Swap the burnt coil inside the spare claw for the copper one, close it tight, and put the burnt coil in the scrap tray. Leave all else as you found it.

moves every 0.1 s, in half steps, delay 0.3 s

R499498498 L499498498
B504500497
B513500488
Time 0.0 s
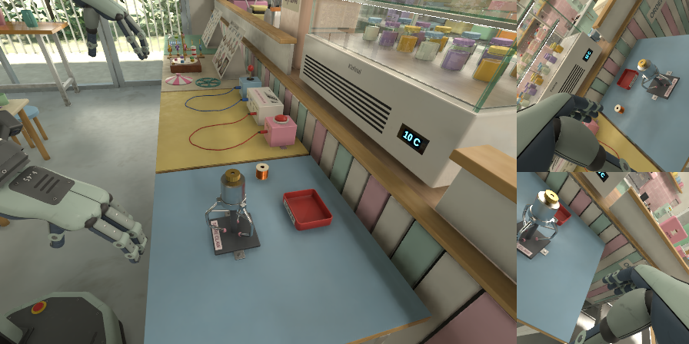C537 R455568301499600500600501503081t513490603i518589604m503590605r489590602e382487260 L432535393499600500400499498081t513510603i518411604m503411605r489410602e355500427

R501502498 L501500498 B525499477
B536499467
B544499460
B547498457
B546498458
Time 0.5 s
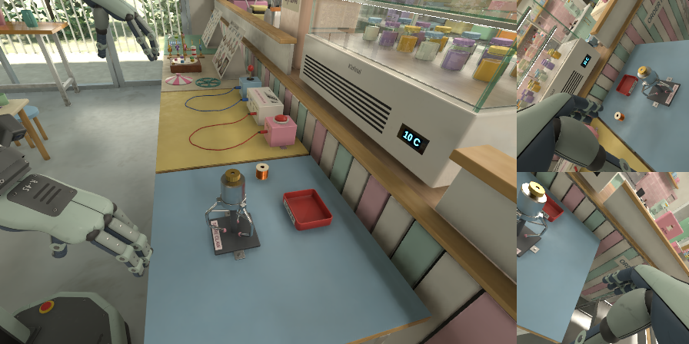C537 R460567295500600500600500498081t513490603i518589604m503590605r489590602e385487258 L441535388500600500400500503081t513510603i518411604m503411605r489410602e365499426

B542498462
B533499469
B522499478
B510500490
hold
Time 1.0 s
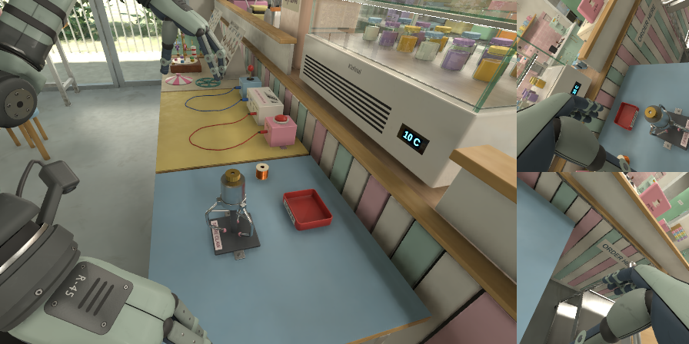C537 R481568272499600500598501483081t513490603i518589604m503590605r489590602e399487248 L476536367499600501402499518081t513510603i518411604m503411605r489410602e404499417

hold
hold
hold
hold
hold
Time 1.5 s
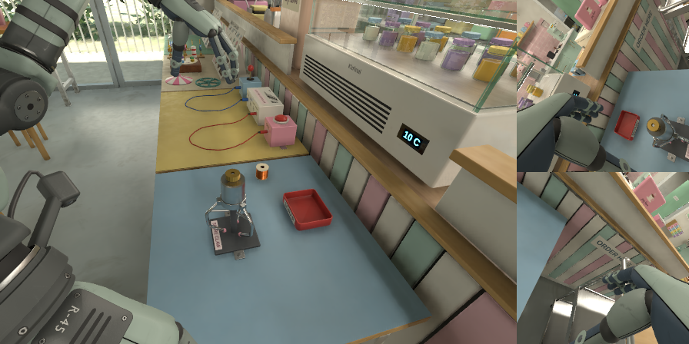C537 R481567269500600500598500480081t513490603i518589604m503590605r489590602e401487245 L479535363500600500402500521081t513510603i518411604m503411605r489410602e414500414

hold
hold
R496498499 L496498499
Lr500504501
Li501500500m501500500r500524499
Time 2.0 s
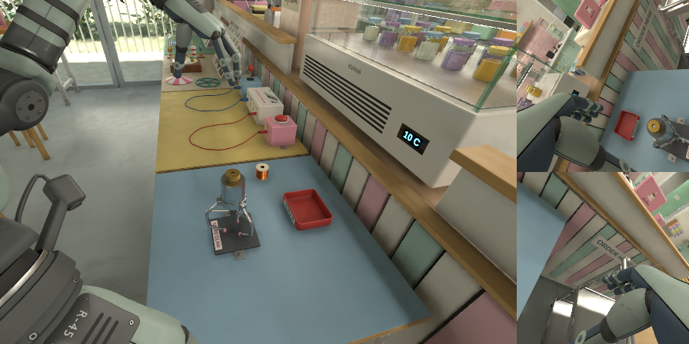C537 R482568268499600500598501480081t513490603i518589604m503590605r489590602e402487245 L481535363499600501402499521081t513510603i518411604m503411605r489410602e414500414

Li502500500r501551481
Lm502500500r502550460
Lr503529456
hold
hold
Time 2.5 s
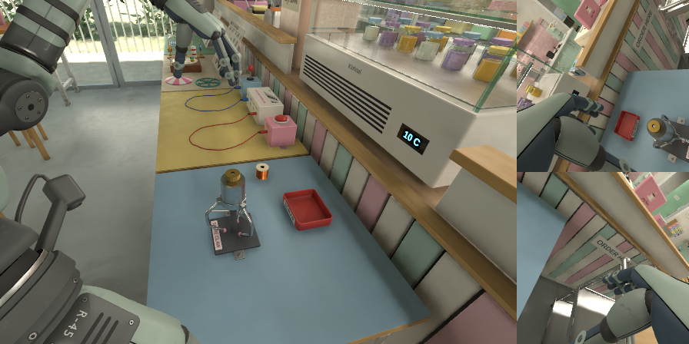C537 R483568268499600500598501480081t513490603i518589604m503590605r489590602e402487245 L481535363499600501402499521081t513510603i519411604m504411605r488450594e414500414

Lr500500497
R495500488 L499498498500506500500t500497501i500505501m500503500
R491500464 L504500493500520500500t500494501i500509501m500506500
R486498440 L511500491500532500500t500491501i500511501m500509500
R482498418 L512500489500536500500t500490500i500511500m500510500
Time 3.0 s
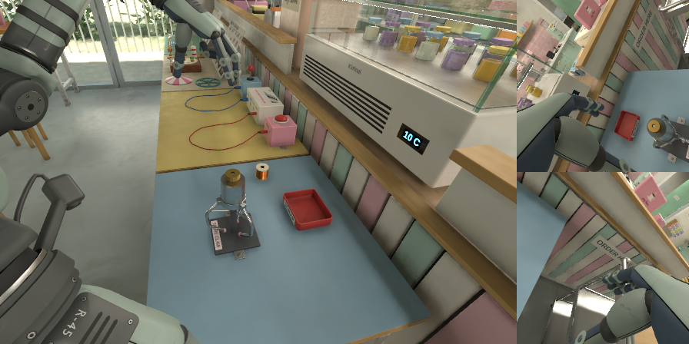C537 R482568268499600500598501480081t513490603i518589604m503590605r489590602e402487245 L481535363499600500403499522081t513510603i520412605m505411605r491466556e414500414

R481500413 L512504489501538498500t500489500i500510500m500511500
R482500430 L512506489501538498500t500489500i500504500m500511500
R488498455 L513508491500536500500t500494500i500504500m500505500
L513510491500536500500t500495500i500503500m500505500
L513514491500538500500t500491500i500505500m500504500r500500499
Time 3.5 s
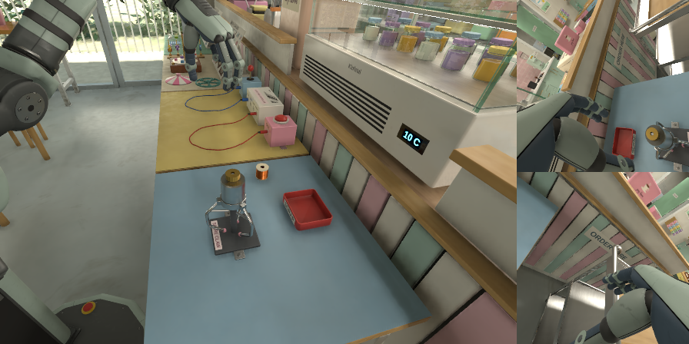C537 R478568249499600500598501480081t513490603i518589604m503590605r489590602e395488232 L485536360500600501415500553055t513495604i520428605m505426605r491466556e417503416

R498498499 L513518491500536500500t499500500i501500500m500501500
L511522491498536499500t500501500i501500500m500501500
L512528489498536499500t500502500
L512538489501536498500
L513554491501536498500
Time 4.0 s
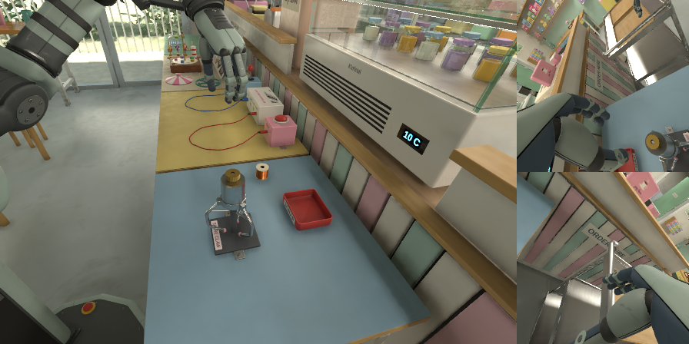C537 R478568246499600500598501480081t513490603i518589604m503590605r489590602e393488230 L488540358500600501436499577045t512489605i520431606m505431605r491466555e421505415

L510570493500534500500i499500500
R498500501 L508588494500526500500
L504588495500514500500e526544512
L501570498500506500500e518536511
L498544499
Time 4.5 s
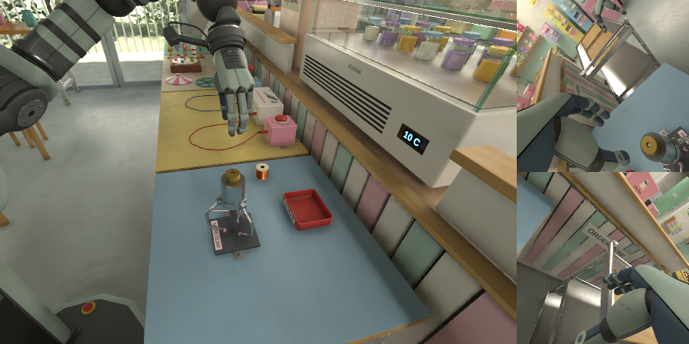C537 R478568246499600500598501480081t513490603i518589604m503590605r489590602e393488230 L492558355500600500466500594046t513490605i520431606m505431605r491466555e428511415

L496518499
L496504499
hold
hold
hold
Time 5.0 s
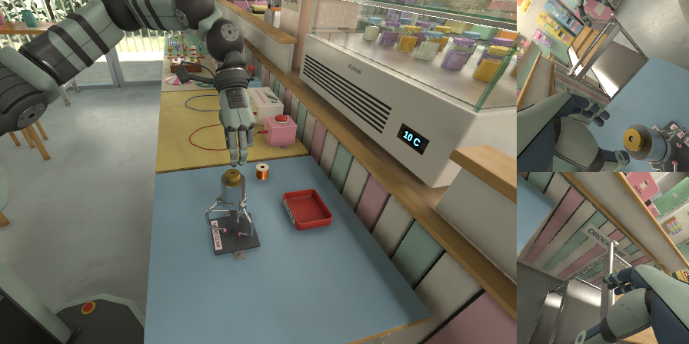C537 R478568247499600500598501480081t513490603i518589604m503590605r489590602e393488230 L492569355500600500469500595046t513490605i520431605m505431605r491466555e430517417

hold
R497498497 L496496499
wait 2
R496498499 L497498497
hold
L496500499t500499500i500501500m500501500
L496508499500510500500t500498500
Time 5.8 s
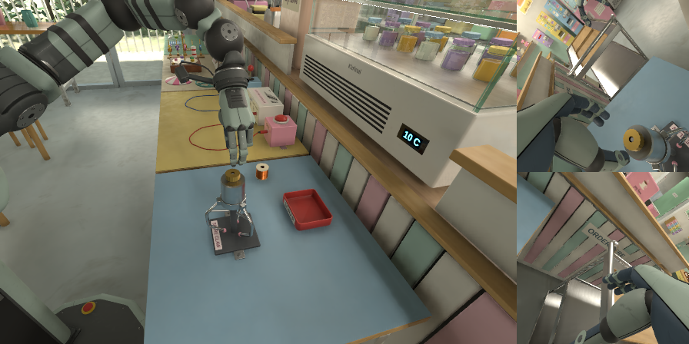C537 R478568246499600500598501480081t513490603i518589604m503590605r489590602e393488230 L492569355500600500469500595046t513490605i520431605m505431605r491466555e430517417

L496520499500524500500t501490499i500505499m500505499r500500499
L499528498500532500500t500499500i500502500m500501500r500500501
L499528498500532500500r500500501
L497528497500530500500
L497526497501530498500t500499500i500501500m500501500
L496524499501526498500t500495500i500505500m500505500
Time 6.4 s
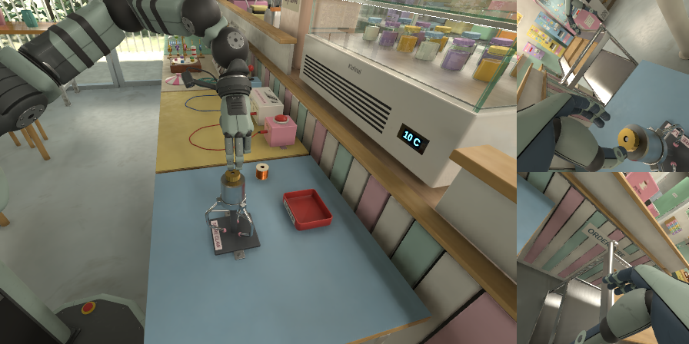C537 R477568246499600500598501480081t513490603i518589604m503590605r489590602e393488230 L492573355500600500483500599037t513484604i519434605m505435605r491466555e432517415

L496522499500522500500t500491500i500508500m500508500
L498514499500514500500t500490500i500510500m500510500
L498504499500506500500t500497500i500503500m500503500
Lt500493498i500503499m500502499r500500499
Lt501484495i499506498m500505497r500500497
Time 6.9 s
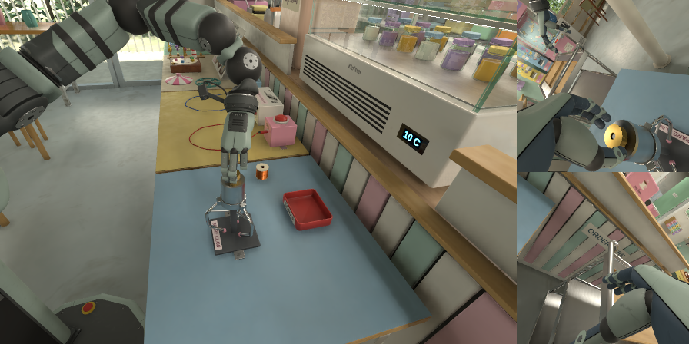C537 R478568246499600500598501480081t513490603i518589604m503590605r489590602e393488230 L492581355500600500511500599030t513482605i520439606m505439605r491466556e437517409

Lt502476492i499511497m499510496
Lt502478492i499510497
L497498497500498500500t502477492i499512497m500512496r500500498
L499498498500468500500r500500498
L499498498500432500500r500500498
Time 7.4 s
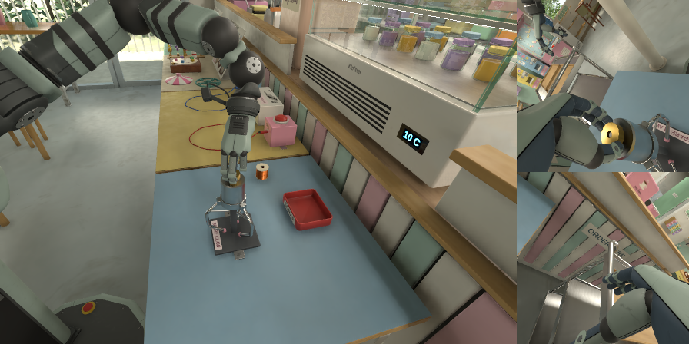C537 R478568246499600500598501480081t513490603i518589604m503590605r489590602e393488230 L492581355500600500512500599023t513478604i520443605m505442604r491466553e438517409

L498498499501412498500r500500498
L498498499498410499500e467528543
L498498499498438499500r500499498
hold
L498498499500496500500
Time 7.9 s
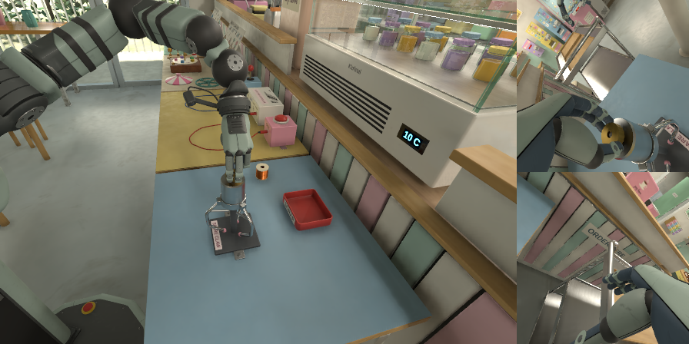C537 R477567246499600500598501480081t513490603i518589604m503590605r489590602e393488230 L492581355500600500462500593022t512478604i521444605m506443605r491466550e430523420

Lt504477492r500499498
L498498499500498500500
L499498498500468500500t504480494i498510497m499510497
L499498498500430500500t503481494i498509497m499509497r500499499
L497498497500410500500t503482494m500508497
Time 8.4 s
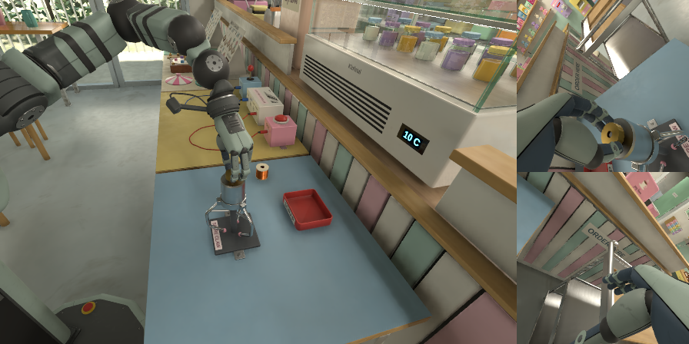C537 R478568246499600500598501480081t513490603i518589604m503590605r489590602e393488230 L492581355500600500445500584022t512478604i521444605m506443605r491465548e429523421

L497498497500406500500t502483495i498508498
L497498495500404500500
L497500495500404500500t503484495m500508497
L497500495500404500500e539426384
L497500495500404500500e523414355
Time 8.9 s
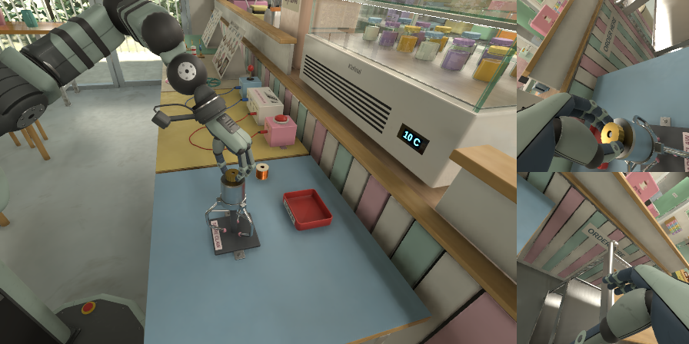C537 R478568246499600500598501480081t513490603i518589604m503590605r489590602e393488230 L492581355500600500404500529022t513478604i520443605m505443605r491464547e432514413

L497500495500404500500t503484496e505418337
L497500495498406499500e497440337
L497498495498436499500e496470389
L497500495500474500500
L497500497t505486496
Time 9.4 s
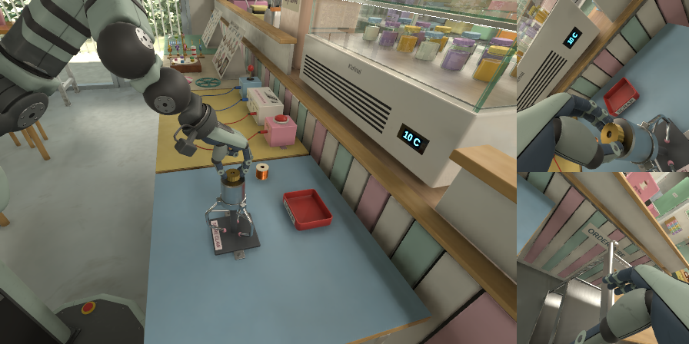C537 R478568246499600500598501480081t513490603i518589604m503590605r489590602e393488230 L492581355500600500413500451022t512478604i520443605m505443605r491464547e436497385

hold
L497500497499498502500
L497500497499464502500e506504450
L499502498498420501500t503488497i499507498m500507498e511512397
L499502496498394501500t500495499i499503499m500503499e513528375
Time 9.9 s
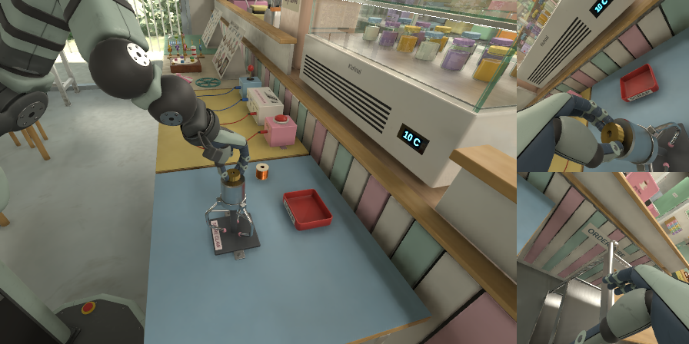C537 R477568246499600500598501480081t513490603i518589604m503590605r489590602e393488230 L492581355501600500431501428022t513478604i520443605m505442605r491464547e435493371

L499500498498396501500t499500500i500499500m500499500
L499500498500466500500m500499500
L498502499500552500500t500501500
L495498503500598500500t500502500i500499500m500501500
L493496502500610500500t500503500i500498500m500499500
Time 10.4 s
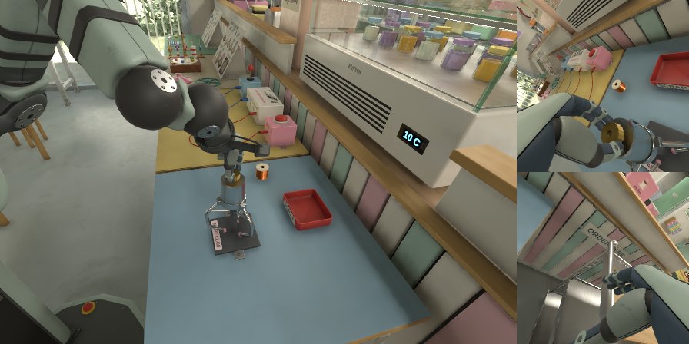C537 R477568246499600500598501480081t513490603i518589604m503590605r489590602e393488230 L492580355500600500493500400024t513478604i520441605m505441605r491464547e438499349

L498498501500612500500t500507500i500494500m500494500r500501502
L500498500500610500500i500494500m500493500r500502505
L502498501500610500500i500496500m500496500r500502505
L499498502502610501500i500499500m500500499r500501505
L497498503502608501500m500502500r500500504
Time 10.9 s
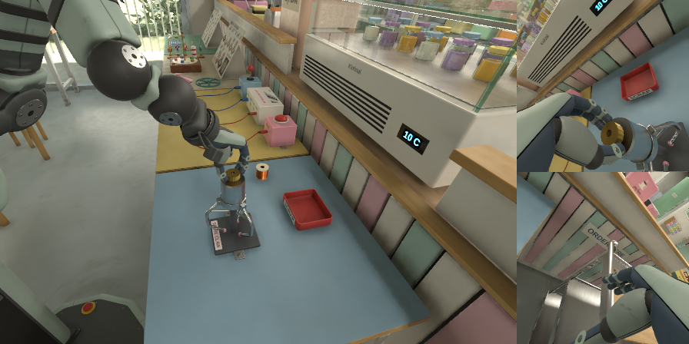C537 R477567246499600500598501480081t513490603i518589604m503590605r489590602e393488230 L492581355500600500424500435031t513482604i520439606m505438605r491464547e429488365

L497498503500606500500m500501500r500500503
L499498502501606498500r500500502
L500498500502610499500
L500500500502612499500
L498500499502612501500
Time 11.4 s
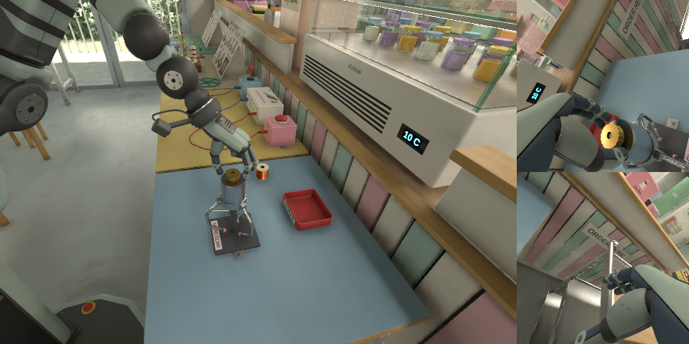C537 R477568246499600500598501480081t513490603i518589604m503590605r489590602e393488230 L492581355499600500405499530039t513486604i520435606m505435605r491466554e422492398

L496500499502610501500
L496498499500610500500
L496498499500612500500
L494500498502612501500
L494500498502610501500
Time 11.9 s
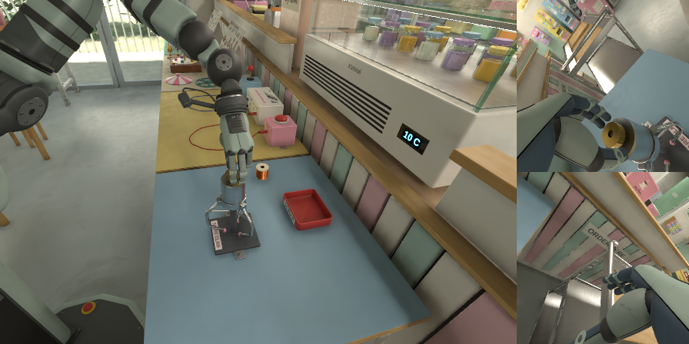C537 R478568246499600500598501480081t513490603i518589604m503590605r489590602e393488230 L492581355500600500478500598039t513486604i520435606m505435605r491466555e429501403

L495498496502610501500
L495498496502610501500
L494500498502610501500t500499500i500501500m500501500
L496500499502610501500t500496500i500505500m500504500e525518412
L496498499502608501500t500492500i500508500m500507500
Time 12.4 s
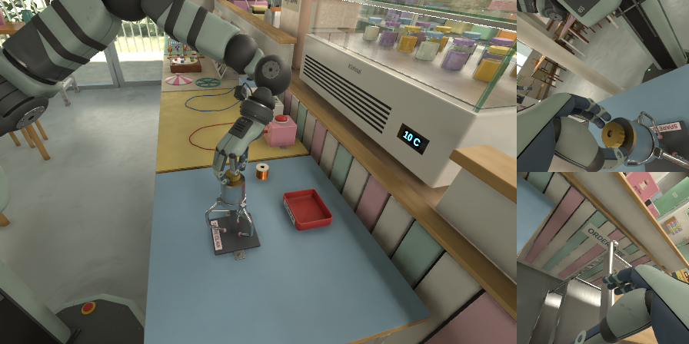C537 R478568246499600500598501480081t513490603i518589604m503590605r489590602e393488230 L492581355501600500573500568039t513486604i520435606m505435605r491466555e445508385

L496498499502576501500t500490500i500510500m500510500
L496498501500532500500t500493500i500506500m500505500
Lt500501500i500501500m500505500
Lt500496499i499504499m500501500
Lt500488497i499507498m500504498r500500498
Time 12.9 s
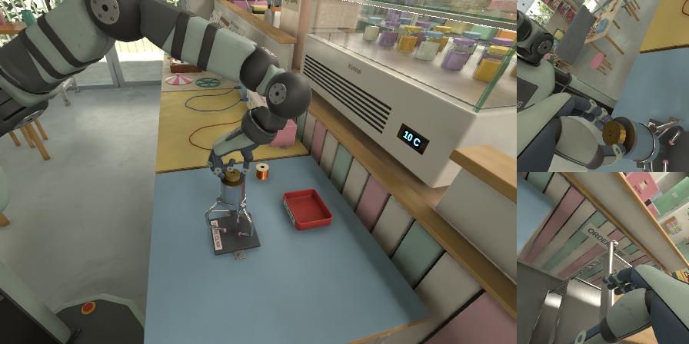C537 R477568246499600500598501480081t513490603i518589604m503590605r489590602e393488230 L492581354500600500598500478024t513479605i520442606m505443605r491466555e450511363

Lt501483495i499509497m500505497
L498500501500486500500t501487497i499507498m500504498r500500498
L499500502500444500500t501488497r500500498
L499498504498406499500t502489497r500500498
L499498504498392499500r500500498
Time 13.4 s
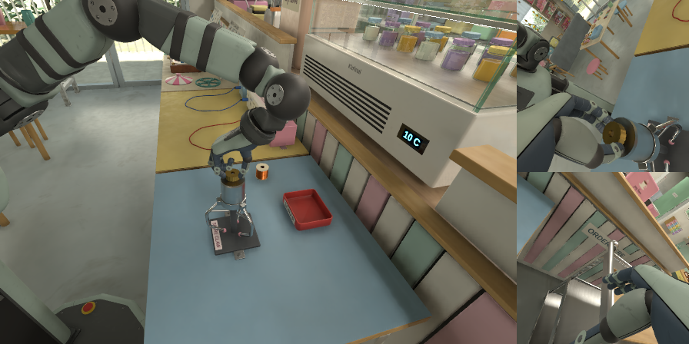C537 R478568246499600500598501480081t513490603i518589604m503590605r489590602e393488230 L492581355500600500597500477022t513479604i520443606m505445605r491466554e450511363

L499498504498390499500t503487497i499508498r500500498
L497498503500388500500t504486496i499509498m499506498r500500498
L497498503500388500500t504484496i499510498m499507498r500499498
L498498501498390499500r500499498
L496496501499390498500i498510497r500499498
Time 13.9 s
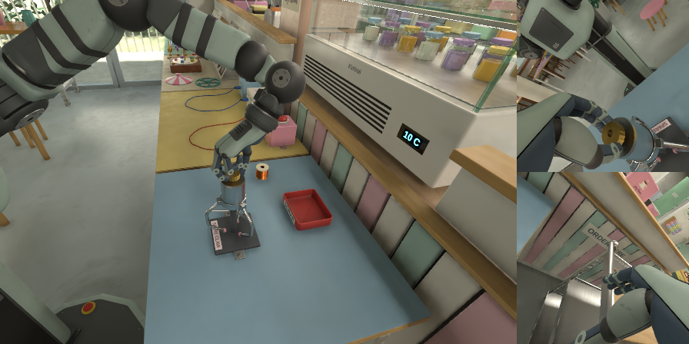C537 R478568246499600500598501480081t513490603i518589604m503590605r489590602e393488230 L492581355500600500584500554022t511478604i520443605m506444605r491466551e447510382

L496496501499388498500t505484495r500499498e435480567
L496498501498388499500
L496498499500390500500
L497496497500390500500
L497496497500388500500
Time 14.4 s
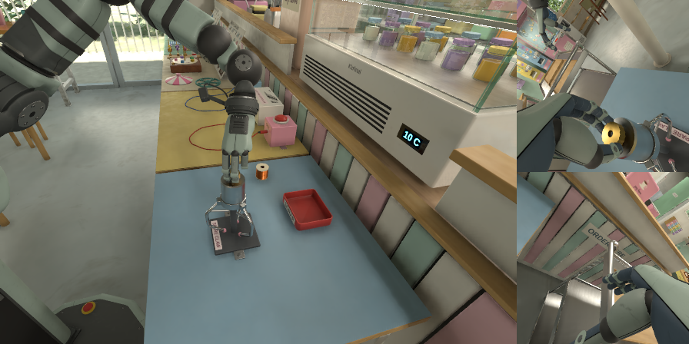C537 R478568246499600500598501480081t513490603i518589604m503590605r489590602e393488230 L492581355500600500496500600022t511478604i520443606m505444605r491465548e432503402

L497496497501390498500
L497496497501392498500e504456426
L497498495499394498500
L497498495499392498500
L498498493500390500500
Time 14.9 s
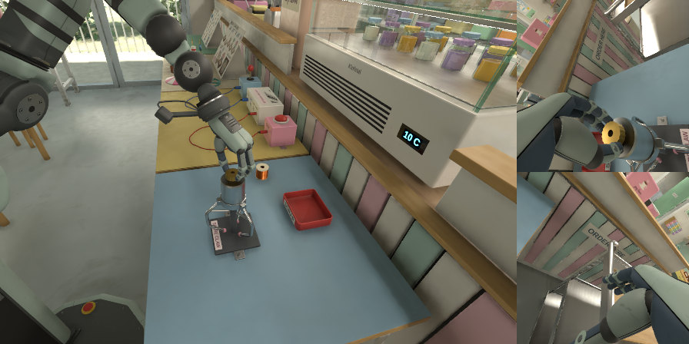C537 R478567246499600500598501480081t513490603i518589604m503590605r489590602e393488230 L492581355499600500412499547022t512478604i520443606m505445605r491464547e422495402

L500498494500390500500
L500498494501390498500
L499498496501388498500
L499500496498388499500t504488497i499507498m500505498
L499500496498390499500t501497500i500502500m500501500
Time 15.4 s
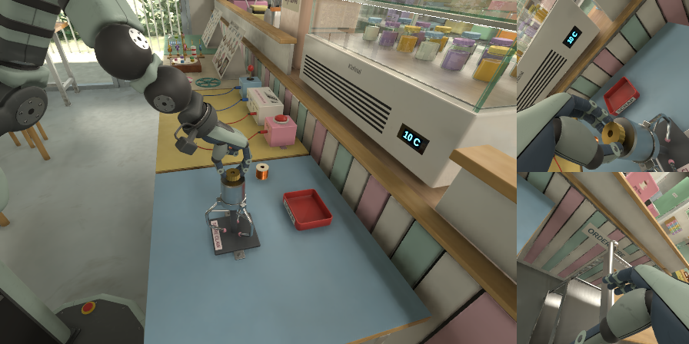C537 R477568246499600500598501480081t513490603i518589604m503590605r489590602e393488230 L492581356499600500420499441022t512478604i520443605m504445605r491464547e429488365

L499500496500412500500t500501500i500499500m500499500
L501500496500490500500
L501500498500570500500t501501500i500499500
L496498499500606500500t501501500m500500499
L496496499501612498500t500504500i500497500m500498500
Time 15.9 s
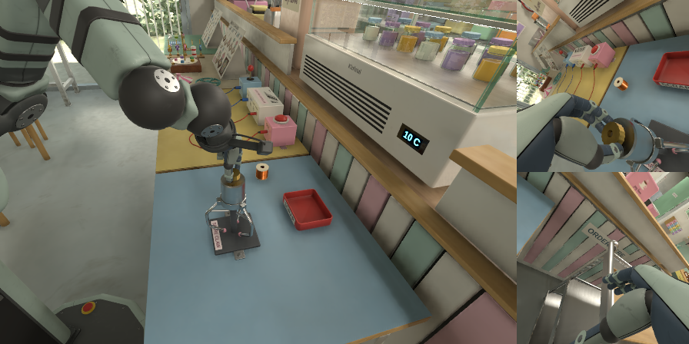C537 R478568246499600500598501480081t513490603i518589604m503590605r489590602e393488230 L492580355500600500495500400025t511480604i520442606m504442606r491464547e437497349

L500498500501612498500t500506500i500494500m500493500r500501503
L502500501502610501500m501493499r500502505
L500498500502608501500t501503500m501495499r500502505
L499498504500610500500m501499500r500501505
L496498505500610500500
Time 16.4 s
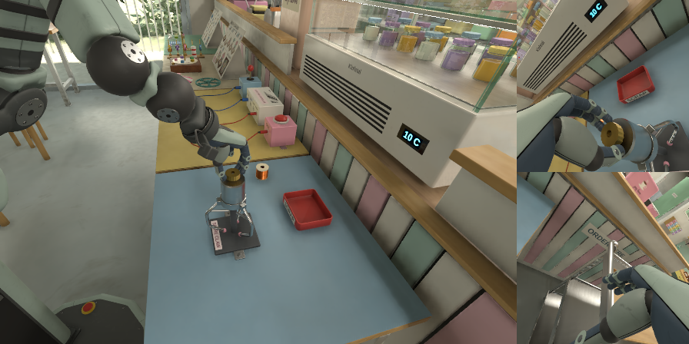C537 R477567246499600500598501480081t513490603i518589604m503590605r489590602e393488230 L492580355500600500420500440032t512483604i520438606m504439605r491464548e428487366

L497498503502610499500r500500503
L499498502502610499500
L500498500502612501500
L499500498502612501500
L498500499501610498500
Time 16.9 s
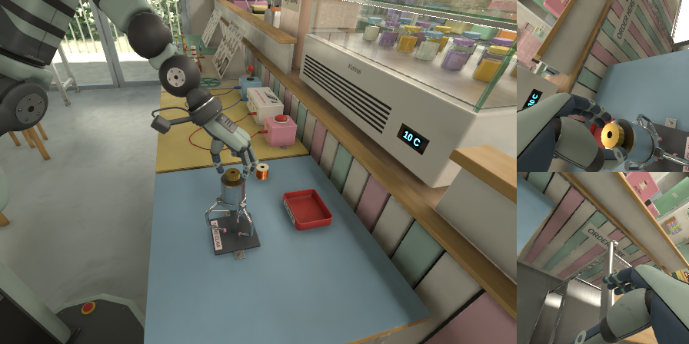C537 R477567246499600500598501480081t513490603i518589604m503590605r489590602e393488230 L492580355500600500407500538038t512486604i520435606m505435605r491466555e421492399

L498500501500610500500
L496498499502612501500
L495498496502612501500
L495500496502612501500
L496500499502610501500
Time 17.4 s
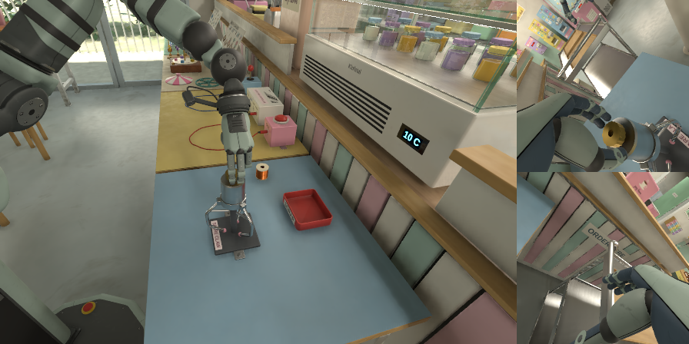C537 R478568246499600500598501480081t513490603i518589604m503590605r489590602e393488230 L492581355500600500486500599038t512486604i520435606m505435605r491466555e430502402

L496498501502610501500
L496498501502610501500
L496500499502610501500t500498500i500503499m500502500
L496500499502610501500t500495500i500507499m500506500e522518415
L496498499501598502500t500492500i500510500m500509500
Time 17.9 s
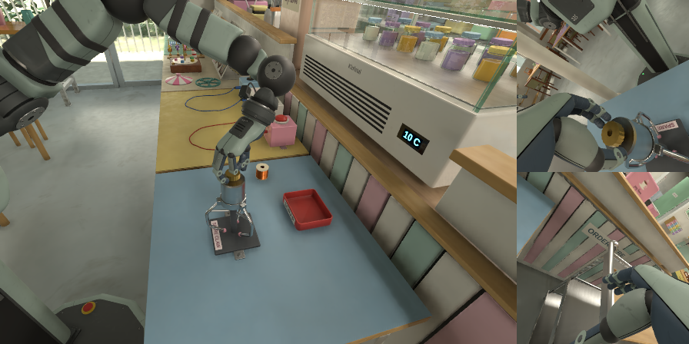C537 R478568246499600500598501480081t513490603i518589604m503590605r489590602e393488230 L493580355501600500579499561038t512486604i520435606m505435605r491466555e446509384

L496496499501558502500t500490500i500509500m500510500
L498498501500518500500t500498500i499500500m500500499
Lt501494498i499502498m500501498r500500498
L499500502t501487496i499505498m500504497
Lm500506498r500500497
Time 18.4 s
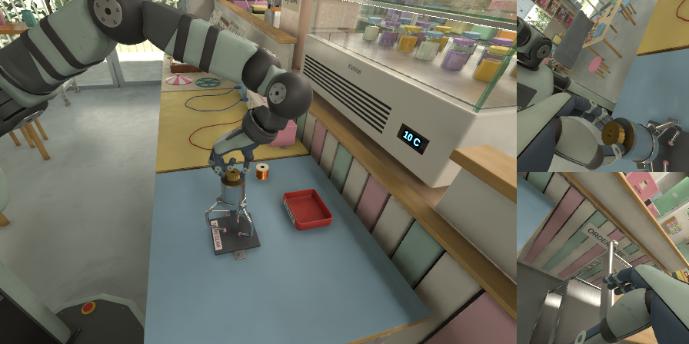C537 R477568246499600500598501480081t513490603i518589604m503590605r489590602e393488230 L492580355500600500598500478025t513479604i520442606m505442606r491466555e451512365

Lt501487497i499508499m500509498
L496498501500470500500i499509498r500500498
L496498501499426498500t501487497r500500498
L498500501499398498500t501486496r500500498
L498498499498390499500i499507498r500500498
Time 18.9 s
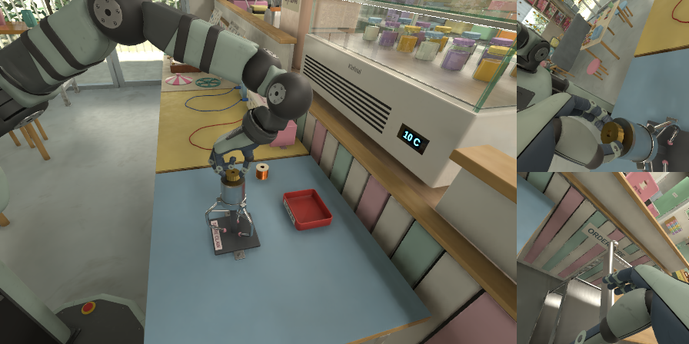C537 R478568246499600500598501480081t513490603i518589604m503590605r489590602e393488230 L493580355500600500597500478023t513477604i520442605m506441605r491466553e451512364

L498498499498390499500
L498498499498390499500r500499498
L498498499498390499500
L498498499498390499500e441476575
L498498499500390500500r500499499
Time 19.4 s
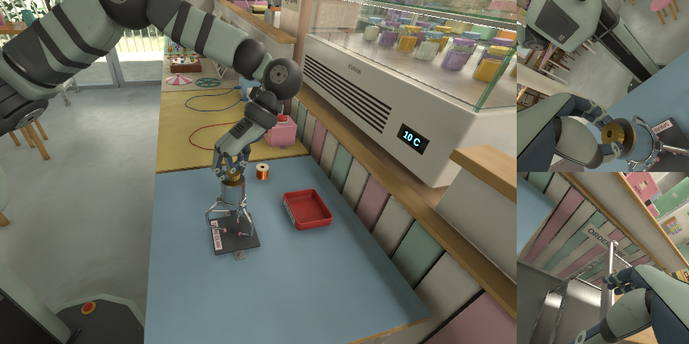C537 R477568246499600500598501480081t513490603i518589604m503590605r489590602e393488230 L492580355500600500572500569023t512478604i520443605m506442605r491466550e444507388

L499498498500390500500
L501498498499390498500
L501496498499390498500e450480529
L501496498500390500500
L501498498500390500500
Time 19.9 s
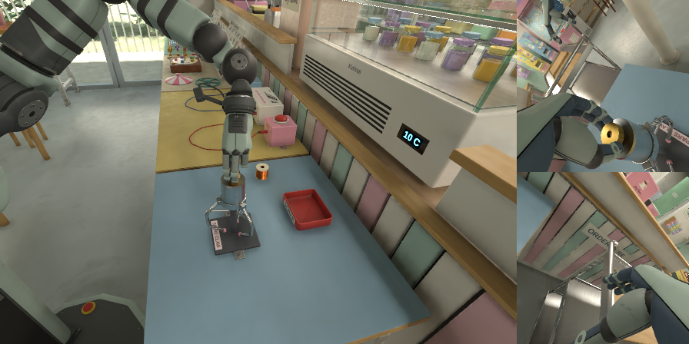C537 R477567246499600500598501480081t513490603i518589604m503590605r489590602e393488230 L492581355499600500487500599023t512478604i520443605m506442605r491465548e430502402

L501498498499388498500
L501496498499390498500
L501498498498390499500
L501498498498390499500
L499498498498388499500
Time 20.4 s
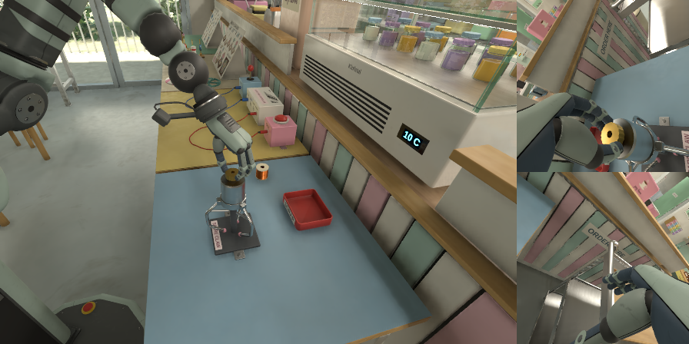C537 R477568246499600500598501480081t513490603i518589604m503590605r489590602e393488230 L492581355499600500408499539023t512478604i520443605m506442605r491465548e422493400

L499500498498388499500t503485496i499506499m499508497r500499499
L499500498498388499500
L498500499498388499500
L498500499498388499500t501493499i500503499m500504499
L496502499498390501500t499500500i500500499m501500500r500501501
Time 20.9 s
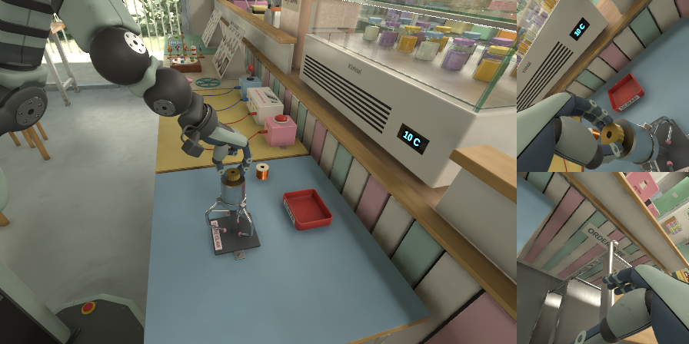C537 R478568246499600500598501480081t513490603i518589604m503590605r489590602e393488230 L492580355500600500426500433023t512478604i520443605m505442605r491464547e429489361

L497500497498446501500t499501500e521532456
L498500499499536502500t500501500i499500500m500499500
L496498501500592500500t500502500i499500500
L495498503500610500500t500502500i500499500m500499500e461452578
L498498501500612500500t500506500i500495500m500495500
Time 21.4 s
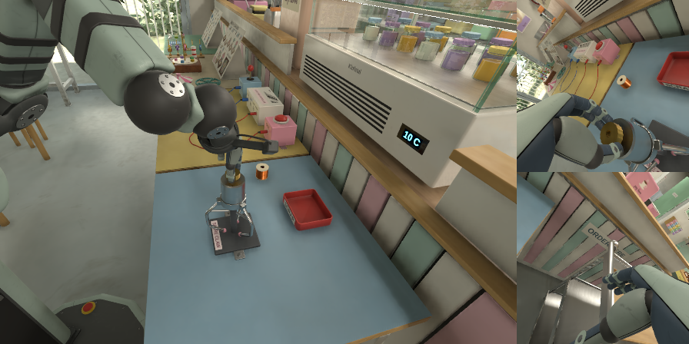C537 R478568246499600500598501480081t513490603i518589604m503590605r489590602e393488230 L492580355501600501494501400025t511478604i520441605m506440606r491464548e436498347

L502498501500610500500i501494500r500501504
L502498501500608500500t501504500i500495500r500502505
L499498502500610500500t501502500i500498500r500501505
L497498503502610501500r500500504e481528640
L497498503502610501500i500501500
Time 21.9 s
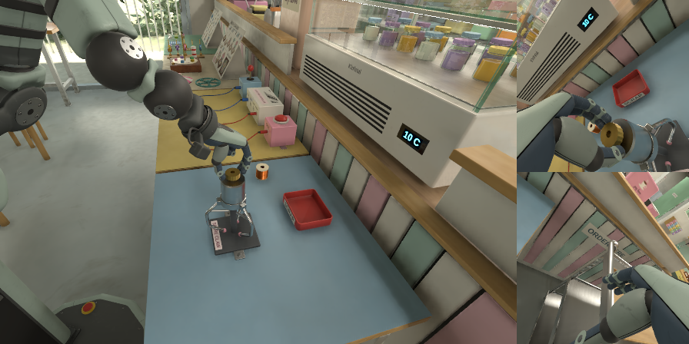C537 R477568246499600500598501480081t513490603i518589604m503590605r489590602e393488230 L492580355500600500410500457036t511484604i520436605m506435606r491465550e424486374

L499498504500610500500r500500502
L499498502501612498500
L500500500502612499500
L498500499502612499500
L498500499502612501500
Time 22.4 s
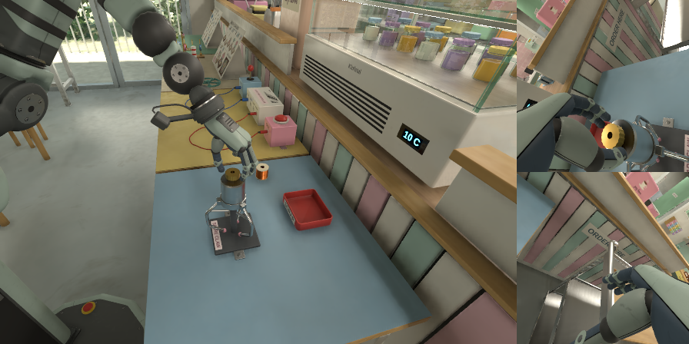C537 R477567246499600500598501480081t513490603i518589604m503590605r489590602e393488230 L492580355499600499417500556038t512486604i520435605m506435606r491466555e422496404

L496500499502612501500
L496498499500610500500
L496498499500610500500
L496500499502612501500
L494500498502612501500
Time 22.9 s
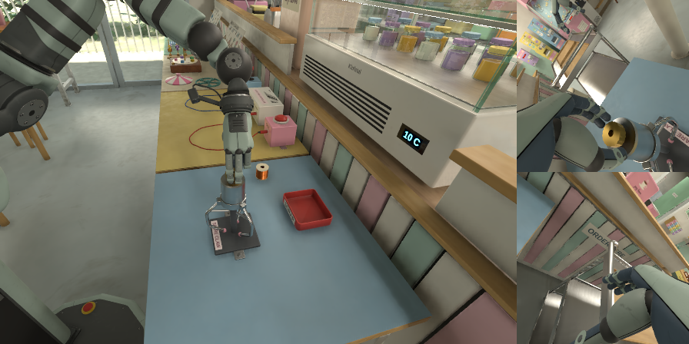C537 R478568246499600500598501480081t513490603i518589604m503590605r489590602e393488230 L492580355500600500497500600038t512486604i520435605m506435606r491466555e432502401

L494500498502610501500
L496498499502608501500m500501499
L498498499502608501500t500497500i500503500m500505499
L498498499502610501500t500493500i500507500m500508500e516512413
L496498499502582501500t500490500i500509500m500510500
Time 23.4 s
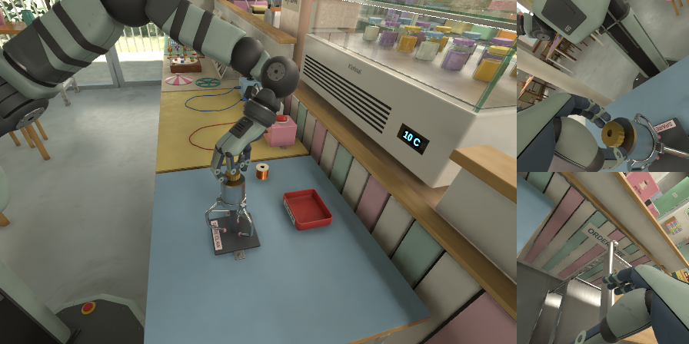C537 R478568246499600500598501480081t513490603i518589604m503590605r489590602e393488230 L492580355501600500585500553038t512486604i520435605m506435606r491466555e447510382

L496498499502536501500t500499500i500501500m500499500
Lt501498500i500500499m500500499r500500499
Lt501493498i499503499m500502498r500500497
Lt501486496i499506499m499506498
Lt501488497
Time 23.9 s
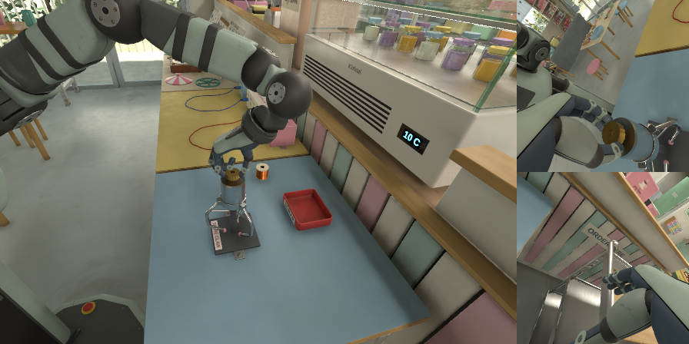C537 R477568246499600500598501480081t513490603i518589604m503590605r489590602e393488230 L492580355500600500597500477025t512479604i520440605m506442606r491466555e451512364

L496498501500488500500t501487497i499509499m500509498r500500498
L496498501498448499500i499509498r500500498
L496498501498410499500t502486496i499509498r500500498
L498498501498392499500t502485496i499509498r500500498
L498498501498390499500r500500498
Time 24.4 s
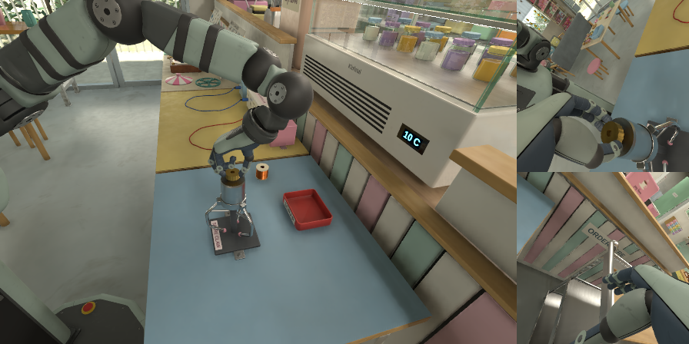C537 R478568246499600500598501480081t513490603i518589604m503590605r489590602e393488230 L493580355500600500598500481023t512477604i520441605m505442605r491466552e451512365

L496498501499390498500
L496498499501390498500r500499498
L496498499500390500500
L498498499498390499500
L498498499498390499500
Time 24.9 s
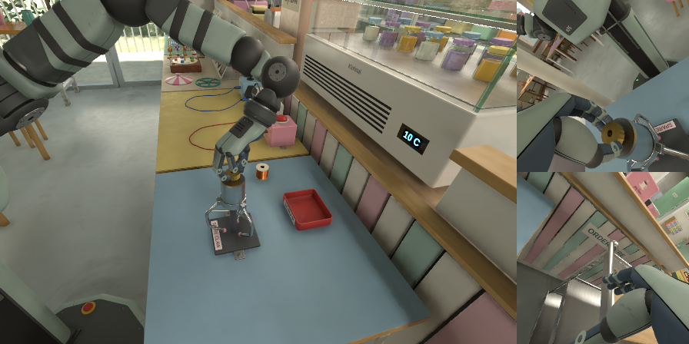C537 R478568246499600500598501480081t513490603i518589604m503590605r489590602e393488230 L492580355500600500572500569023t512477604i520442605m506443605r491466549e445508386

L498498499498390499500t503484495r500499499e439482553
L499498498499390498500
L499496498501390498500
L499496498500390500500
L501498496498390499500
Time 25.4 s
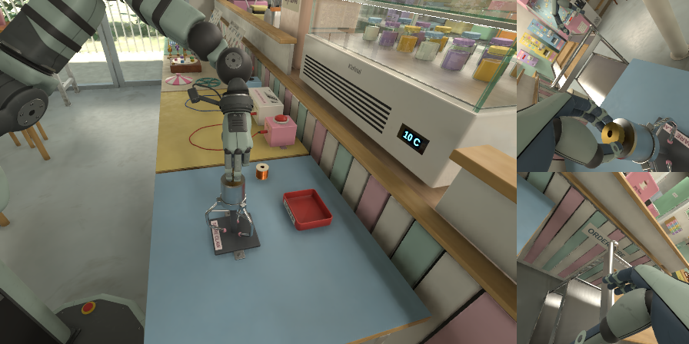C537 R477568246499600500598501480081t513490603i518589604m503590605r489590602e393488230 L492580355500600500467500594022t512478604i520442605m506443605r491465547e425500405

L501498496499390498500
L499498496499390498500
L499498496498390499500
L501498496498390499500
L501498496498388499500
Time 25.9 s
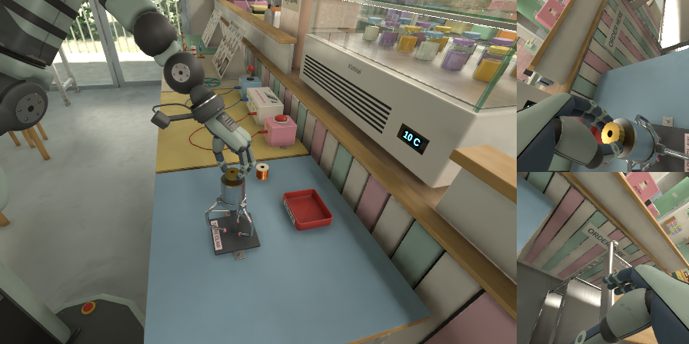C537 R477567246499600500598501480081t513490603i518589604m503590605r489590602e393488230 L492580355500600500404500529022t512478604i520442605m506443605r491464547e421491396

L501500498498388499500
L499500498498388499500e546536403
L499500498498388499500t503488497i499505498m499505498
L499500498498388501500t501497500i500502500m500502500
L499500498498410501500t500501500i500499500m501500500e535554429
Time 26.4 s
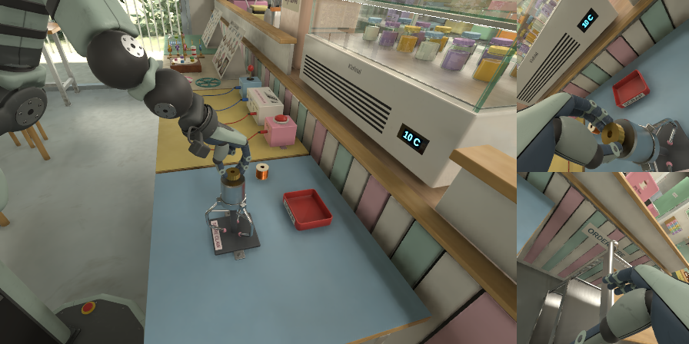C537 R477568246499600500598501480081t513490603i518589604m503590605r489590602e393488230 L492580355500600500426500433022t511478604i520443605m506443605r491464547e428488363

L499500498498490501500m501499500
L498500499499570502500t501501500i500499500
L496500501500606500500t501501500m500500499
L498498501500612500500t500504500i500497500m500498500e462456583
L500498500500610500500t500506500i500495500m499494500r500501503
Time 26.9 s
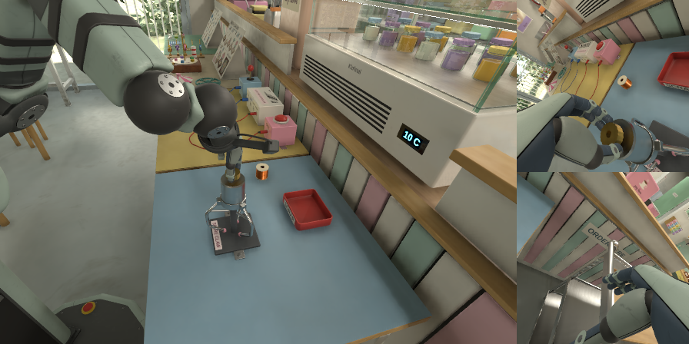C537 R478568246499600500598501480081t513490603i518589604m503590605r489590602e393488230 L492580355500600501490501401026t511479604i520441605m506441605r491464547e435497347

L502500501500610500500t501506500r500501504
L500500500500610500500m500497500r500500505
L499498502500608500500r500501505
L499498504502610501500r500501504
L499498504502612501500r500501503
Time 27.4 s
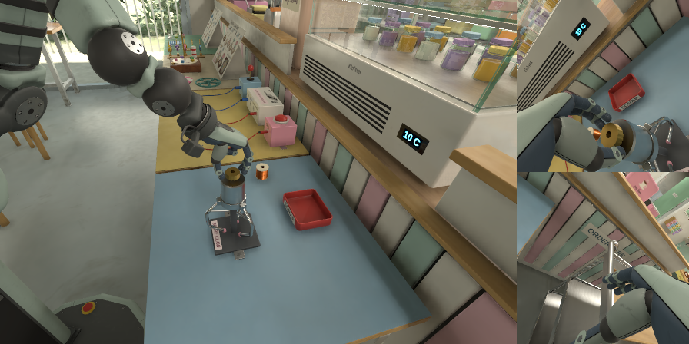C537 R477568246499600500598501480081t513490603i518589604m503590605r489590602e393488230 L492580355500600500409500458036t511484604i520436605m505436605r491465549e425486370

L499498502501612498500
L498498499501612498500
L498500499502612499500
L498500499502612499500
L498500501502610501500
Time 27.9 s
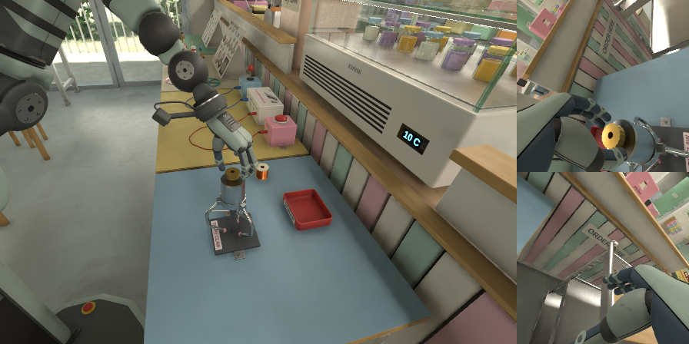C537 R477567246499600500598501480081t513490603i518589604m503590605r489590602e393488230 L492580355500600500417500556038t512486604i520436605m506435605r492466555e421494401

L496498499502610501500
L494500498502612501500
L494500498502612501500
L496500499501610502500
L496500499501610502500
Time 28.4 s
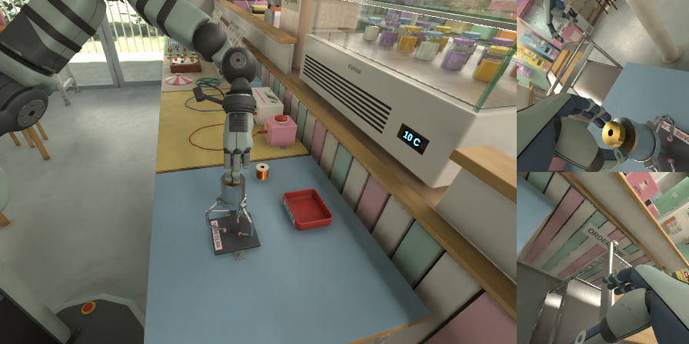C537 R478568246499600500598501480081t513490603i518589604m503590605r489590602e393488230 L492580355501600500518500598038t512486604i520435605m506435605r492466555e437503395

L496500499502610501500
L496498499502608501500t500498500i500502500m500502500e532524418
L496498499502608501500t500495500i500506500m500506500
L496498499502600501500t500491500i500509500m500509500
L498498499500560500500t500489500i500505500m500510500
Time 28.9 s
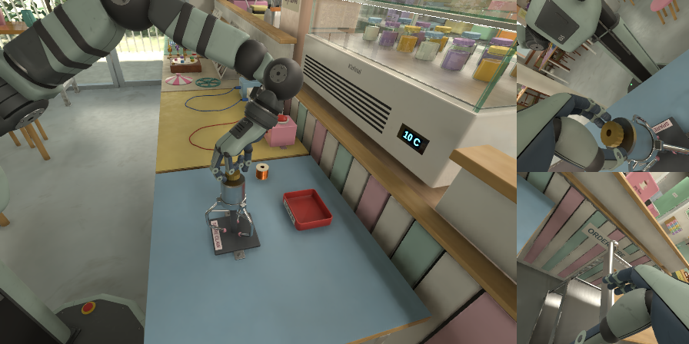C537 R478568246499600500598501480081t513490603i518589604m503590605r489590602e393488230 L493580355501600500590500543038t512486604i520435605m506435605r492466555e449511380

L498498501500518500500t500497501i500501500m500501500
Lt501499499i499503499m499502498
Lt501492497i499507498m499505497r500500498
Lt502486496i499509498m499508497
L498500499t501487496r500500498
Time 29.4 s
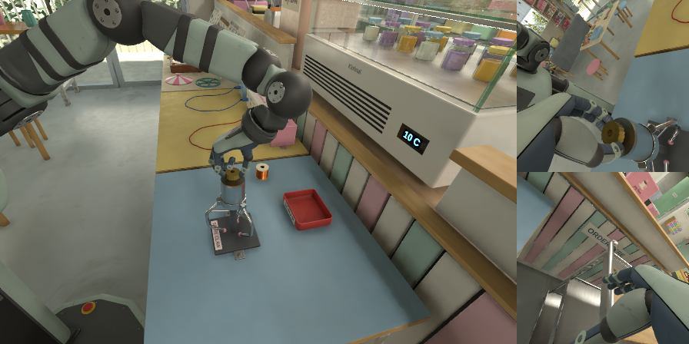C537 R477568246499600500598501480081t513490603i518589604m503590605r489590602e393488230 L492580355500600500597500477026t512479605i520441606m506441606r492466555e451513365

L498500499500470500500t501486496i499509498m500509497r500500498
L498498499498426499500i499509498r500500498
L498498501498398499500r500500498
L498498501498390499500r500500498
L498498499499390498500
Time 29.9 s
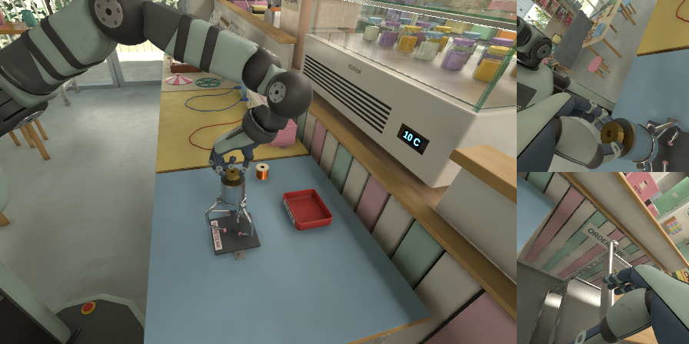C537 R477568246499600500598501480081t513490603i518589604m503590605r489590602e393488230 L492580355500600501599500486023t513477604i520443605m505442605r492466553e451513367

L496498499499390498500r500500498
L498498499498390499500
L498496499498390499500
L498496499500390500500m500508498r500499498
L499496498498388499500e438478557
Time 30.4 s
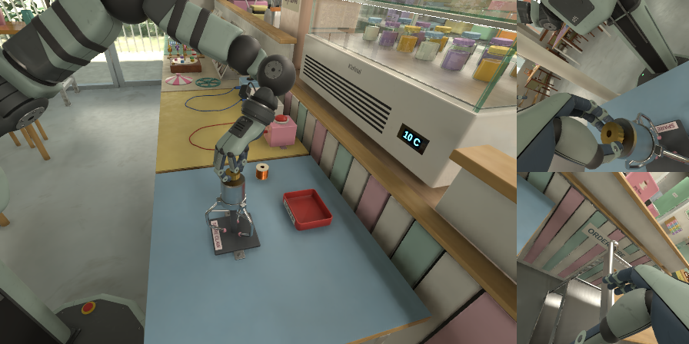C537 R477568246499600500598501480081t513490603i518589604m503590605r489590602e393488230 L492580355500600500557500582022t512478604i520444605m505442605r492466549e441506392

L501496498499388498500
L501496498501390498500
L501498498500390500500t501485496r500499499
L501498498499390498500
L501496498499390498500
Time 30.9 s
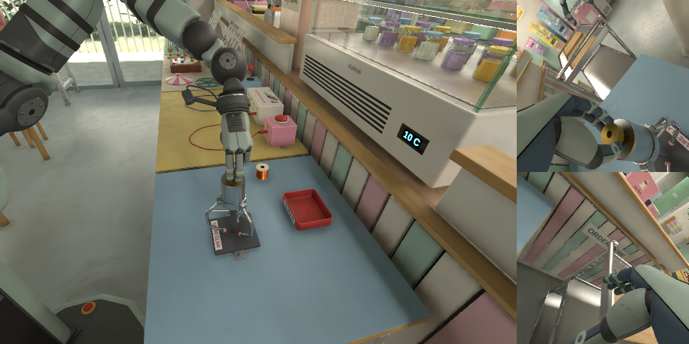C537 R477567246499600500598501480081t513490603i518589604m503590605r489590602e393488230 L492580355500600500457500590023t512478604i520444605m505443605r492465547e424498405

L501496498498390499500
L501498498498390499500
L501498498498390499500
L499498498498390499500
L498498499498388499500e536512381
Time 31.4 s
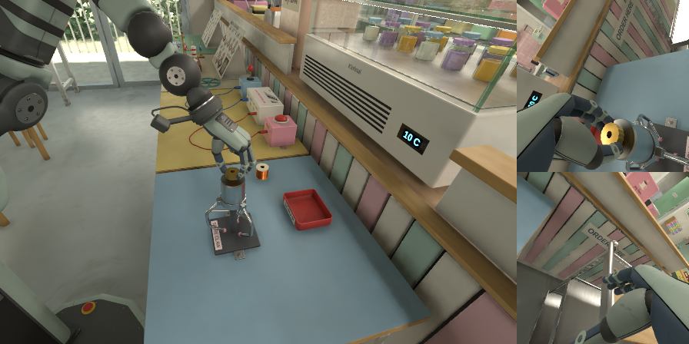C537 R477568246499600500598501480081t513490603i518589604m503590605r489590602e393488230 L492580355499600500402499520023t511479604i520444605m505443605r491464546e421489393

L498500499498388499500t504484496
L498500499498388499500t504485496
L496500499498388499500t502493499i499503499m500504499
L496500499498390501500t499500500i500501500m500501500
L497500497498446501500t499501500i500499500m500499500
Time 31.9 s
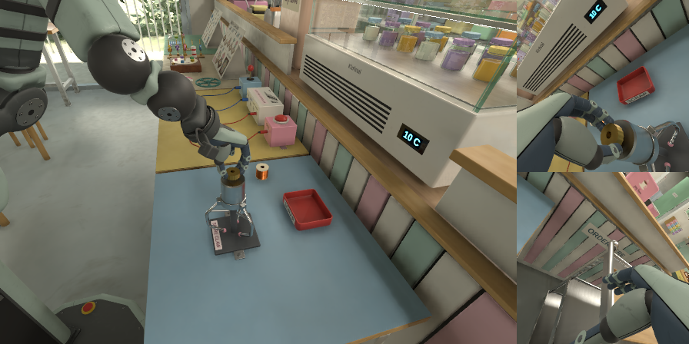C537 R478568246499600500598501480081t513490603i518589604m503590605r489590602e393488230 L492580355500600500433500425022t510479604i520445605m505443605r491464546e429488360

L497500497499536502500
L496498501499594502500t500502500
L495498503500608500500t500502500i500499500m500500499
L498498501500610500500t500506500i500495499m500495499r500500501
L500500500500610500500t501505500i499493499m500493499r500501504
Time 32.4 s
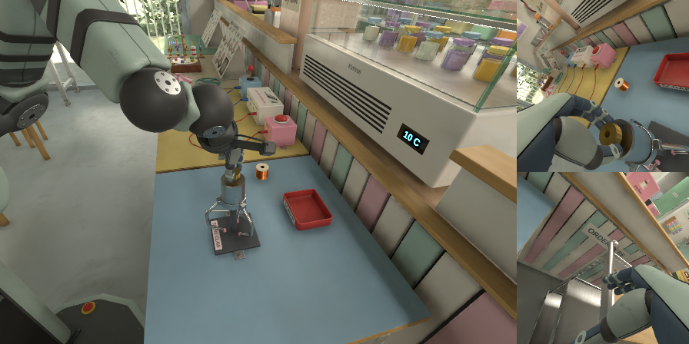C537 R478568246499600500598501480081t513490603i518589604m503590605r489590602e393488230 L492580355500600501471501404026t510479604i521442606m505440606r491464546e432492353

L502500501500610500500t502504501m500495500r500502505
L499498502500610500500i500498500m500499500r500502506
L499496504500610500500r500501505
L499496504500610500500
L499498504502610499500r500500502
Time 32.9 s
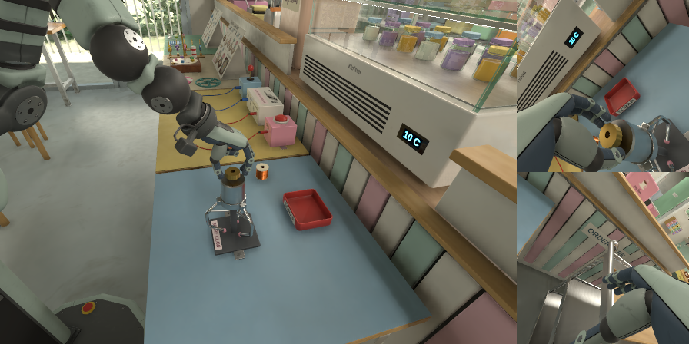C537 R477568246499600500598501480081t513490603i518589604m503590605r489590602e393488230 L492580354500600500406500467037t511485604i520435605m505434605r492465550e424486373

L499500502502610499500
L498500499502612501500
L498498499502612501500
L498498499501610498500
L496500499500610500500
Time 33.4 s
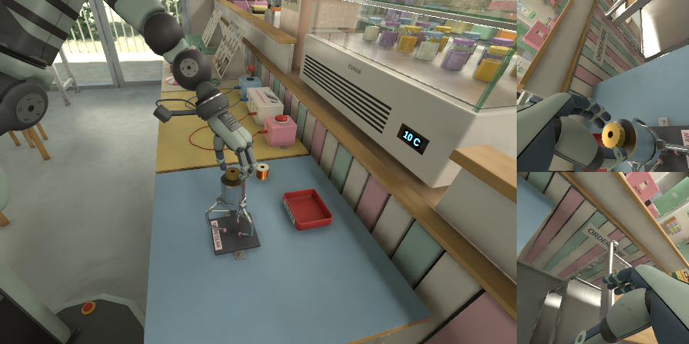C537 R477567246499600500598501480081t513490603i518589604m503590605r489590602e393488230 L492580355500600500423500564038t512486605i520435605m505435605r492466555e421494402

L496500499502612501500
L496500499502612501500
L497500497502610501500
L496498499502610501500
L496498499502610501500
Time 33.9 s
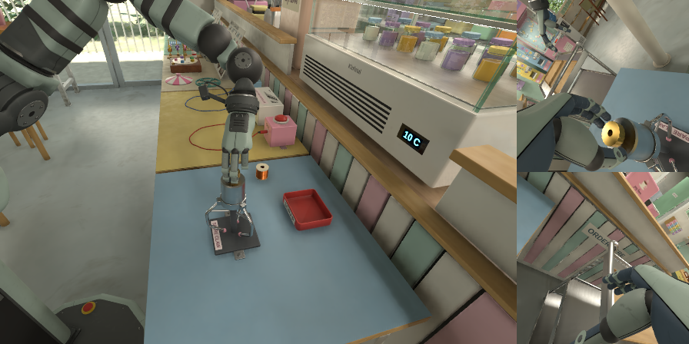C537 R478568246499600500598501480081t513490603i518589604m503590605r489590602e393488230 L492580355501600500518500598038t512486605i520435605m505435605r492466555e436503397

L496498499502610501500t501498499
L496500499502610501500t501495499i500503500m500503500
L496500501502610501500t501492499i500507500m500507500e517514418
L496498501502582501500t500490500i500509500m500510500
L496496499502536501500t500501500i500503500m500503500
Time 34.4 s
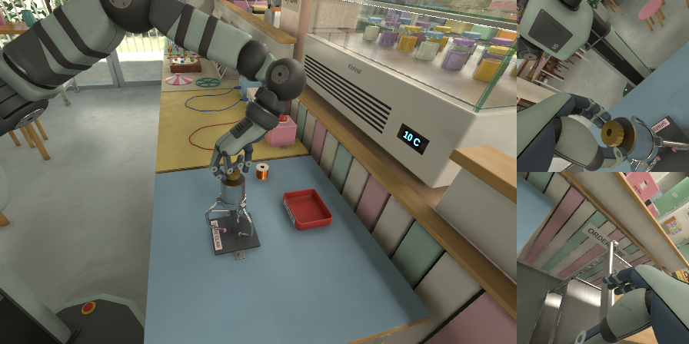C537 R478568246499600500598501480081t513490603i518589604m503590605r489590602e393488230 L493580355501600500594499534037t512485605i520435605m505435605r492466555e450512378

Lt500498499m500500499
Lt500491497i499503499m500502498r500500498
Lt501485496i498506499m500506498
Lm500506498r500500497
L496498501500490500500t502487497i499508498m500508498
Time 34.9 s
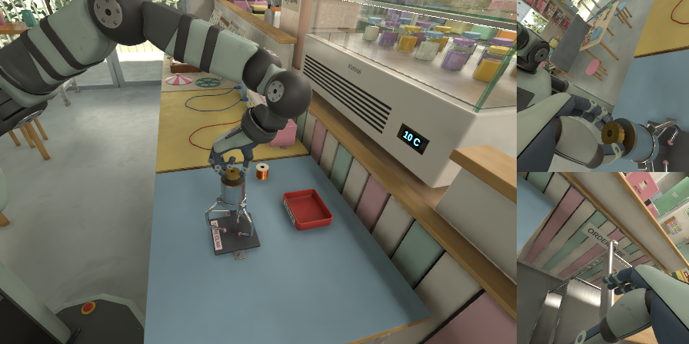C537 R477568246499600500598501480081t513490603i518589604m503590605r489590602e393488230 L492580355500600500597500477026t513480604i521440605m505441605r492466555e451513365

L496498501498452499500t502487497i499509498r500500498
L496498501498414499500t502486496r500500498
L496498501498398499500r500500498
L496498501498396499500
L496498499498396499500r500499498
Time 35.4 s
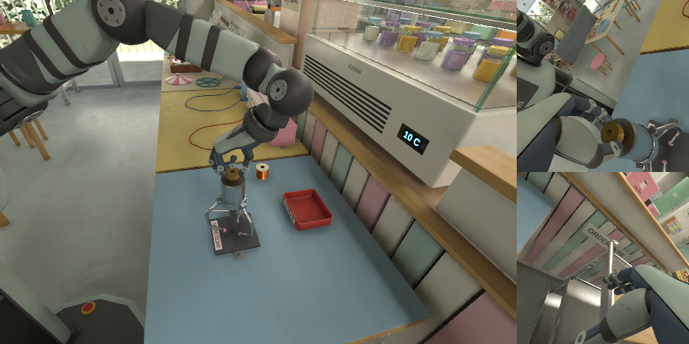C537 R478568246499600500598501480081t513490603i518589604m503590605r489590602e393488230 L493580355500600500600500492023t513477604i520441605m505442605r492466552e451513368

L496498499498398499500
L496498499500398500500
L496498499500398500500t502485496r500499498
L499496498498398499500e441476560
L499496498499398498500
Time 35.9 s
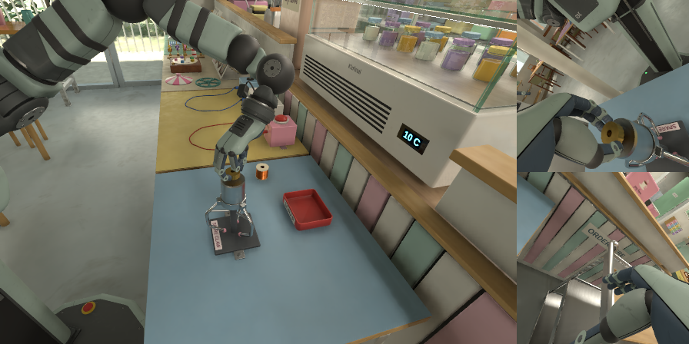C537 R478568246499600500598501480081t513490603i518589604m503590605r489590602e393488230 L492580355500600500562500578023t512477604i520442605m505442605r492466549e443507389

L499496498499396498500
L499498498501396498500
L499498498500396500500
L501496498498398499500
L501496498499398498500
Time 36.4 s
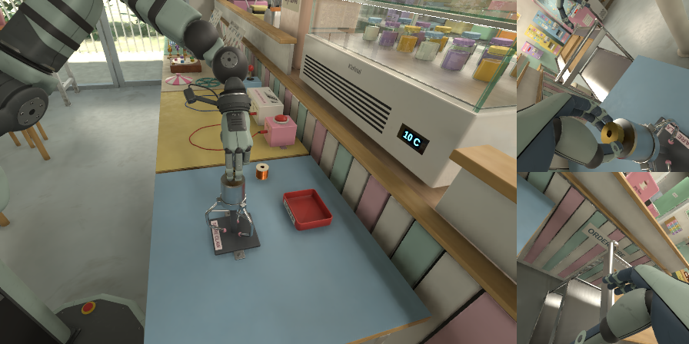C537 R477567246499600500598501480081t513490603i518589604m503590605r489590602e393488230 L492580355500600500470500596023t512477604i520442605m505442605r492465547e427500403

L501498496499396498500
L501498496498396499500
L501498496498398499500
L501498496498398499500e526486379
L499498498498396499500
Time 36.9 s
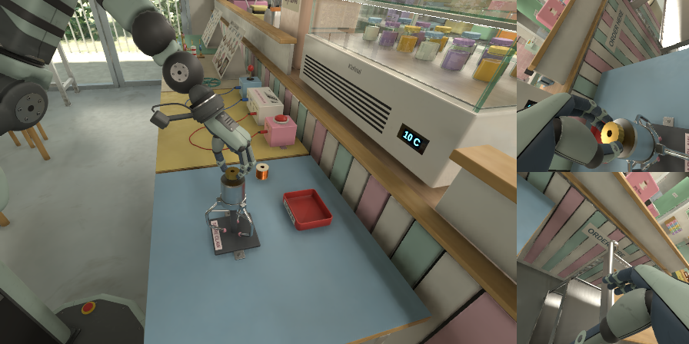C537 R477567246499600500598501480081t513490603i518589604m503590605r489590602e393488230 L492580355500600500404500529023t512477604i520442605m505442605r492465547e421490394

L501500498498396499500
L499500498500396500500
L499500498500394500500
L498502499498394499500
L498502499498396501500
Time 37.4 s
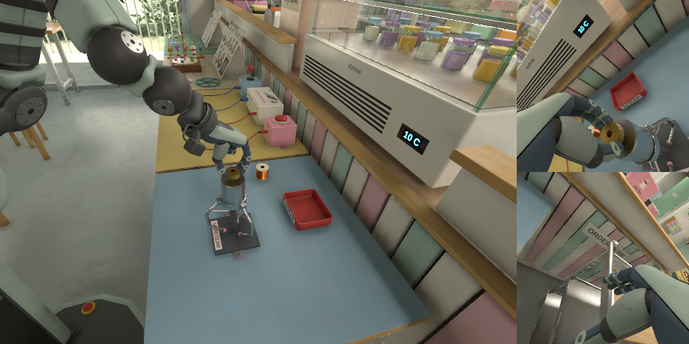C537 R477568246499600500598501480081t513490603i518589604m503590605r489590602e393488230 L492580355500600500422500438023t513478604i520442605m505443605r492465547e426487364

L498500499498406501500e540562434
L497494497498444499500
L496486499498484499500
L496480499498508501500
L496478501499518502500
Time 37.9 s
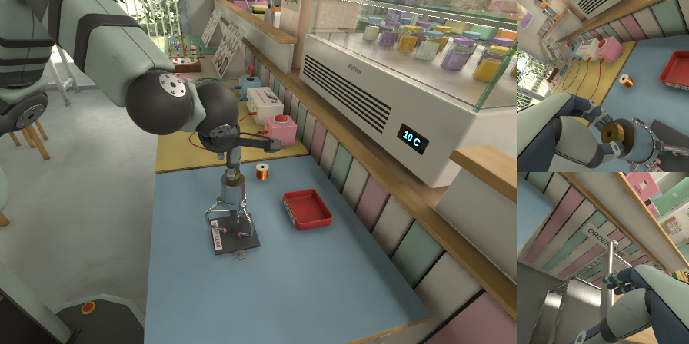C537 R478568246499600500598501480081t513490603i518589604m503590605r489590602e393488230 L492579355500600501511501401023t513477604i520442605m505442605r492465547e437501342

L498480501500524500500
L499482502500524500500
L499488502500514500500
hold
hold
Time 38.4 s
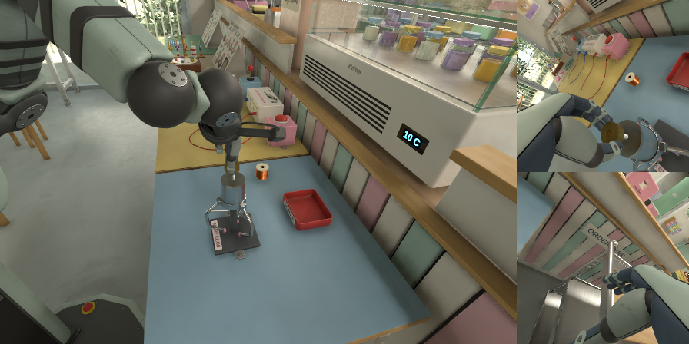C537 R477568246499600500598501480081t513490603i518589604m503590605r489590602e393488230 L492575355500600500503500400023t513477604i520441605m505442605r492465547e434497343

hold
hold
L497500503
L496500505
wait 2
L496496499500502500500
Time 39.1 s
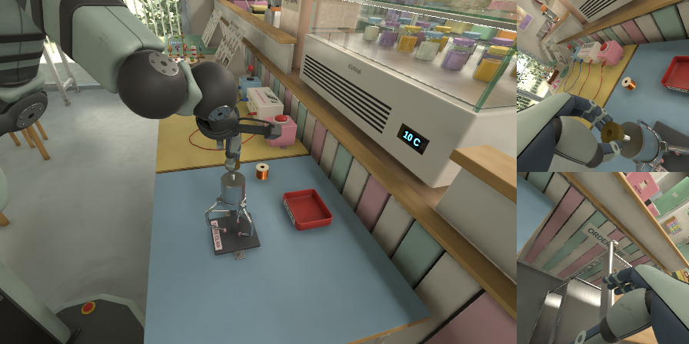C537 R477568246499600500598501480081t513490603i518589604m503590605r489590602e393488230 L492574355500600500497500400023t513477604i520441605m505442605r492465547e433496344

L490488485500512500500
L482480470500522500500
L473484457500528500500
L470494452500534500500
L472504452500536500500
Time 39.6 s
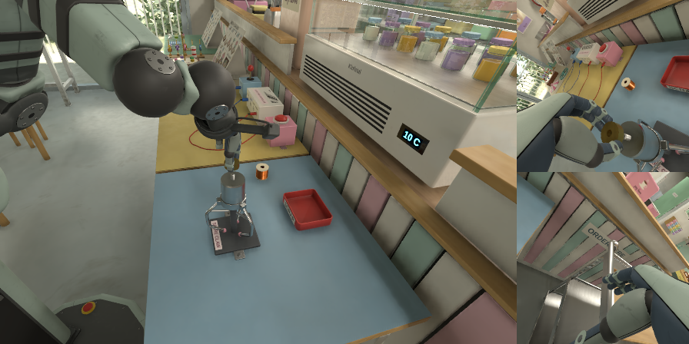C537 R478568246499600500598501480081t513490603i518589604m503590605r489590602e393488230 L491573354500600500493500400023t513477604i520441605m505442605r492465547e432494344

L475510455500536500500
L476514460500536500500
L479516465498536499500
L480522467498536499500
L482526470500536500500
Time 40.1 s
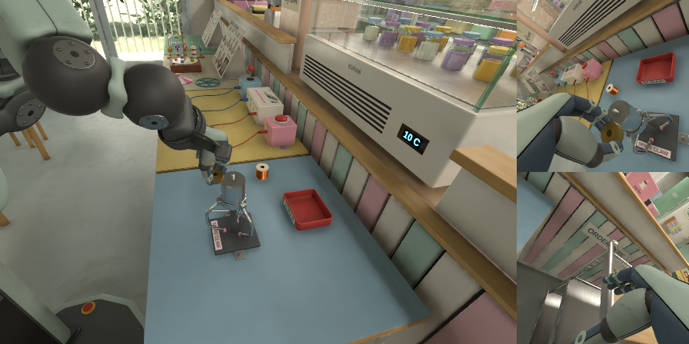C537 R477568246499600500598501480081t513490603i518589604m503590605r489590602e393488230 L485572341500600500463500407023t513477604i520441605m505442605r492465547e424489343

L484530475500536500500
L485534479500536500500
L488538482500538500500
L490540485500536500500
L491544487500536500500
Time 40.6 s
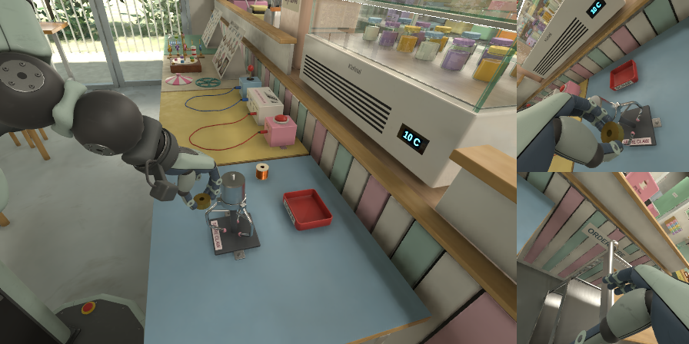C537 R477568246499600500598501480081t513490603i518589604m503590605r489590602e393488230 L480579332500600500433500426023t513477604i520441605m505442605r492465547e421487345

L493548490500536500500
L495550495498536499500
L497554497498536499500
L496556499500536500500
L496558499500536500500
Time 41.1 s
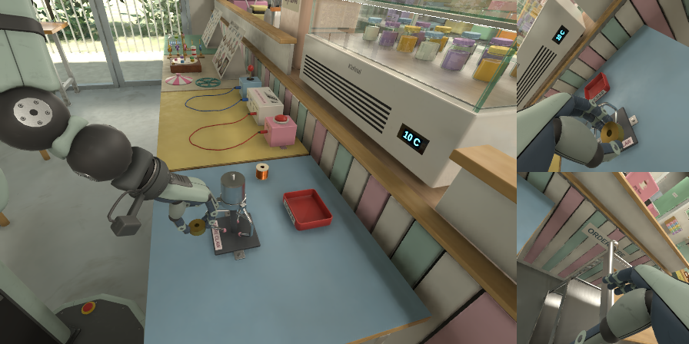C537 R477568246499600500598501480081t513490603i518589604m503590605r489590602e393488230 L477591328500600500412500453023t513477604i520441605m505442605r492465547e425489345

L499558502500536500500
L499560504501536498500
L499560502501536498500t500485496i500508498m499507498r500499500
L498560499500536500500
L500554500498534499500
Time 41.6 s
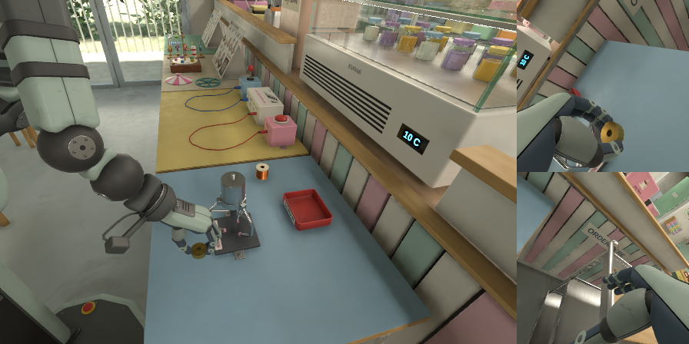C537 R477568246499600500598501480081t513490603i518589604m503590605r489590602e393488230 L477608327500600500401500489023t513477604i520441605m505442605r492465547e437499346

L499548502498530499500
L499536504500518500500
L498522501
L496510499
hold
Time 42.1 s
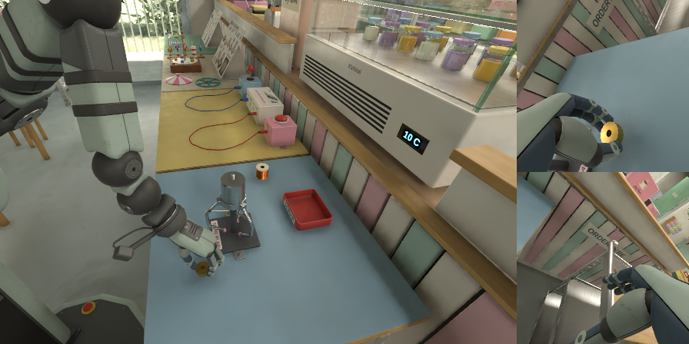C537 R478568246499600500598501480081t513490603i518589604m503590605r489590602e393488230 L477622327500600500402500518022t512476604i521442605m504442605r492464547e446508350

hold
Lt503486496
Lt502489497i499505499m500506498
Lt501496499i500502499m500502499
L498500501t499500500i500499500m500499500
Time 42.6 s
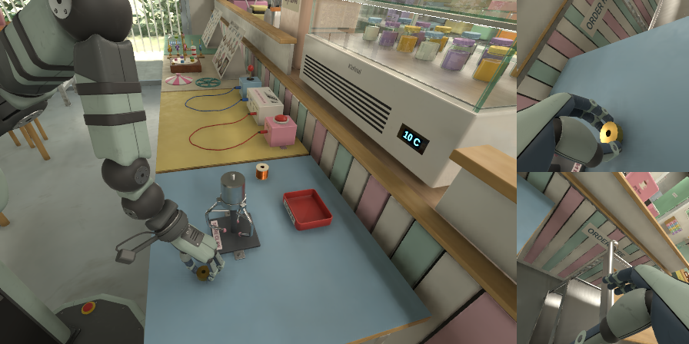C537 R477568246499600500598501480081t513490603i518589604m503590605r489590602e393488230 L477625327500600500402500521022t511476604i521442605m504442605r492464547e448511350

L498498501t500501500
Li500499500m500499500
L498496501t500501500i500499500m500499500
L498492501t500501500i500499500m500499500
L498468501500502500500t500506500i500495500m500495500r500500501
L498440501500506500500t501510500i499492500m501492500r500501504
L498414501501508498500t501513500i499490500m501490500r500501504
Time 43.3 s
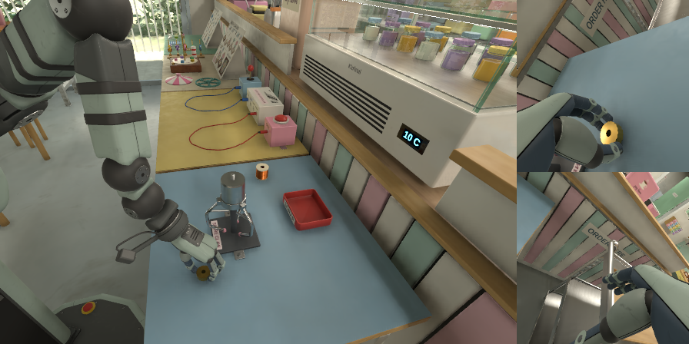C537 R478568246499600500598501480081t513490603i518589604m503590605r489590602e393488230 L477625327500600500402500520026t511478604i521440605m504439605r492464547e448510351

L499396502500508500500t501513500i499489500m501489500r500501504
L500388506500510500500t500512500i499489500m500489500r500501504
L504390516500512500500t500510500i500491500m500492500r500501504
L512396530500512500500t500506500i500496500r500501503
L522404546500512500500i500499500
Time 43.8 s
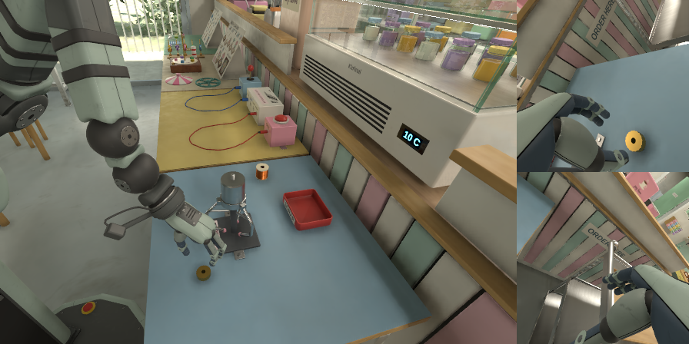C537 R477568246499600500598501480081t513490603i518589604m503590605r489590602e393488230 L477608327500600500403500525050t512491604i520429605m505429605r492465551e438496358

L533420566500514500500
L541440582500514500500
L547462590500514500500
L545484590502512501500
L532516563
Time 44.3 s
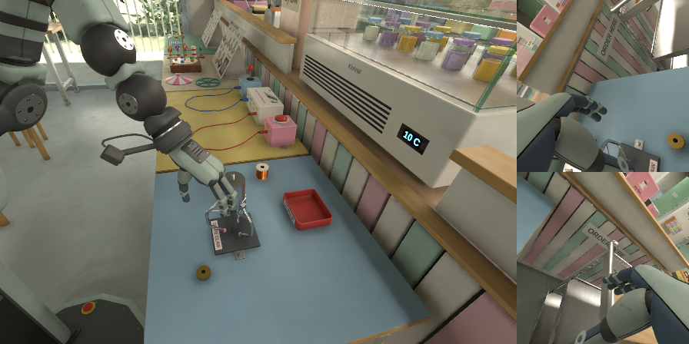C537 R477568246499600500598501480081t513490603i518589604m503590605r489590602e393488230 L482581337500600500407500537067t512501604i520421605m505421605r492466555e420485380

L514544531500502500500t500497500i500502500m500502500e532528526
L504550509501502498500t500494500i500505500m500505500e534526514
L500540500t500491500i500509500m500508500e528520504
L498522499t500489500i500510500m500510500
L496506499t500489500i500511500m500511500
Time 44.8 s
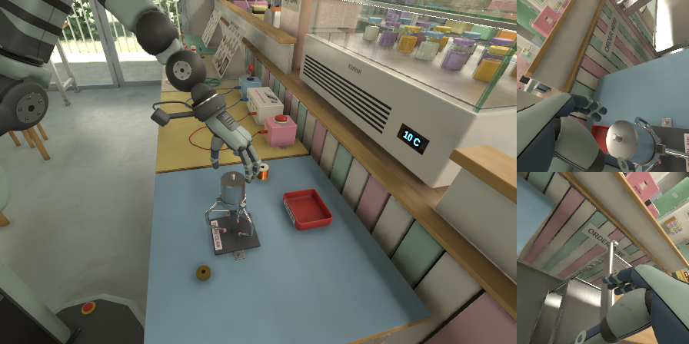C537 R478567246499600500598501480081t513490603i518589604m503590605r489590602e393488230 L492581355500600500411500545066t512500604i520421605m505421605r492466555e421490396

Lt500499500i500499500m501500500
Lt501493500i499501500m500500499r500500499
Lt501486499i499505500m500503499r500500497
Lt502484498i499507499m500506498
L498494499t502482498i499510499m500508499
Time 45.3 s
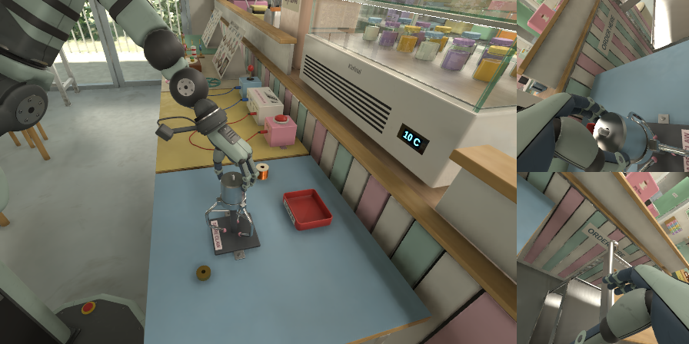C537 R477568246499600500598501480081t513490603i518589604m503590605r489590602e393488230 L492587355501600500411501545049t512492604i520430605m505430606r492466555e424493396

L498474499i499511499m500509499r500500498
L499446498t501482497r500500498
L497420497r500500498
L498406493r500500498
L507414469500496500500
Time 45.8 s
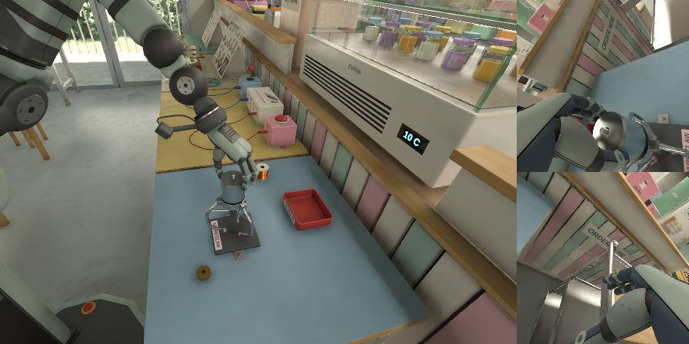C537 R478568246499600500598501480081t513490603i518589604m503590605r489590602e393488230 L492583355500600500411500545046t513490605i520431605m505432605r492466551e421491396

L517436440500494500500r500499498
L524472417499492502500
L527502404499492502500
L527526406500490500500
L524542415501490498500r500499499
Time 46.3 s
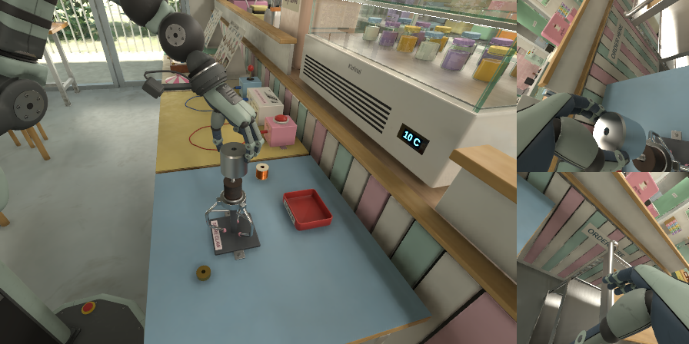C537 R477567246499600500598501480081t513490603i518589604m503590605r489590602e393488230 L494564349501600500410501543046t512490604i520431605m505432605r492466549e415485390

L518562428499490498500
L514578444498490499500
L510590463498490499500
L506596479500490500500
L503598490500490500500
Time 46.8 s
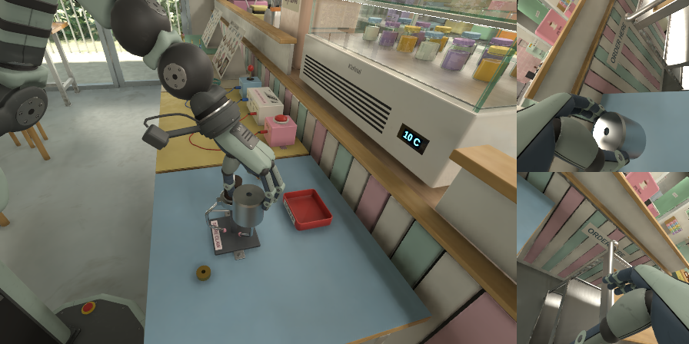C537 R477568246499600500598501480081t513490603i518589604m503590605r489590602e393488230 L502575323500600500406500534046t512490604i520431605m505432605r492464547e431490366

L499600498499490498500
L498600501499492498500
L498594501500492500500
L499576502500494500500
L499556502500496500500
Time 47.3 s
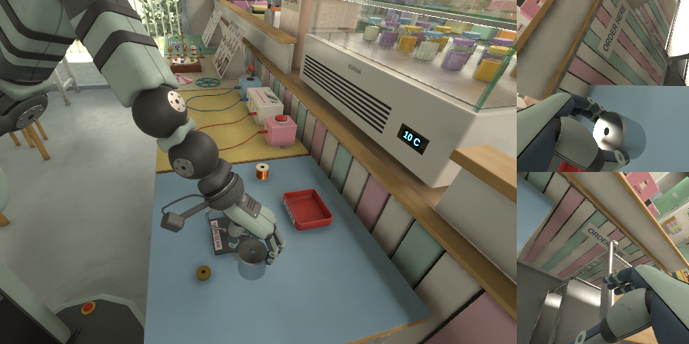C537 R478568246499600500598501480081t513490603i518589604m503590605r489590602e393488230 L503599319500600500403500525046t512490604i520431605m505432605r492464547e441500357

L498536501
L498520501
L498508501
L498502501
hold
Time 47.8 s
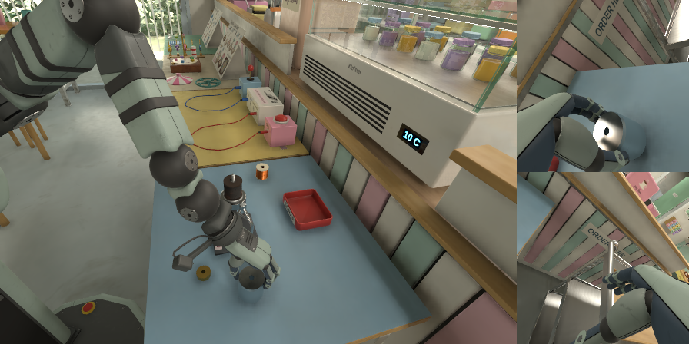C537 R478568246499600500598501480081t513490603i518589604m503590605r489590602e393488230 L503619319500600500402500521046t512490604i520431605m505432605r492464547e450513352

hold
Lt500491499i500505499m500504499
L498500501t500499500i500500501m500501500
L498498501t500501500i500499500m500499500
Lm500499500
L498496501i500499500m500499500
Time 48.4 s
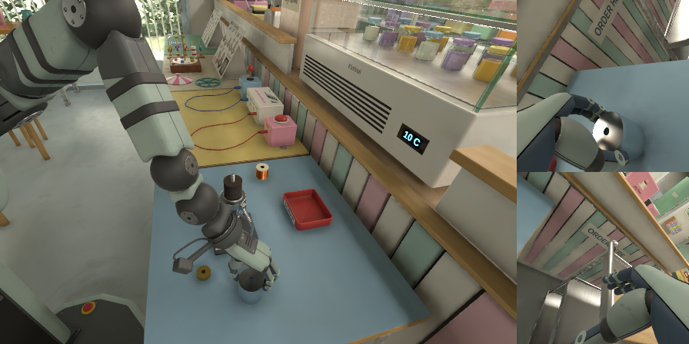C537 R477568246499600500598501480081t513490603i518589604m503590605r489590602e393488230 L503619319500600500402500521046t512491604i520431605m505432605r492464547e450513352

L499492502t500501500i500498500m500499500
L499470502500502500500t500505500i500495500m500495500
L498446501500504500500t500508500i500492500m500492500r500501504
L498420501501506498500i500494500r500502505
L497404503500508500500t500499500i500502500m500501500r500502506e464446531
L495396509500510500500r500501504
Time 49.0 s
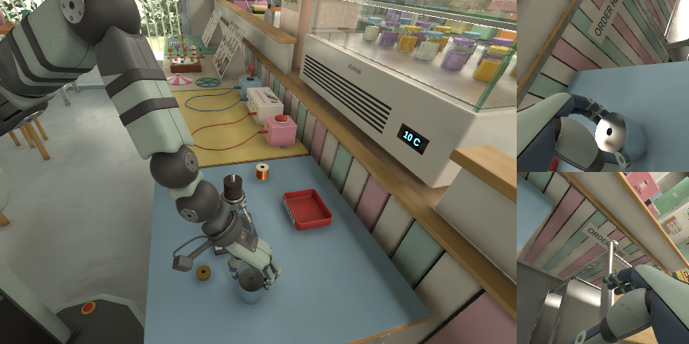C537 R478568246499600500598501480081t513490603i518589604m503590605r489590602e393488230 L503617319500600500402500521052t512493604i520428606m505429605r492464547e449511353

L493398517500510500500t500496500r500500503
L489404532500510500500
L484410549500512500500
L477426566500512500500r500500501
L473444582500512500500
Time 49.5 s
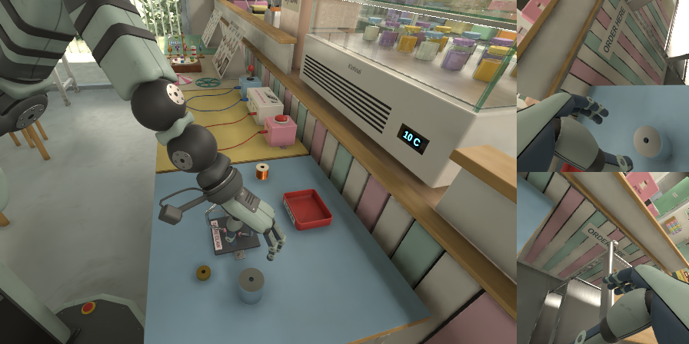C537 R477568246499600500598501480081t513490603i518589604m503590605r489590602e393488230 L503592321500600500404500529057t512496604i520426606m505426605r492466554e438496361

L472462592500512500500
L471480596500512500500
L470508589502510501500
L475534574502508501500
L485548544
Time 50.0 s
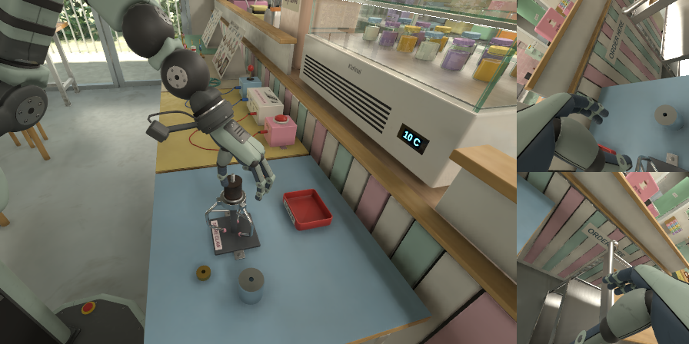C537 R477568246499600500598501480081t513490603i518589604m503590605r489590602e393488230 L496573342501600500409501541056t512495604i520426606m505427605r492466556e421487386

L496554513t500498500m500502500
L498548499t500495500i500504500m500505500
L499538498500500500500t500492500i500507500m500508500
L498520499t500490500i500510500m500510500
Lt500489500i500511500m500511500
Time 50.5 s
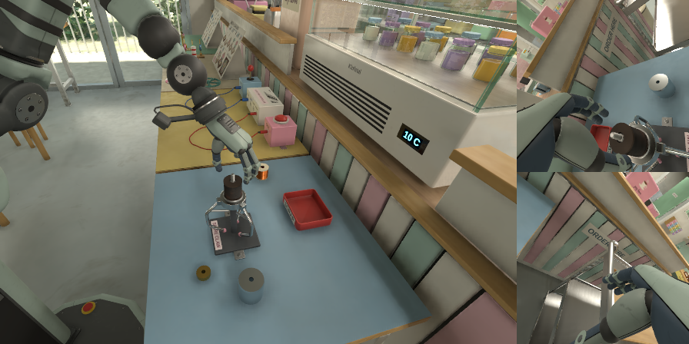C537 R478568246499600500598501480081t513490603i518589604m503590605r489590602e393488230 L492584355500600500411500545054t512494604i520427606m505428605r492466556e423491394

Lt500497500m500505500
L498498499t500504500i500506500m500501500
Lt500496499i499503499m500503499
Lt501487498i499504499m500505498r500500498
Lt501484497i499504499m500506498
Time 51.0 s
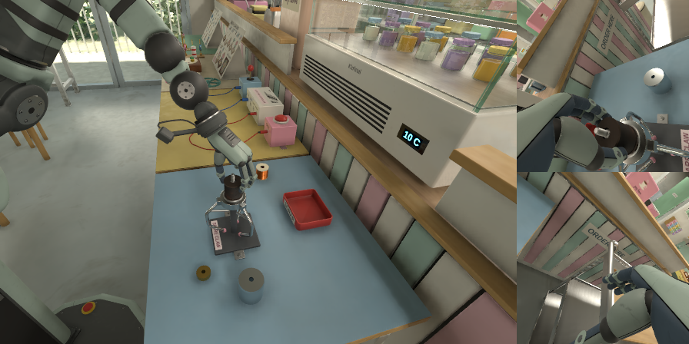C537 R477567246499600500598501480081t513490603i518589604m503590605r489590602e393488230 L492588355500600500411500545035t512486605i520438606m505438606r492466556e425493394

Lt501488498m500504499r500500497
Lt501488498m500506498
L497498497i499506499r500500498
Lt501488498r500500498
Lt501487498r500500498
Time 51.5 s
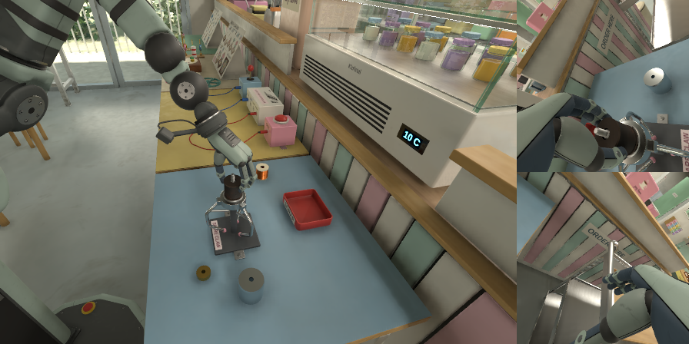C537 R477568246499600500598501480081t513490603i518589604m503590605r489590602e393488230 L492588355500600500411500545033t513485604i520439606m505439605r492466553e425493394

Lr500500498
Lr500500498
L498482499t501486497i500507498m500507498r500499498
L498456499r500499498e480488505
L498428499t501485497
L500406500t501484497m500508498r500499499
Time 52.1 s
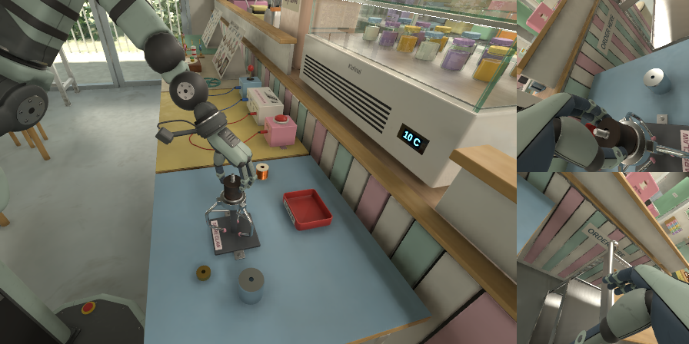C537 R478568246499600500598501480081t513490603i518589604m503590605r489590602e393488230 L492587355500600500411500545033t513485604i520439606m505440605r492466549e424492394

L519408507500502500500t501483497i499507499r500499499
L550430523500506500500
L577460535500508500500r500499499
L592484541500508500500m500509497
L596498542500508500500
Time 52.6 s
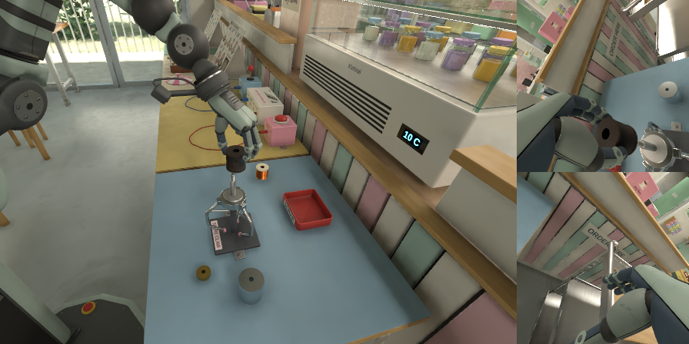C537 R477567246499600500598501480081t513490603i518589604m503590605r489590602e393488230 L495568356501600500411501546033t513485604i521439605m505439605r492464547e416487395

L592504541500508500500
L588514540501510498500
L585528537501510498500
L576548534501510498500
L565568529501510498500
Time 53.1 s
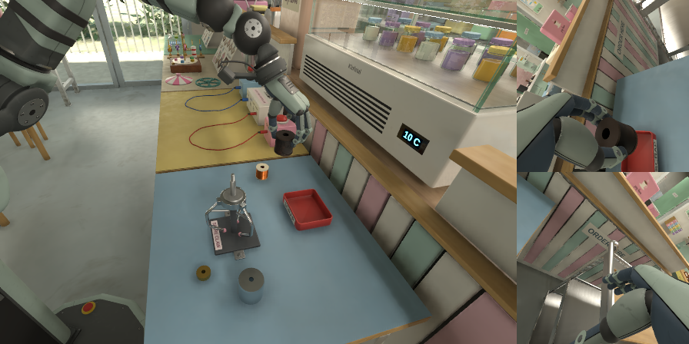C537 R478568246499600500598501480081t513490603i518589604m503590605r489590602e393488230 L521566367499600500415499553033t513485605i521439605m505439605r492464547e431496393

L546584521499510498500
L528594512499510498500
L513596506501510498500
L504594501501508498500
L498582499501506498500
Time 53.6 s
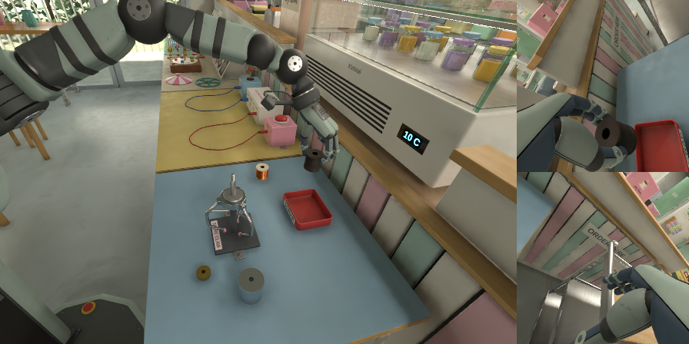C537 R478568246499600500598501480081t513490603i518589604m503590605r489590602e393488230 L540588375500600500422500562033t513485605i521439605m506439605r492464547e451522391

L496562499500504500500
L497536497
hold
L496498499
hold
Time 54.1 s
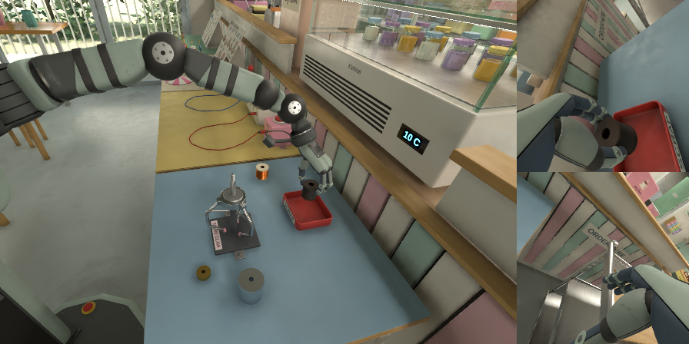C537 R478568246499600500598501480081t513490603i518589604m503590605r489590602e393488230 L541608375500600500425500566033t513485605i521439605m506439605r492464547e455536390

hold
hold
hold
L497496497
hold
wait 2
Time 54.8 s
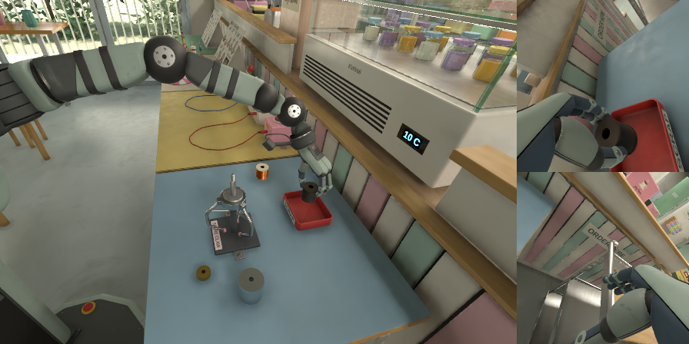C537 R478568246499600500598501480081t513490603i518589604m503590605r489590602e393488230 L541608375500600500425500566033t513485605i521439605m506439605r492464547e456536390

L494516498
L494538498
L496546499500502500500
L498540499
L496528499
L496518499
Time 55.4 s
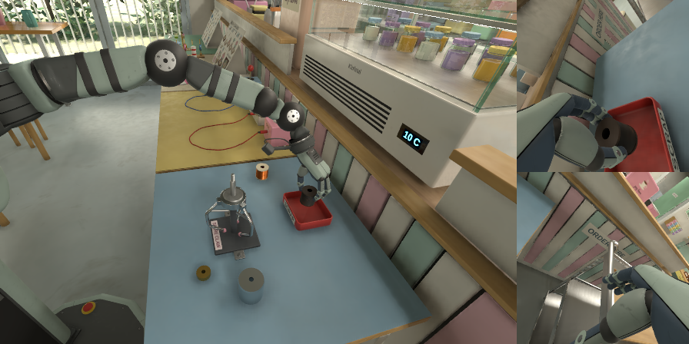C537 R478568246499600500598501480081t513490603i518589604m503590605r489590602e393488230 L540614375500600500425500566033t513485605i521439605m506439605r492464547e456541390

hold
hold
hold
L496498499
L496502499t501487498i499506499m500507498
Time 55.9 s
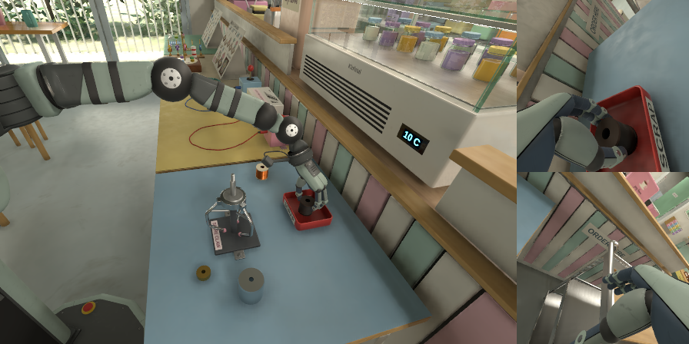C537 R478568246499600500598501480081t513490603i518589604m503590605r489590602e393488230 L540620375500600500426500567033t513485605i521439605m506439605r492464547e457546389

Lt500496500i500502500m500502500
L494496498t500501500i500499500m500499500
hold
L496496499i500499500m500499500
Lt500500499i500499500m500499500
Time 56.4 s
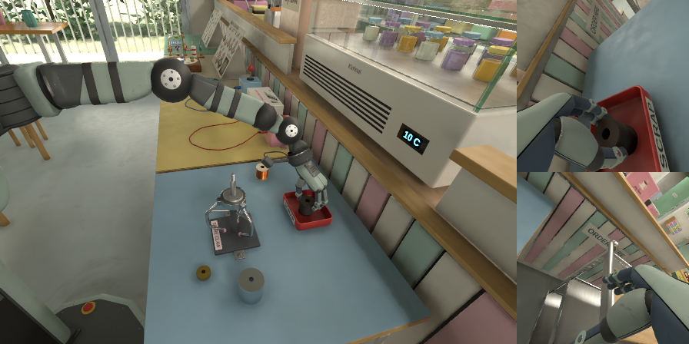C537 R477568246499600500598501480081t513490603i518589604m503590605r489590602e393488230 L540621375500600500426500567034t513486605i521439606m506439606r492464547e457546389

L496490499t500502500i500497500m500497500
L496468499500498500500t500506500i500493500m500493500r500501502
L493446504500496500500t500506500i499493500m500493500r500502505
L473442528501492498500t500503500r500502506
L453452555501488498500t500499500i499499500m500499500r500502505
L439472574500486500500t500502500i500497500m500497500r500501504
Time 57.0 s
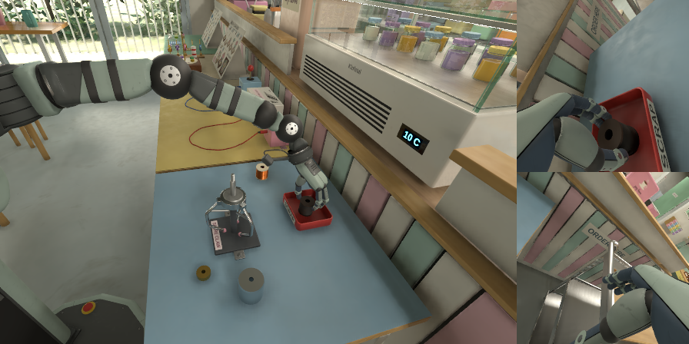C537 R478568246499600500598501480081t513490603i518589604m503590605r489590602e393488230 L540618375500600500425500566041t513489605i521435606m506435606r492464547e457543390

L433490581500484500500t500502500e453460563
L433498583500484500500e449470560
L433498583499486502500e452476553
L435496581502486501500r500500501e451480548
L437498576502486501500
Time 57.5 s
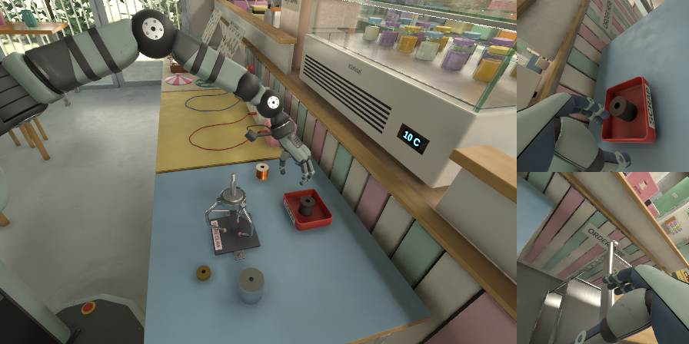C537 R477568246499600500598501480081t513490603i518589604m503590605r489590602e393488230 L529608390501600500418501557051t513493604i520429606m506429606r492467554e447526402

L450498559500490500500
L466498540500492500500
L482498520
hold
hold
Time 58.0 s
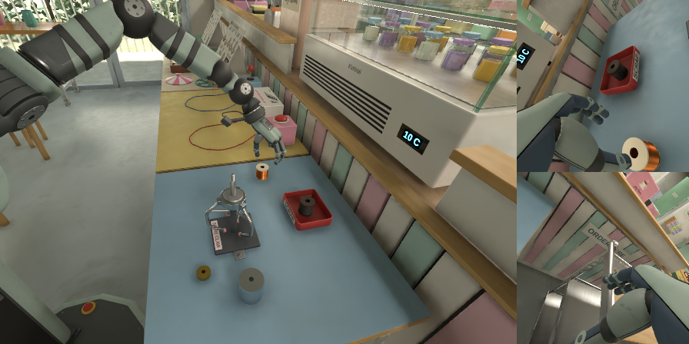C537 R477567246499600500598501480081t513490603i518589604m503590605r489590602e393488230 L512608412501600500411501546053t513494604i520428606m506428606r492467556e432520417

hold
L499516496
L498536491
L498544493
L499542496t500498500i500501500m500502500
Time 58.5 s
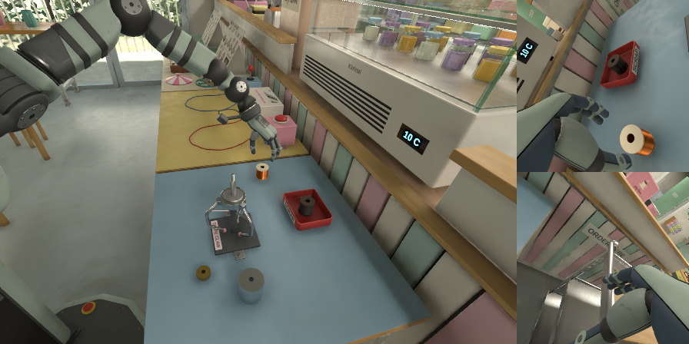C537 R478568246499600500598501480081t513490603i518589604m503590605r489590602e393488230 L510609413500600500411500545053t513494604i520428606m506428606r492467556e431520417

L499538498t500495500i500504500m500505500
L499530498t500491500i500508500m500509500
L496516499t500489500i500510500m500511500
L496504499t500489500i500511500m500511500
L499498498t500502500i500506500m500505500
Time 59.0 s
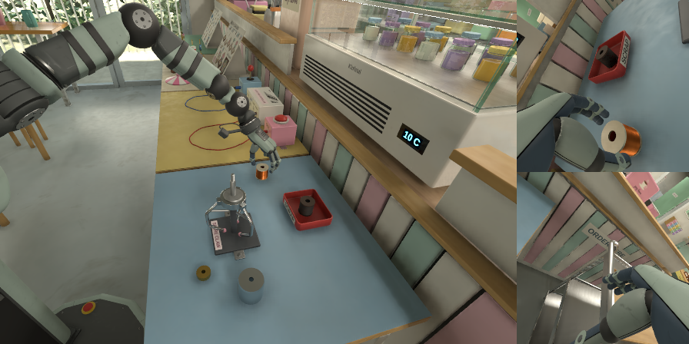C537 R478568246499600500598501480081t513490603i518589604m503590605r489590602e393488230 L511621412500600500411500545048t513491604i520430606m506431606r492467556e436527417

Lt500498499i500502499
Lt501490498i499504499m499504498r500499498
Lt501481496i499506498m499506497r500500497
L496492499t501481496i499507498m500507497
L496470499t501481496i499508498m500509497r500500498
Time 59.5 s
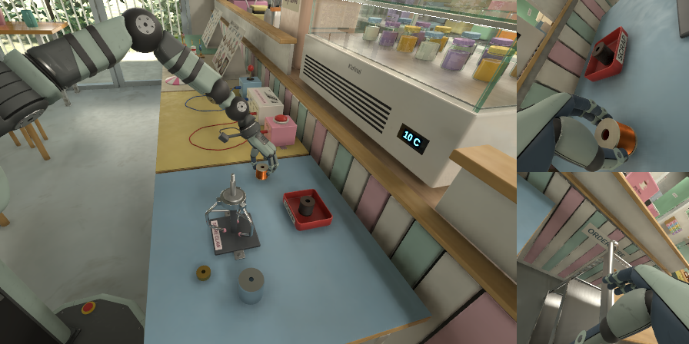C537 R478568246499600500598501480081t513490603i518589604m503590605r489590602e393488230 L511622412500600500411500545035t513487605i520439605m506439606r492467556e436528417

L498440499t501482496m500510497r500500498
L499412498r500500498
L497396497r500500498
L495388496
L495390495r500500498
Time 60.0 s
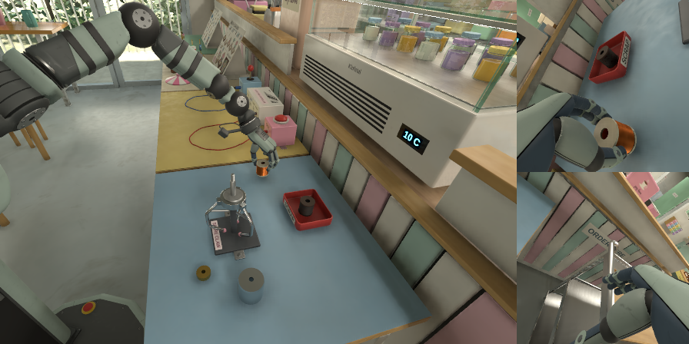C537 R478568246499600500598501480081t513490603i518589604m503590605r489590602e393488230 L511617412500600500411500545032t513484604i520439605m505439605r492466552e434524417

L494392486
L489396474
L482406453r500499498e467450478
L477418435e467452476
L471436419
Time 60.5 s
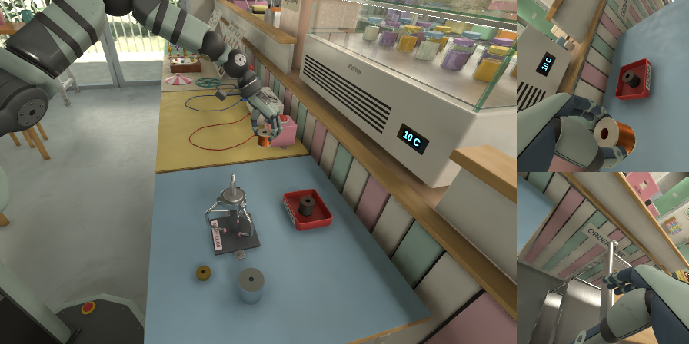C537 R478568246499600500598501480081t513490603i518589604m503590605r489590602e393488230 L510588411501600500411501545032t513484604i520439605m505439605r492466549e425508414

L468456408
L468476401r500499499
L467488397
L467494397
L467496397
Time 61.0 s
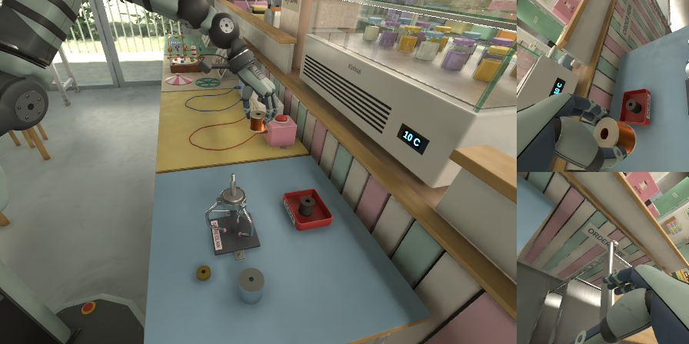C537 R477568246499600500598501480081t513490603i518589604m503590605r489590602e393488230 L503569390501600500411500545032t513484604i520439605m505439605r492465547e414493405

L466498399
L467502405
L474510430
L485518458
L492512483
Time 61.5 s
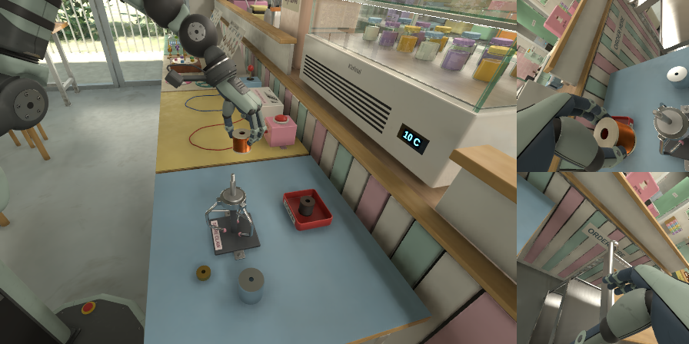C537 R478568246499600500598501480081t513490603i518589604m503590605r489590602e393488230 L495568365500600500411500545032t513484604i520439605m505439605r492464546e413487396

L497502497
hold
hold
hold
L498498499
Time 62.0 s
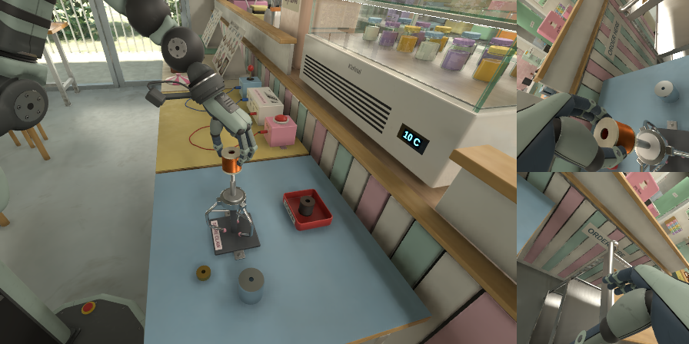C537 R478568246499600500598501480081t513490603i518589604m503590605r489590602e393488230 L492571355500600500411500545032t513484604i520439605m505439605r492464546e414485391

hold
L500500500
hold
hold
hold
L498508499t500482496r500499500
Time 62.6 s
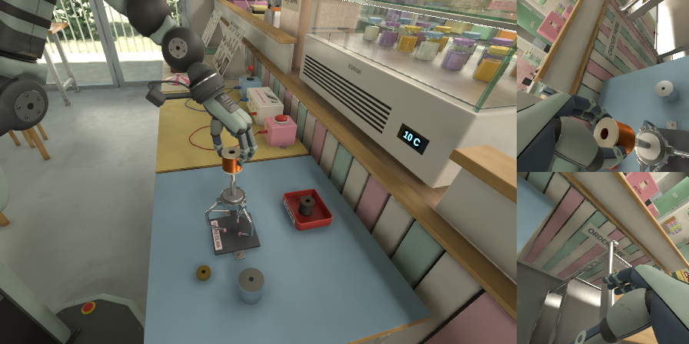C537 R478568246499600500598501480081t513490603i518589604m503590605r489590602e393488230 L492571355500600500411500545032t513484604i520439605m505439605r492464546e414485391

L499520498
L499526498
L498528499e523514509
L496534499e526516510
L496542499e530518502
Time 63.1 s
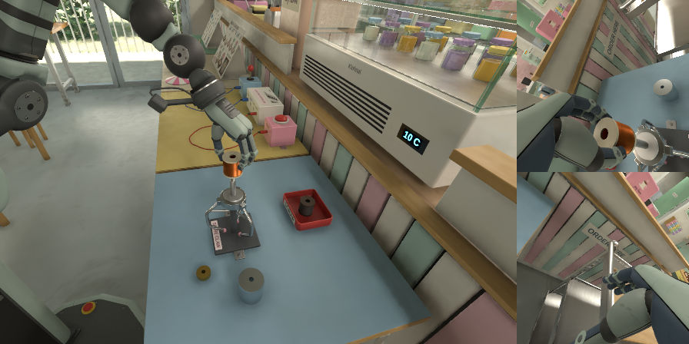C537 R477568246499600500598501480081t513490603i518589604m503590605r489590602e393488230 L492574355500600500411500545032t512484604i520439605m505439605r492464546e416486391

L498544499e532518499
L498542499e530518498
L498532499
L498520501
L498508501
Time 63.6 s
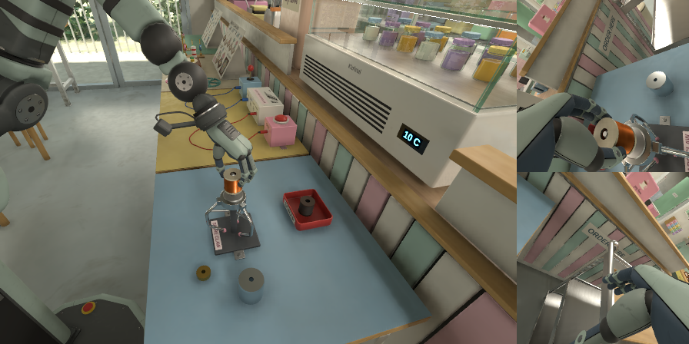C537 R478568246499600500598501480081t513490603i518589604m503590605r489590602e393488230 L492586355500600500411500545032t512484604i520439605m505439605r492463546e424491393

hold
hold
hold
Lt501487498i499506499m500507498
Lt500496500i500502500m500502500
L498502501t500501500i500499500m500499500
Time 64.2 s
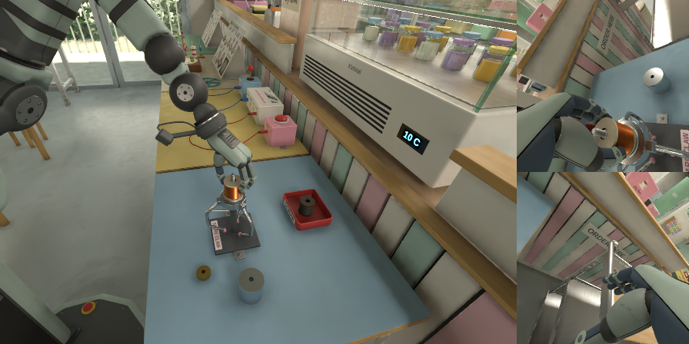C537 R477568246499600500598501480081t513490603i518589604m503590605r489590602e393488230 L492589355501600500411501545034t512485604i520439605m505439605r492463546e426492393

hold
L496500501i500499500m500499500
L496494501t500501500i500499500m500499500
L496472501t500503500i500497500m500497500
L497448497t500507500i500493500m500492500r500501502
L501428488500498500500t500505500i500493500m500493500r500501504
L506424473t501499500i500499500m500499500r500501504
L514448444500494500500t501500500i500498500m500499500r500501505
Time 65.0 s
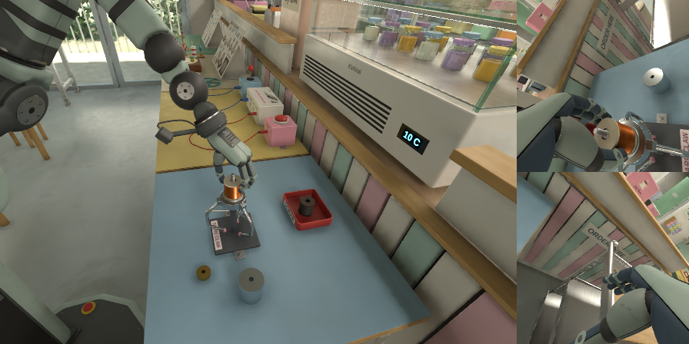C537 R478568246499600500598501480081t513490603i518589604m503590605r489590602e393488230 L492585355500600500411500545040t512488604i520436605m505436605r492463546e422490392

L524482417500490500500t501504500i500495500m500496500r500501504
L529508406500488500500t500508500i500491500m500491500r500501504
L526524408498488499500t500508500i500492500m500492500
L522540415498488499500
L519554426498486499500
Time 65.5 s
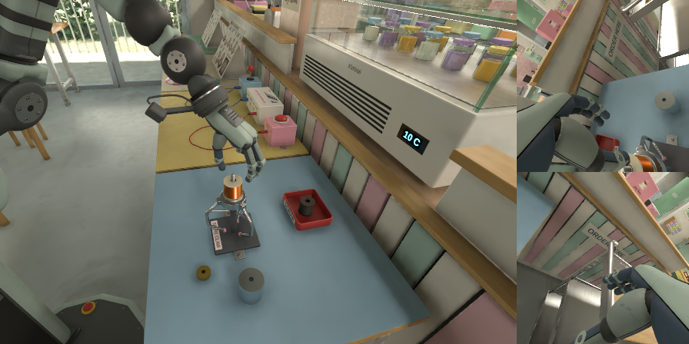C537 R477568246499600500598501480081t513490603i518589604m503590605r489590602e393488230 L496573341500600500408500540051t513493604i520429605m505429606r492465553e423486378

L515570442500486500500
L512582458500488500500
L508588473498488499500
L504584487499490498500
L499566498501492498500
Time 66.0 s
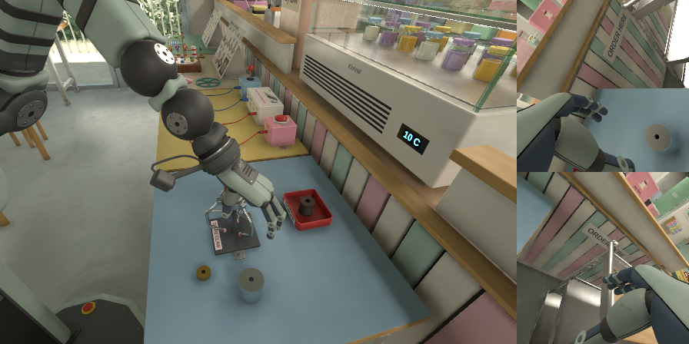C537 R477568246499600500598501480081t513490603i518589604m503590605r489590602e393488230 L502585322500600500404500529064t513499604i520422605m505422606r492466555e433492361

L498546501500494500500
L498522501
hold
hold
hold
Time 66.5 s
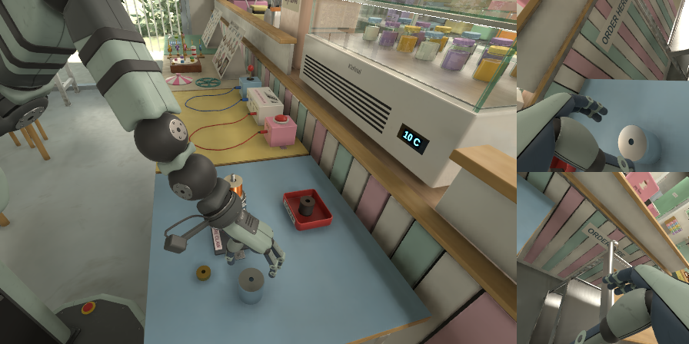C537 R477568246499600500598501480081t513490603i518589604m503590605r489590602e393488230 L503606318500600500402500520064t513499604i520422605m505422606r492466555e444504352

hold
hold
L499498504
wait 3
L498518501
L499536502
L499544502
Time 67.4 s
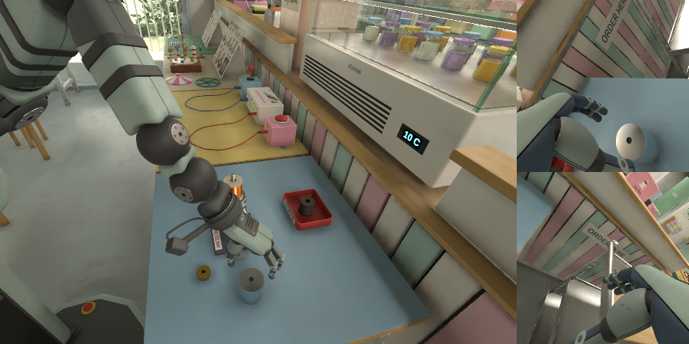C537 R477568246499600500598501480081t513490603i518589604m503590605r489590602e393488230 L503606318500600500402500520064t513499604i520422605m505422606r492466555e444504352

L499542502t500498500i500502500m500501500
L498538501t500494500i500506500m500505500
L498530501t500491500i500509500m500508500
L498516501t500489500i500510500m500511500
L498504501t500490500i500505500m500511500
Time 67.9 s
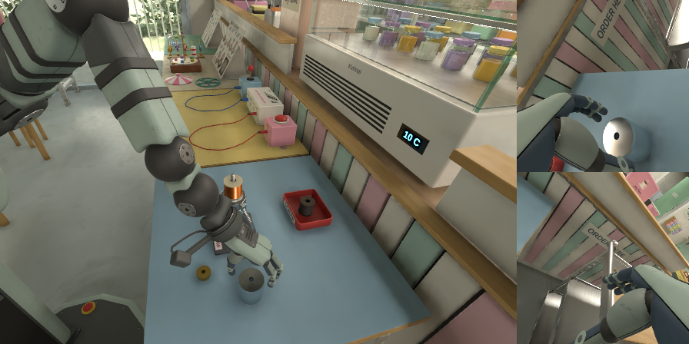C537 R478568246499600500598501480081t513490603i518589604m503590605r489590602e393488230 L503616319500600500402500520063t513498604i520423605m505423606r492466555e448511350

L498500501t500501500i499500500m500505500
Lt500495500i499503500m500502499
Lt501487499i499506500m500504499r500500498
Lt501480497i499509499m500507498
Lr500500498
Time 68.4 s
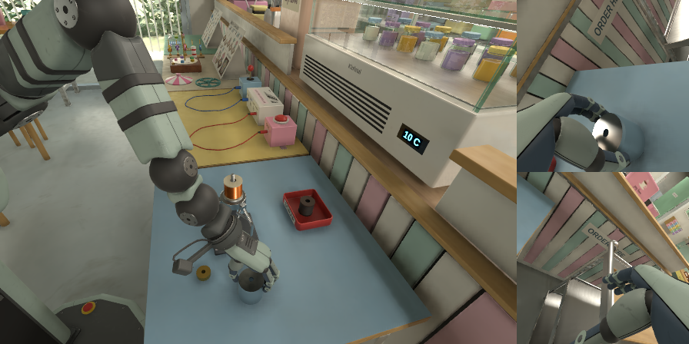C537 R477568246499600500598501480081t513490603i518589604m503590605r489590602e393488230 L503619319500600500402500520049t513493605i520431605m505432606r492466555e449513350

Lt501481497i499510499m500509498r500500498
L499484502r500500498
L499458502500504500500r500500498
L498428501501506498500
L496406501500508500500r500500498
L498394501500508500500
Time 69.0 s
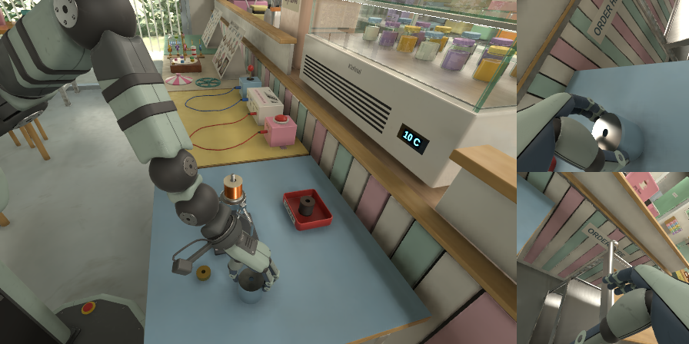C537 R478568246499600500598501480081t513490603i518589604m503590605r489590602e393488230 L503618319500600500402500520046t513490604i520432605m505432605r492466552e449512350

L497390503500508500500
L495392511500510500500r500499498
L491394523500510500500
L486404542500510500500
L481414559500512500500
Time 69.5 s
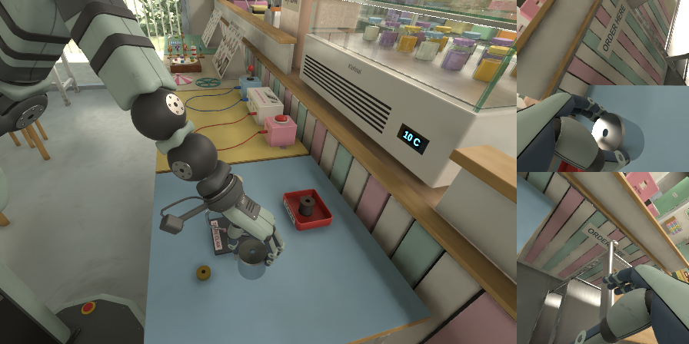C537 R477568246499600500598501480081t513490603i518589604m503590605r489590602e393488230 L503591319500600500404500528046t513490604i520432605m505432605r492466549e435493358

L476432576500512500500r500499499
L472450590500512500500e455484585
L468470597500510500500
L470486599500508500500
L474502584502508501500
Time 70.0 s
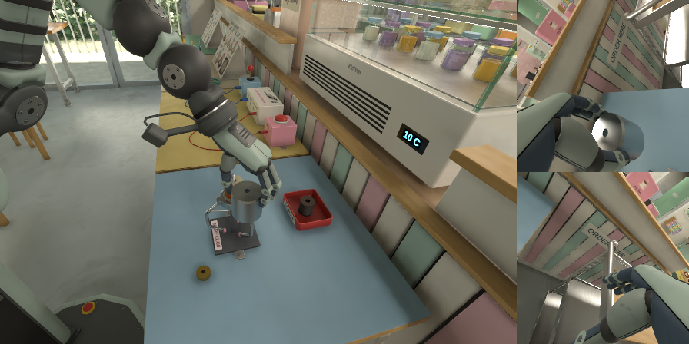C537 R477568246499600500598501480081t513490603i518589604m503590605r489590602e393488230 L499570331500600500407500537046t513490604i520432605m505432605r492465548e423485372

L480514555
L488516528500502500500
L495508509
hold
L498498499
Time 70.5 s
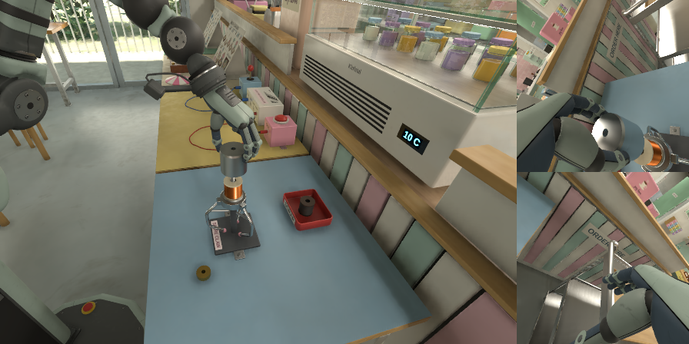C537 R477567246499600500598501480081t513490603i518589604m503590605r489590602e393488230 L492568354500600500411500545046t513490604i520432605m505432605r492464547e413485391

hold
L498508501
L496526501
L496542499
L498546499
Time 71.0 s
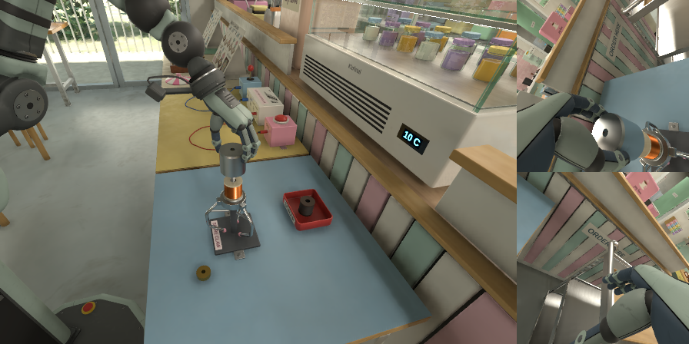C537 R477568246499600500598501480081t513490603i518589604m503590605r489590602e393488230 L492569355500600500411501545046t513490604i520432605m505432605r492464547e414485393

L498544501
L498538501
L498532499
L498524499
L498518499
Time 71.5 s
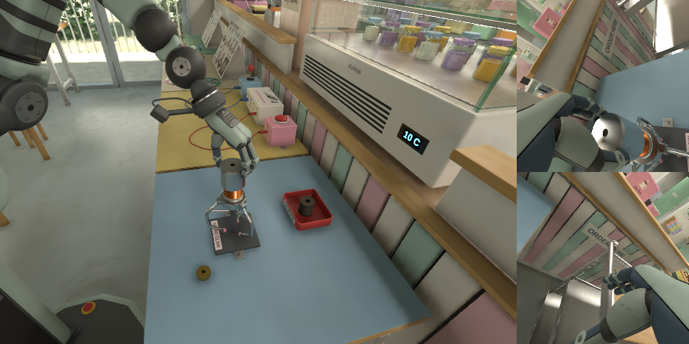C537 R478568246499600500598501480081t513490603i518589604m503590605r489590602e393488230 L492579355500600500411500545046t513490604i520432605m505432605r492464547e419488393

L498518499
L498514499
hold
hold
Lt500486499i500507500m500507499
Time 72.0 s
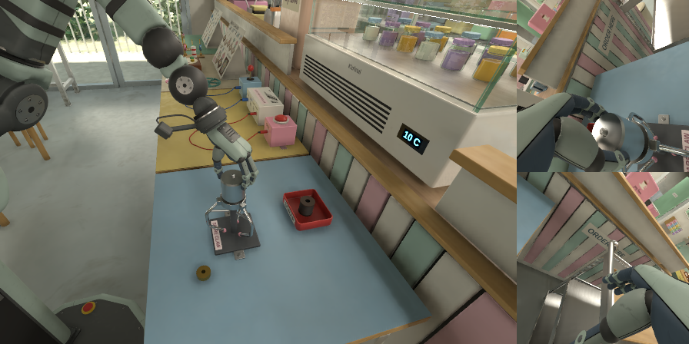C537 R478568246499600500598501480081t513490603i518589604m503590605r489590602e393488230 L492586355500600500411500545046t513490604i520432605m505432605r492464547e424491393

L498498501t500495500i500503500m500502500
Lt500501500i500499500m500499500
L498498499
L498496499m500499500
L498492499t500501500i500499500m500499500
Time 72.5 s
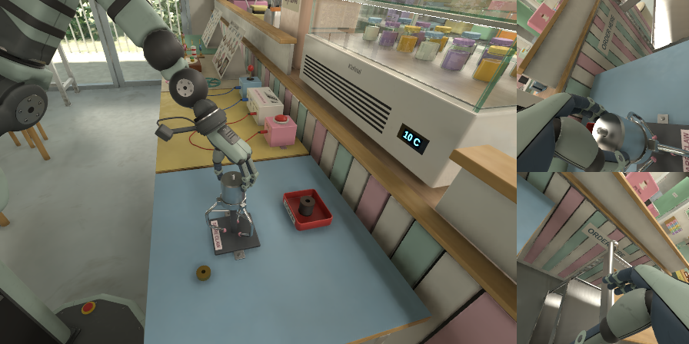C537 R478568246499600500598501480081t513490603i518589604m503590605r489590602e393488230 L492587355500600500411500545049t513492604i520431606m506430606r492464547e424491393

L496470499t500503500i500497500m500497500
L495450495t500507500i500493500m500494500r500501502
L483448472500496500500m500494500r500502505
L470462444500492500500t500504500r500502506
L462490423500490500500t500501500r500501505
L458518413500488500500t500498500i500501500m500502500r500500504
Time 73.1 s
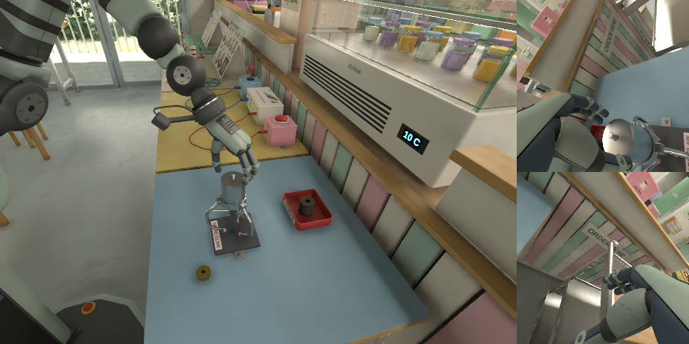C537 R478568246499600500598501480081t513490603i518589604m503590605r489590602e393488230 L491580354500600500410501545058t512497605i520425606m506426606r492465548e420489393

L459546418500486500500t500494500i500505500m500506500
L464564429500486500500t500491500i500508500
L474580447500486500500t500495500i500504500m500505500
L481590463498486499500t500496500i500504500m500505500
L487596480498486501500t501500500i499500500m500501500
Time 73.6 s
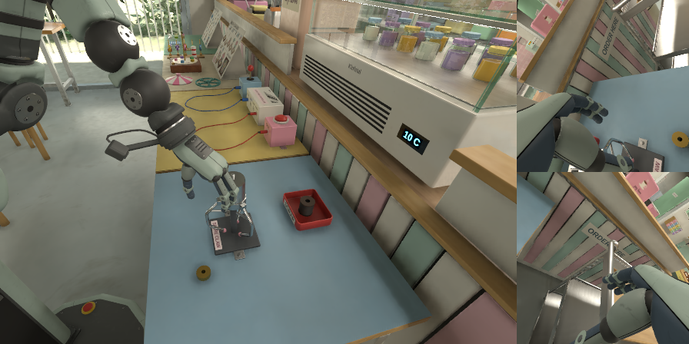C537 R477568246499600500598501480081t513490603i518589604m503590605r489590602e393488230 L480586332500600500406500533053t513494605i520428606m506428606r492466555e422484371

L493592490498488499500t500495500i500503500m500502499
L497572497500492500500t500499500i500501500m500502500
L498550501500494500500t500499500m500501500
L499524504t500492499i500504499m500505499r500500499
Lt500499500i500501500m500501500r500500501
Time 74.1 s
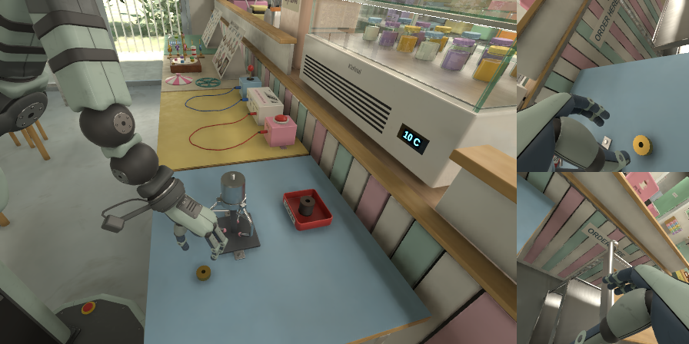C537 R478568246499600500598501480081t513490603i518589604m503590605r489590602e393488230 L478609326500600500402500522044t513489605i520432606m506432605r492466555e437496353

Lt500496500i500503500m500502500r500501500
Lt500503500i500499500m500498500r500500501
L498502499m500499500
L498520499i500499500
L498540501
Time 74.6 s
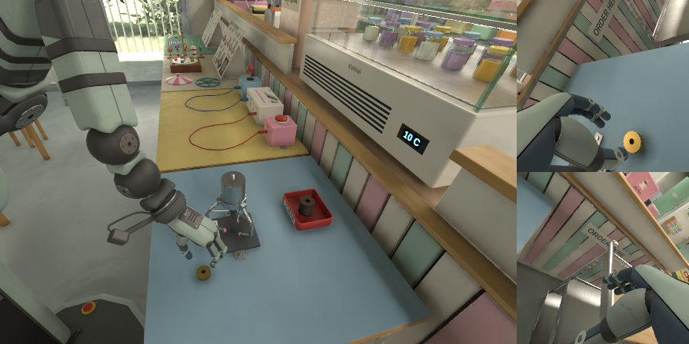C537 R477568246499600500598501480081t513490603i518589604m503590605r489590602e393488230 L478613327500600500402500521039t513486604i520434605m506435605r492466555e439499351

L499544502
L499538502t500498500i500502500m500502500
L498532501t500494500i500505500m500505500
L498526501t500491500i500508500m500508500
L498514501t500489500i500510500m500510500
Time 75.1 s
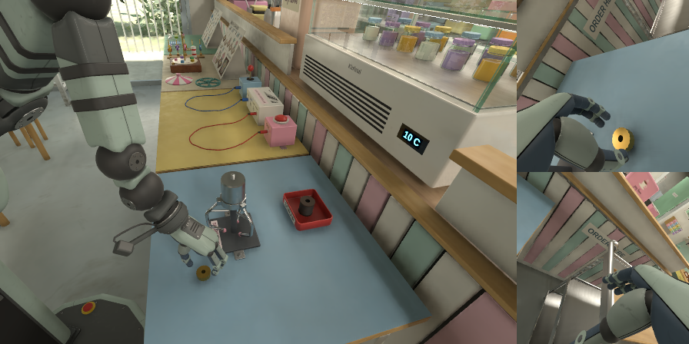C537 R478568246499600500598501480081t513490603i518589604m503590605r489590602e393488230 L478621327500600500402500521042t513488604i520433605m506434605r492466556e444506348

L498504501t500497500i500503500m500502500
Lt500497499i500501499m500501499r500500499
Lt501490498i499503499m500504498r500500497
Lt501485496i499507498m499507497
hold
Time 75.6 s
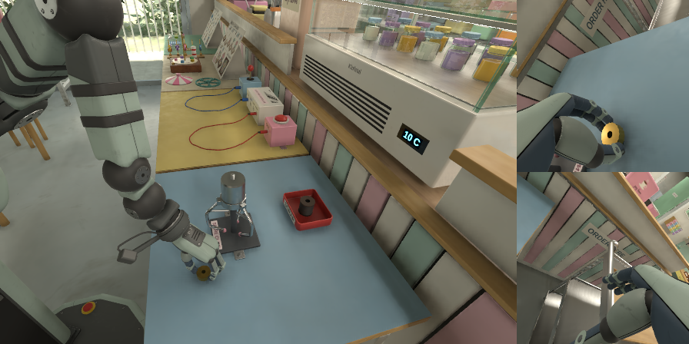C537 R477568246499600500598501480081t513490603i518589604m503590605r489590602e393488230 L478625327500600500402500521026t513480604i520441605m506441605r492466556e446509347

L500494500500498500500t501486496i499509498m500509498r500500498
L498474499500490500500t501489497i499508498m500507498r500500498
L498450501500480500500t500491498i499506499m500506499r500500498
L498428501500472500500r500500498
L498416501498468499500t500489497i499506499r500500498
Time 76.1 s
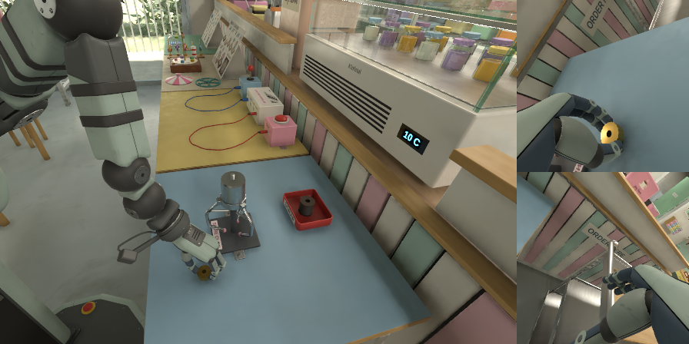C537 R478568246499600500598501480081t513490603i518589604m503590605r489590602e393488230 L478624327500600500402500519023t513478604i520442605m505442605r492466552e446509347

L496412501500466500500t501487497i499507499m500507498r500500498
L498412501500464500500t501485496i499508498r500500498
L501414504500464500500r500499498
L502420509500466500500t501484495i499509498m500509497
L504428514500466500500
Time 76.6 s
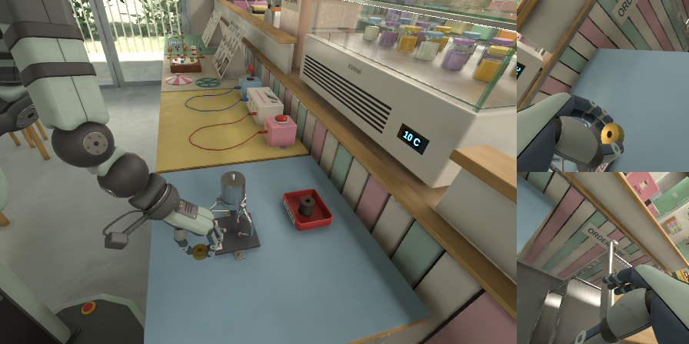C537 R477568246499600500598501480081t513490603i518589604m503590605r489590602e393488230 L478601327500600500401500487023t513478604i520443605m505443605r492466549e429492345

L509434521500466500500
L511440526500466500500r500499499
L514448531500464500500
L516456538500464500500
L519462543500466500500
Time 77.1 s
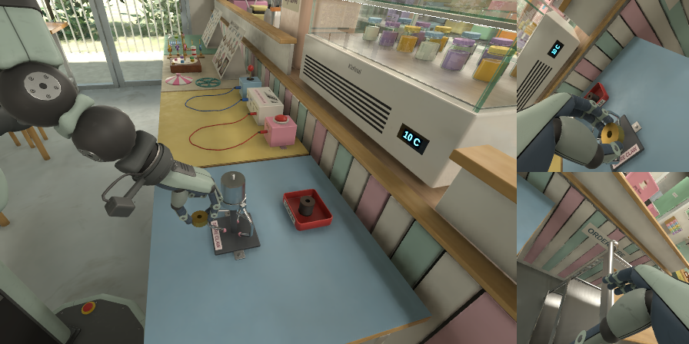C537 R477568246499600500598501480081t513490603i518589604m503590605r489590602e393488230 L479584330500600500409500459022t513478604i520443605m505443605r492465548e419485347

L521468550500466500500
L524474555500466500500
L527482560500466500500
L529486560500466500500
L524492553500472500500
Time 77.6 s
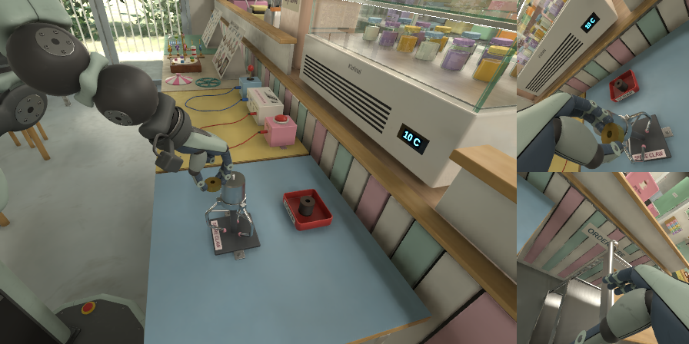C537 R477568246499600500598501480081t513490603i518589604m503590605r489590602e393488230 L486573343500600500430500429022t513478604i520443605m505443605r492464547e417484350

L517496542500480500500
L508498523
L502498507501498498500
L498498501
hold
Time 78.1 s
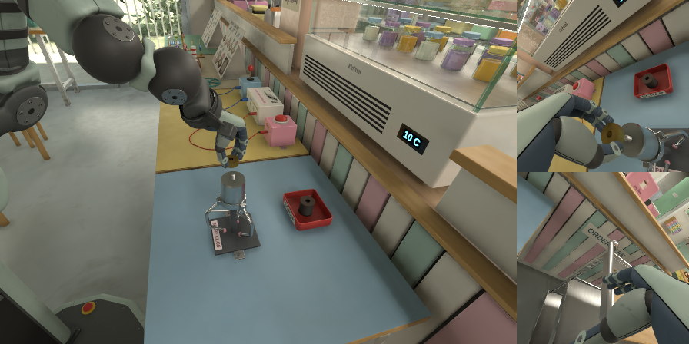C537 R478568246499600500598501480081t513490603i518589604m503590605r489590602e393488230 L492571355500600500447500415022t513478604i520443605m505443605r492464547e422486351

L498502501
L498516501
L498530501
L498530501
L498522501
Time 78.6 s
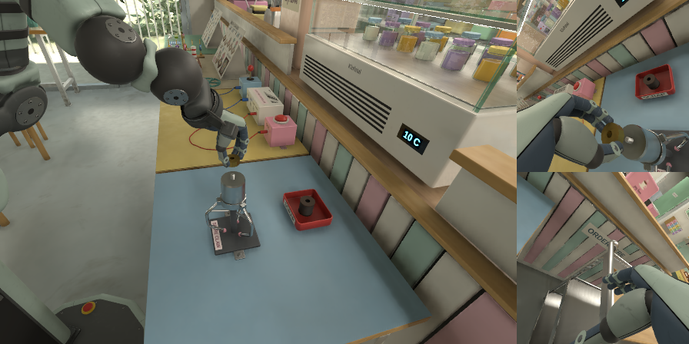C537 R477568246499600500598501480081t513490603i518589604m503590605r489590602e393488230 L492572355501600500447500415022t513478604i520443605m505443605r492464547e422486351

L498516501
L498514501t500486497i499508498m500507498
L498514501t500489497i499506498m500506498
L498518501t500487497i499507498
Lt500485496m500507498
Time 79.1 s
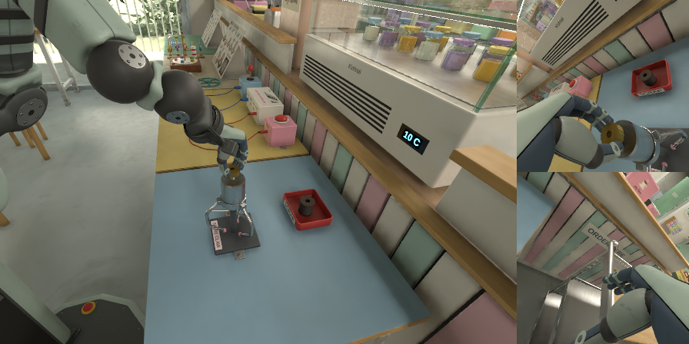C537 R477568246499600500598501480081t513490603i518589604m503590605r489590602e393488230 L492578355501600500447500415022t513478604i520443605m505443605r492464547e426488351

L497514503t501483495i498507498
Lt501482495
hold
Lt501483495
L497504503
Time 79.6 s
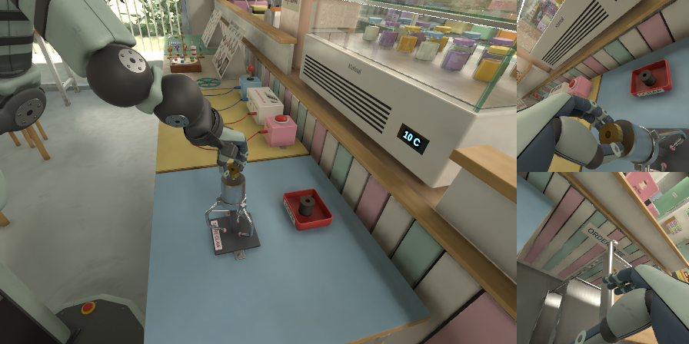C537 R477568246499600500598501480081t513490603i518589604m503590605r489590602e393488230 L492579355502600500447501415022t512479604i520444605m505444604r492464547e427489351

L495496503
L497490503
L497484503
Lt500489498i499506499m501506498
L496494501
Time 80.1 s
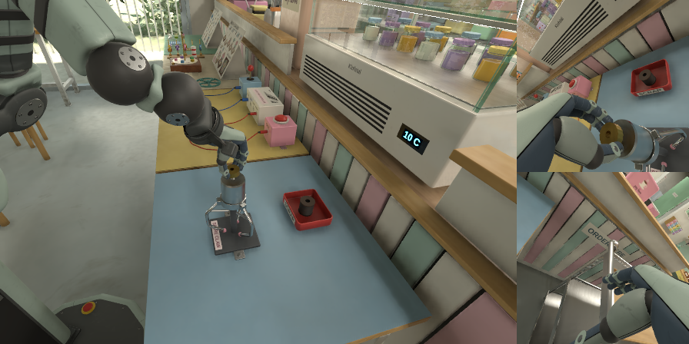C537 R478568246499600500598501480081t513490603i518589604m503590605r489590602e393488230 L492578355500600500447500415022t512478604i520443605m505443605r492464547e426488351

hold
Lt501488497
hold
L500504500
L500510500
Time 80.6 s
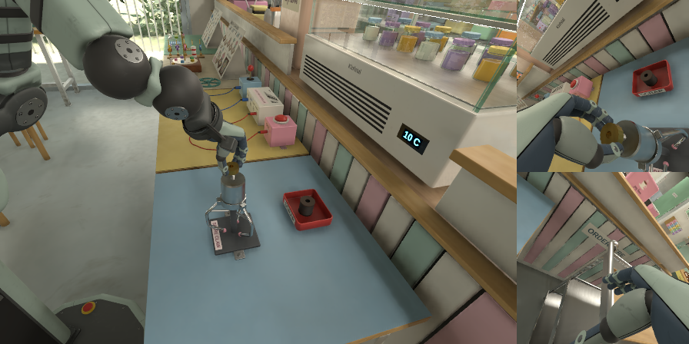C537 R477568246499600500598501480081t513490603i518589604m503590605r489590602e393488230 L492577355501600500447500415023t512479604i520443605m505443605r492464547e425487351

L500512500
L498512501
L498512501
L498516501t501486496i499507498
L497516503499500502500t501484496m500507498
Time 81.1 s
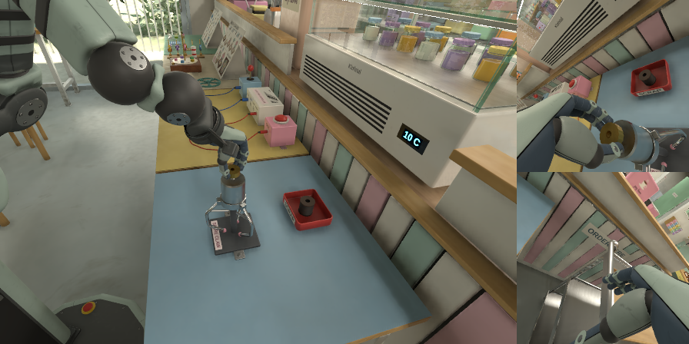C537 R477568246499600500598501480081t513490603i518589604m503590605r489590602e393488230 L492578355501600500447500415023t512479604i520443605m505443605r492464547e426488351

Lt502482495i499508498
hold
hold
L497504503
L497496503
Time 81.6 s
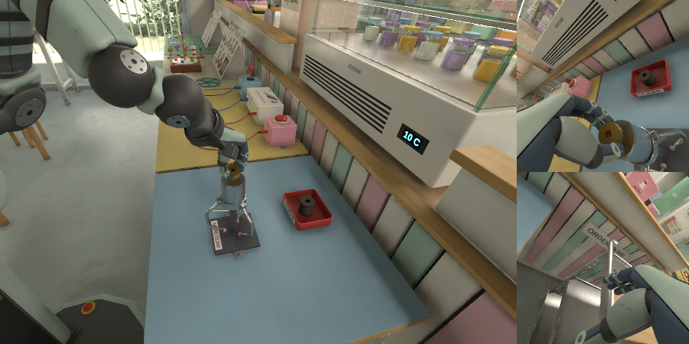C537 R477568246499600500598501480081t513490603i518589604m503590605r489590602e393488230 L492579355501600500447501415022t512479604i520444605m505444604r492464547e427489350

L498490506
L498484506
L497486503t501488497i498506498m500506498
hold
hold
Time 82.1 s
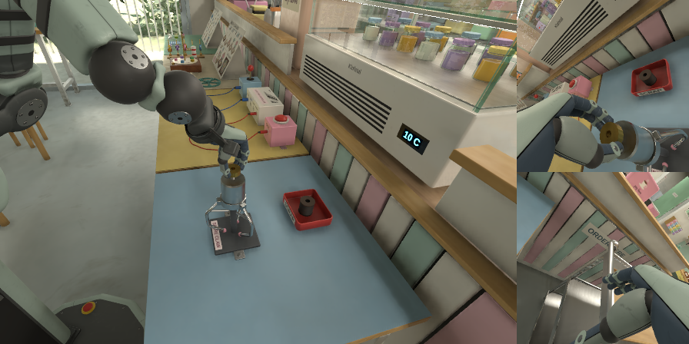C537 R478568246499600500598501480081t513490603i518589604m503590605r489590602e393488230 L492578355500600500447500415022t512478604i520443605m506443605r492464547e426488351

hold
hold
hold
L498502499
L496508499
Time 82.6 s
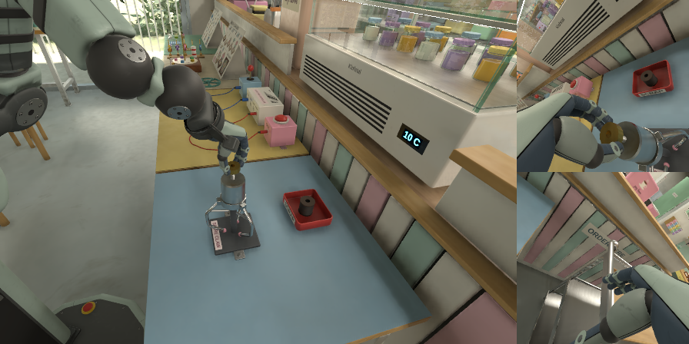C537 R477568246499600500598501480081t513490603i518589604m503590605r489590602e393488230 L492577355500600500447500415023t512478604i520443605m505443605r492464547e425488351

L498510499
L498510501
L498510501
L498510501
hold
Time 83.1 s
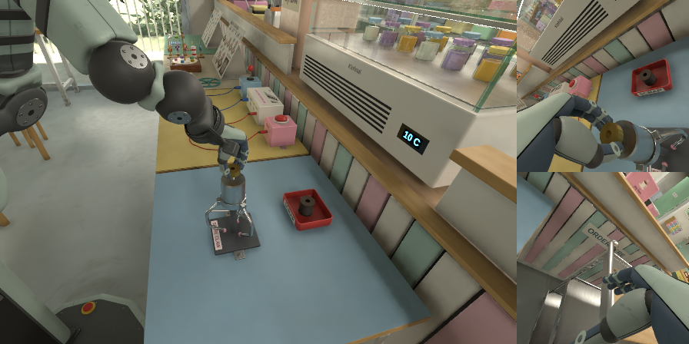C537 R477568246499600500598501480081t513490603i518589604m503590605r489590602e393488230 L492579355500600500447500415023t512478604i520443605m505443605r492464547e426488351

hold
Lt502489497i499507499
hold
L498500499500508500500
L499500502500544500500
L499498502500584500500t502488497m500507498e477476566
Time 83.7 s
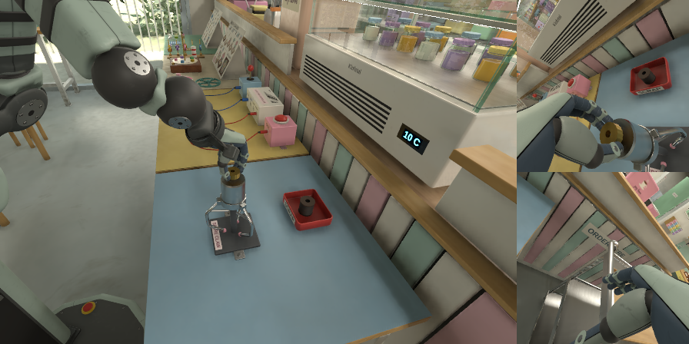C537 R477568246499600500598501480081t513490603i518589604m503590605r489590602e393488230 L492580355500600500447500415023t512478604i520442605m505442605r492464547e427489351

L499498502501602498500t502486497i499508498m500508498
L500498500501604498500t501488497i499506498m500506498
L500498500502606499500
L500498500502606499500
L500498500502606501500t500487497m500506498
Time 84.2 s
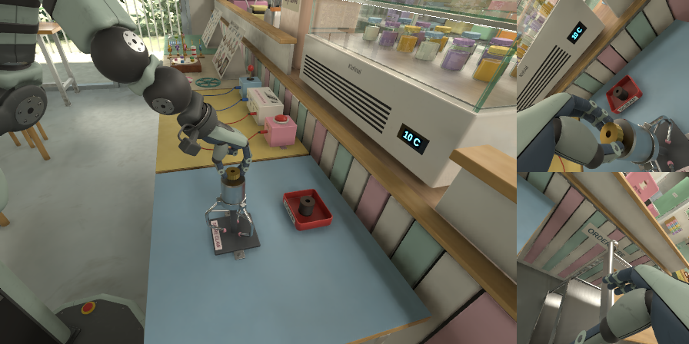C537 R477568246499600500598501480081t513490603i518589604m503590605r489590602e393488230 L492580355500600500408500462023t513478604i520443606m505443606r492464547e423484363

L499498502502606501500t501485496i499507498
L499498502501606498500t501483495i499508498m500507497e517546578
L500498500501606498500t500483495i499509498m500508497
L500498500502606501500
L500498500502608501500
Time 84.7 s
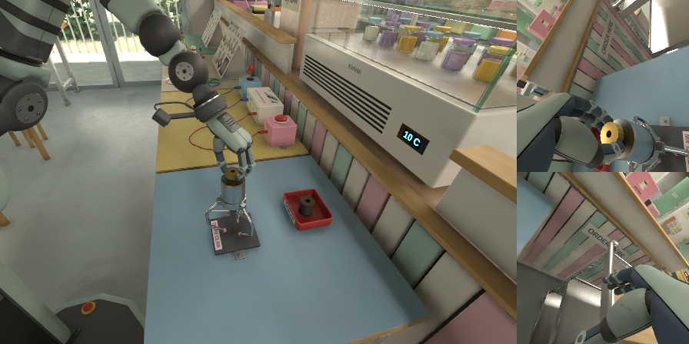C537 R477568246499600500598501480081t513490603i518589604m503590605r489590602e393488230 L492580355500600500418500557023t514478604i520443605m505443605r492464547e420489393

L500498500502608501500
L498498499502606501500
L498500499502606501500
L498500499502608501500
L498500499504606501500t498484496i498510497
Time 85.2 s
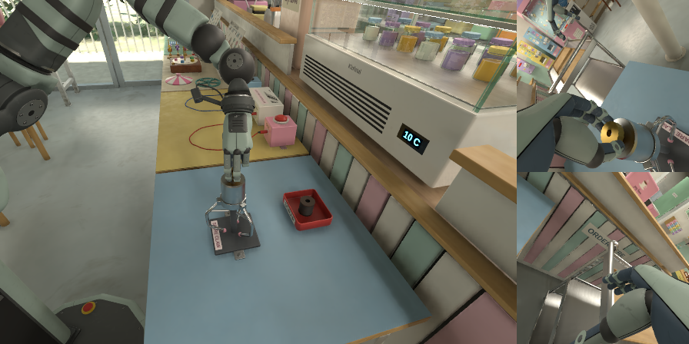C537 R478568246499600500598501480081t513490603i518589604m503590605r489590602e393488230 L492580355501600500503500600022t515478604i520443606m505444605r492464547e432499397

L498500499504606501500
L498500501504608501500
L499500502504608501500t498489497i499508498m500507498
L500500500504606501500t500496499i500503499m500503499
L498502499504592501500t502501500i500499500m500501500e515516432
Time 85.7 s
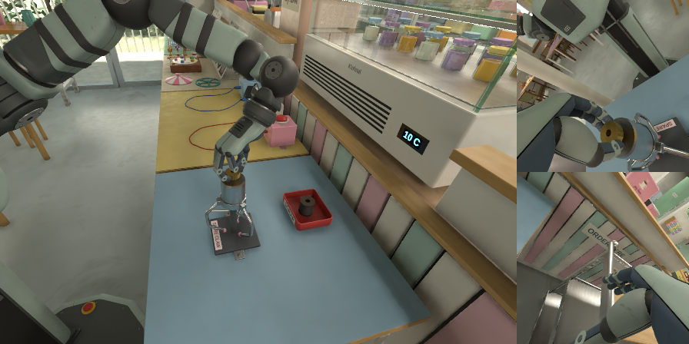C537 R477568246499600500598501480081t513490603i518589604m503590605r489590602e393488230 L492580355501600499585499552022t514477604i520442606m505443606r492464547e447510384

L498502501504516501500m500500499
L498500501501434502500t501501500
L497500503499396502500t500501500i499500500m500499500
L497498503500390500500t500503500i500497500m500498500
L496496499500390500500t500507500i500493500m500494500r500501502
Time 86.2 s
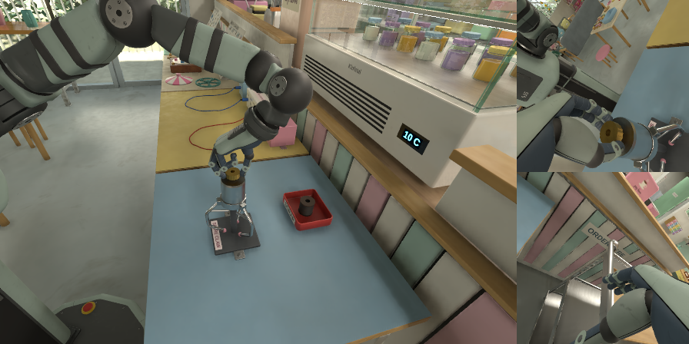C537 R477568245499600500598501480081t513490603i518589604m503590605r489590602e393488230 L493580355501600499600499502026t514478604i521440606m505441606r492464547e452515371

L497496497500390500500t499507500r500501504
L497498497500390500500i500497499r500500505
L496498499499390498500i500501499m501500499r500501505
L498498501499390498500i500502500r500501504
L498496499498392499500m500501500r500501503e439466539
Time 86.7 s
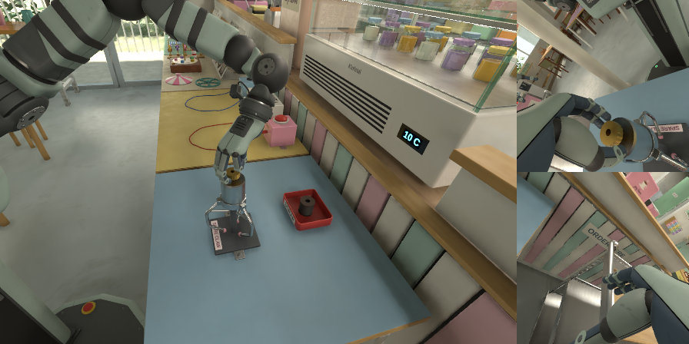C537 R478568246499600500598501480081t513490603i518589604m503590605r489590602e393488230 L492580355500600500549500587038t513485604i520434606m505435606r492465549e443507389

L499498498498390499500r500501502
L499498498501390498500
L499498498501390498500
L499496496499390498500
L499496496498390499500
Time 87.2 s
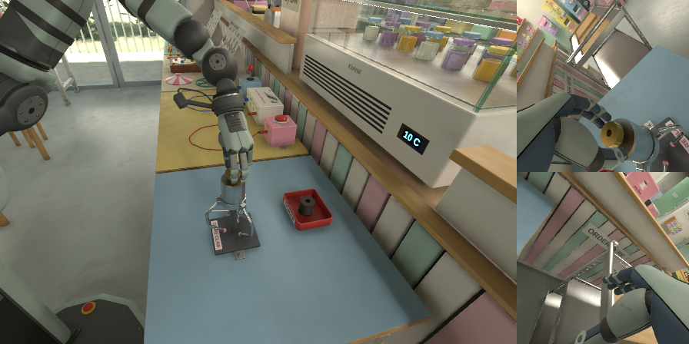C537 R477568246499600500598501480081t513490603i518589604m503590605r489590602e393488230 L492581355499600500450500586038t513486604i520436605m505435605r492466555e426496400

L501498498498390499500
L501500498498390499500
L499500498498390499500
L498500499498390499500
L500500500498390499500
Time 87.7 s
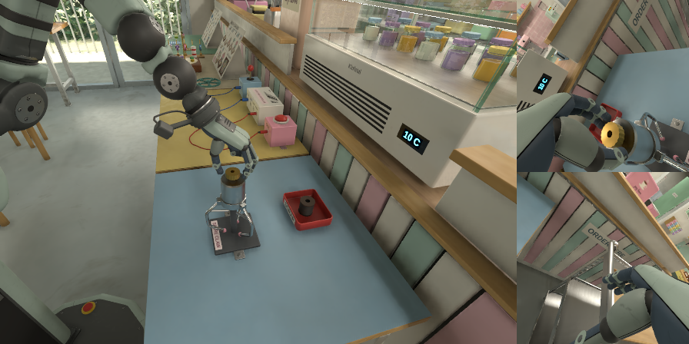C537 R477568246499600500598501480081t513490603i518589604m503590605r489590602e393488230 L492580355500600500400500501038t513486604i520436605m505435605r492467555e420485384

L499500502500388500500
L498500501500388500500t500499500i500502500m500502500
L498500501498390499500t500495500i500506500m500505500
L496500501498398499500t500492500i500509500m500509500
L496500501500436500500t500489500i500506500
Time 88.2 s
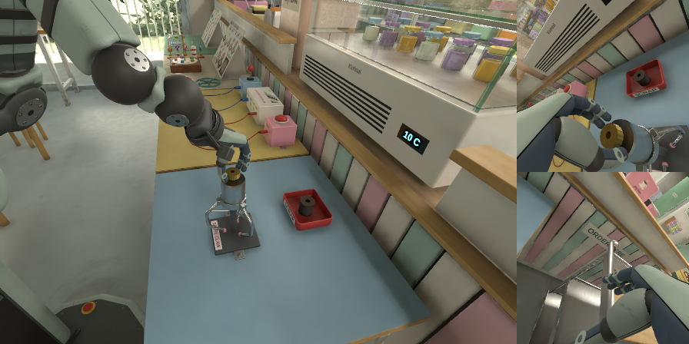C537 R477568246499600500598501480081t513490603i518589604m503590605r489590602e393488230 L492580355500600500449500414038t513486604i520436605m505435605r492467555e427488353

Lt500496500i500506500m500505500
Lt500501500i499502499m500502499
Lt500496499i499505499m500505498
L498500499500508500500t501488497i499507498m500507497r500500498
L498498501500546500500t501483495i499509498m500509497
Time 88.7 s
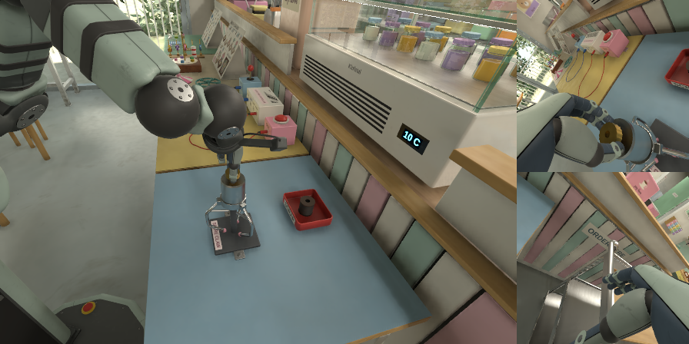C537 R478568246499600500598501480081t513490603i518589604m503590605r489590602e393488230 L492580355500600500507500400025t513480605i521443606m505441606r492467555e436499342

L498498501500590500500r500500497
L498498501500608500500t501484495i498509497m500510497
L498496501500610500500r500500498
L498496501500610500500t500484495r500500498
L498496501501610498500r500500498e471474602
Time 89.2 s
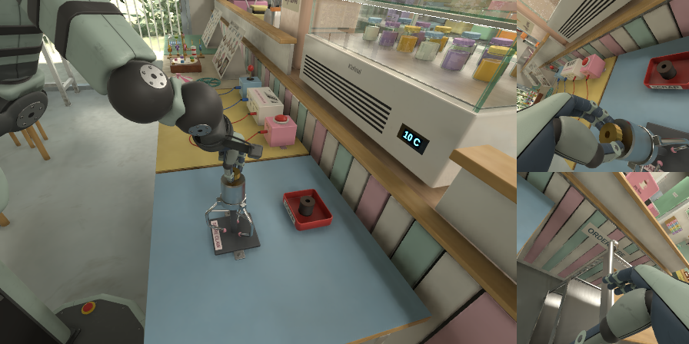C537 R477568246499600500598501480081t513490603i518589604m503590605r489590602e393488230 L492580355500600500454500411022t514478604i520444605m505443605r492467552e429490350

L498496501501610498500
L499496502500610500500t499484495i499509498m500509497r500500498
L499496502502610501500
L499496502502610499500
L499496504502610499500t499483495r500499499
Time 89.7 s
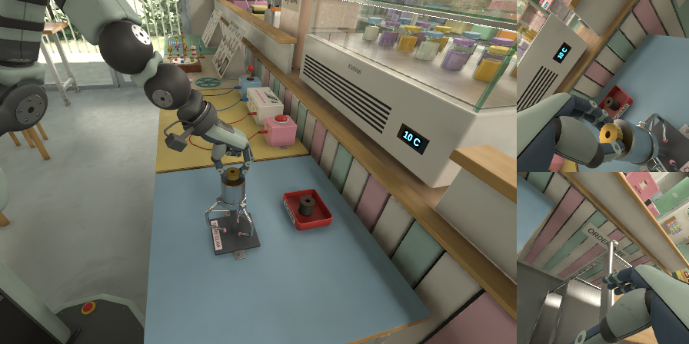C537 R478568246499600500598501480081t513490603i518589604m503590605r489590602e393488230 L492581355500600500401500485022t514478604i520444605m505443605r492467550e422484371

L499496504500612500500
L501496502502612501500
L501496502502612499500
L501498502502612501500m499508497r500499499
L501498502502612501500
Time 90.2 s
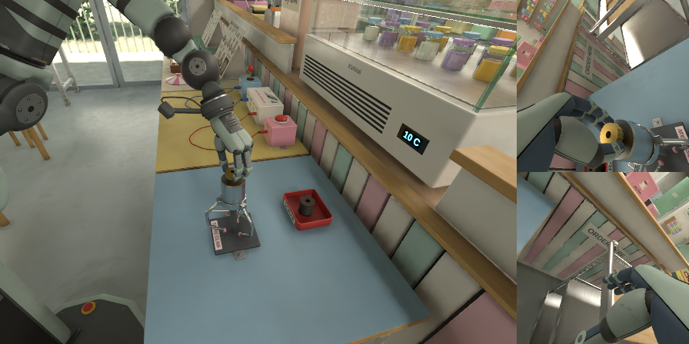C537 R477568246499600500598501480081t513490603i518589604m503590605r489590602e393488230 L492581355500600499437500578022t514479604i520445606m506443606r492466548e422493398

L501498502502612501500
L501498502502612501500
L502498501504610501500t497484495r499499500
L500498500504610501500
L500498500504612501500
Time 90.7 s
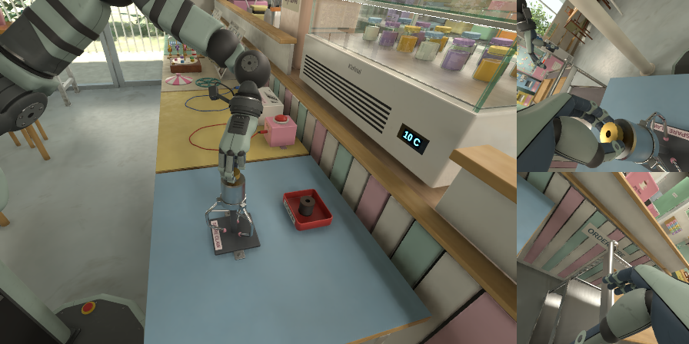C537 R477568246499600500598501480081t513490603i518589604m503590605r489590602e393488230 L492581355501600499536501593022t515478604i520444606m505443606r492465547e437503394

L500498500504612501500t498489497i499508498m500507497e538534424
L501498498504612499500t500496499i500503499m500503499
L501498498502596499500t502501500i500499500m500501500
L499498498502520501500m500501500
L498498499502436501500t501501500i500499500m500500499
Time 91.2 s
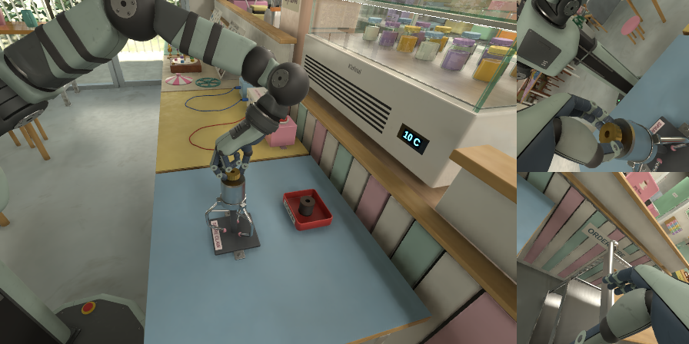C537 R478568246499600500598501480081t513490603i518589604m503590605r489590602e393488230 L492581356501600499600499506022t513477604i520443606m505441606r491464547e452514373

L498500501502396501500t500501500m500500499
L496498501500390500500t500503500i499498500m500498500
L496498499500390500500t499507500i499493499m500494500r501501502
L496498499500390500500m500493499r501502505
L496498499498390499500t499505500i500496499m500497499r501502506
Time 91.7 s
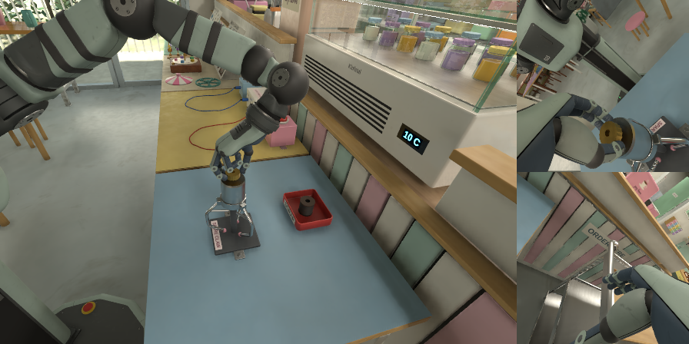C537 R478568246499600500598501480081t513490603i518589604m503590605r489590602e393488230 L493581356500600500591500541027t515479604i521440606m505439606r491464547e450513378

L498496499498390499500t499502500i500499500r500501505
L498496499498390499500i500501500m500502500r500500504e436464550
L498498499499390498500
L498498499501392498500
L499498498500392500500
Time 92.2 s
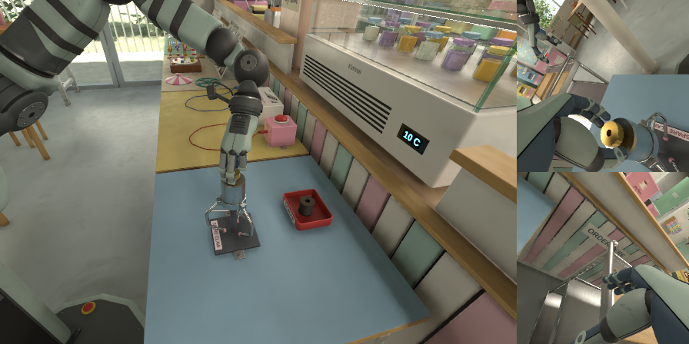C537 R477568246499600500598501480081t513490603i518589604m503590605r489590602e393488230 L492580355499600500499500600039t513486604i520434605m505434605r492466554e433500397

L499498496499390498500
L499496496499390498500
L499496498498390499500
L499498498498390499500
L499500498498390499500
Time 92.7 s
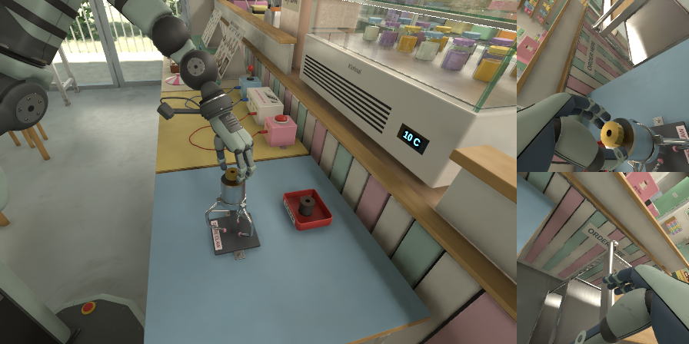C537 R478568246499600500598501480081t513490603i518589604m503590605r489590602e393488230 L492581355500600500419500559038t513486604i520435605m505435605r492466555e422492398

L501498498500390500500
L501498498500388500500
L500500500499388498500
L498500501499390498500
L498500501498390499500t500499500i500501500m500501500
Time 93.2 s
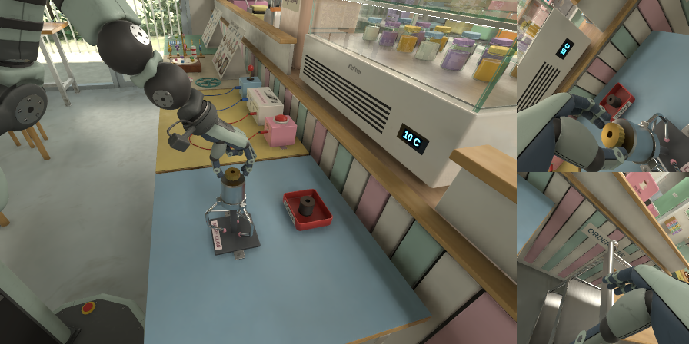C537 R478568246499600500598501480081t513490603i518589604m503590605r489590602e393488230 L492580355499600500408499461038t513486604i520435605m505435605r492466555e422484370

L499500502498390499500t500495500i500505500m500505500
L499500502498398499500t500492500i500508500m500508500
L498500501500436500500t499489500i500510500m500510500
L496500501500478500500t500498500i500501500m500501500
Lt500495499i499501500m500502499r500500499
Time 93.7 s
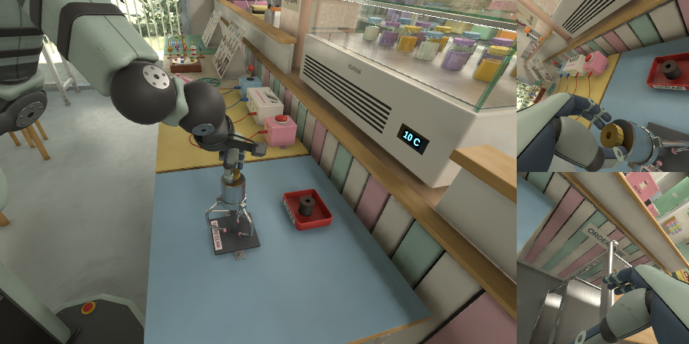C537 R478568246499600500598501480081t513490603i518589604m503590605r489590602e393488230 L493580355501600500497500400030t513482604i520439605m505440605r492466555e435497344

Lt501489496i499503498m500505497r500500497
Lt500491498i499503499m500504498
Li500504499
L497498503500524500500r500500498
L497498503500570500500t500491498i500506499m500506499r500500498
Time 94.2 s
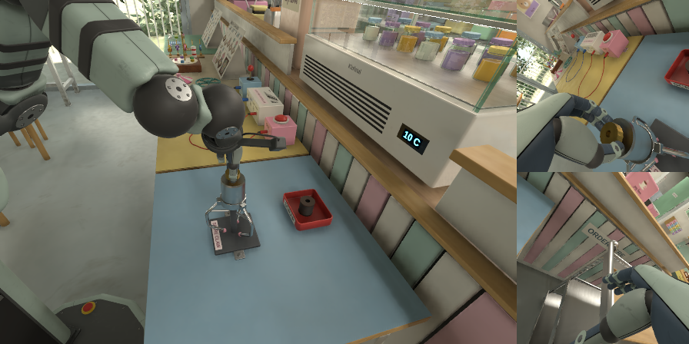C537 R477568246499600500598501480081t513490603i518589604m503590605r489590602e393488230 L492580355501600500507500400024t514478604i520442605m505442605r492466553e436499342

L497498503500600500500t500490498r500500498
L497498503500608500500r500500498
L499498502500610500500t499488497m500506498r500500498
L499498502502612501500t499486496i499506499r500500498e467470595
L499498502501610498500t499485496i499507499m500507498r500499498
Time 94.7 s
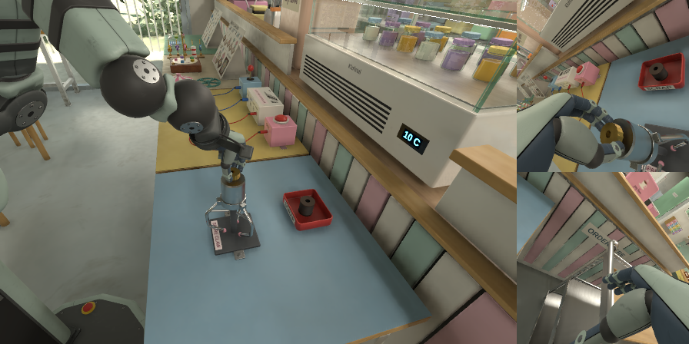C537 R477568246499600500598501480081t513490603i518589604m503590605r489590602e393488230 L492580355500600500454500411024t514479604i520443605m505442605r492466550e430491349

L499496502501608498500t499486496i499506499m500506498
L499496504500610500500t500485496m500507498
L499498504502610501500t500484495i499507498m500508497r499499499
L501498504502610499500
L501496502501612498500
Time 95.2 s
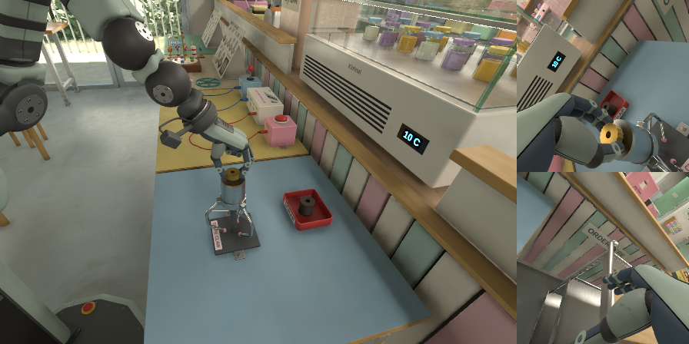C537 R477568246499600500598501480081t513490603i518589604m503590605r489590602e393488230 L492581355499600500400499506023t513478604i520443605m505442605r492465548e420485382

L501496502500612500500
L503498503502610501500
L503498503502612501500
L501498502502612501500
L500498500502612501500
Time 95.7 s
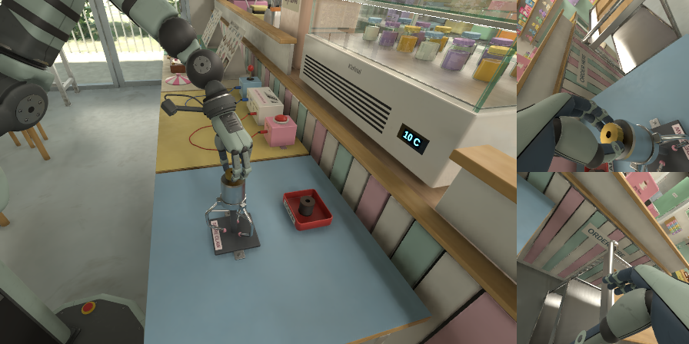C537 R477567246499600500598501480081t513490603i518589604m503590605r489590602e393488230 L492581355500600500454500589023t514478604i520443605m505443605r491464547e425496400

L500498500502612501500
L500498500502612501500
L500498500504612501500
L500498500504612501500t498485496m500507498
L498498499504612501500
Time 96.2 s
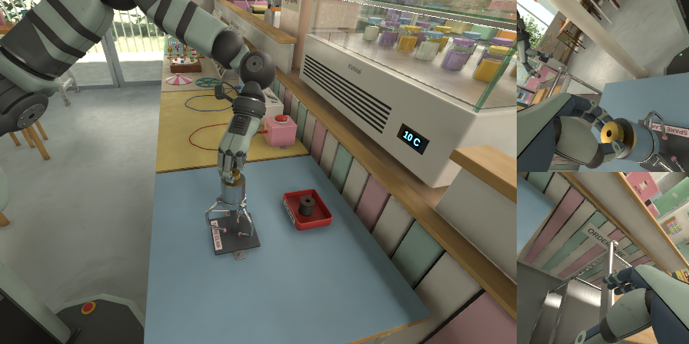C537 R478568246499600500598501480081t513490603i518589604m503590605r489590602e393488230 L492581355501600499545500589023t514478604i520442605m505443605r491464547e439504393

L498498499504612501500t499493498i499505499m500504499e533528422
L500500500504610501500t501500500i500500501m500501500
Lt501501500i500499500m500500499
L498498501502474501500
L497500503500410500500t500501499i500500499m500499499
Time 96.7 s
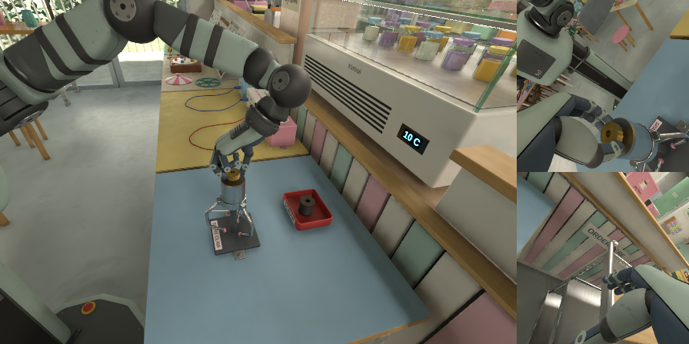C537 R478568246499600500598501480081t513490603i518589604m503590605r489590602e393488230 L493580355500600499600500496024t514478604i520441606m505441606r491464547e452515371

L497500503500390500500t500501500i500499500m500499500
L498498501500390500500t500505500i500495500m500495500
L496496499500390500500t499506501i500494500m500495500r500501504
L496496499500390500500r501502505
L496498499499390498500t499503500i500499500m500499500r501502506
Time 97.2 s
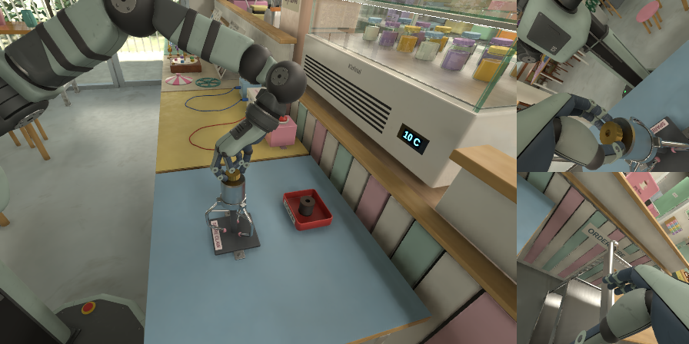C537 R478568246499600500598501480081t513490603i518589604m503590605r489590602e393488230 L493581355500600500586500551028t514480604i520439605m505439605r491464547e450512380

L498498499499390498500r500501504e437462553
L498498499498390499500t499501500r500500503
L498498499498392499500r500500502
L499498498501390498500
L499498498501390498500r500500501
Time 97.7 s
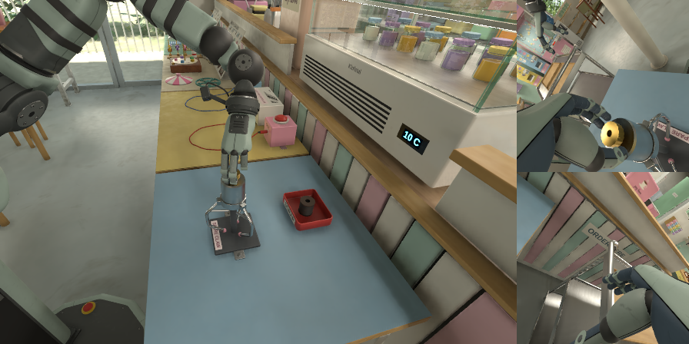C537 R477567246499600500598501480081t513490603i518589604m503590605r489590602e393488230 L492581355500600500489500599038t513486604i520435605m505435605r492466554e431499399

L499496498499390498500
L499496498498390499500
L501498498498390499500
L501498496498390499500
L499500496498390499500
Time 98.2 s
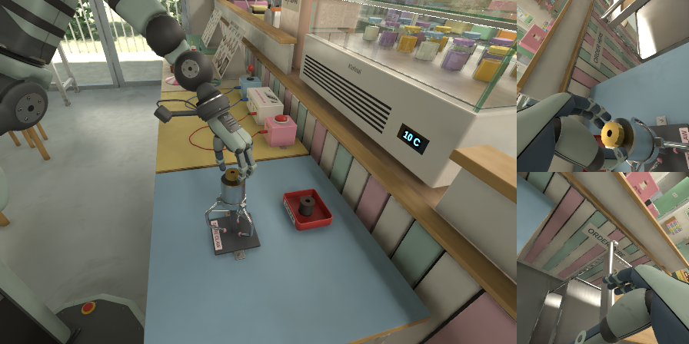C537 R477568246499600500598501480081t513490603i518589604m503590605r489590602e393488230 L492581355500600500413500550038t513486605i520435605m505435605r492466555e421491398

L499500498498390499500
L500500500500388500500
L499500502498388499500
L498500501499390498500
L498500501500390500500t500496500i500504500m500503500
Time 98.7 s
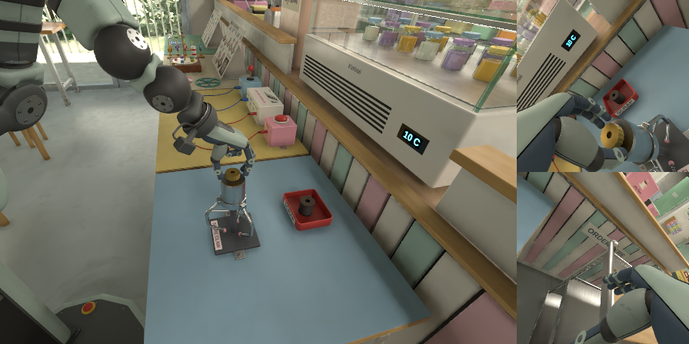C537 R477568246499600500598501480081t513490603i518589604m503590605r489590602e393488230 L492580355500600500413500451038t513486605i520435605m505435605r492466555e423484367

L498500501500390500500t500493500i500507500m500506500
L498500501498416499500t500490500i500510500m500509500
L496500501498460499500t500496500i500506500
L495500503500490500500t500496500i500506500m500499500
L496500501t500497499i499503499m500502499
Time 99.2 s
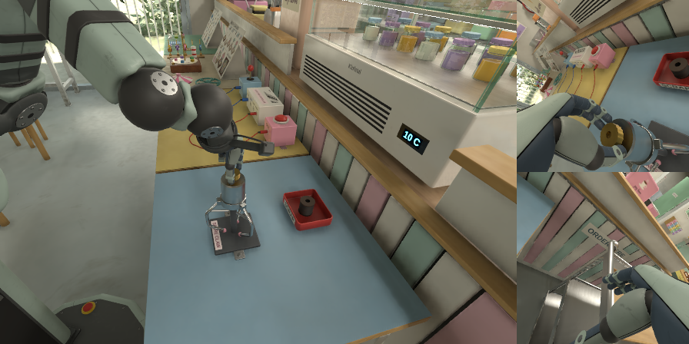C537 R478568246499600500598501480081t513490603i518589604m503590605r489590602e393488230 L492580355500600500496500400029t513482605i520440605m505439605r492466555e434496345

Lt501489497i499505498m500505498r500500498
Lt501483495i498508497m500508497
L498498501500526500500i498509497m500508497r500500497
L497498503500570500500t500490497i498507498m500506498
L497498503500600500500r500500498
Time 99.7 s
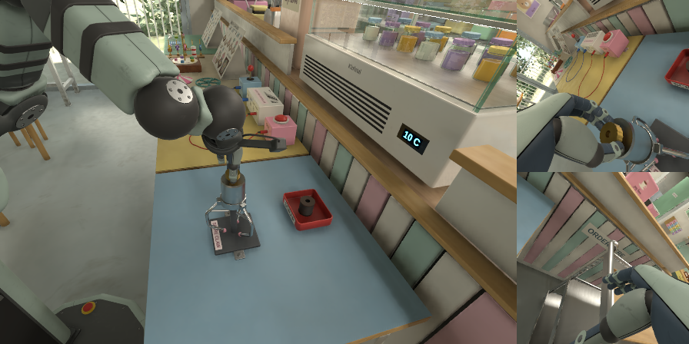C537 R477568246499600500598501480081t513490603i518589604m503590605r489590602e393488230 L492580355501600500507500400023t513478604i521443605m505441605r492466554e436499342

L497496503500608500500i499506499m500505499r500500498e458450567
L498496501500610500500t500488497r500500498
L498496501500612500500t500486496i499508498m500506498r500500498
L499496502501610498500t500485496m500507498r500500498
L499496504501610498500t500484496i499509498r500499498
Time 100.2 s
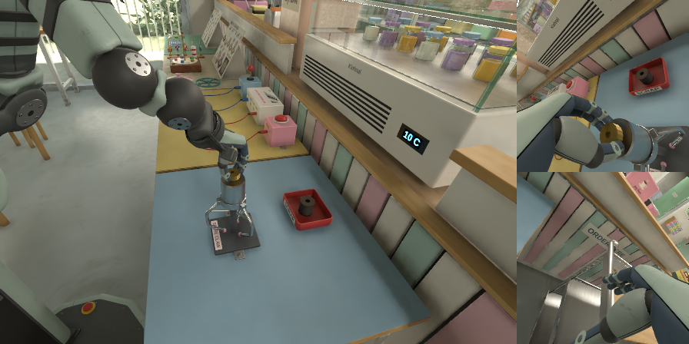C537 R477568246499600500598501480081t513490603i518589604m503590605r489590602e393488230 L492581355500600500429500430023t514478604i520444605m505442605r492466551e426487357

L499496504502610501500r500499498
L499496502502610501500
L499496502501610498500e502544611
L501496504500612500500t499484495r500499499
L501498504500612500500
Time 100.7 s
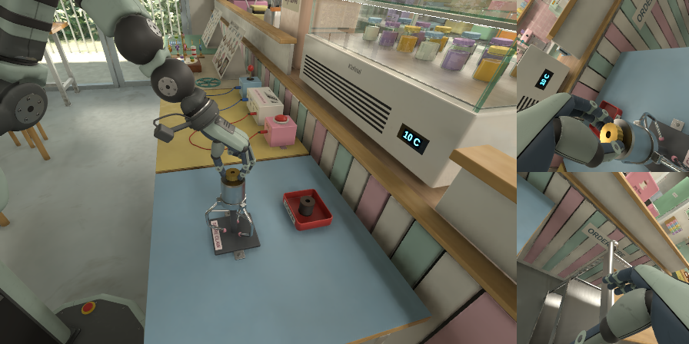C537 R477568246499600500598501480081t513490603i518589604m503590605r489590602e393488230 L492581355499600500403499526022t514478604i520444606m505442605r492465548e420487388

L501498502502610499500
L501496502502610501500
L501498502502612501500
L502498501502612501500
L502498501502612501500
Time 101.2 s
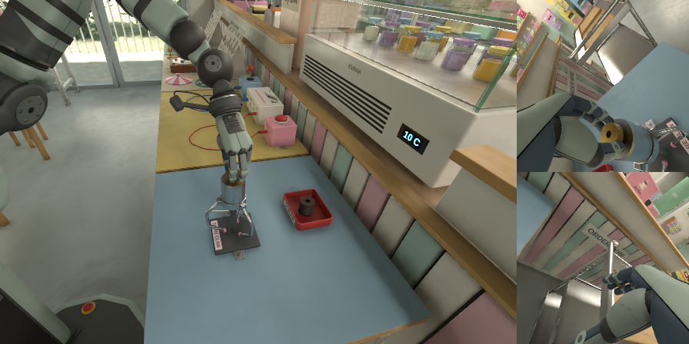C537 R477567246499600500598501480081t513490603i518589604m503590605r489590602e393488230 L492581355501600500463500593022t514478604i520444606m505442605r492464547e425496401

L500498500502612501500
L500498500502612501500
L500498500504612501500t497485495
L500498500504610501500
L501498498504610501500t499493498i499505499m500504499
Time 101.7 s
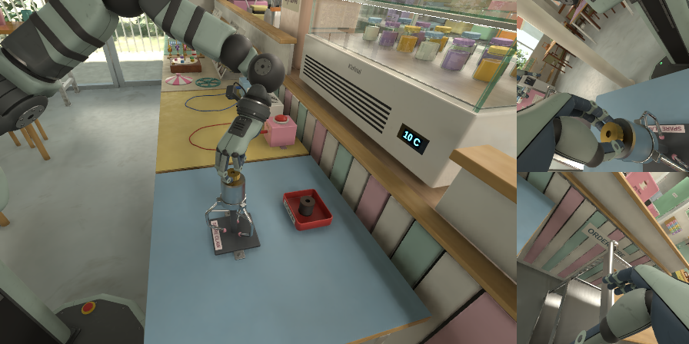C537 R478568246499600500598501480081t513490603i518589604m503590605r489590602e393488230 L492581355501600499563500578022t514477604i520443606m505442605r492464547e442506390

L499500498504612499500t501500500i500501500m500501500e522520417
L498498499502562499500t502501500i500499500m500501500
L498498499502472501500t501501500m500499500
L498500501500410500500t500501500i500499500
L497500503500392500500t500501500m500499500
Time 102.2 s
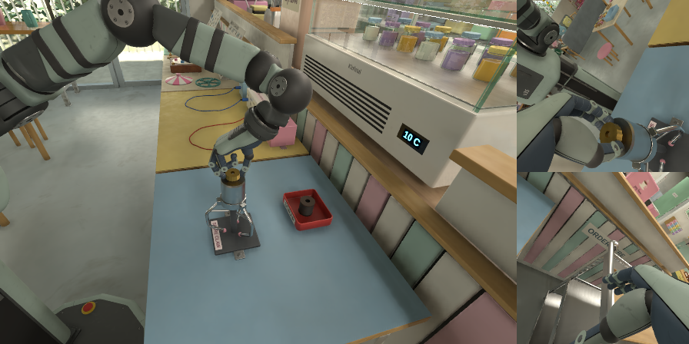C537 R477568246499600500598501480081t513490603i518589604m503590605r489590602e393488230 L492581355501600499599499489025t514479604i521442606m505440606r492464547e452514370

L496498501500390500500t500505500i499496500m500496500
L496496499500390500500t499507500i499493499m500494500r500501504
L496496499498390499500t499506500i499494499m500495499
L498498499498390499500i500498499m500498499r500500505
L498498499498390499500t499501500m500501500r500501505e438466557
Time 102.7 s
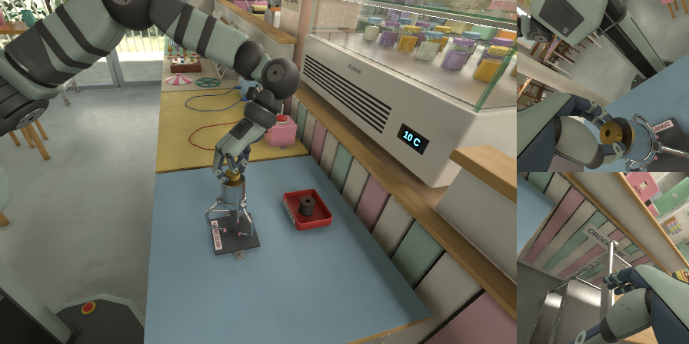C537 R478568246499600500598501480081t513490603i518589604m503590605r489590602e393488230 L492581355500600500574500567031t514481604i520439606m505437606r492464547e447510383

L498498499498390499500i500501500
L498498499501390498500r500501503
L498498499501390498500
L499498498499390498500
L499498496498390499500
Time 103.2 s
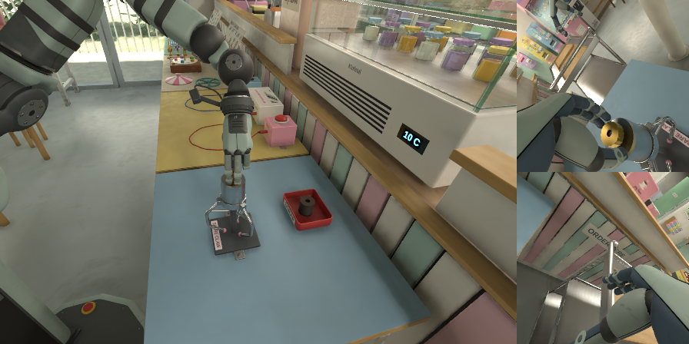C537 R477567246499600500598501480081t513490603i518589604m503590605r489590602e393488230 L492581355500600500469500595038t513486604i520435605m505435605r492466555e428498401

L499496496498392499500
L499498498501390498500
L499498498501390498500
L499498496498390499500
L501500498496388499500
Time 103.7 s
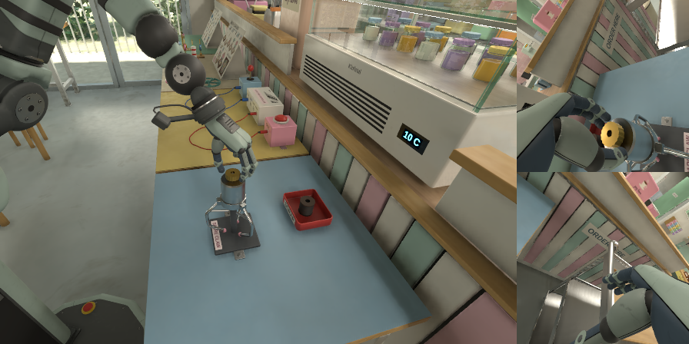C537 R478568246499600500598501480081t513490603i518589604m503590605r489590602e393488230 L492581355500600500402500522038t513486604i520435605m505435606r492466555e421487388

L500500500498388499500
L499500502498388499500
L498500501498390499500
L498500501498390499500t500497500i500503500m500504500
L498500501500390500500t500493500i500507500m500507500
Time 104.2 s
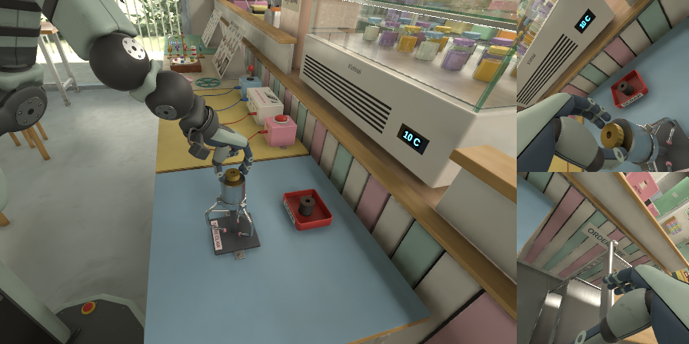C537 R477568246499600500598501480081t513490603i518589604m503590605r489590602e393488230 L492581355500600500432500426038t513486604i520435605m505435606r492466555e427487356

L498502501500414500500t500490500i500510500m500510500
L498502499500460500500t500491500i500505500m500506500
Lt500496500i500499500m500500499
Lt501496499i499503499m500505498
Lt501490497i499507498m500508497r500500498
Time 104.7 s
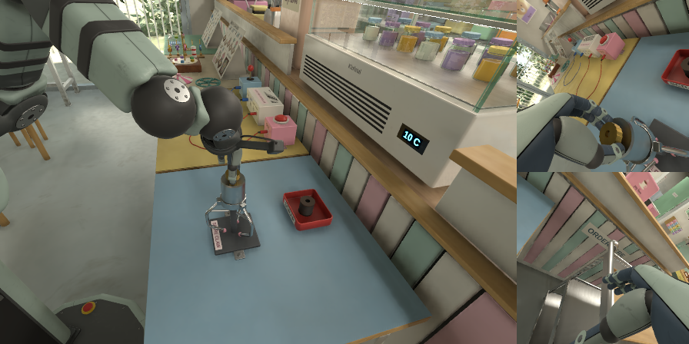C537 R478568246499600500598501480081t513490603i518589604m503590605r489590602e393488230 L493581355500600500507500400025t512479605i520442606m505441606r492466555e437500343

L498500501500500500500t501484495i499510498m500511497
L498498501500506500500r500500497
L498498501500544500500t500487496i499508498m500509497
L498498501500584500500t500490497i499506498m500507497r500500498
L498496501500604500500t500489497i499506499m500507498r500500498
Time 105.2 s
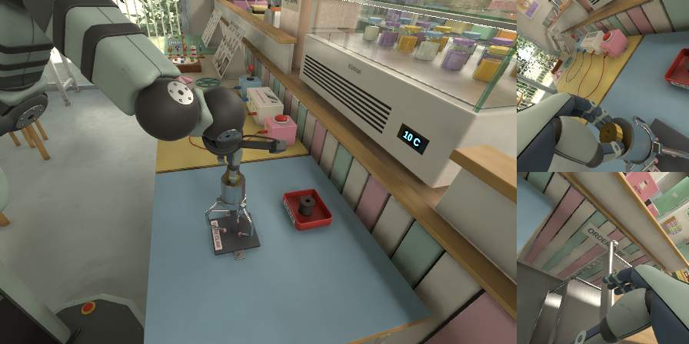C537 R478568246499600500598501480081t513490603i518589604m503590605r489590602e393488230 L492581355500600500506500400023t514478604i520443605m505443605r492466554e437500342

L498496501500606500500i499505499r500500498e461454570
L498496501500606500500r500500498
L498498501500606500500t499487496i499507498r500500498
L498496501501604498500t499488497i500506498r500499498
L499496502501604498500r500499498
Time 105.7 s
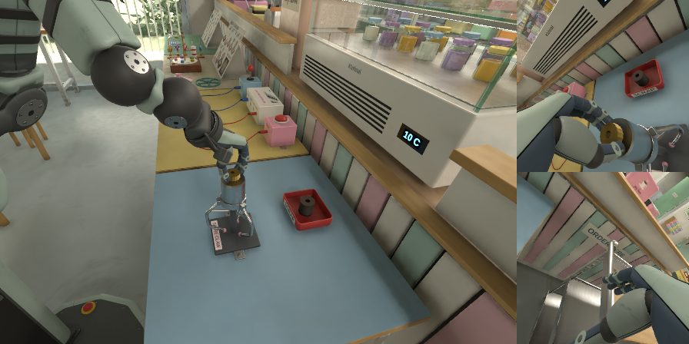C537 R477568246499600500598501480081t513490603i518589604m503590605r489590602e393488230 L492581355500600500431500428023t514479604i520443605m505443606r492466550e428488355

L499496502500604500500t500486496i499507498m499508497
L499496502502606501500t500487497i499505499m500507497r500499499
L499496502502606499500t500486496i499506499m500508497
L499496502501606498500t500484495i499507498m500508497
L499496502502608501500t500483495i499508498
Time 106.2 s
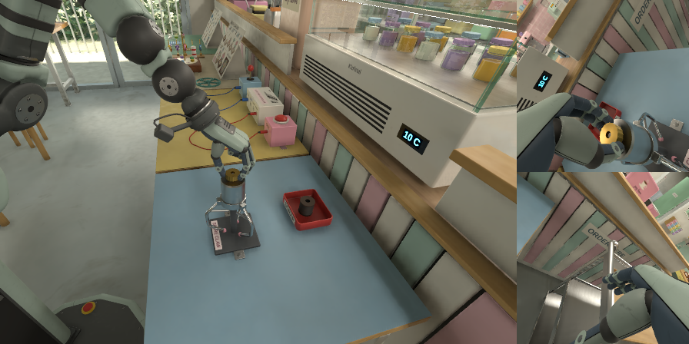C537 R477568246499600500598501480081t513490603i518589604m503590605r489590602e393488230 L492581355499600500404499528023t513479604i520444605m505443605r492465548e421488390

L501496502502608501500
L501496502502608501500t499483495
L499496502502606501500
L500498500502606501500
L500498500502606501500
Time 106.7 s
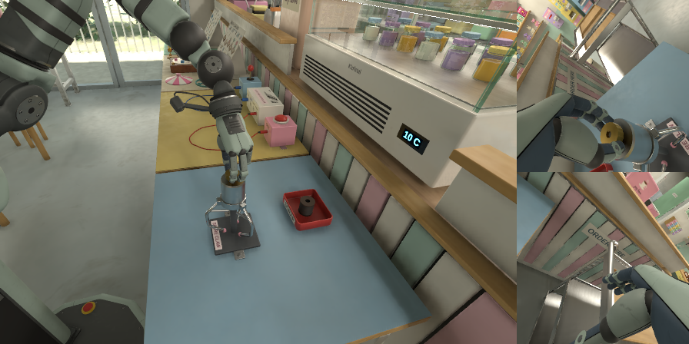C537 R477568246499600500598501480081t513490603i518589604m503590605r489590602e393488230 L492581355500600500462500593023t514479604i520444605m505443605r492464547e425496401

L500498500502608501500
L500498500502608501500
L500498500504606501500
L500498500504606499500t499488497i499507499m500507498
L500498500504608499500t500496499i500502499m500503499e535528423
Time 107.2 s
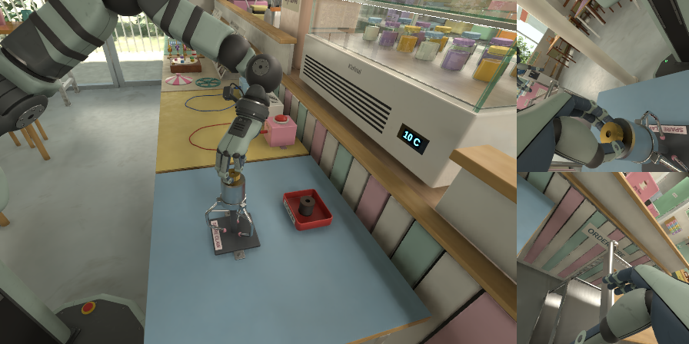C537 R478568246499600500598501480081t513490603i518589604m503590605r489590602e393488230 L492581355501600499557501582022t514478604i521443605m505443606r492464547e442506391

L499498498504592501500t501501500i500500499m500501500
L499498498504516501500i500500499m500500499
L498498501502436501500t500501500i499500500
L495498503500398500500t499501500i500500501m500499500
L496498501498390499500t500503500i500498500m500498500
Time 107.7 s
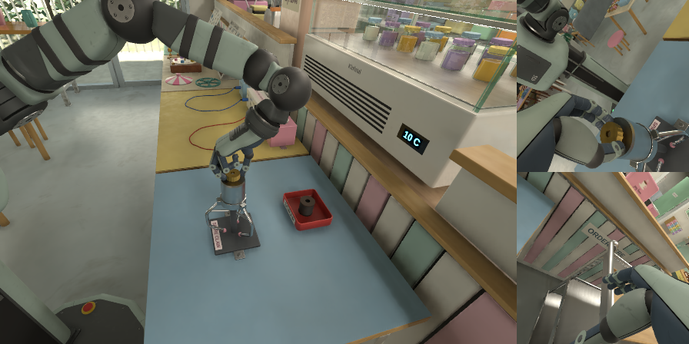C537 R478568246499600500598501480081t513490603i518589604m503590605r489590602e393488230 L492581355500600499600500509025t515479604i521441605m505441606r492464547e451514373

L498498499498390499500t499506500i500493500m500494500r500501502
L498498499500388500500m500495499r500501504
L497498497500390500500t499504500i499497500m500497500r500502505e439464560
L496498499498390499500r500501505
L498498499499390498500m500501500r500501504
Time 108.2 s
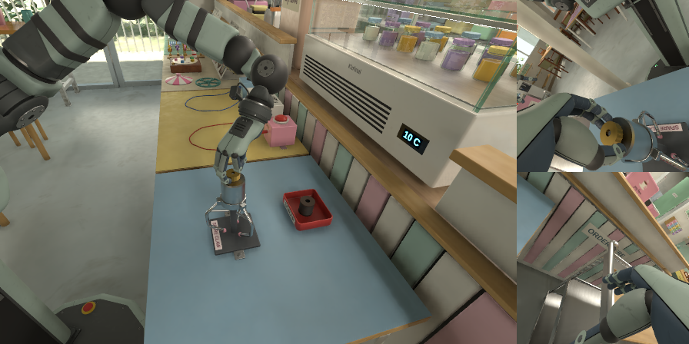C537 R478568246499600500598501480081t513490603i518589604m503590605r489590602e393488230 L492581355500600500550500587034t514483604i521437605m506436606r492465548e443507389

L498498499499390498500r500500503
L499498498498390499500
L499496496500390500500
L501496496501390498500
L499498498499390498500
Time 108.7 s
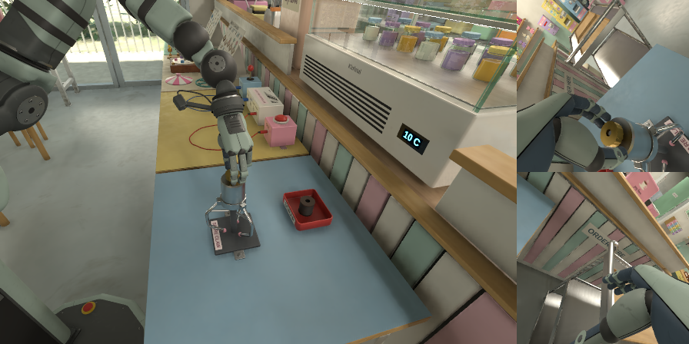C537 R477567246499600500598501480081t513490603i518589604m503590605r489590602e393488230 L492581355500600500450500586038t513486604i520435605m506435605r492466555e426498402

L499498498498390499500
L501498498498390499500
L499500498498390499500
L499500498498390499500
L500500500498390499500
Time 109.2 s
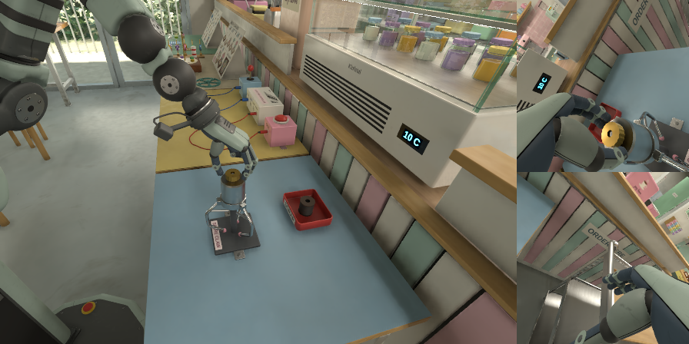C537 R477568246499600500598501480081t513490603i518589604m503590605r489590602e393488230 L492581355500600500400500490038t513486604i520435605m506435605r492466555e422485379

L499500502498388499500t499499500i500502500m500502500
L498500501500388500500t499495500i500506500m500505500
L498500501500398500500t500492500i500509500m500508500
L498500499498436499500t500490500i500505500m500505500
Lt500496500i500506500m500505500
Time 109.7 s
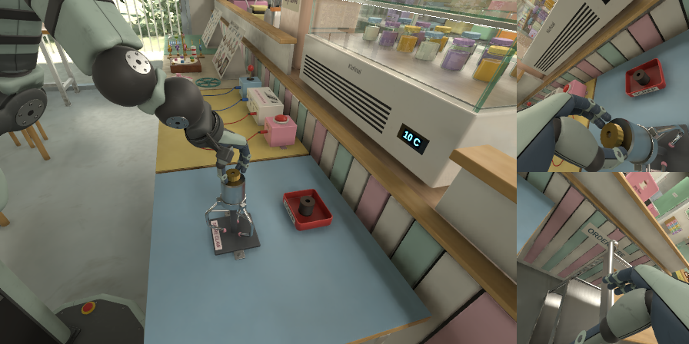C537 R477568246499600500598501480081t513490603i518589604m503590605r489590602e393488230 L492581355500600500459500409034t513484604i520437605m506437605r492466555e431491351

L495500503500498500500t500501500i500502499m500502499
Lt501495499i499505499m500505499r500500499
L496500501500508500500t501487496i499507498m499507497r500500497
L498498501500540500500t501483495i499509498m499508497
L498498501502576501500
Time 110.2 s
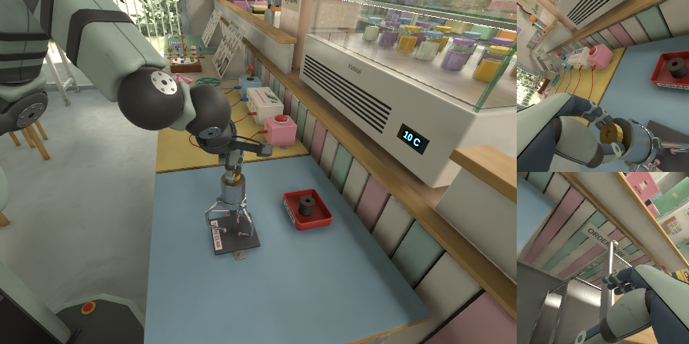C537 R477568246499600500598501480081t513490603i518589604m503590605r489590602e393488230 L492581355500600500486500401025t513480605i520443606m506441606r492466555e434496346

L498498501502592501500t500487497r500500498
L498498501500594500500t499489497i499507498m500506498r500500498
L498498501500594500500t499488497i499508498m500507498r500500498
L498496501501586498500t500486496m500508498r500500498e477484587
L498496501501552498500t500484495i498509497r500500498
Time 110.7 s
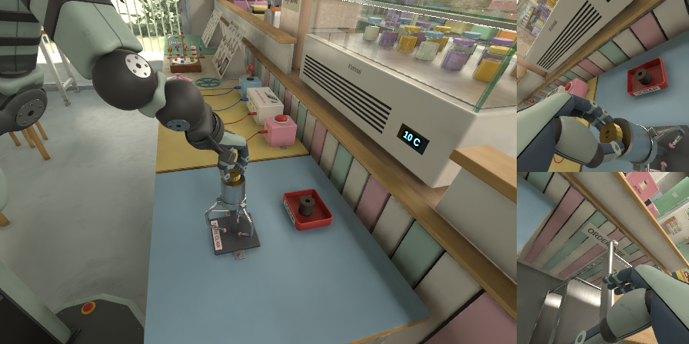C537 R477568246499600500598501480081t513490603i518589604m503590605r489590602e393488230 L492581355500600500429500429022t514478604i520444605m505442605r492466551e427487357

L499498502500518500500t499489497i499506498m500506498r500500498
Lr500499498
L498496501t499486497i499507499m500506498
L498496501500506500500t500484496m500507498
L497498503500536500500t500482495i499509498m500508497r500499499
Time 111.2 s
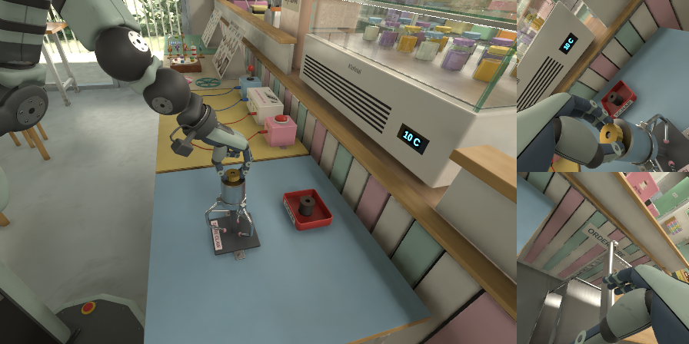C537 R477568246499600500598501480081t513490603i518589604m503590605r489590602e393488230 L492581355500600500407500464022t513479604i520444605m505443605r492466549e424485369

L497498503500570500500t500481494m500509496
L499496504500584500500
L499496504500588500500t500479493i498511497m500510496r500499500
L499496504501588498500t501477492i498512496m500511496
L499496504501588498500t501474490i497513495m500512495
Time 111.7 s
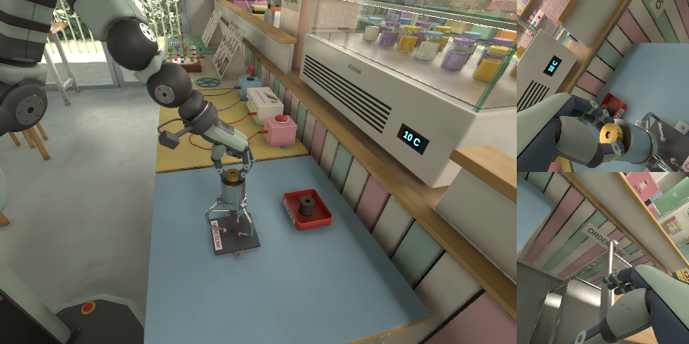C537 R477568246499600500598501480081t513490603i518589604m503590605r489590602e393488230 L492581355500600500400500499022t513478604i521444606m505443605r492464547e422485379

L501496504502590501500
L501496504502584501500
L501496502501552498500
hold
L501496502500502500500
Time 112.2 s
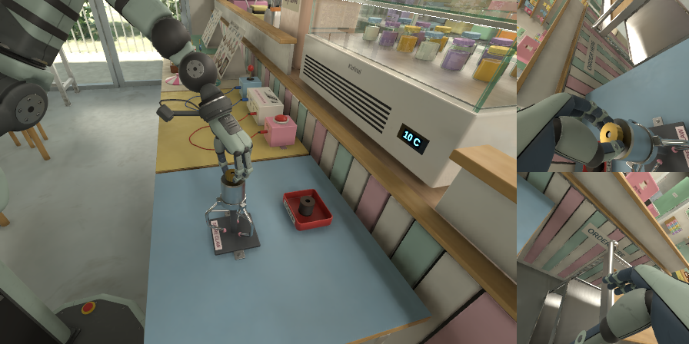C537 R477568246499600500598501480081t513490603i518589604m503590605r489590602e393488230 L492581355500600500431500573021t515477604i520444605m506443605r492464547e422493400

L501496502
L501496502500500500500t498475490
hold
L501496502500504500500
L501496502502526501500
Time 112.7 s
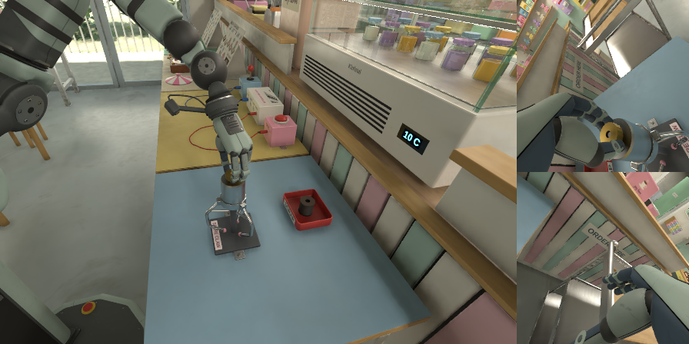C537 R477568246499600500598501480081t513490603i518589604m503590605r489590602e393488230 L492581355500600500443500582021t515477604i519444605m506443605r492464547e424496401

L501496502502546501500
L501496502500534500500
L501496502500512500500
hold
hold
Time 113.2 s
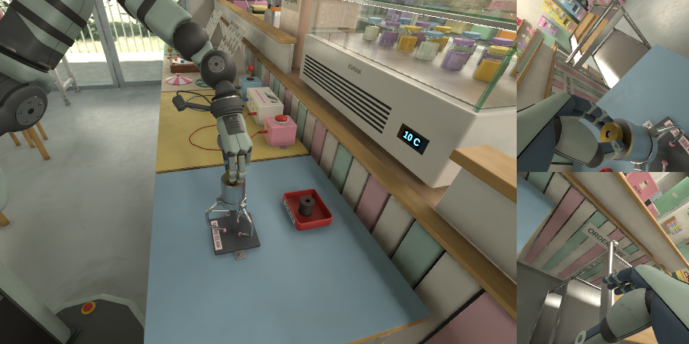C537 R477568246499600500598501480081t513490603i518589604m503590605r489590602e393488230 L492581355500600500463500593021t514477604i519444605m506443605r492464547e426497401

L502496501500526500500t498476491i499514496m499513495
L502496501502550501500
L502496501502538501500
hold
hold
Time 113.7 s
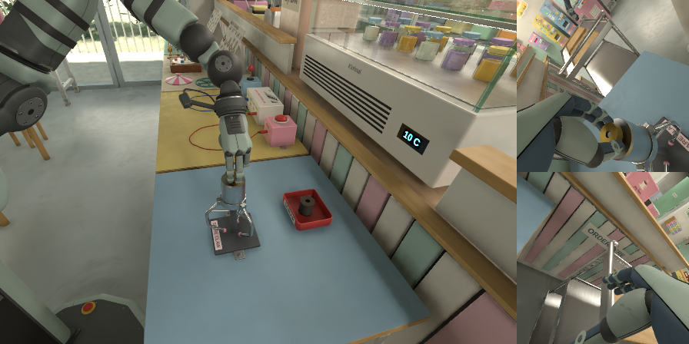C537 R477567246499600500598501480081t513490603i518589604m503590605r489590602e393488230 L492581355500600499477501597021t514477604i520444605m506443605r492464547e428499401

Lt495475490
Lt496481494i498511497m500509497
Lt498493498i499504499m500503499
L500494500t500501500i500499500m500499500
hold
L500494500t499501500
L498494499i500499500m500499500
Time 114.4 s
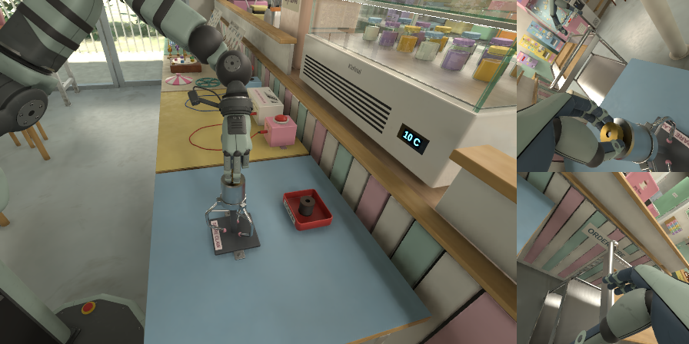C537 R477568246499600500598501480081t513490603i518589604m503590605r489590602e393488230 L492581355500600500488500599022t515478604i520443606m506443606r492464547e431500399

L496494499t499502500i500498500m500497500
Lt499506500i500494500m500494500r500501502
L496492499t498502500i499499500m500499500r500501504
L498474499500502500500t498504500i499497500m500497500r500501504
L498450501500504500500t498505500i499496500m500495500r500501504
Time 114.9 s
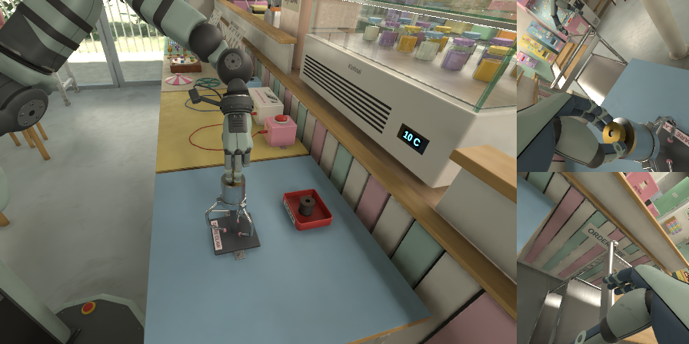C537 R478568246499600500598501480081t513490603i518589604m503590605r489590602e393488230 L492580355500600500488500599028t515480605i521440606m506440606r492464547e431499399

L499430512500504500500t499508500i500492500m500491500r500501504
L501420527500506500500t499510500i500490500m500490500r500501504
L505426547500506500500t500509500i500491500m500491500
L510442561500504500500m500495500
L509460555
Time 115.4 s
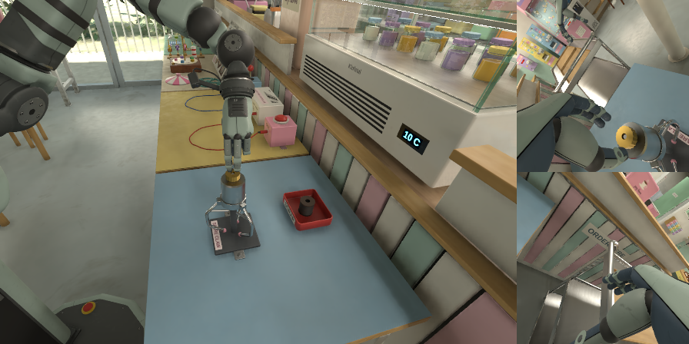C537 R478568246499600500598501480081t513490603i518589604m503590605r489590602e393488230 L492571356500600500490500600042t513488605i520433606m506433606r492465553e427497399

L506474539500502500500t500502500
L501486519
L497494503
hold
hold
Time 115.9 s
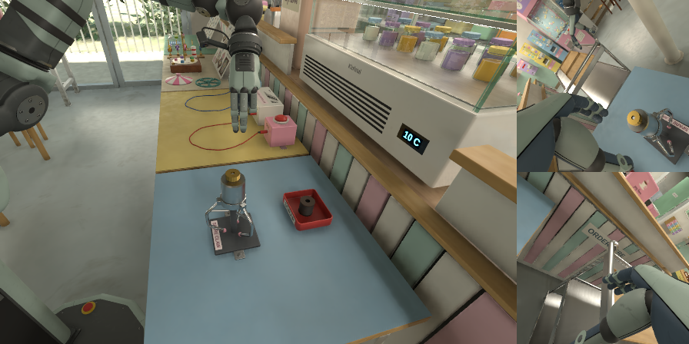C537 R478568246499600500598501480081t513490603i518589604m503590605r489590602e393488230 L495557369500600499494501600059t513497605i520425606m506425606r492466555e424497403

hold
hold
L497500497
hold
L497498497
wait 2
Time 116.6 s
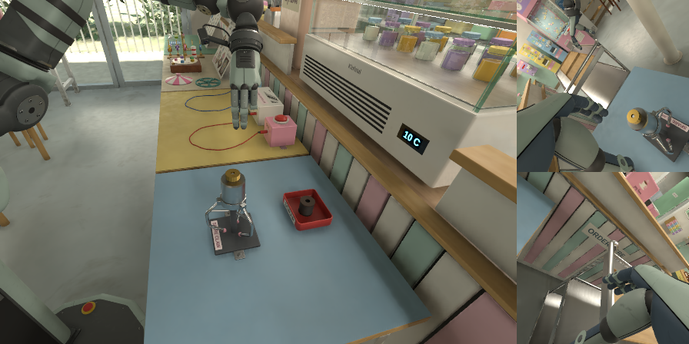C537 R478568246499600500598501480081t513490603i518589604m503590605r489590602e393488230 L495556370500600500494500600060t513497605i520425606m506425606r492466555e424497403

hold
hold
hold
hold
hold
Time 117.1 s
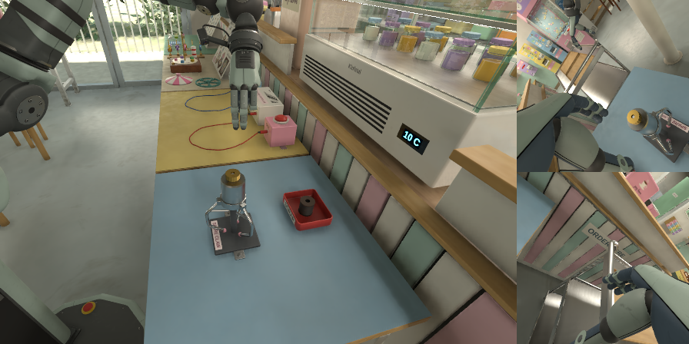C537 R478568246499600500598501480081t513490603i518589604m503590605r489590602e393488230 L495556370500600500494500600060t513497605i520425606m506425606r492466555e424497403

hold
hold
hold
hold
hold
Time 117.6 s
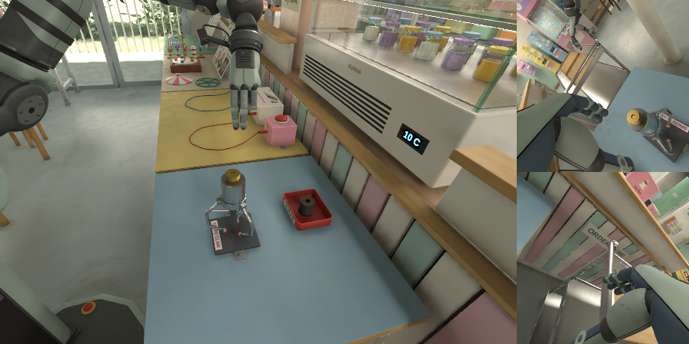C537 R478568246499600500598501480081t513490603i518589604m503590605r489590602e393488230 L495556370500600500494500600060t513497605i520425606m506425606r492466555e424497403

done
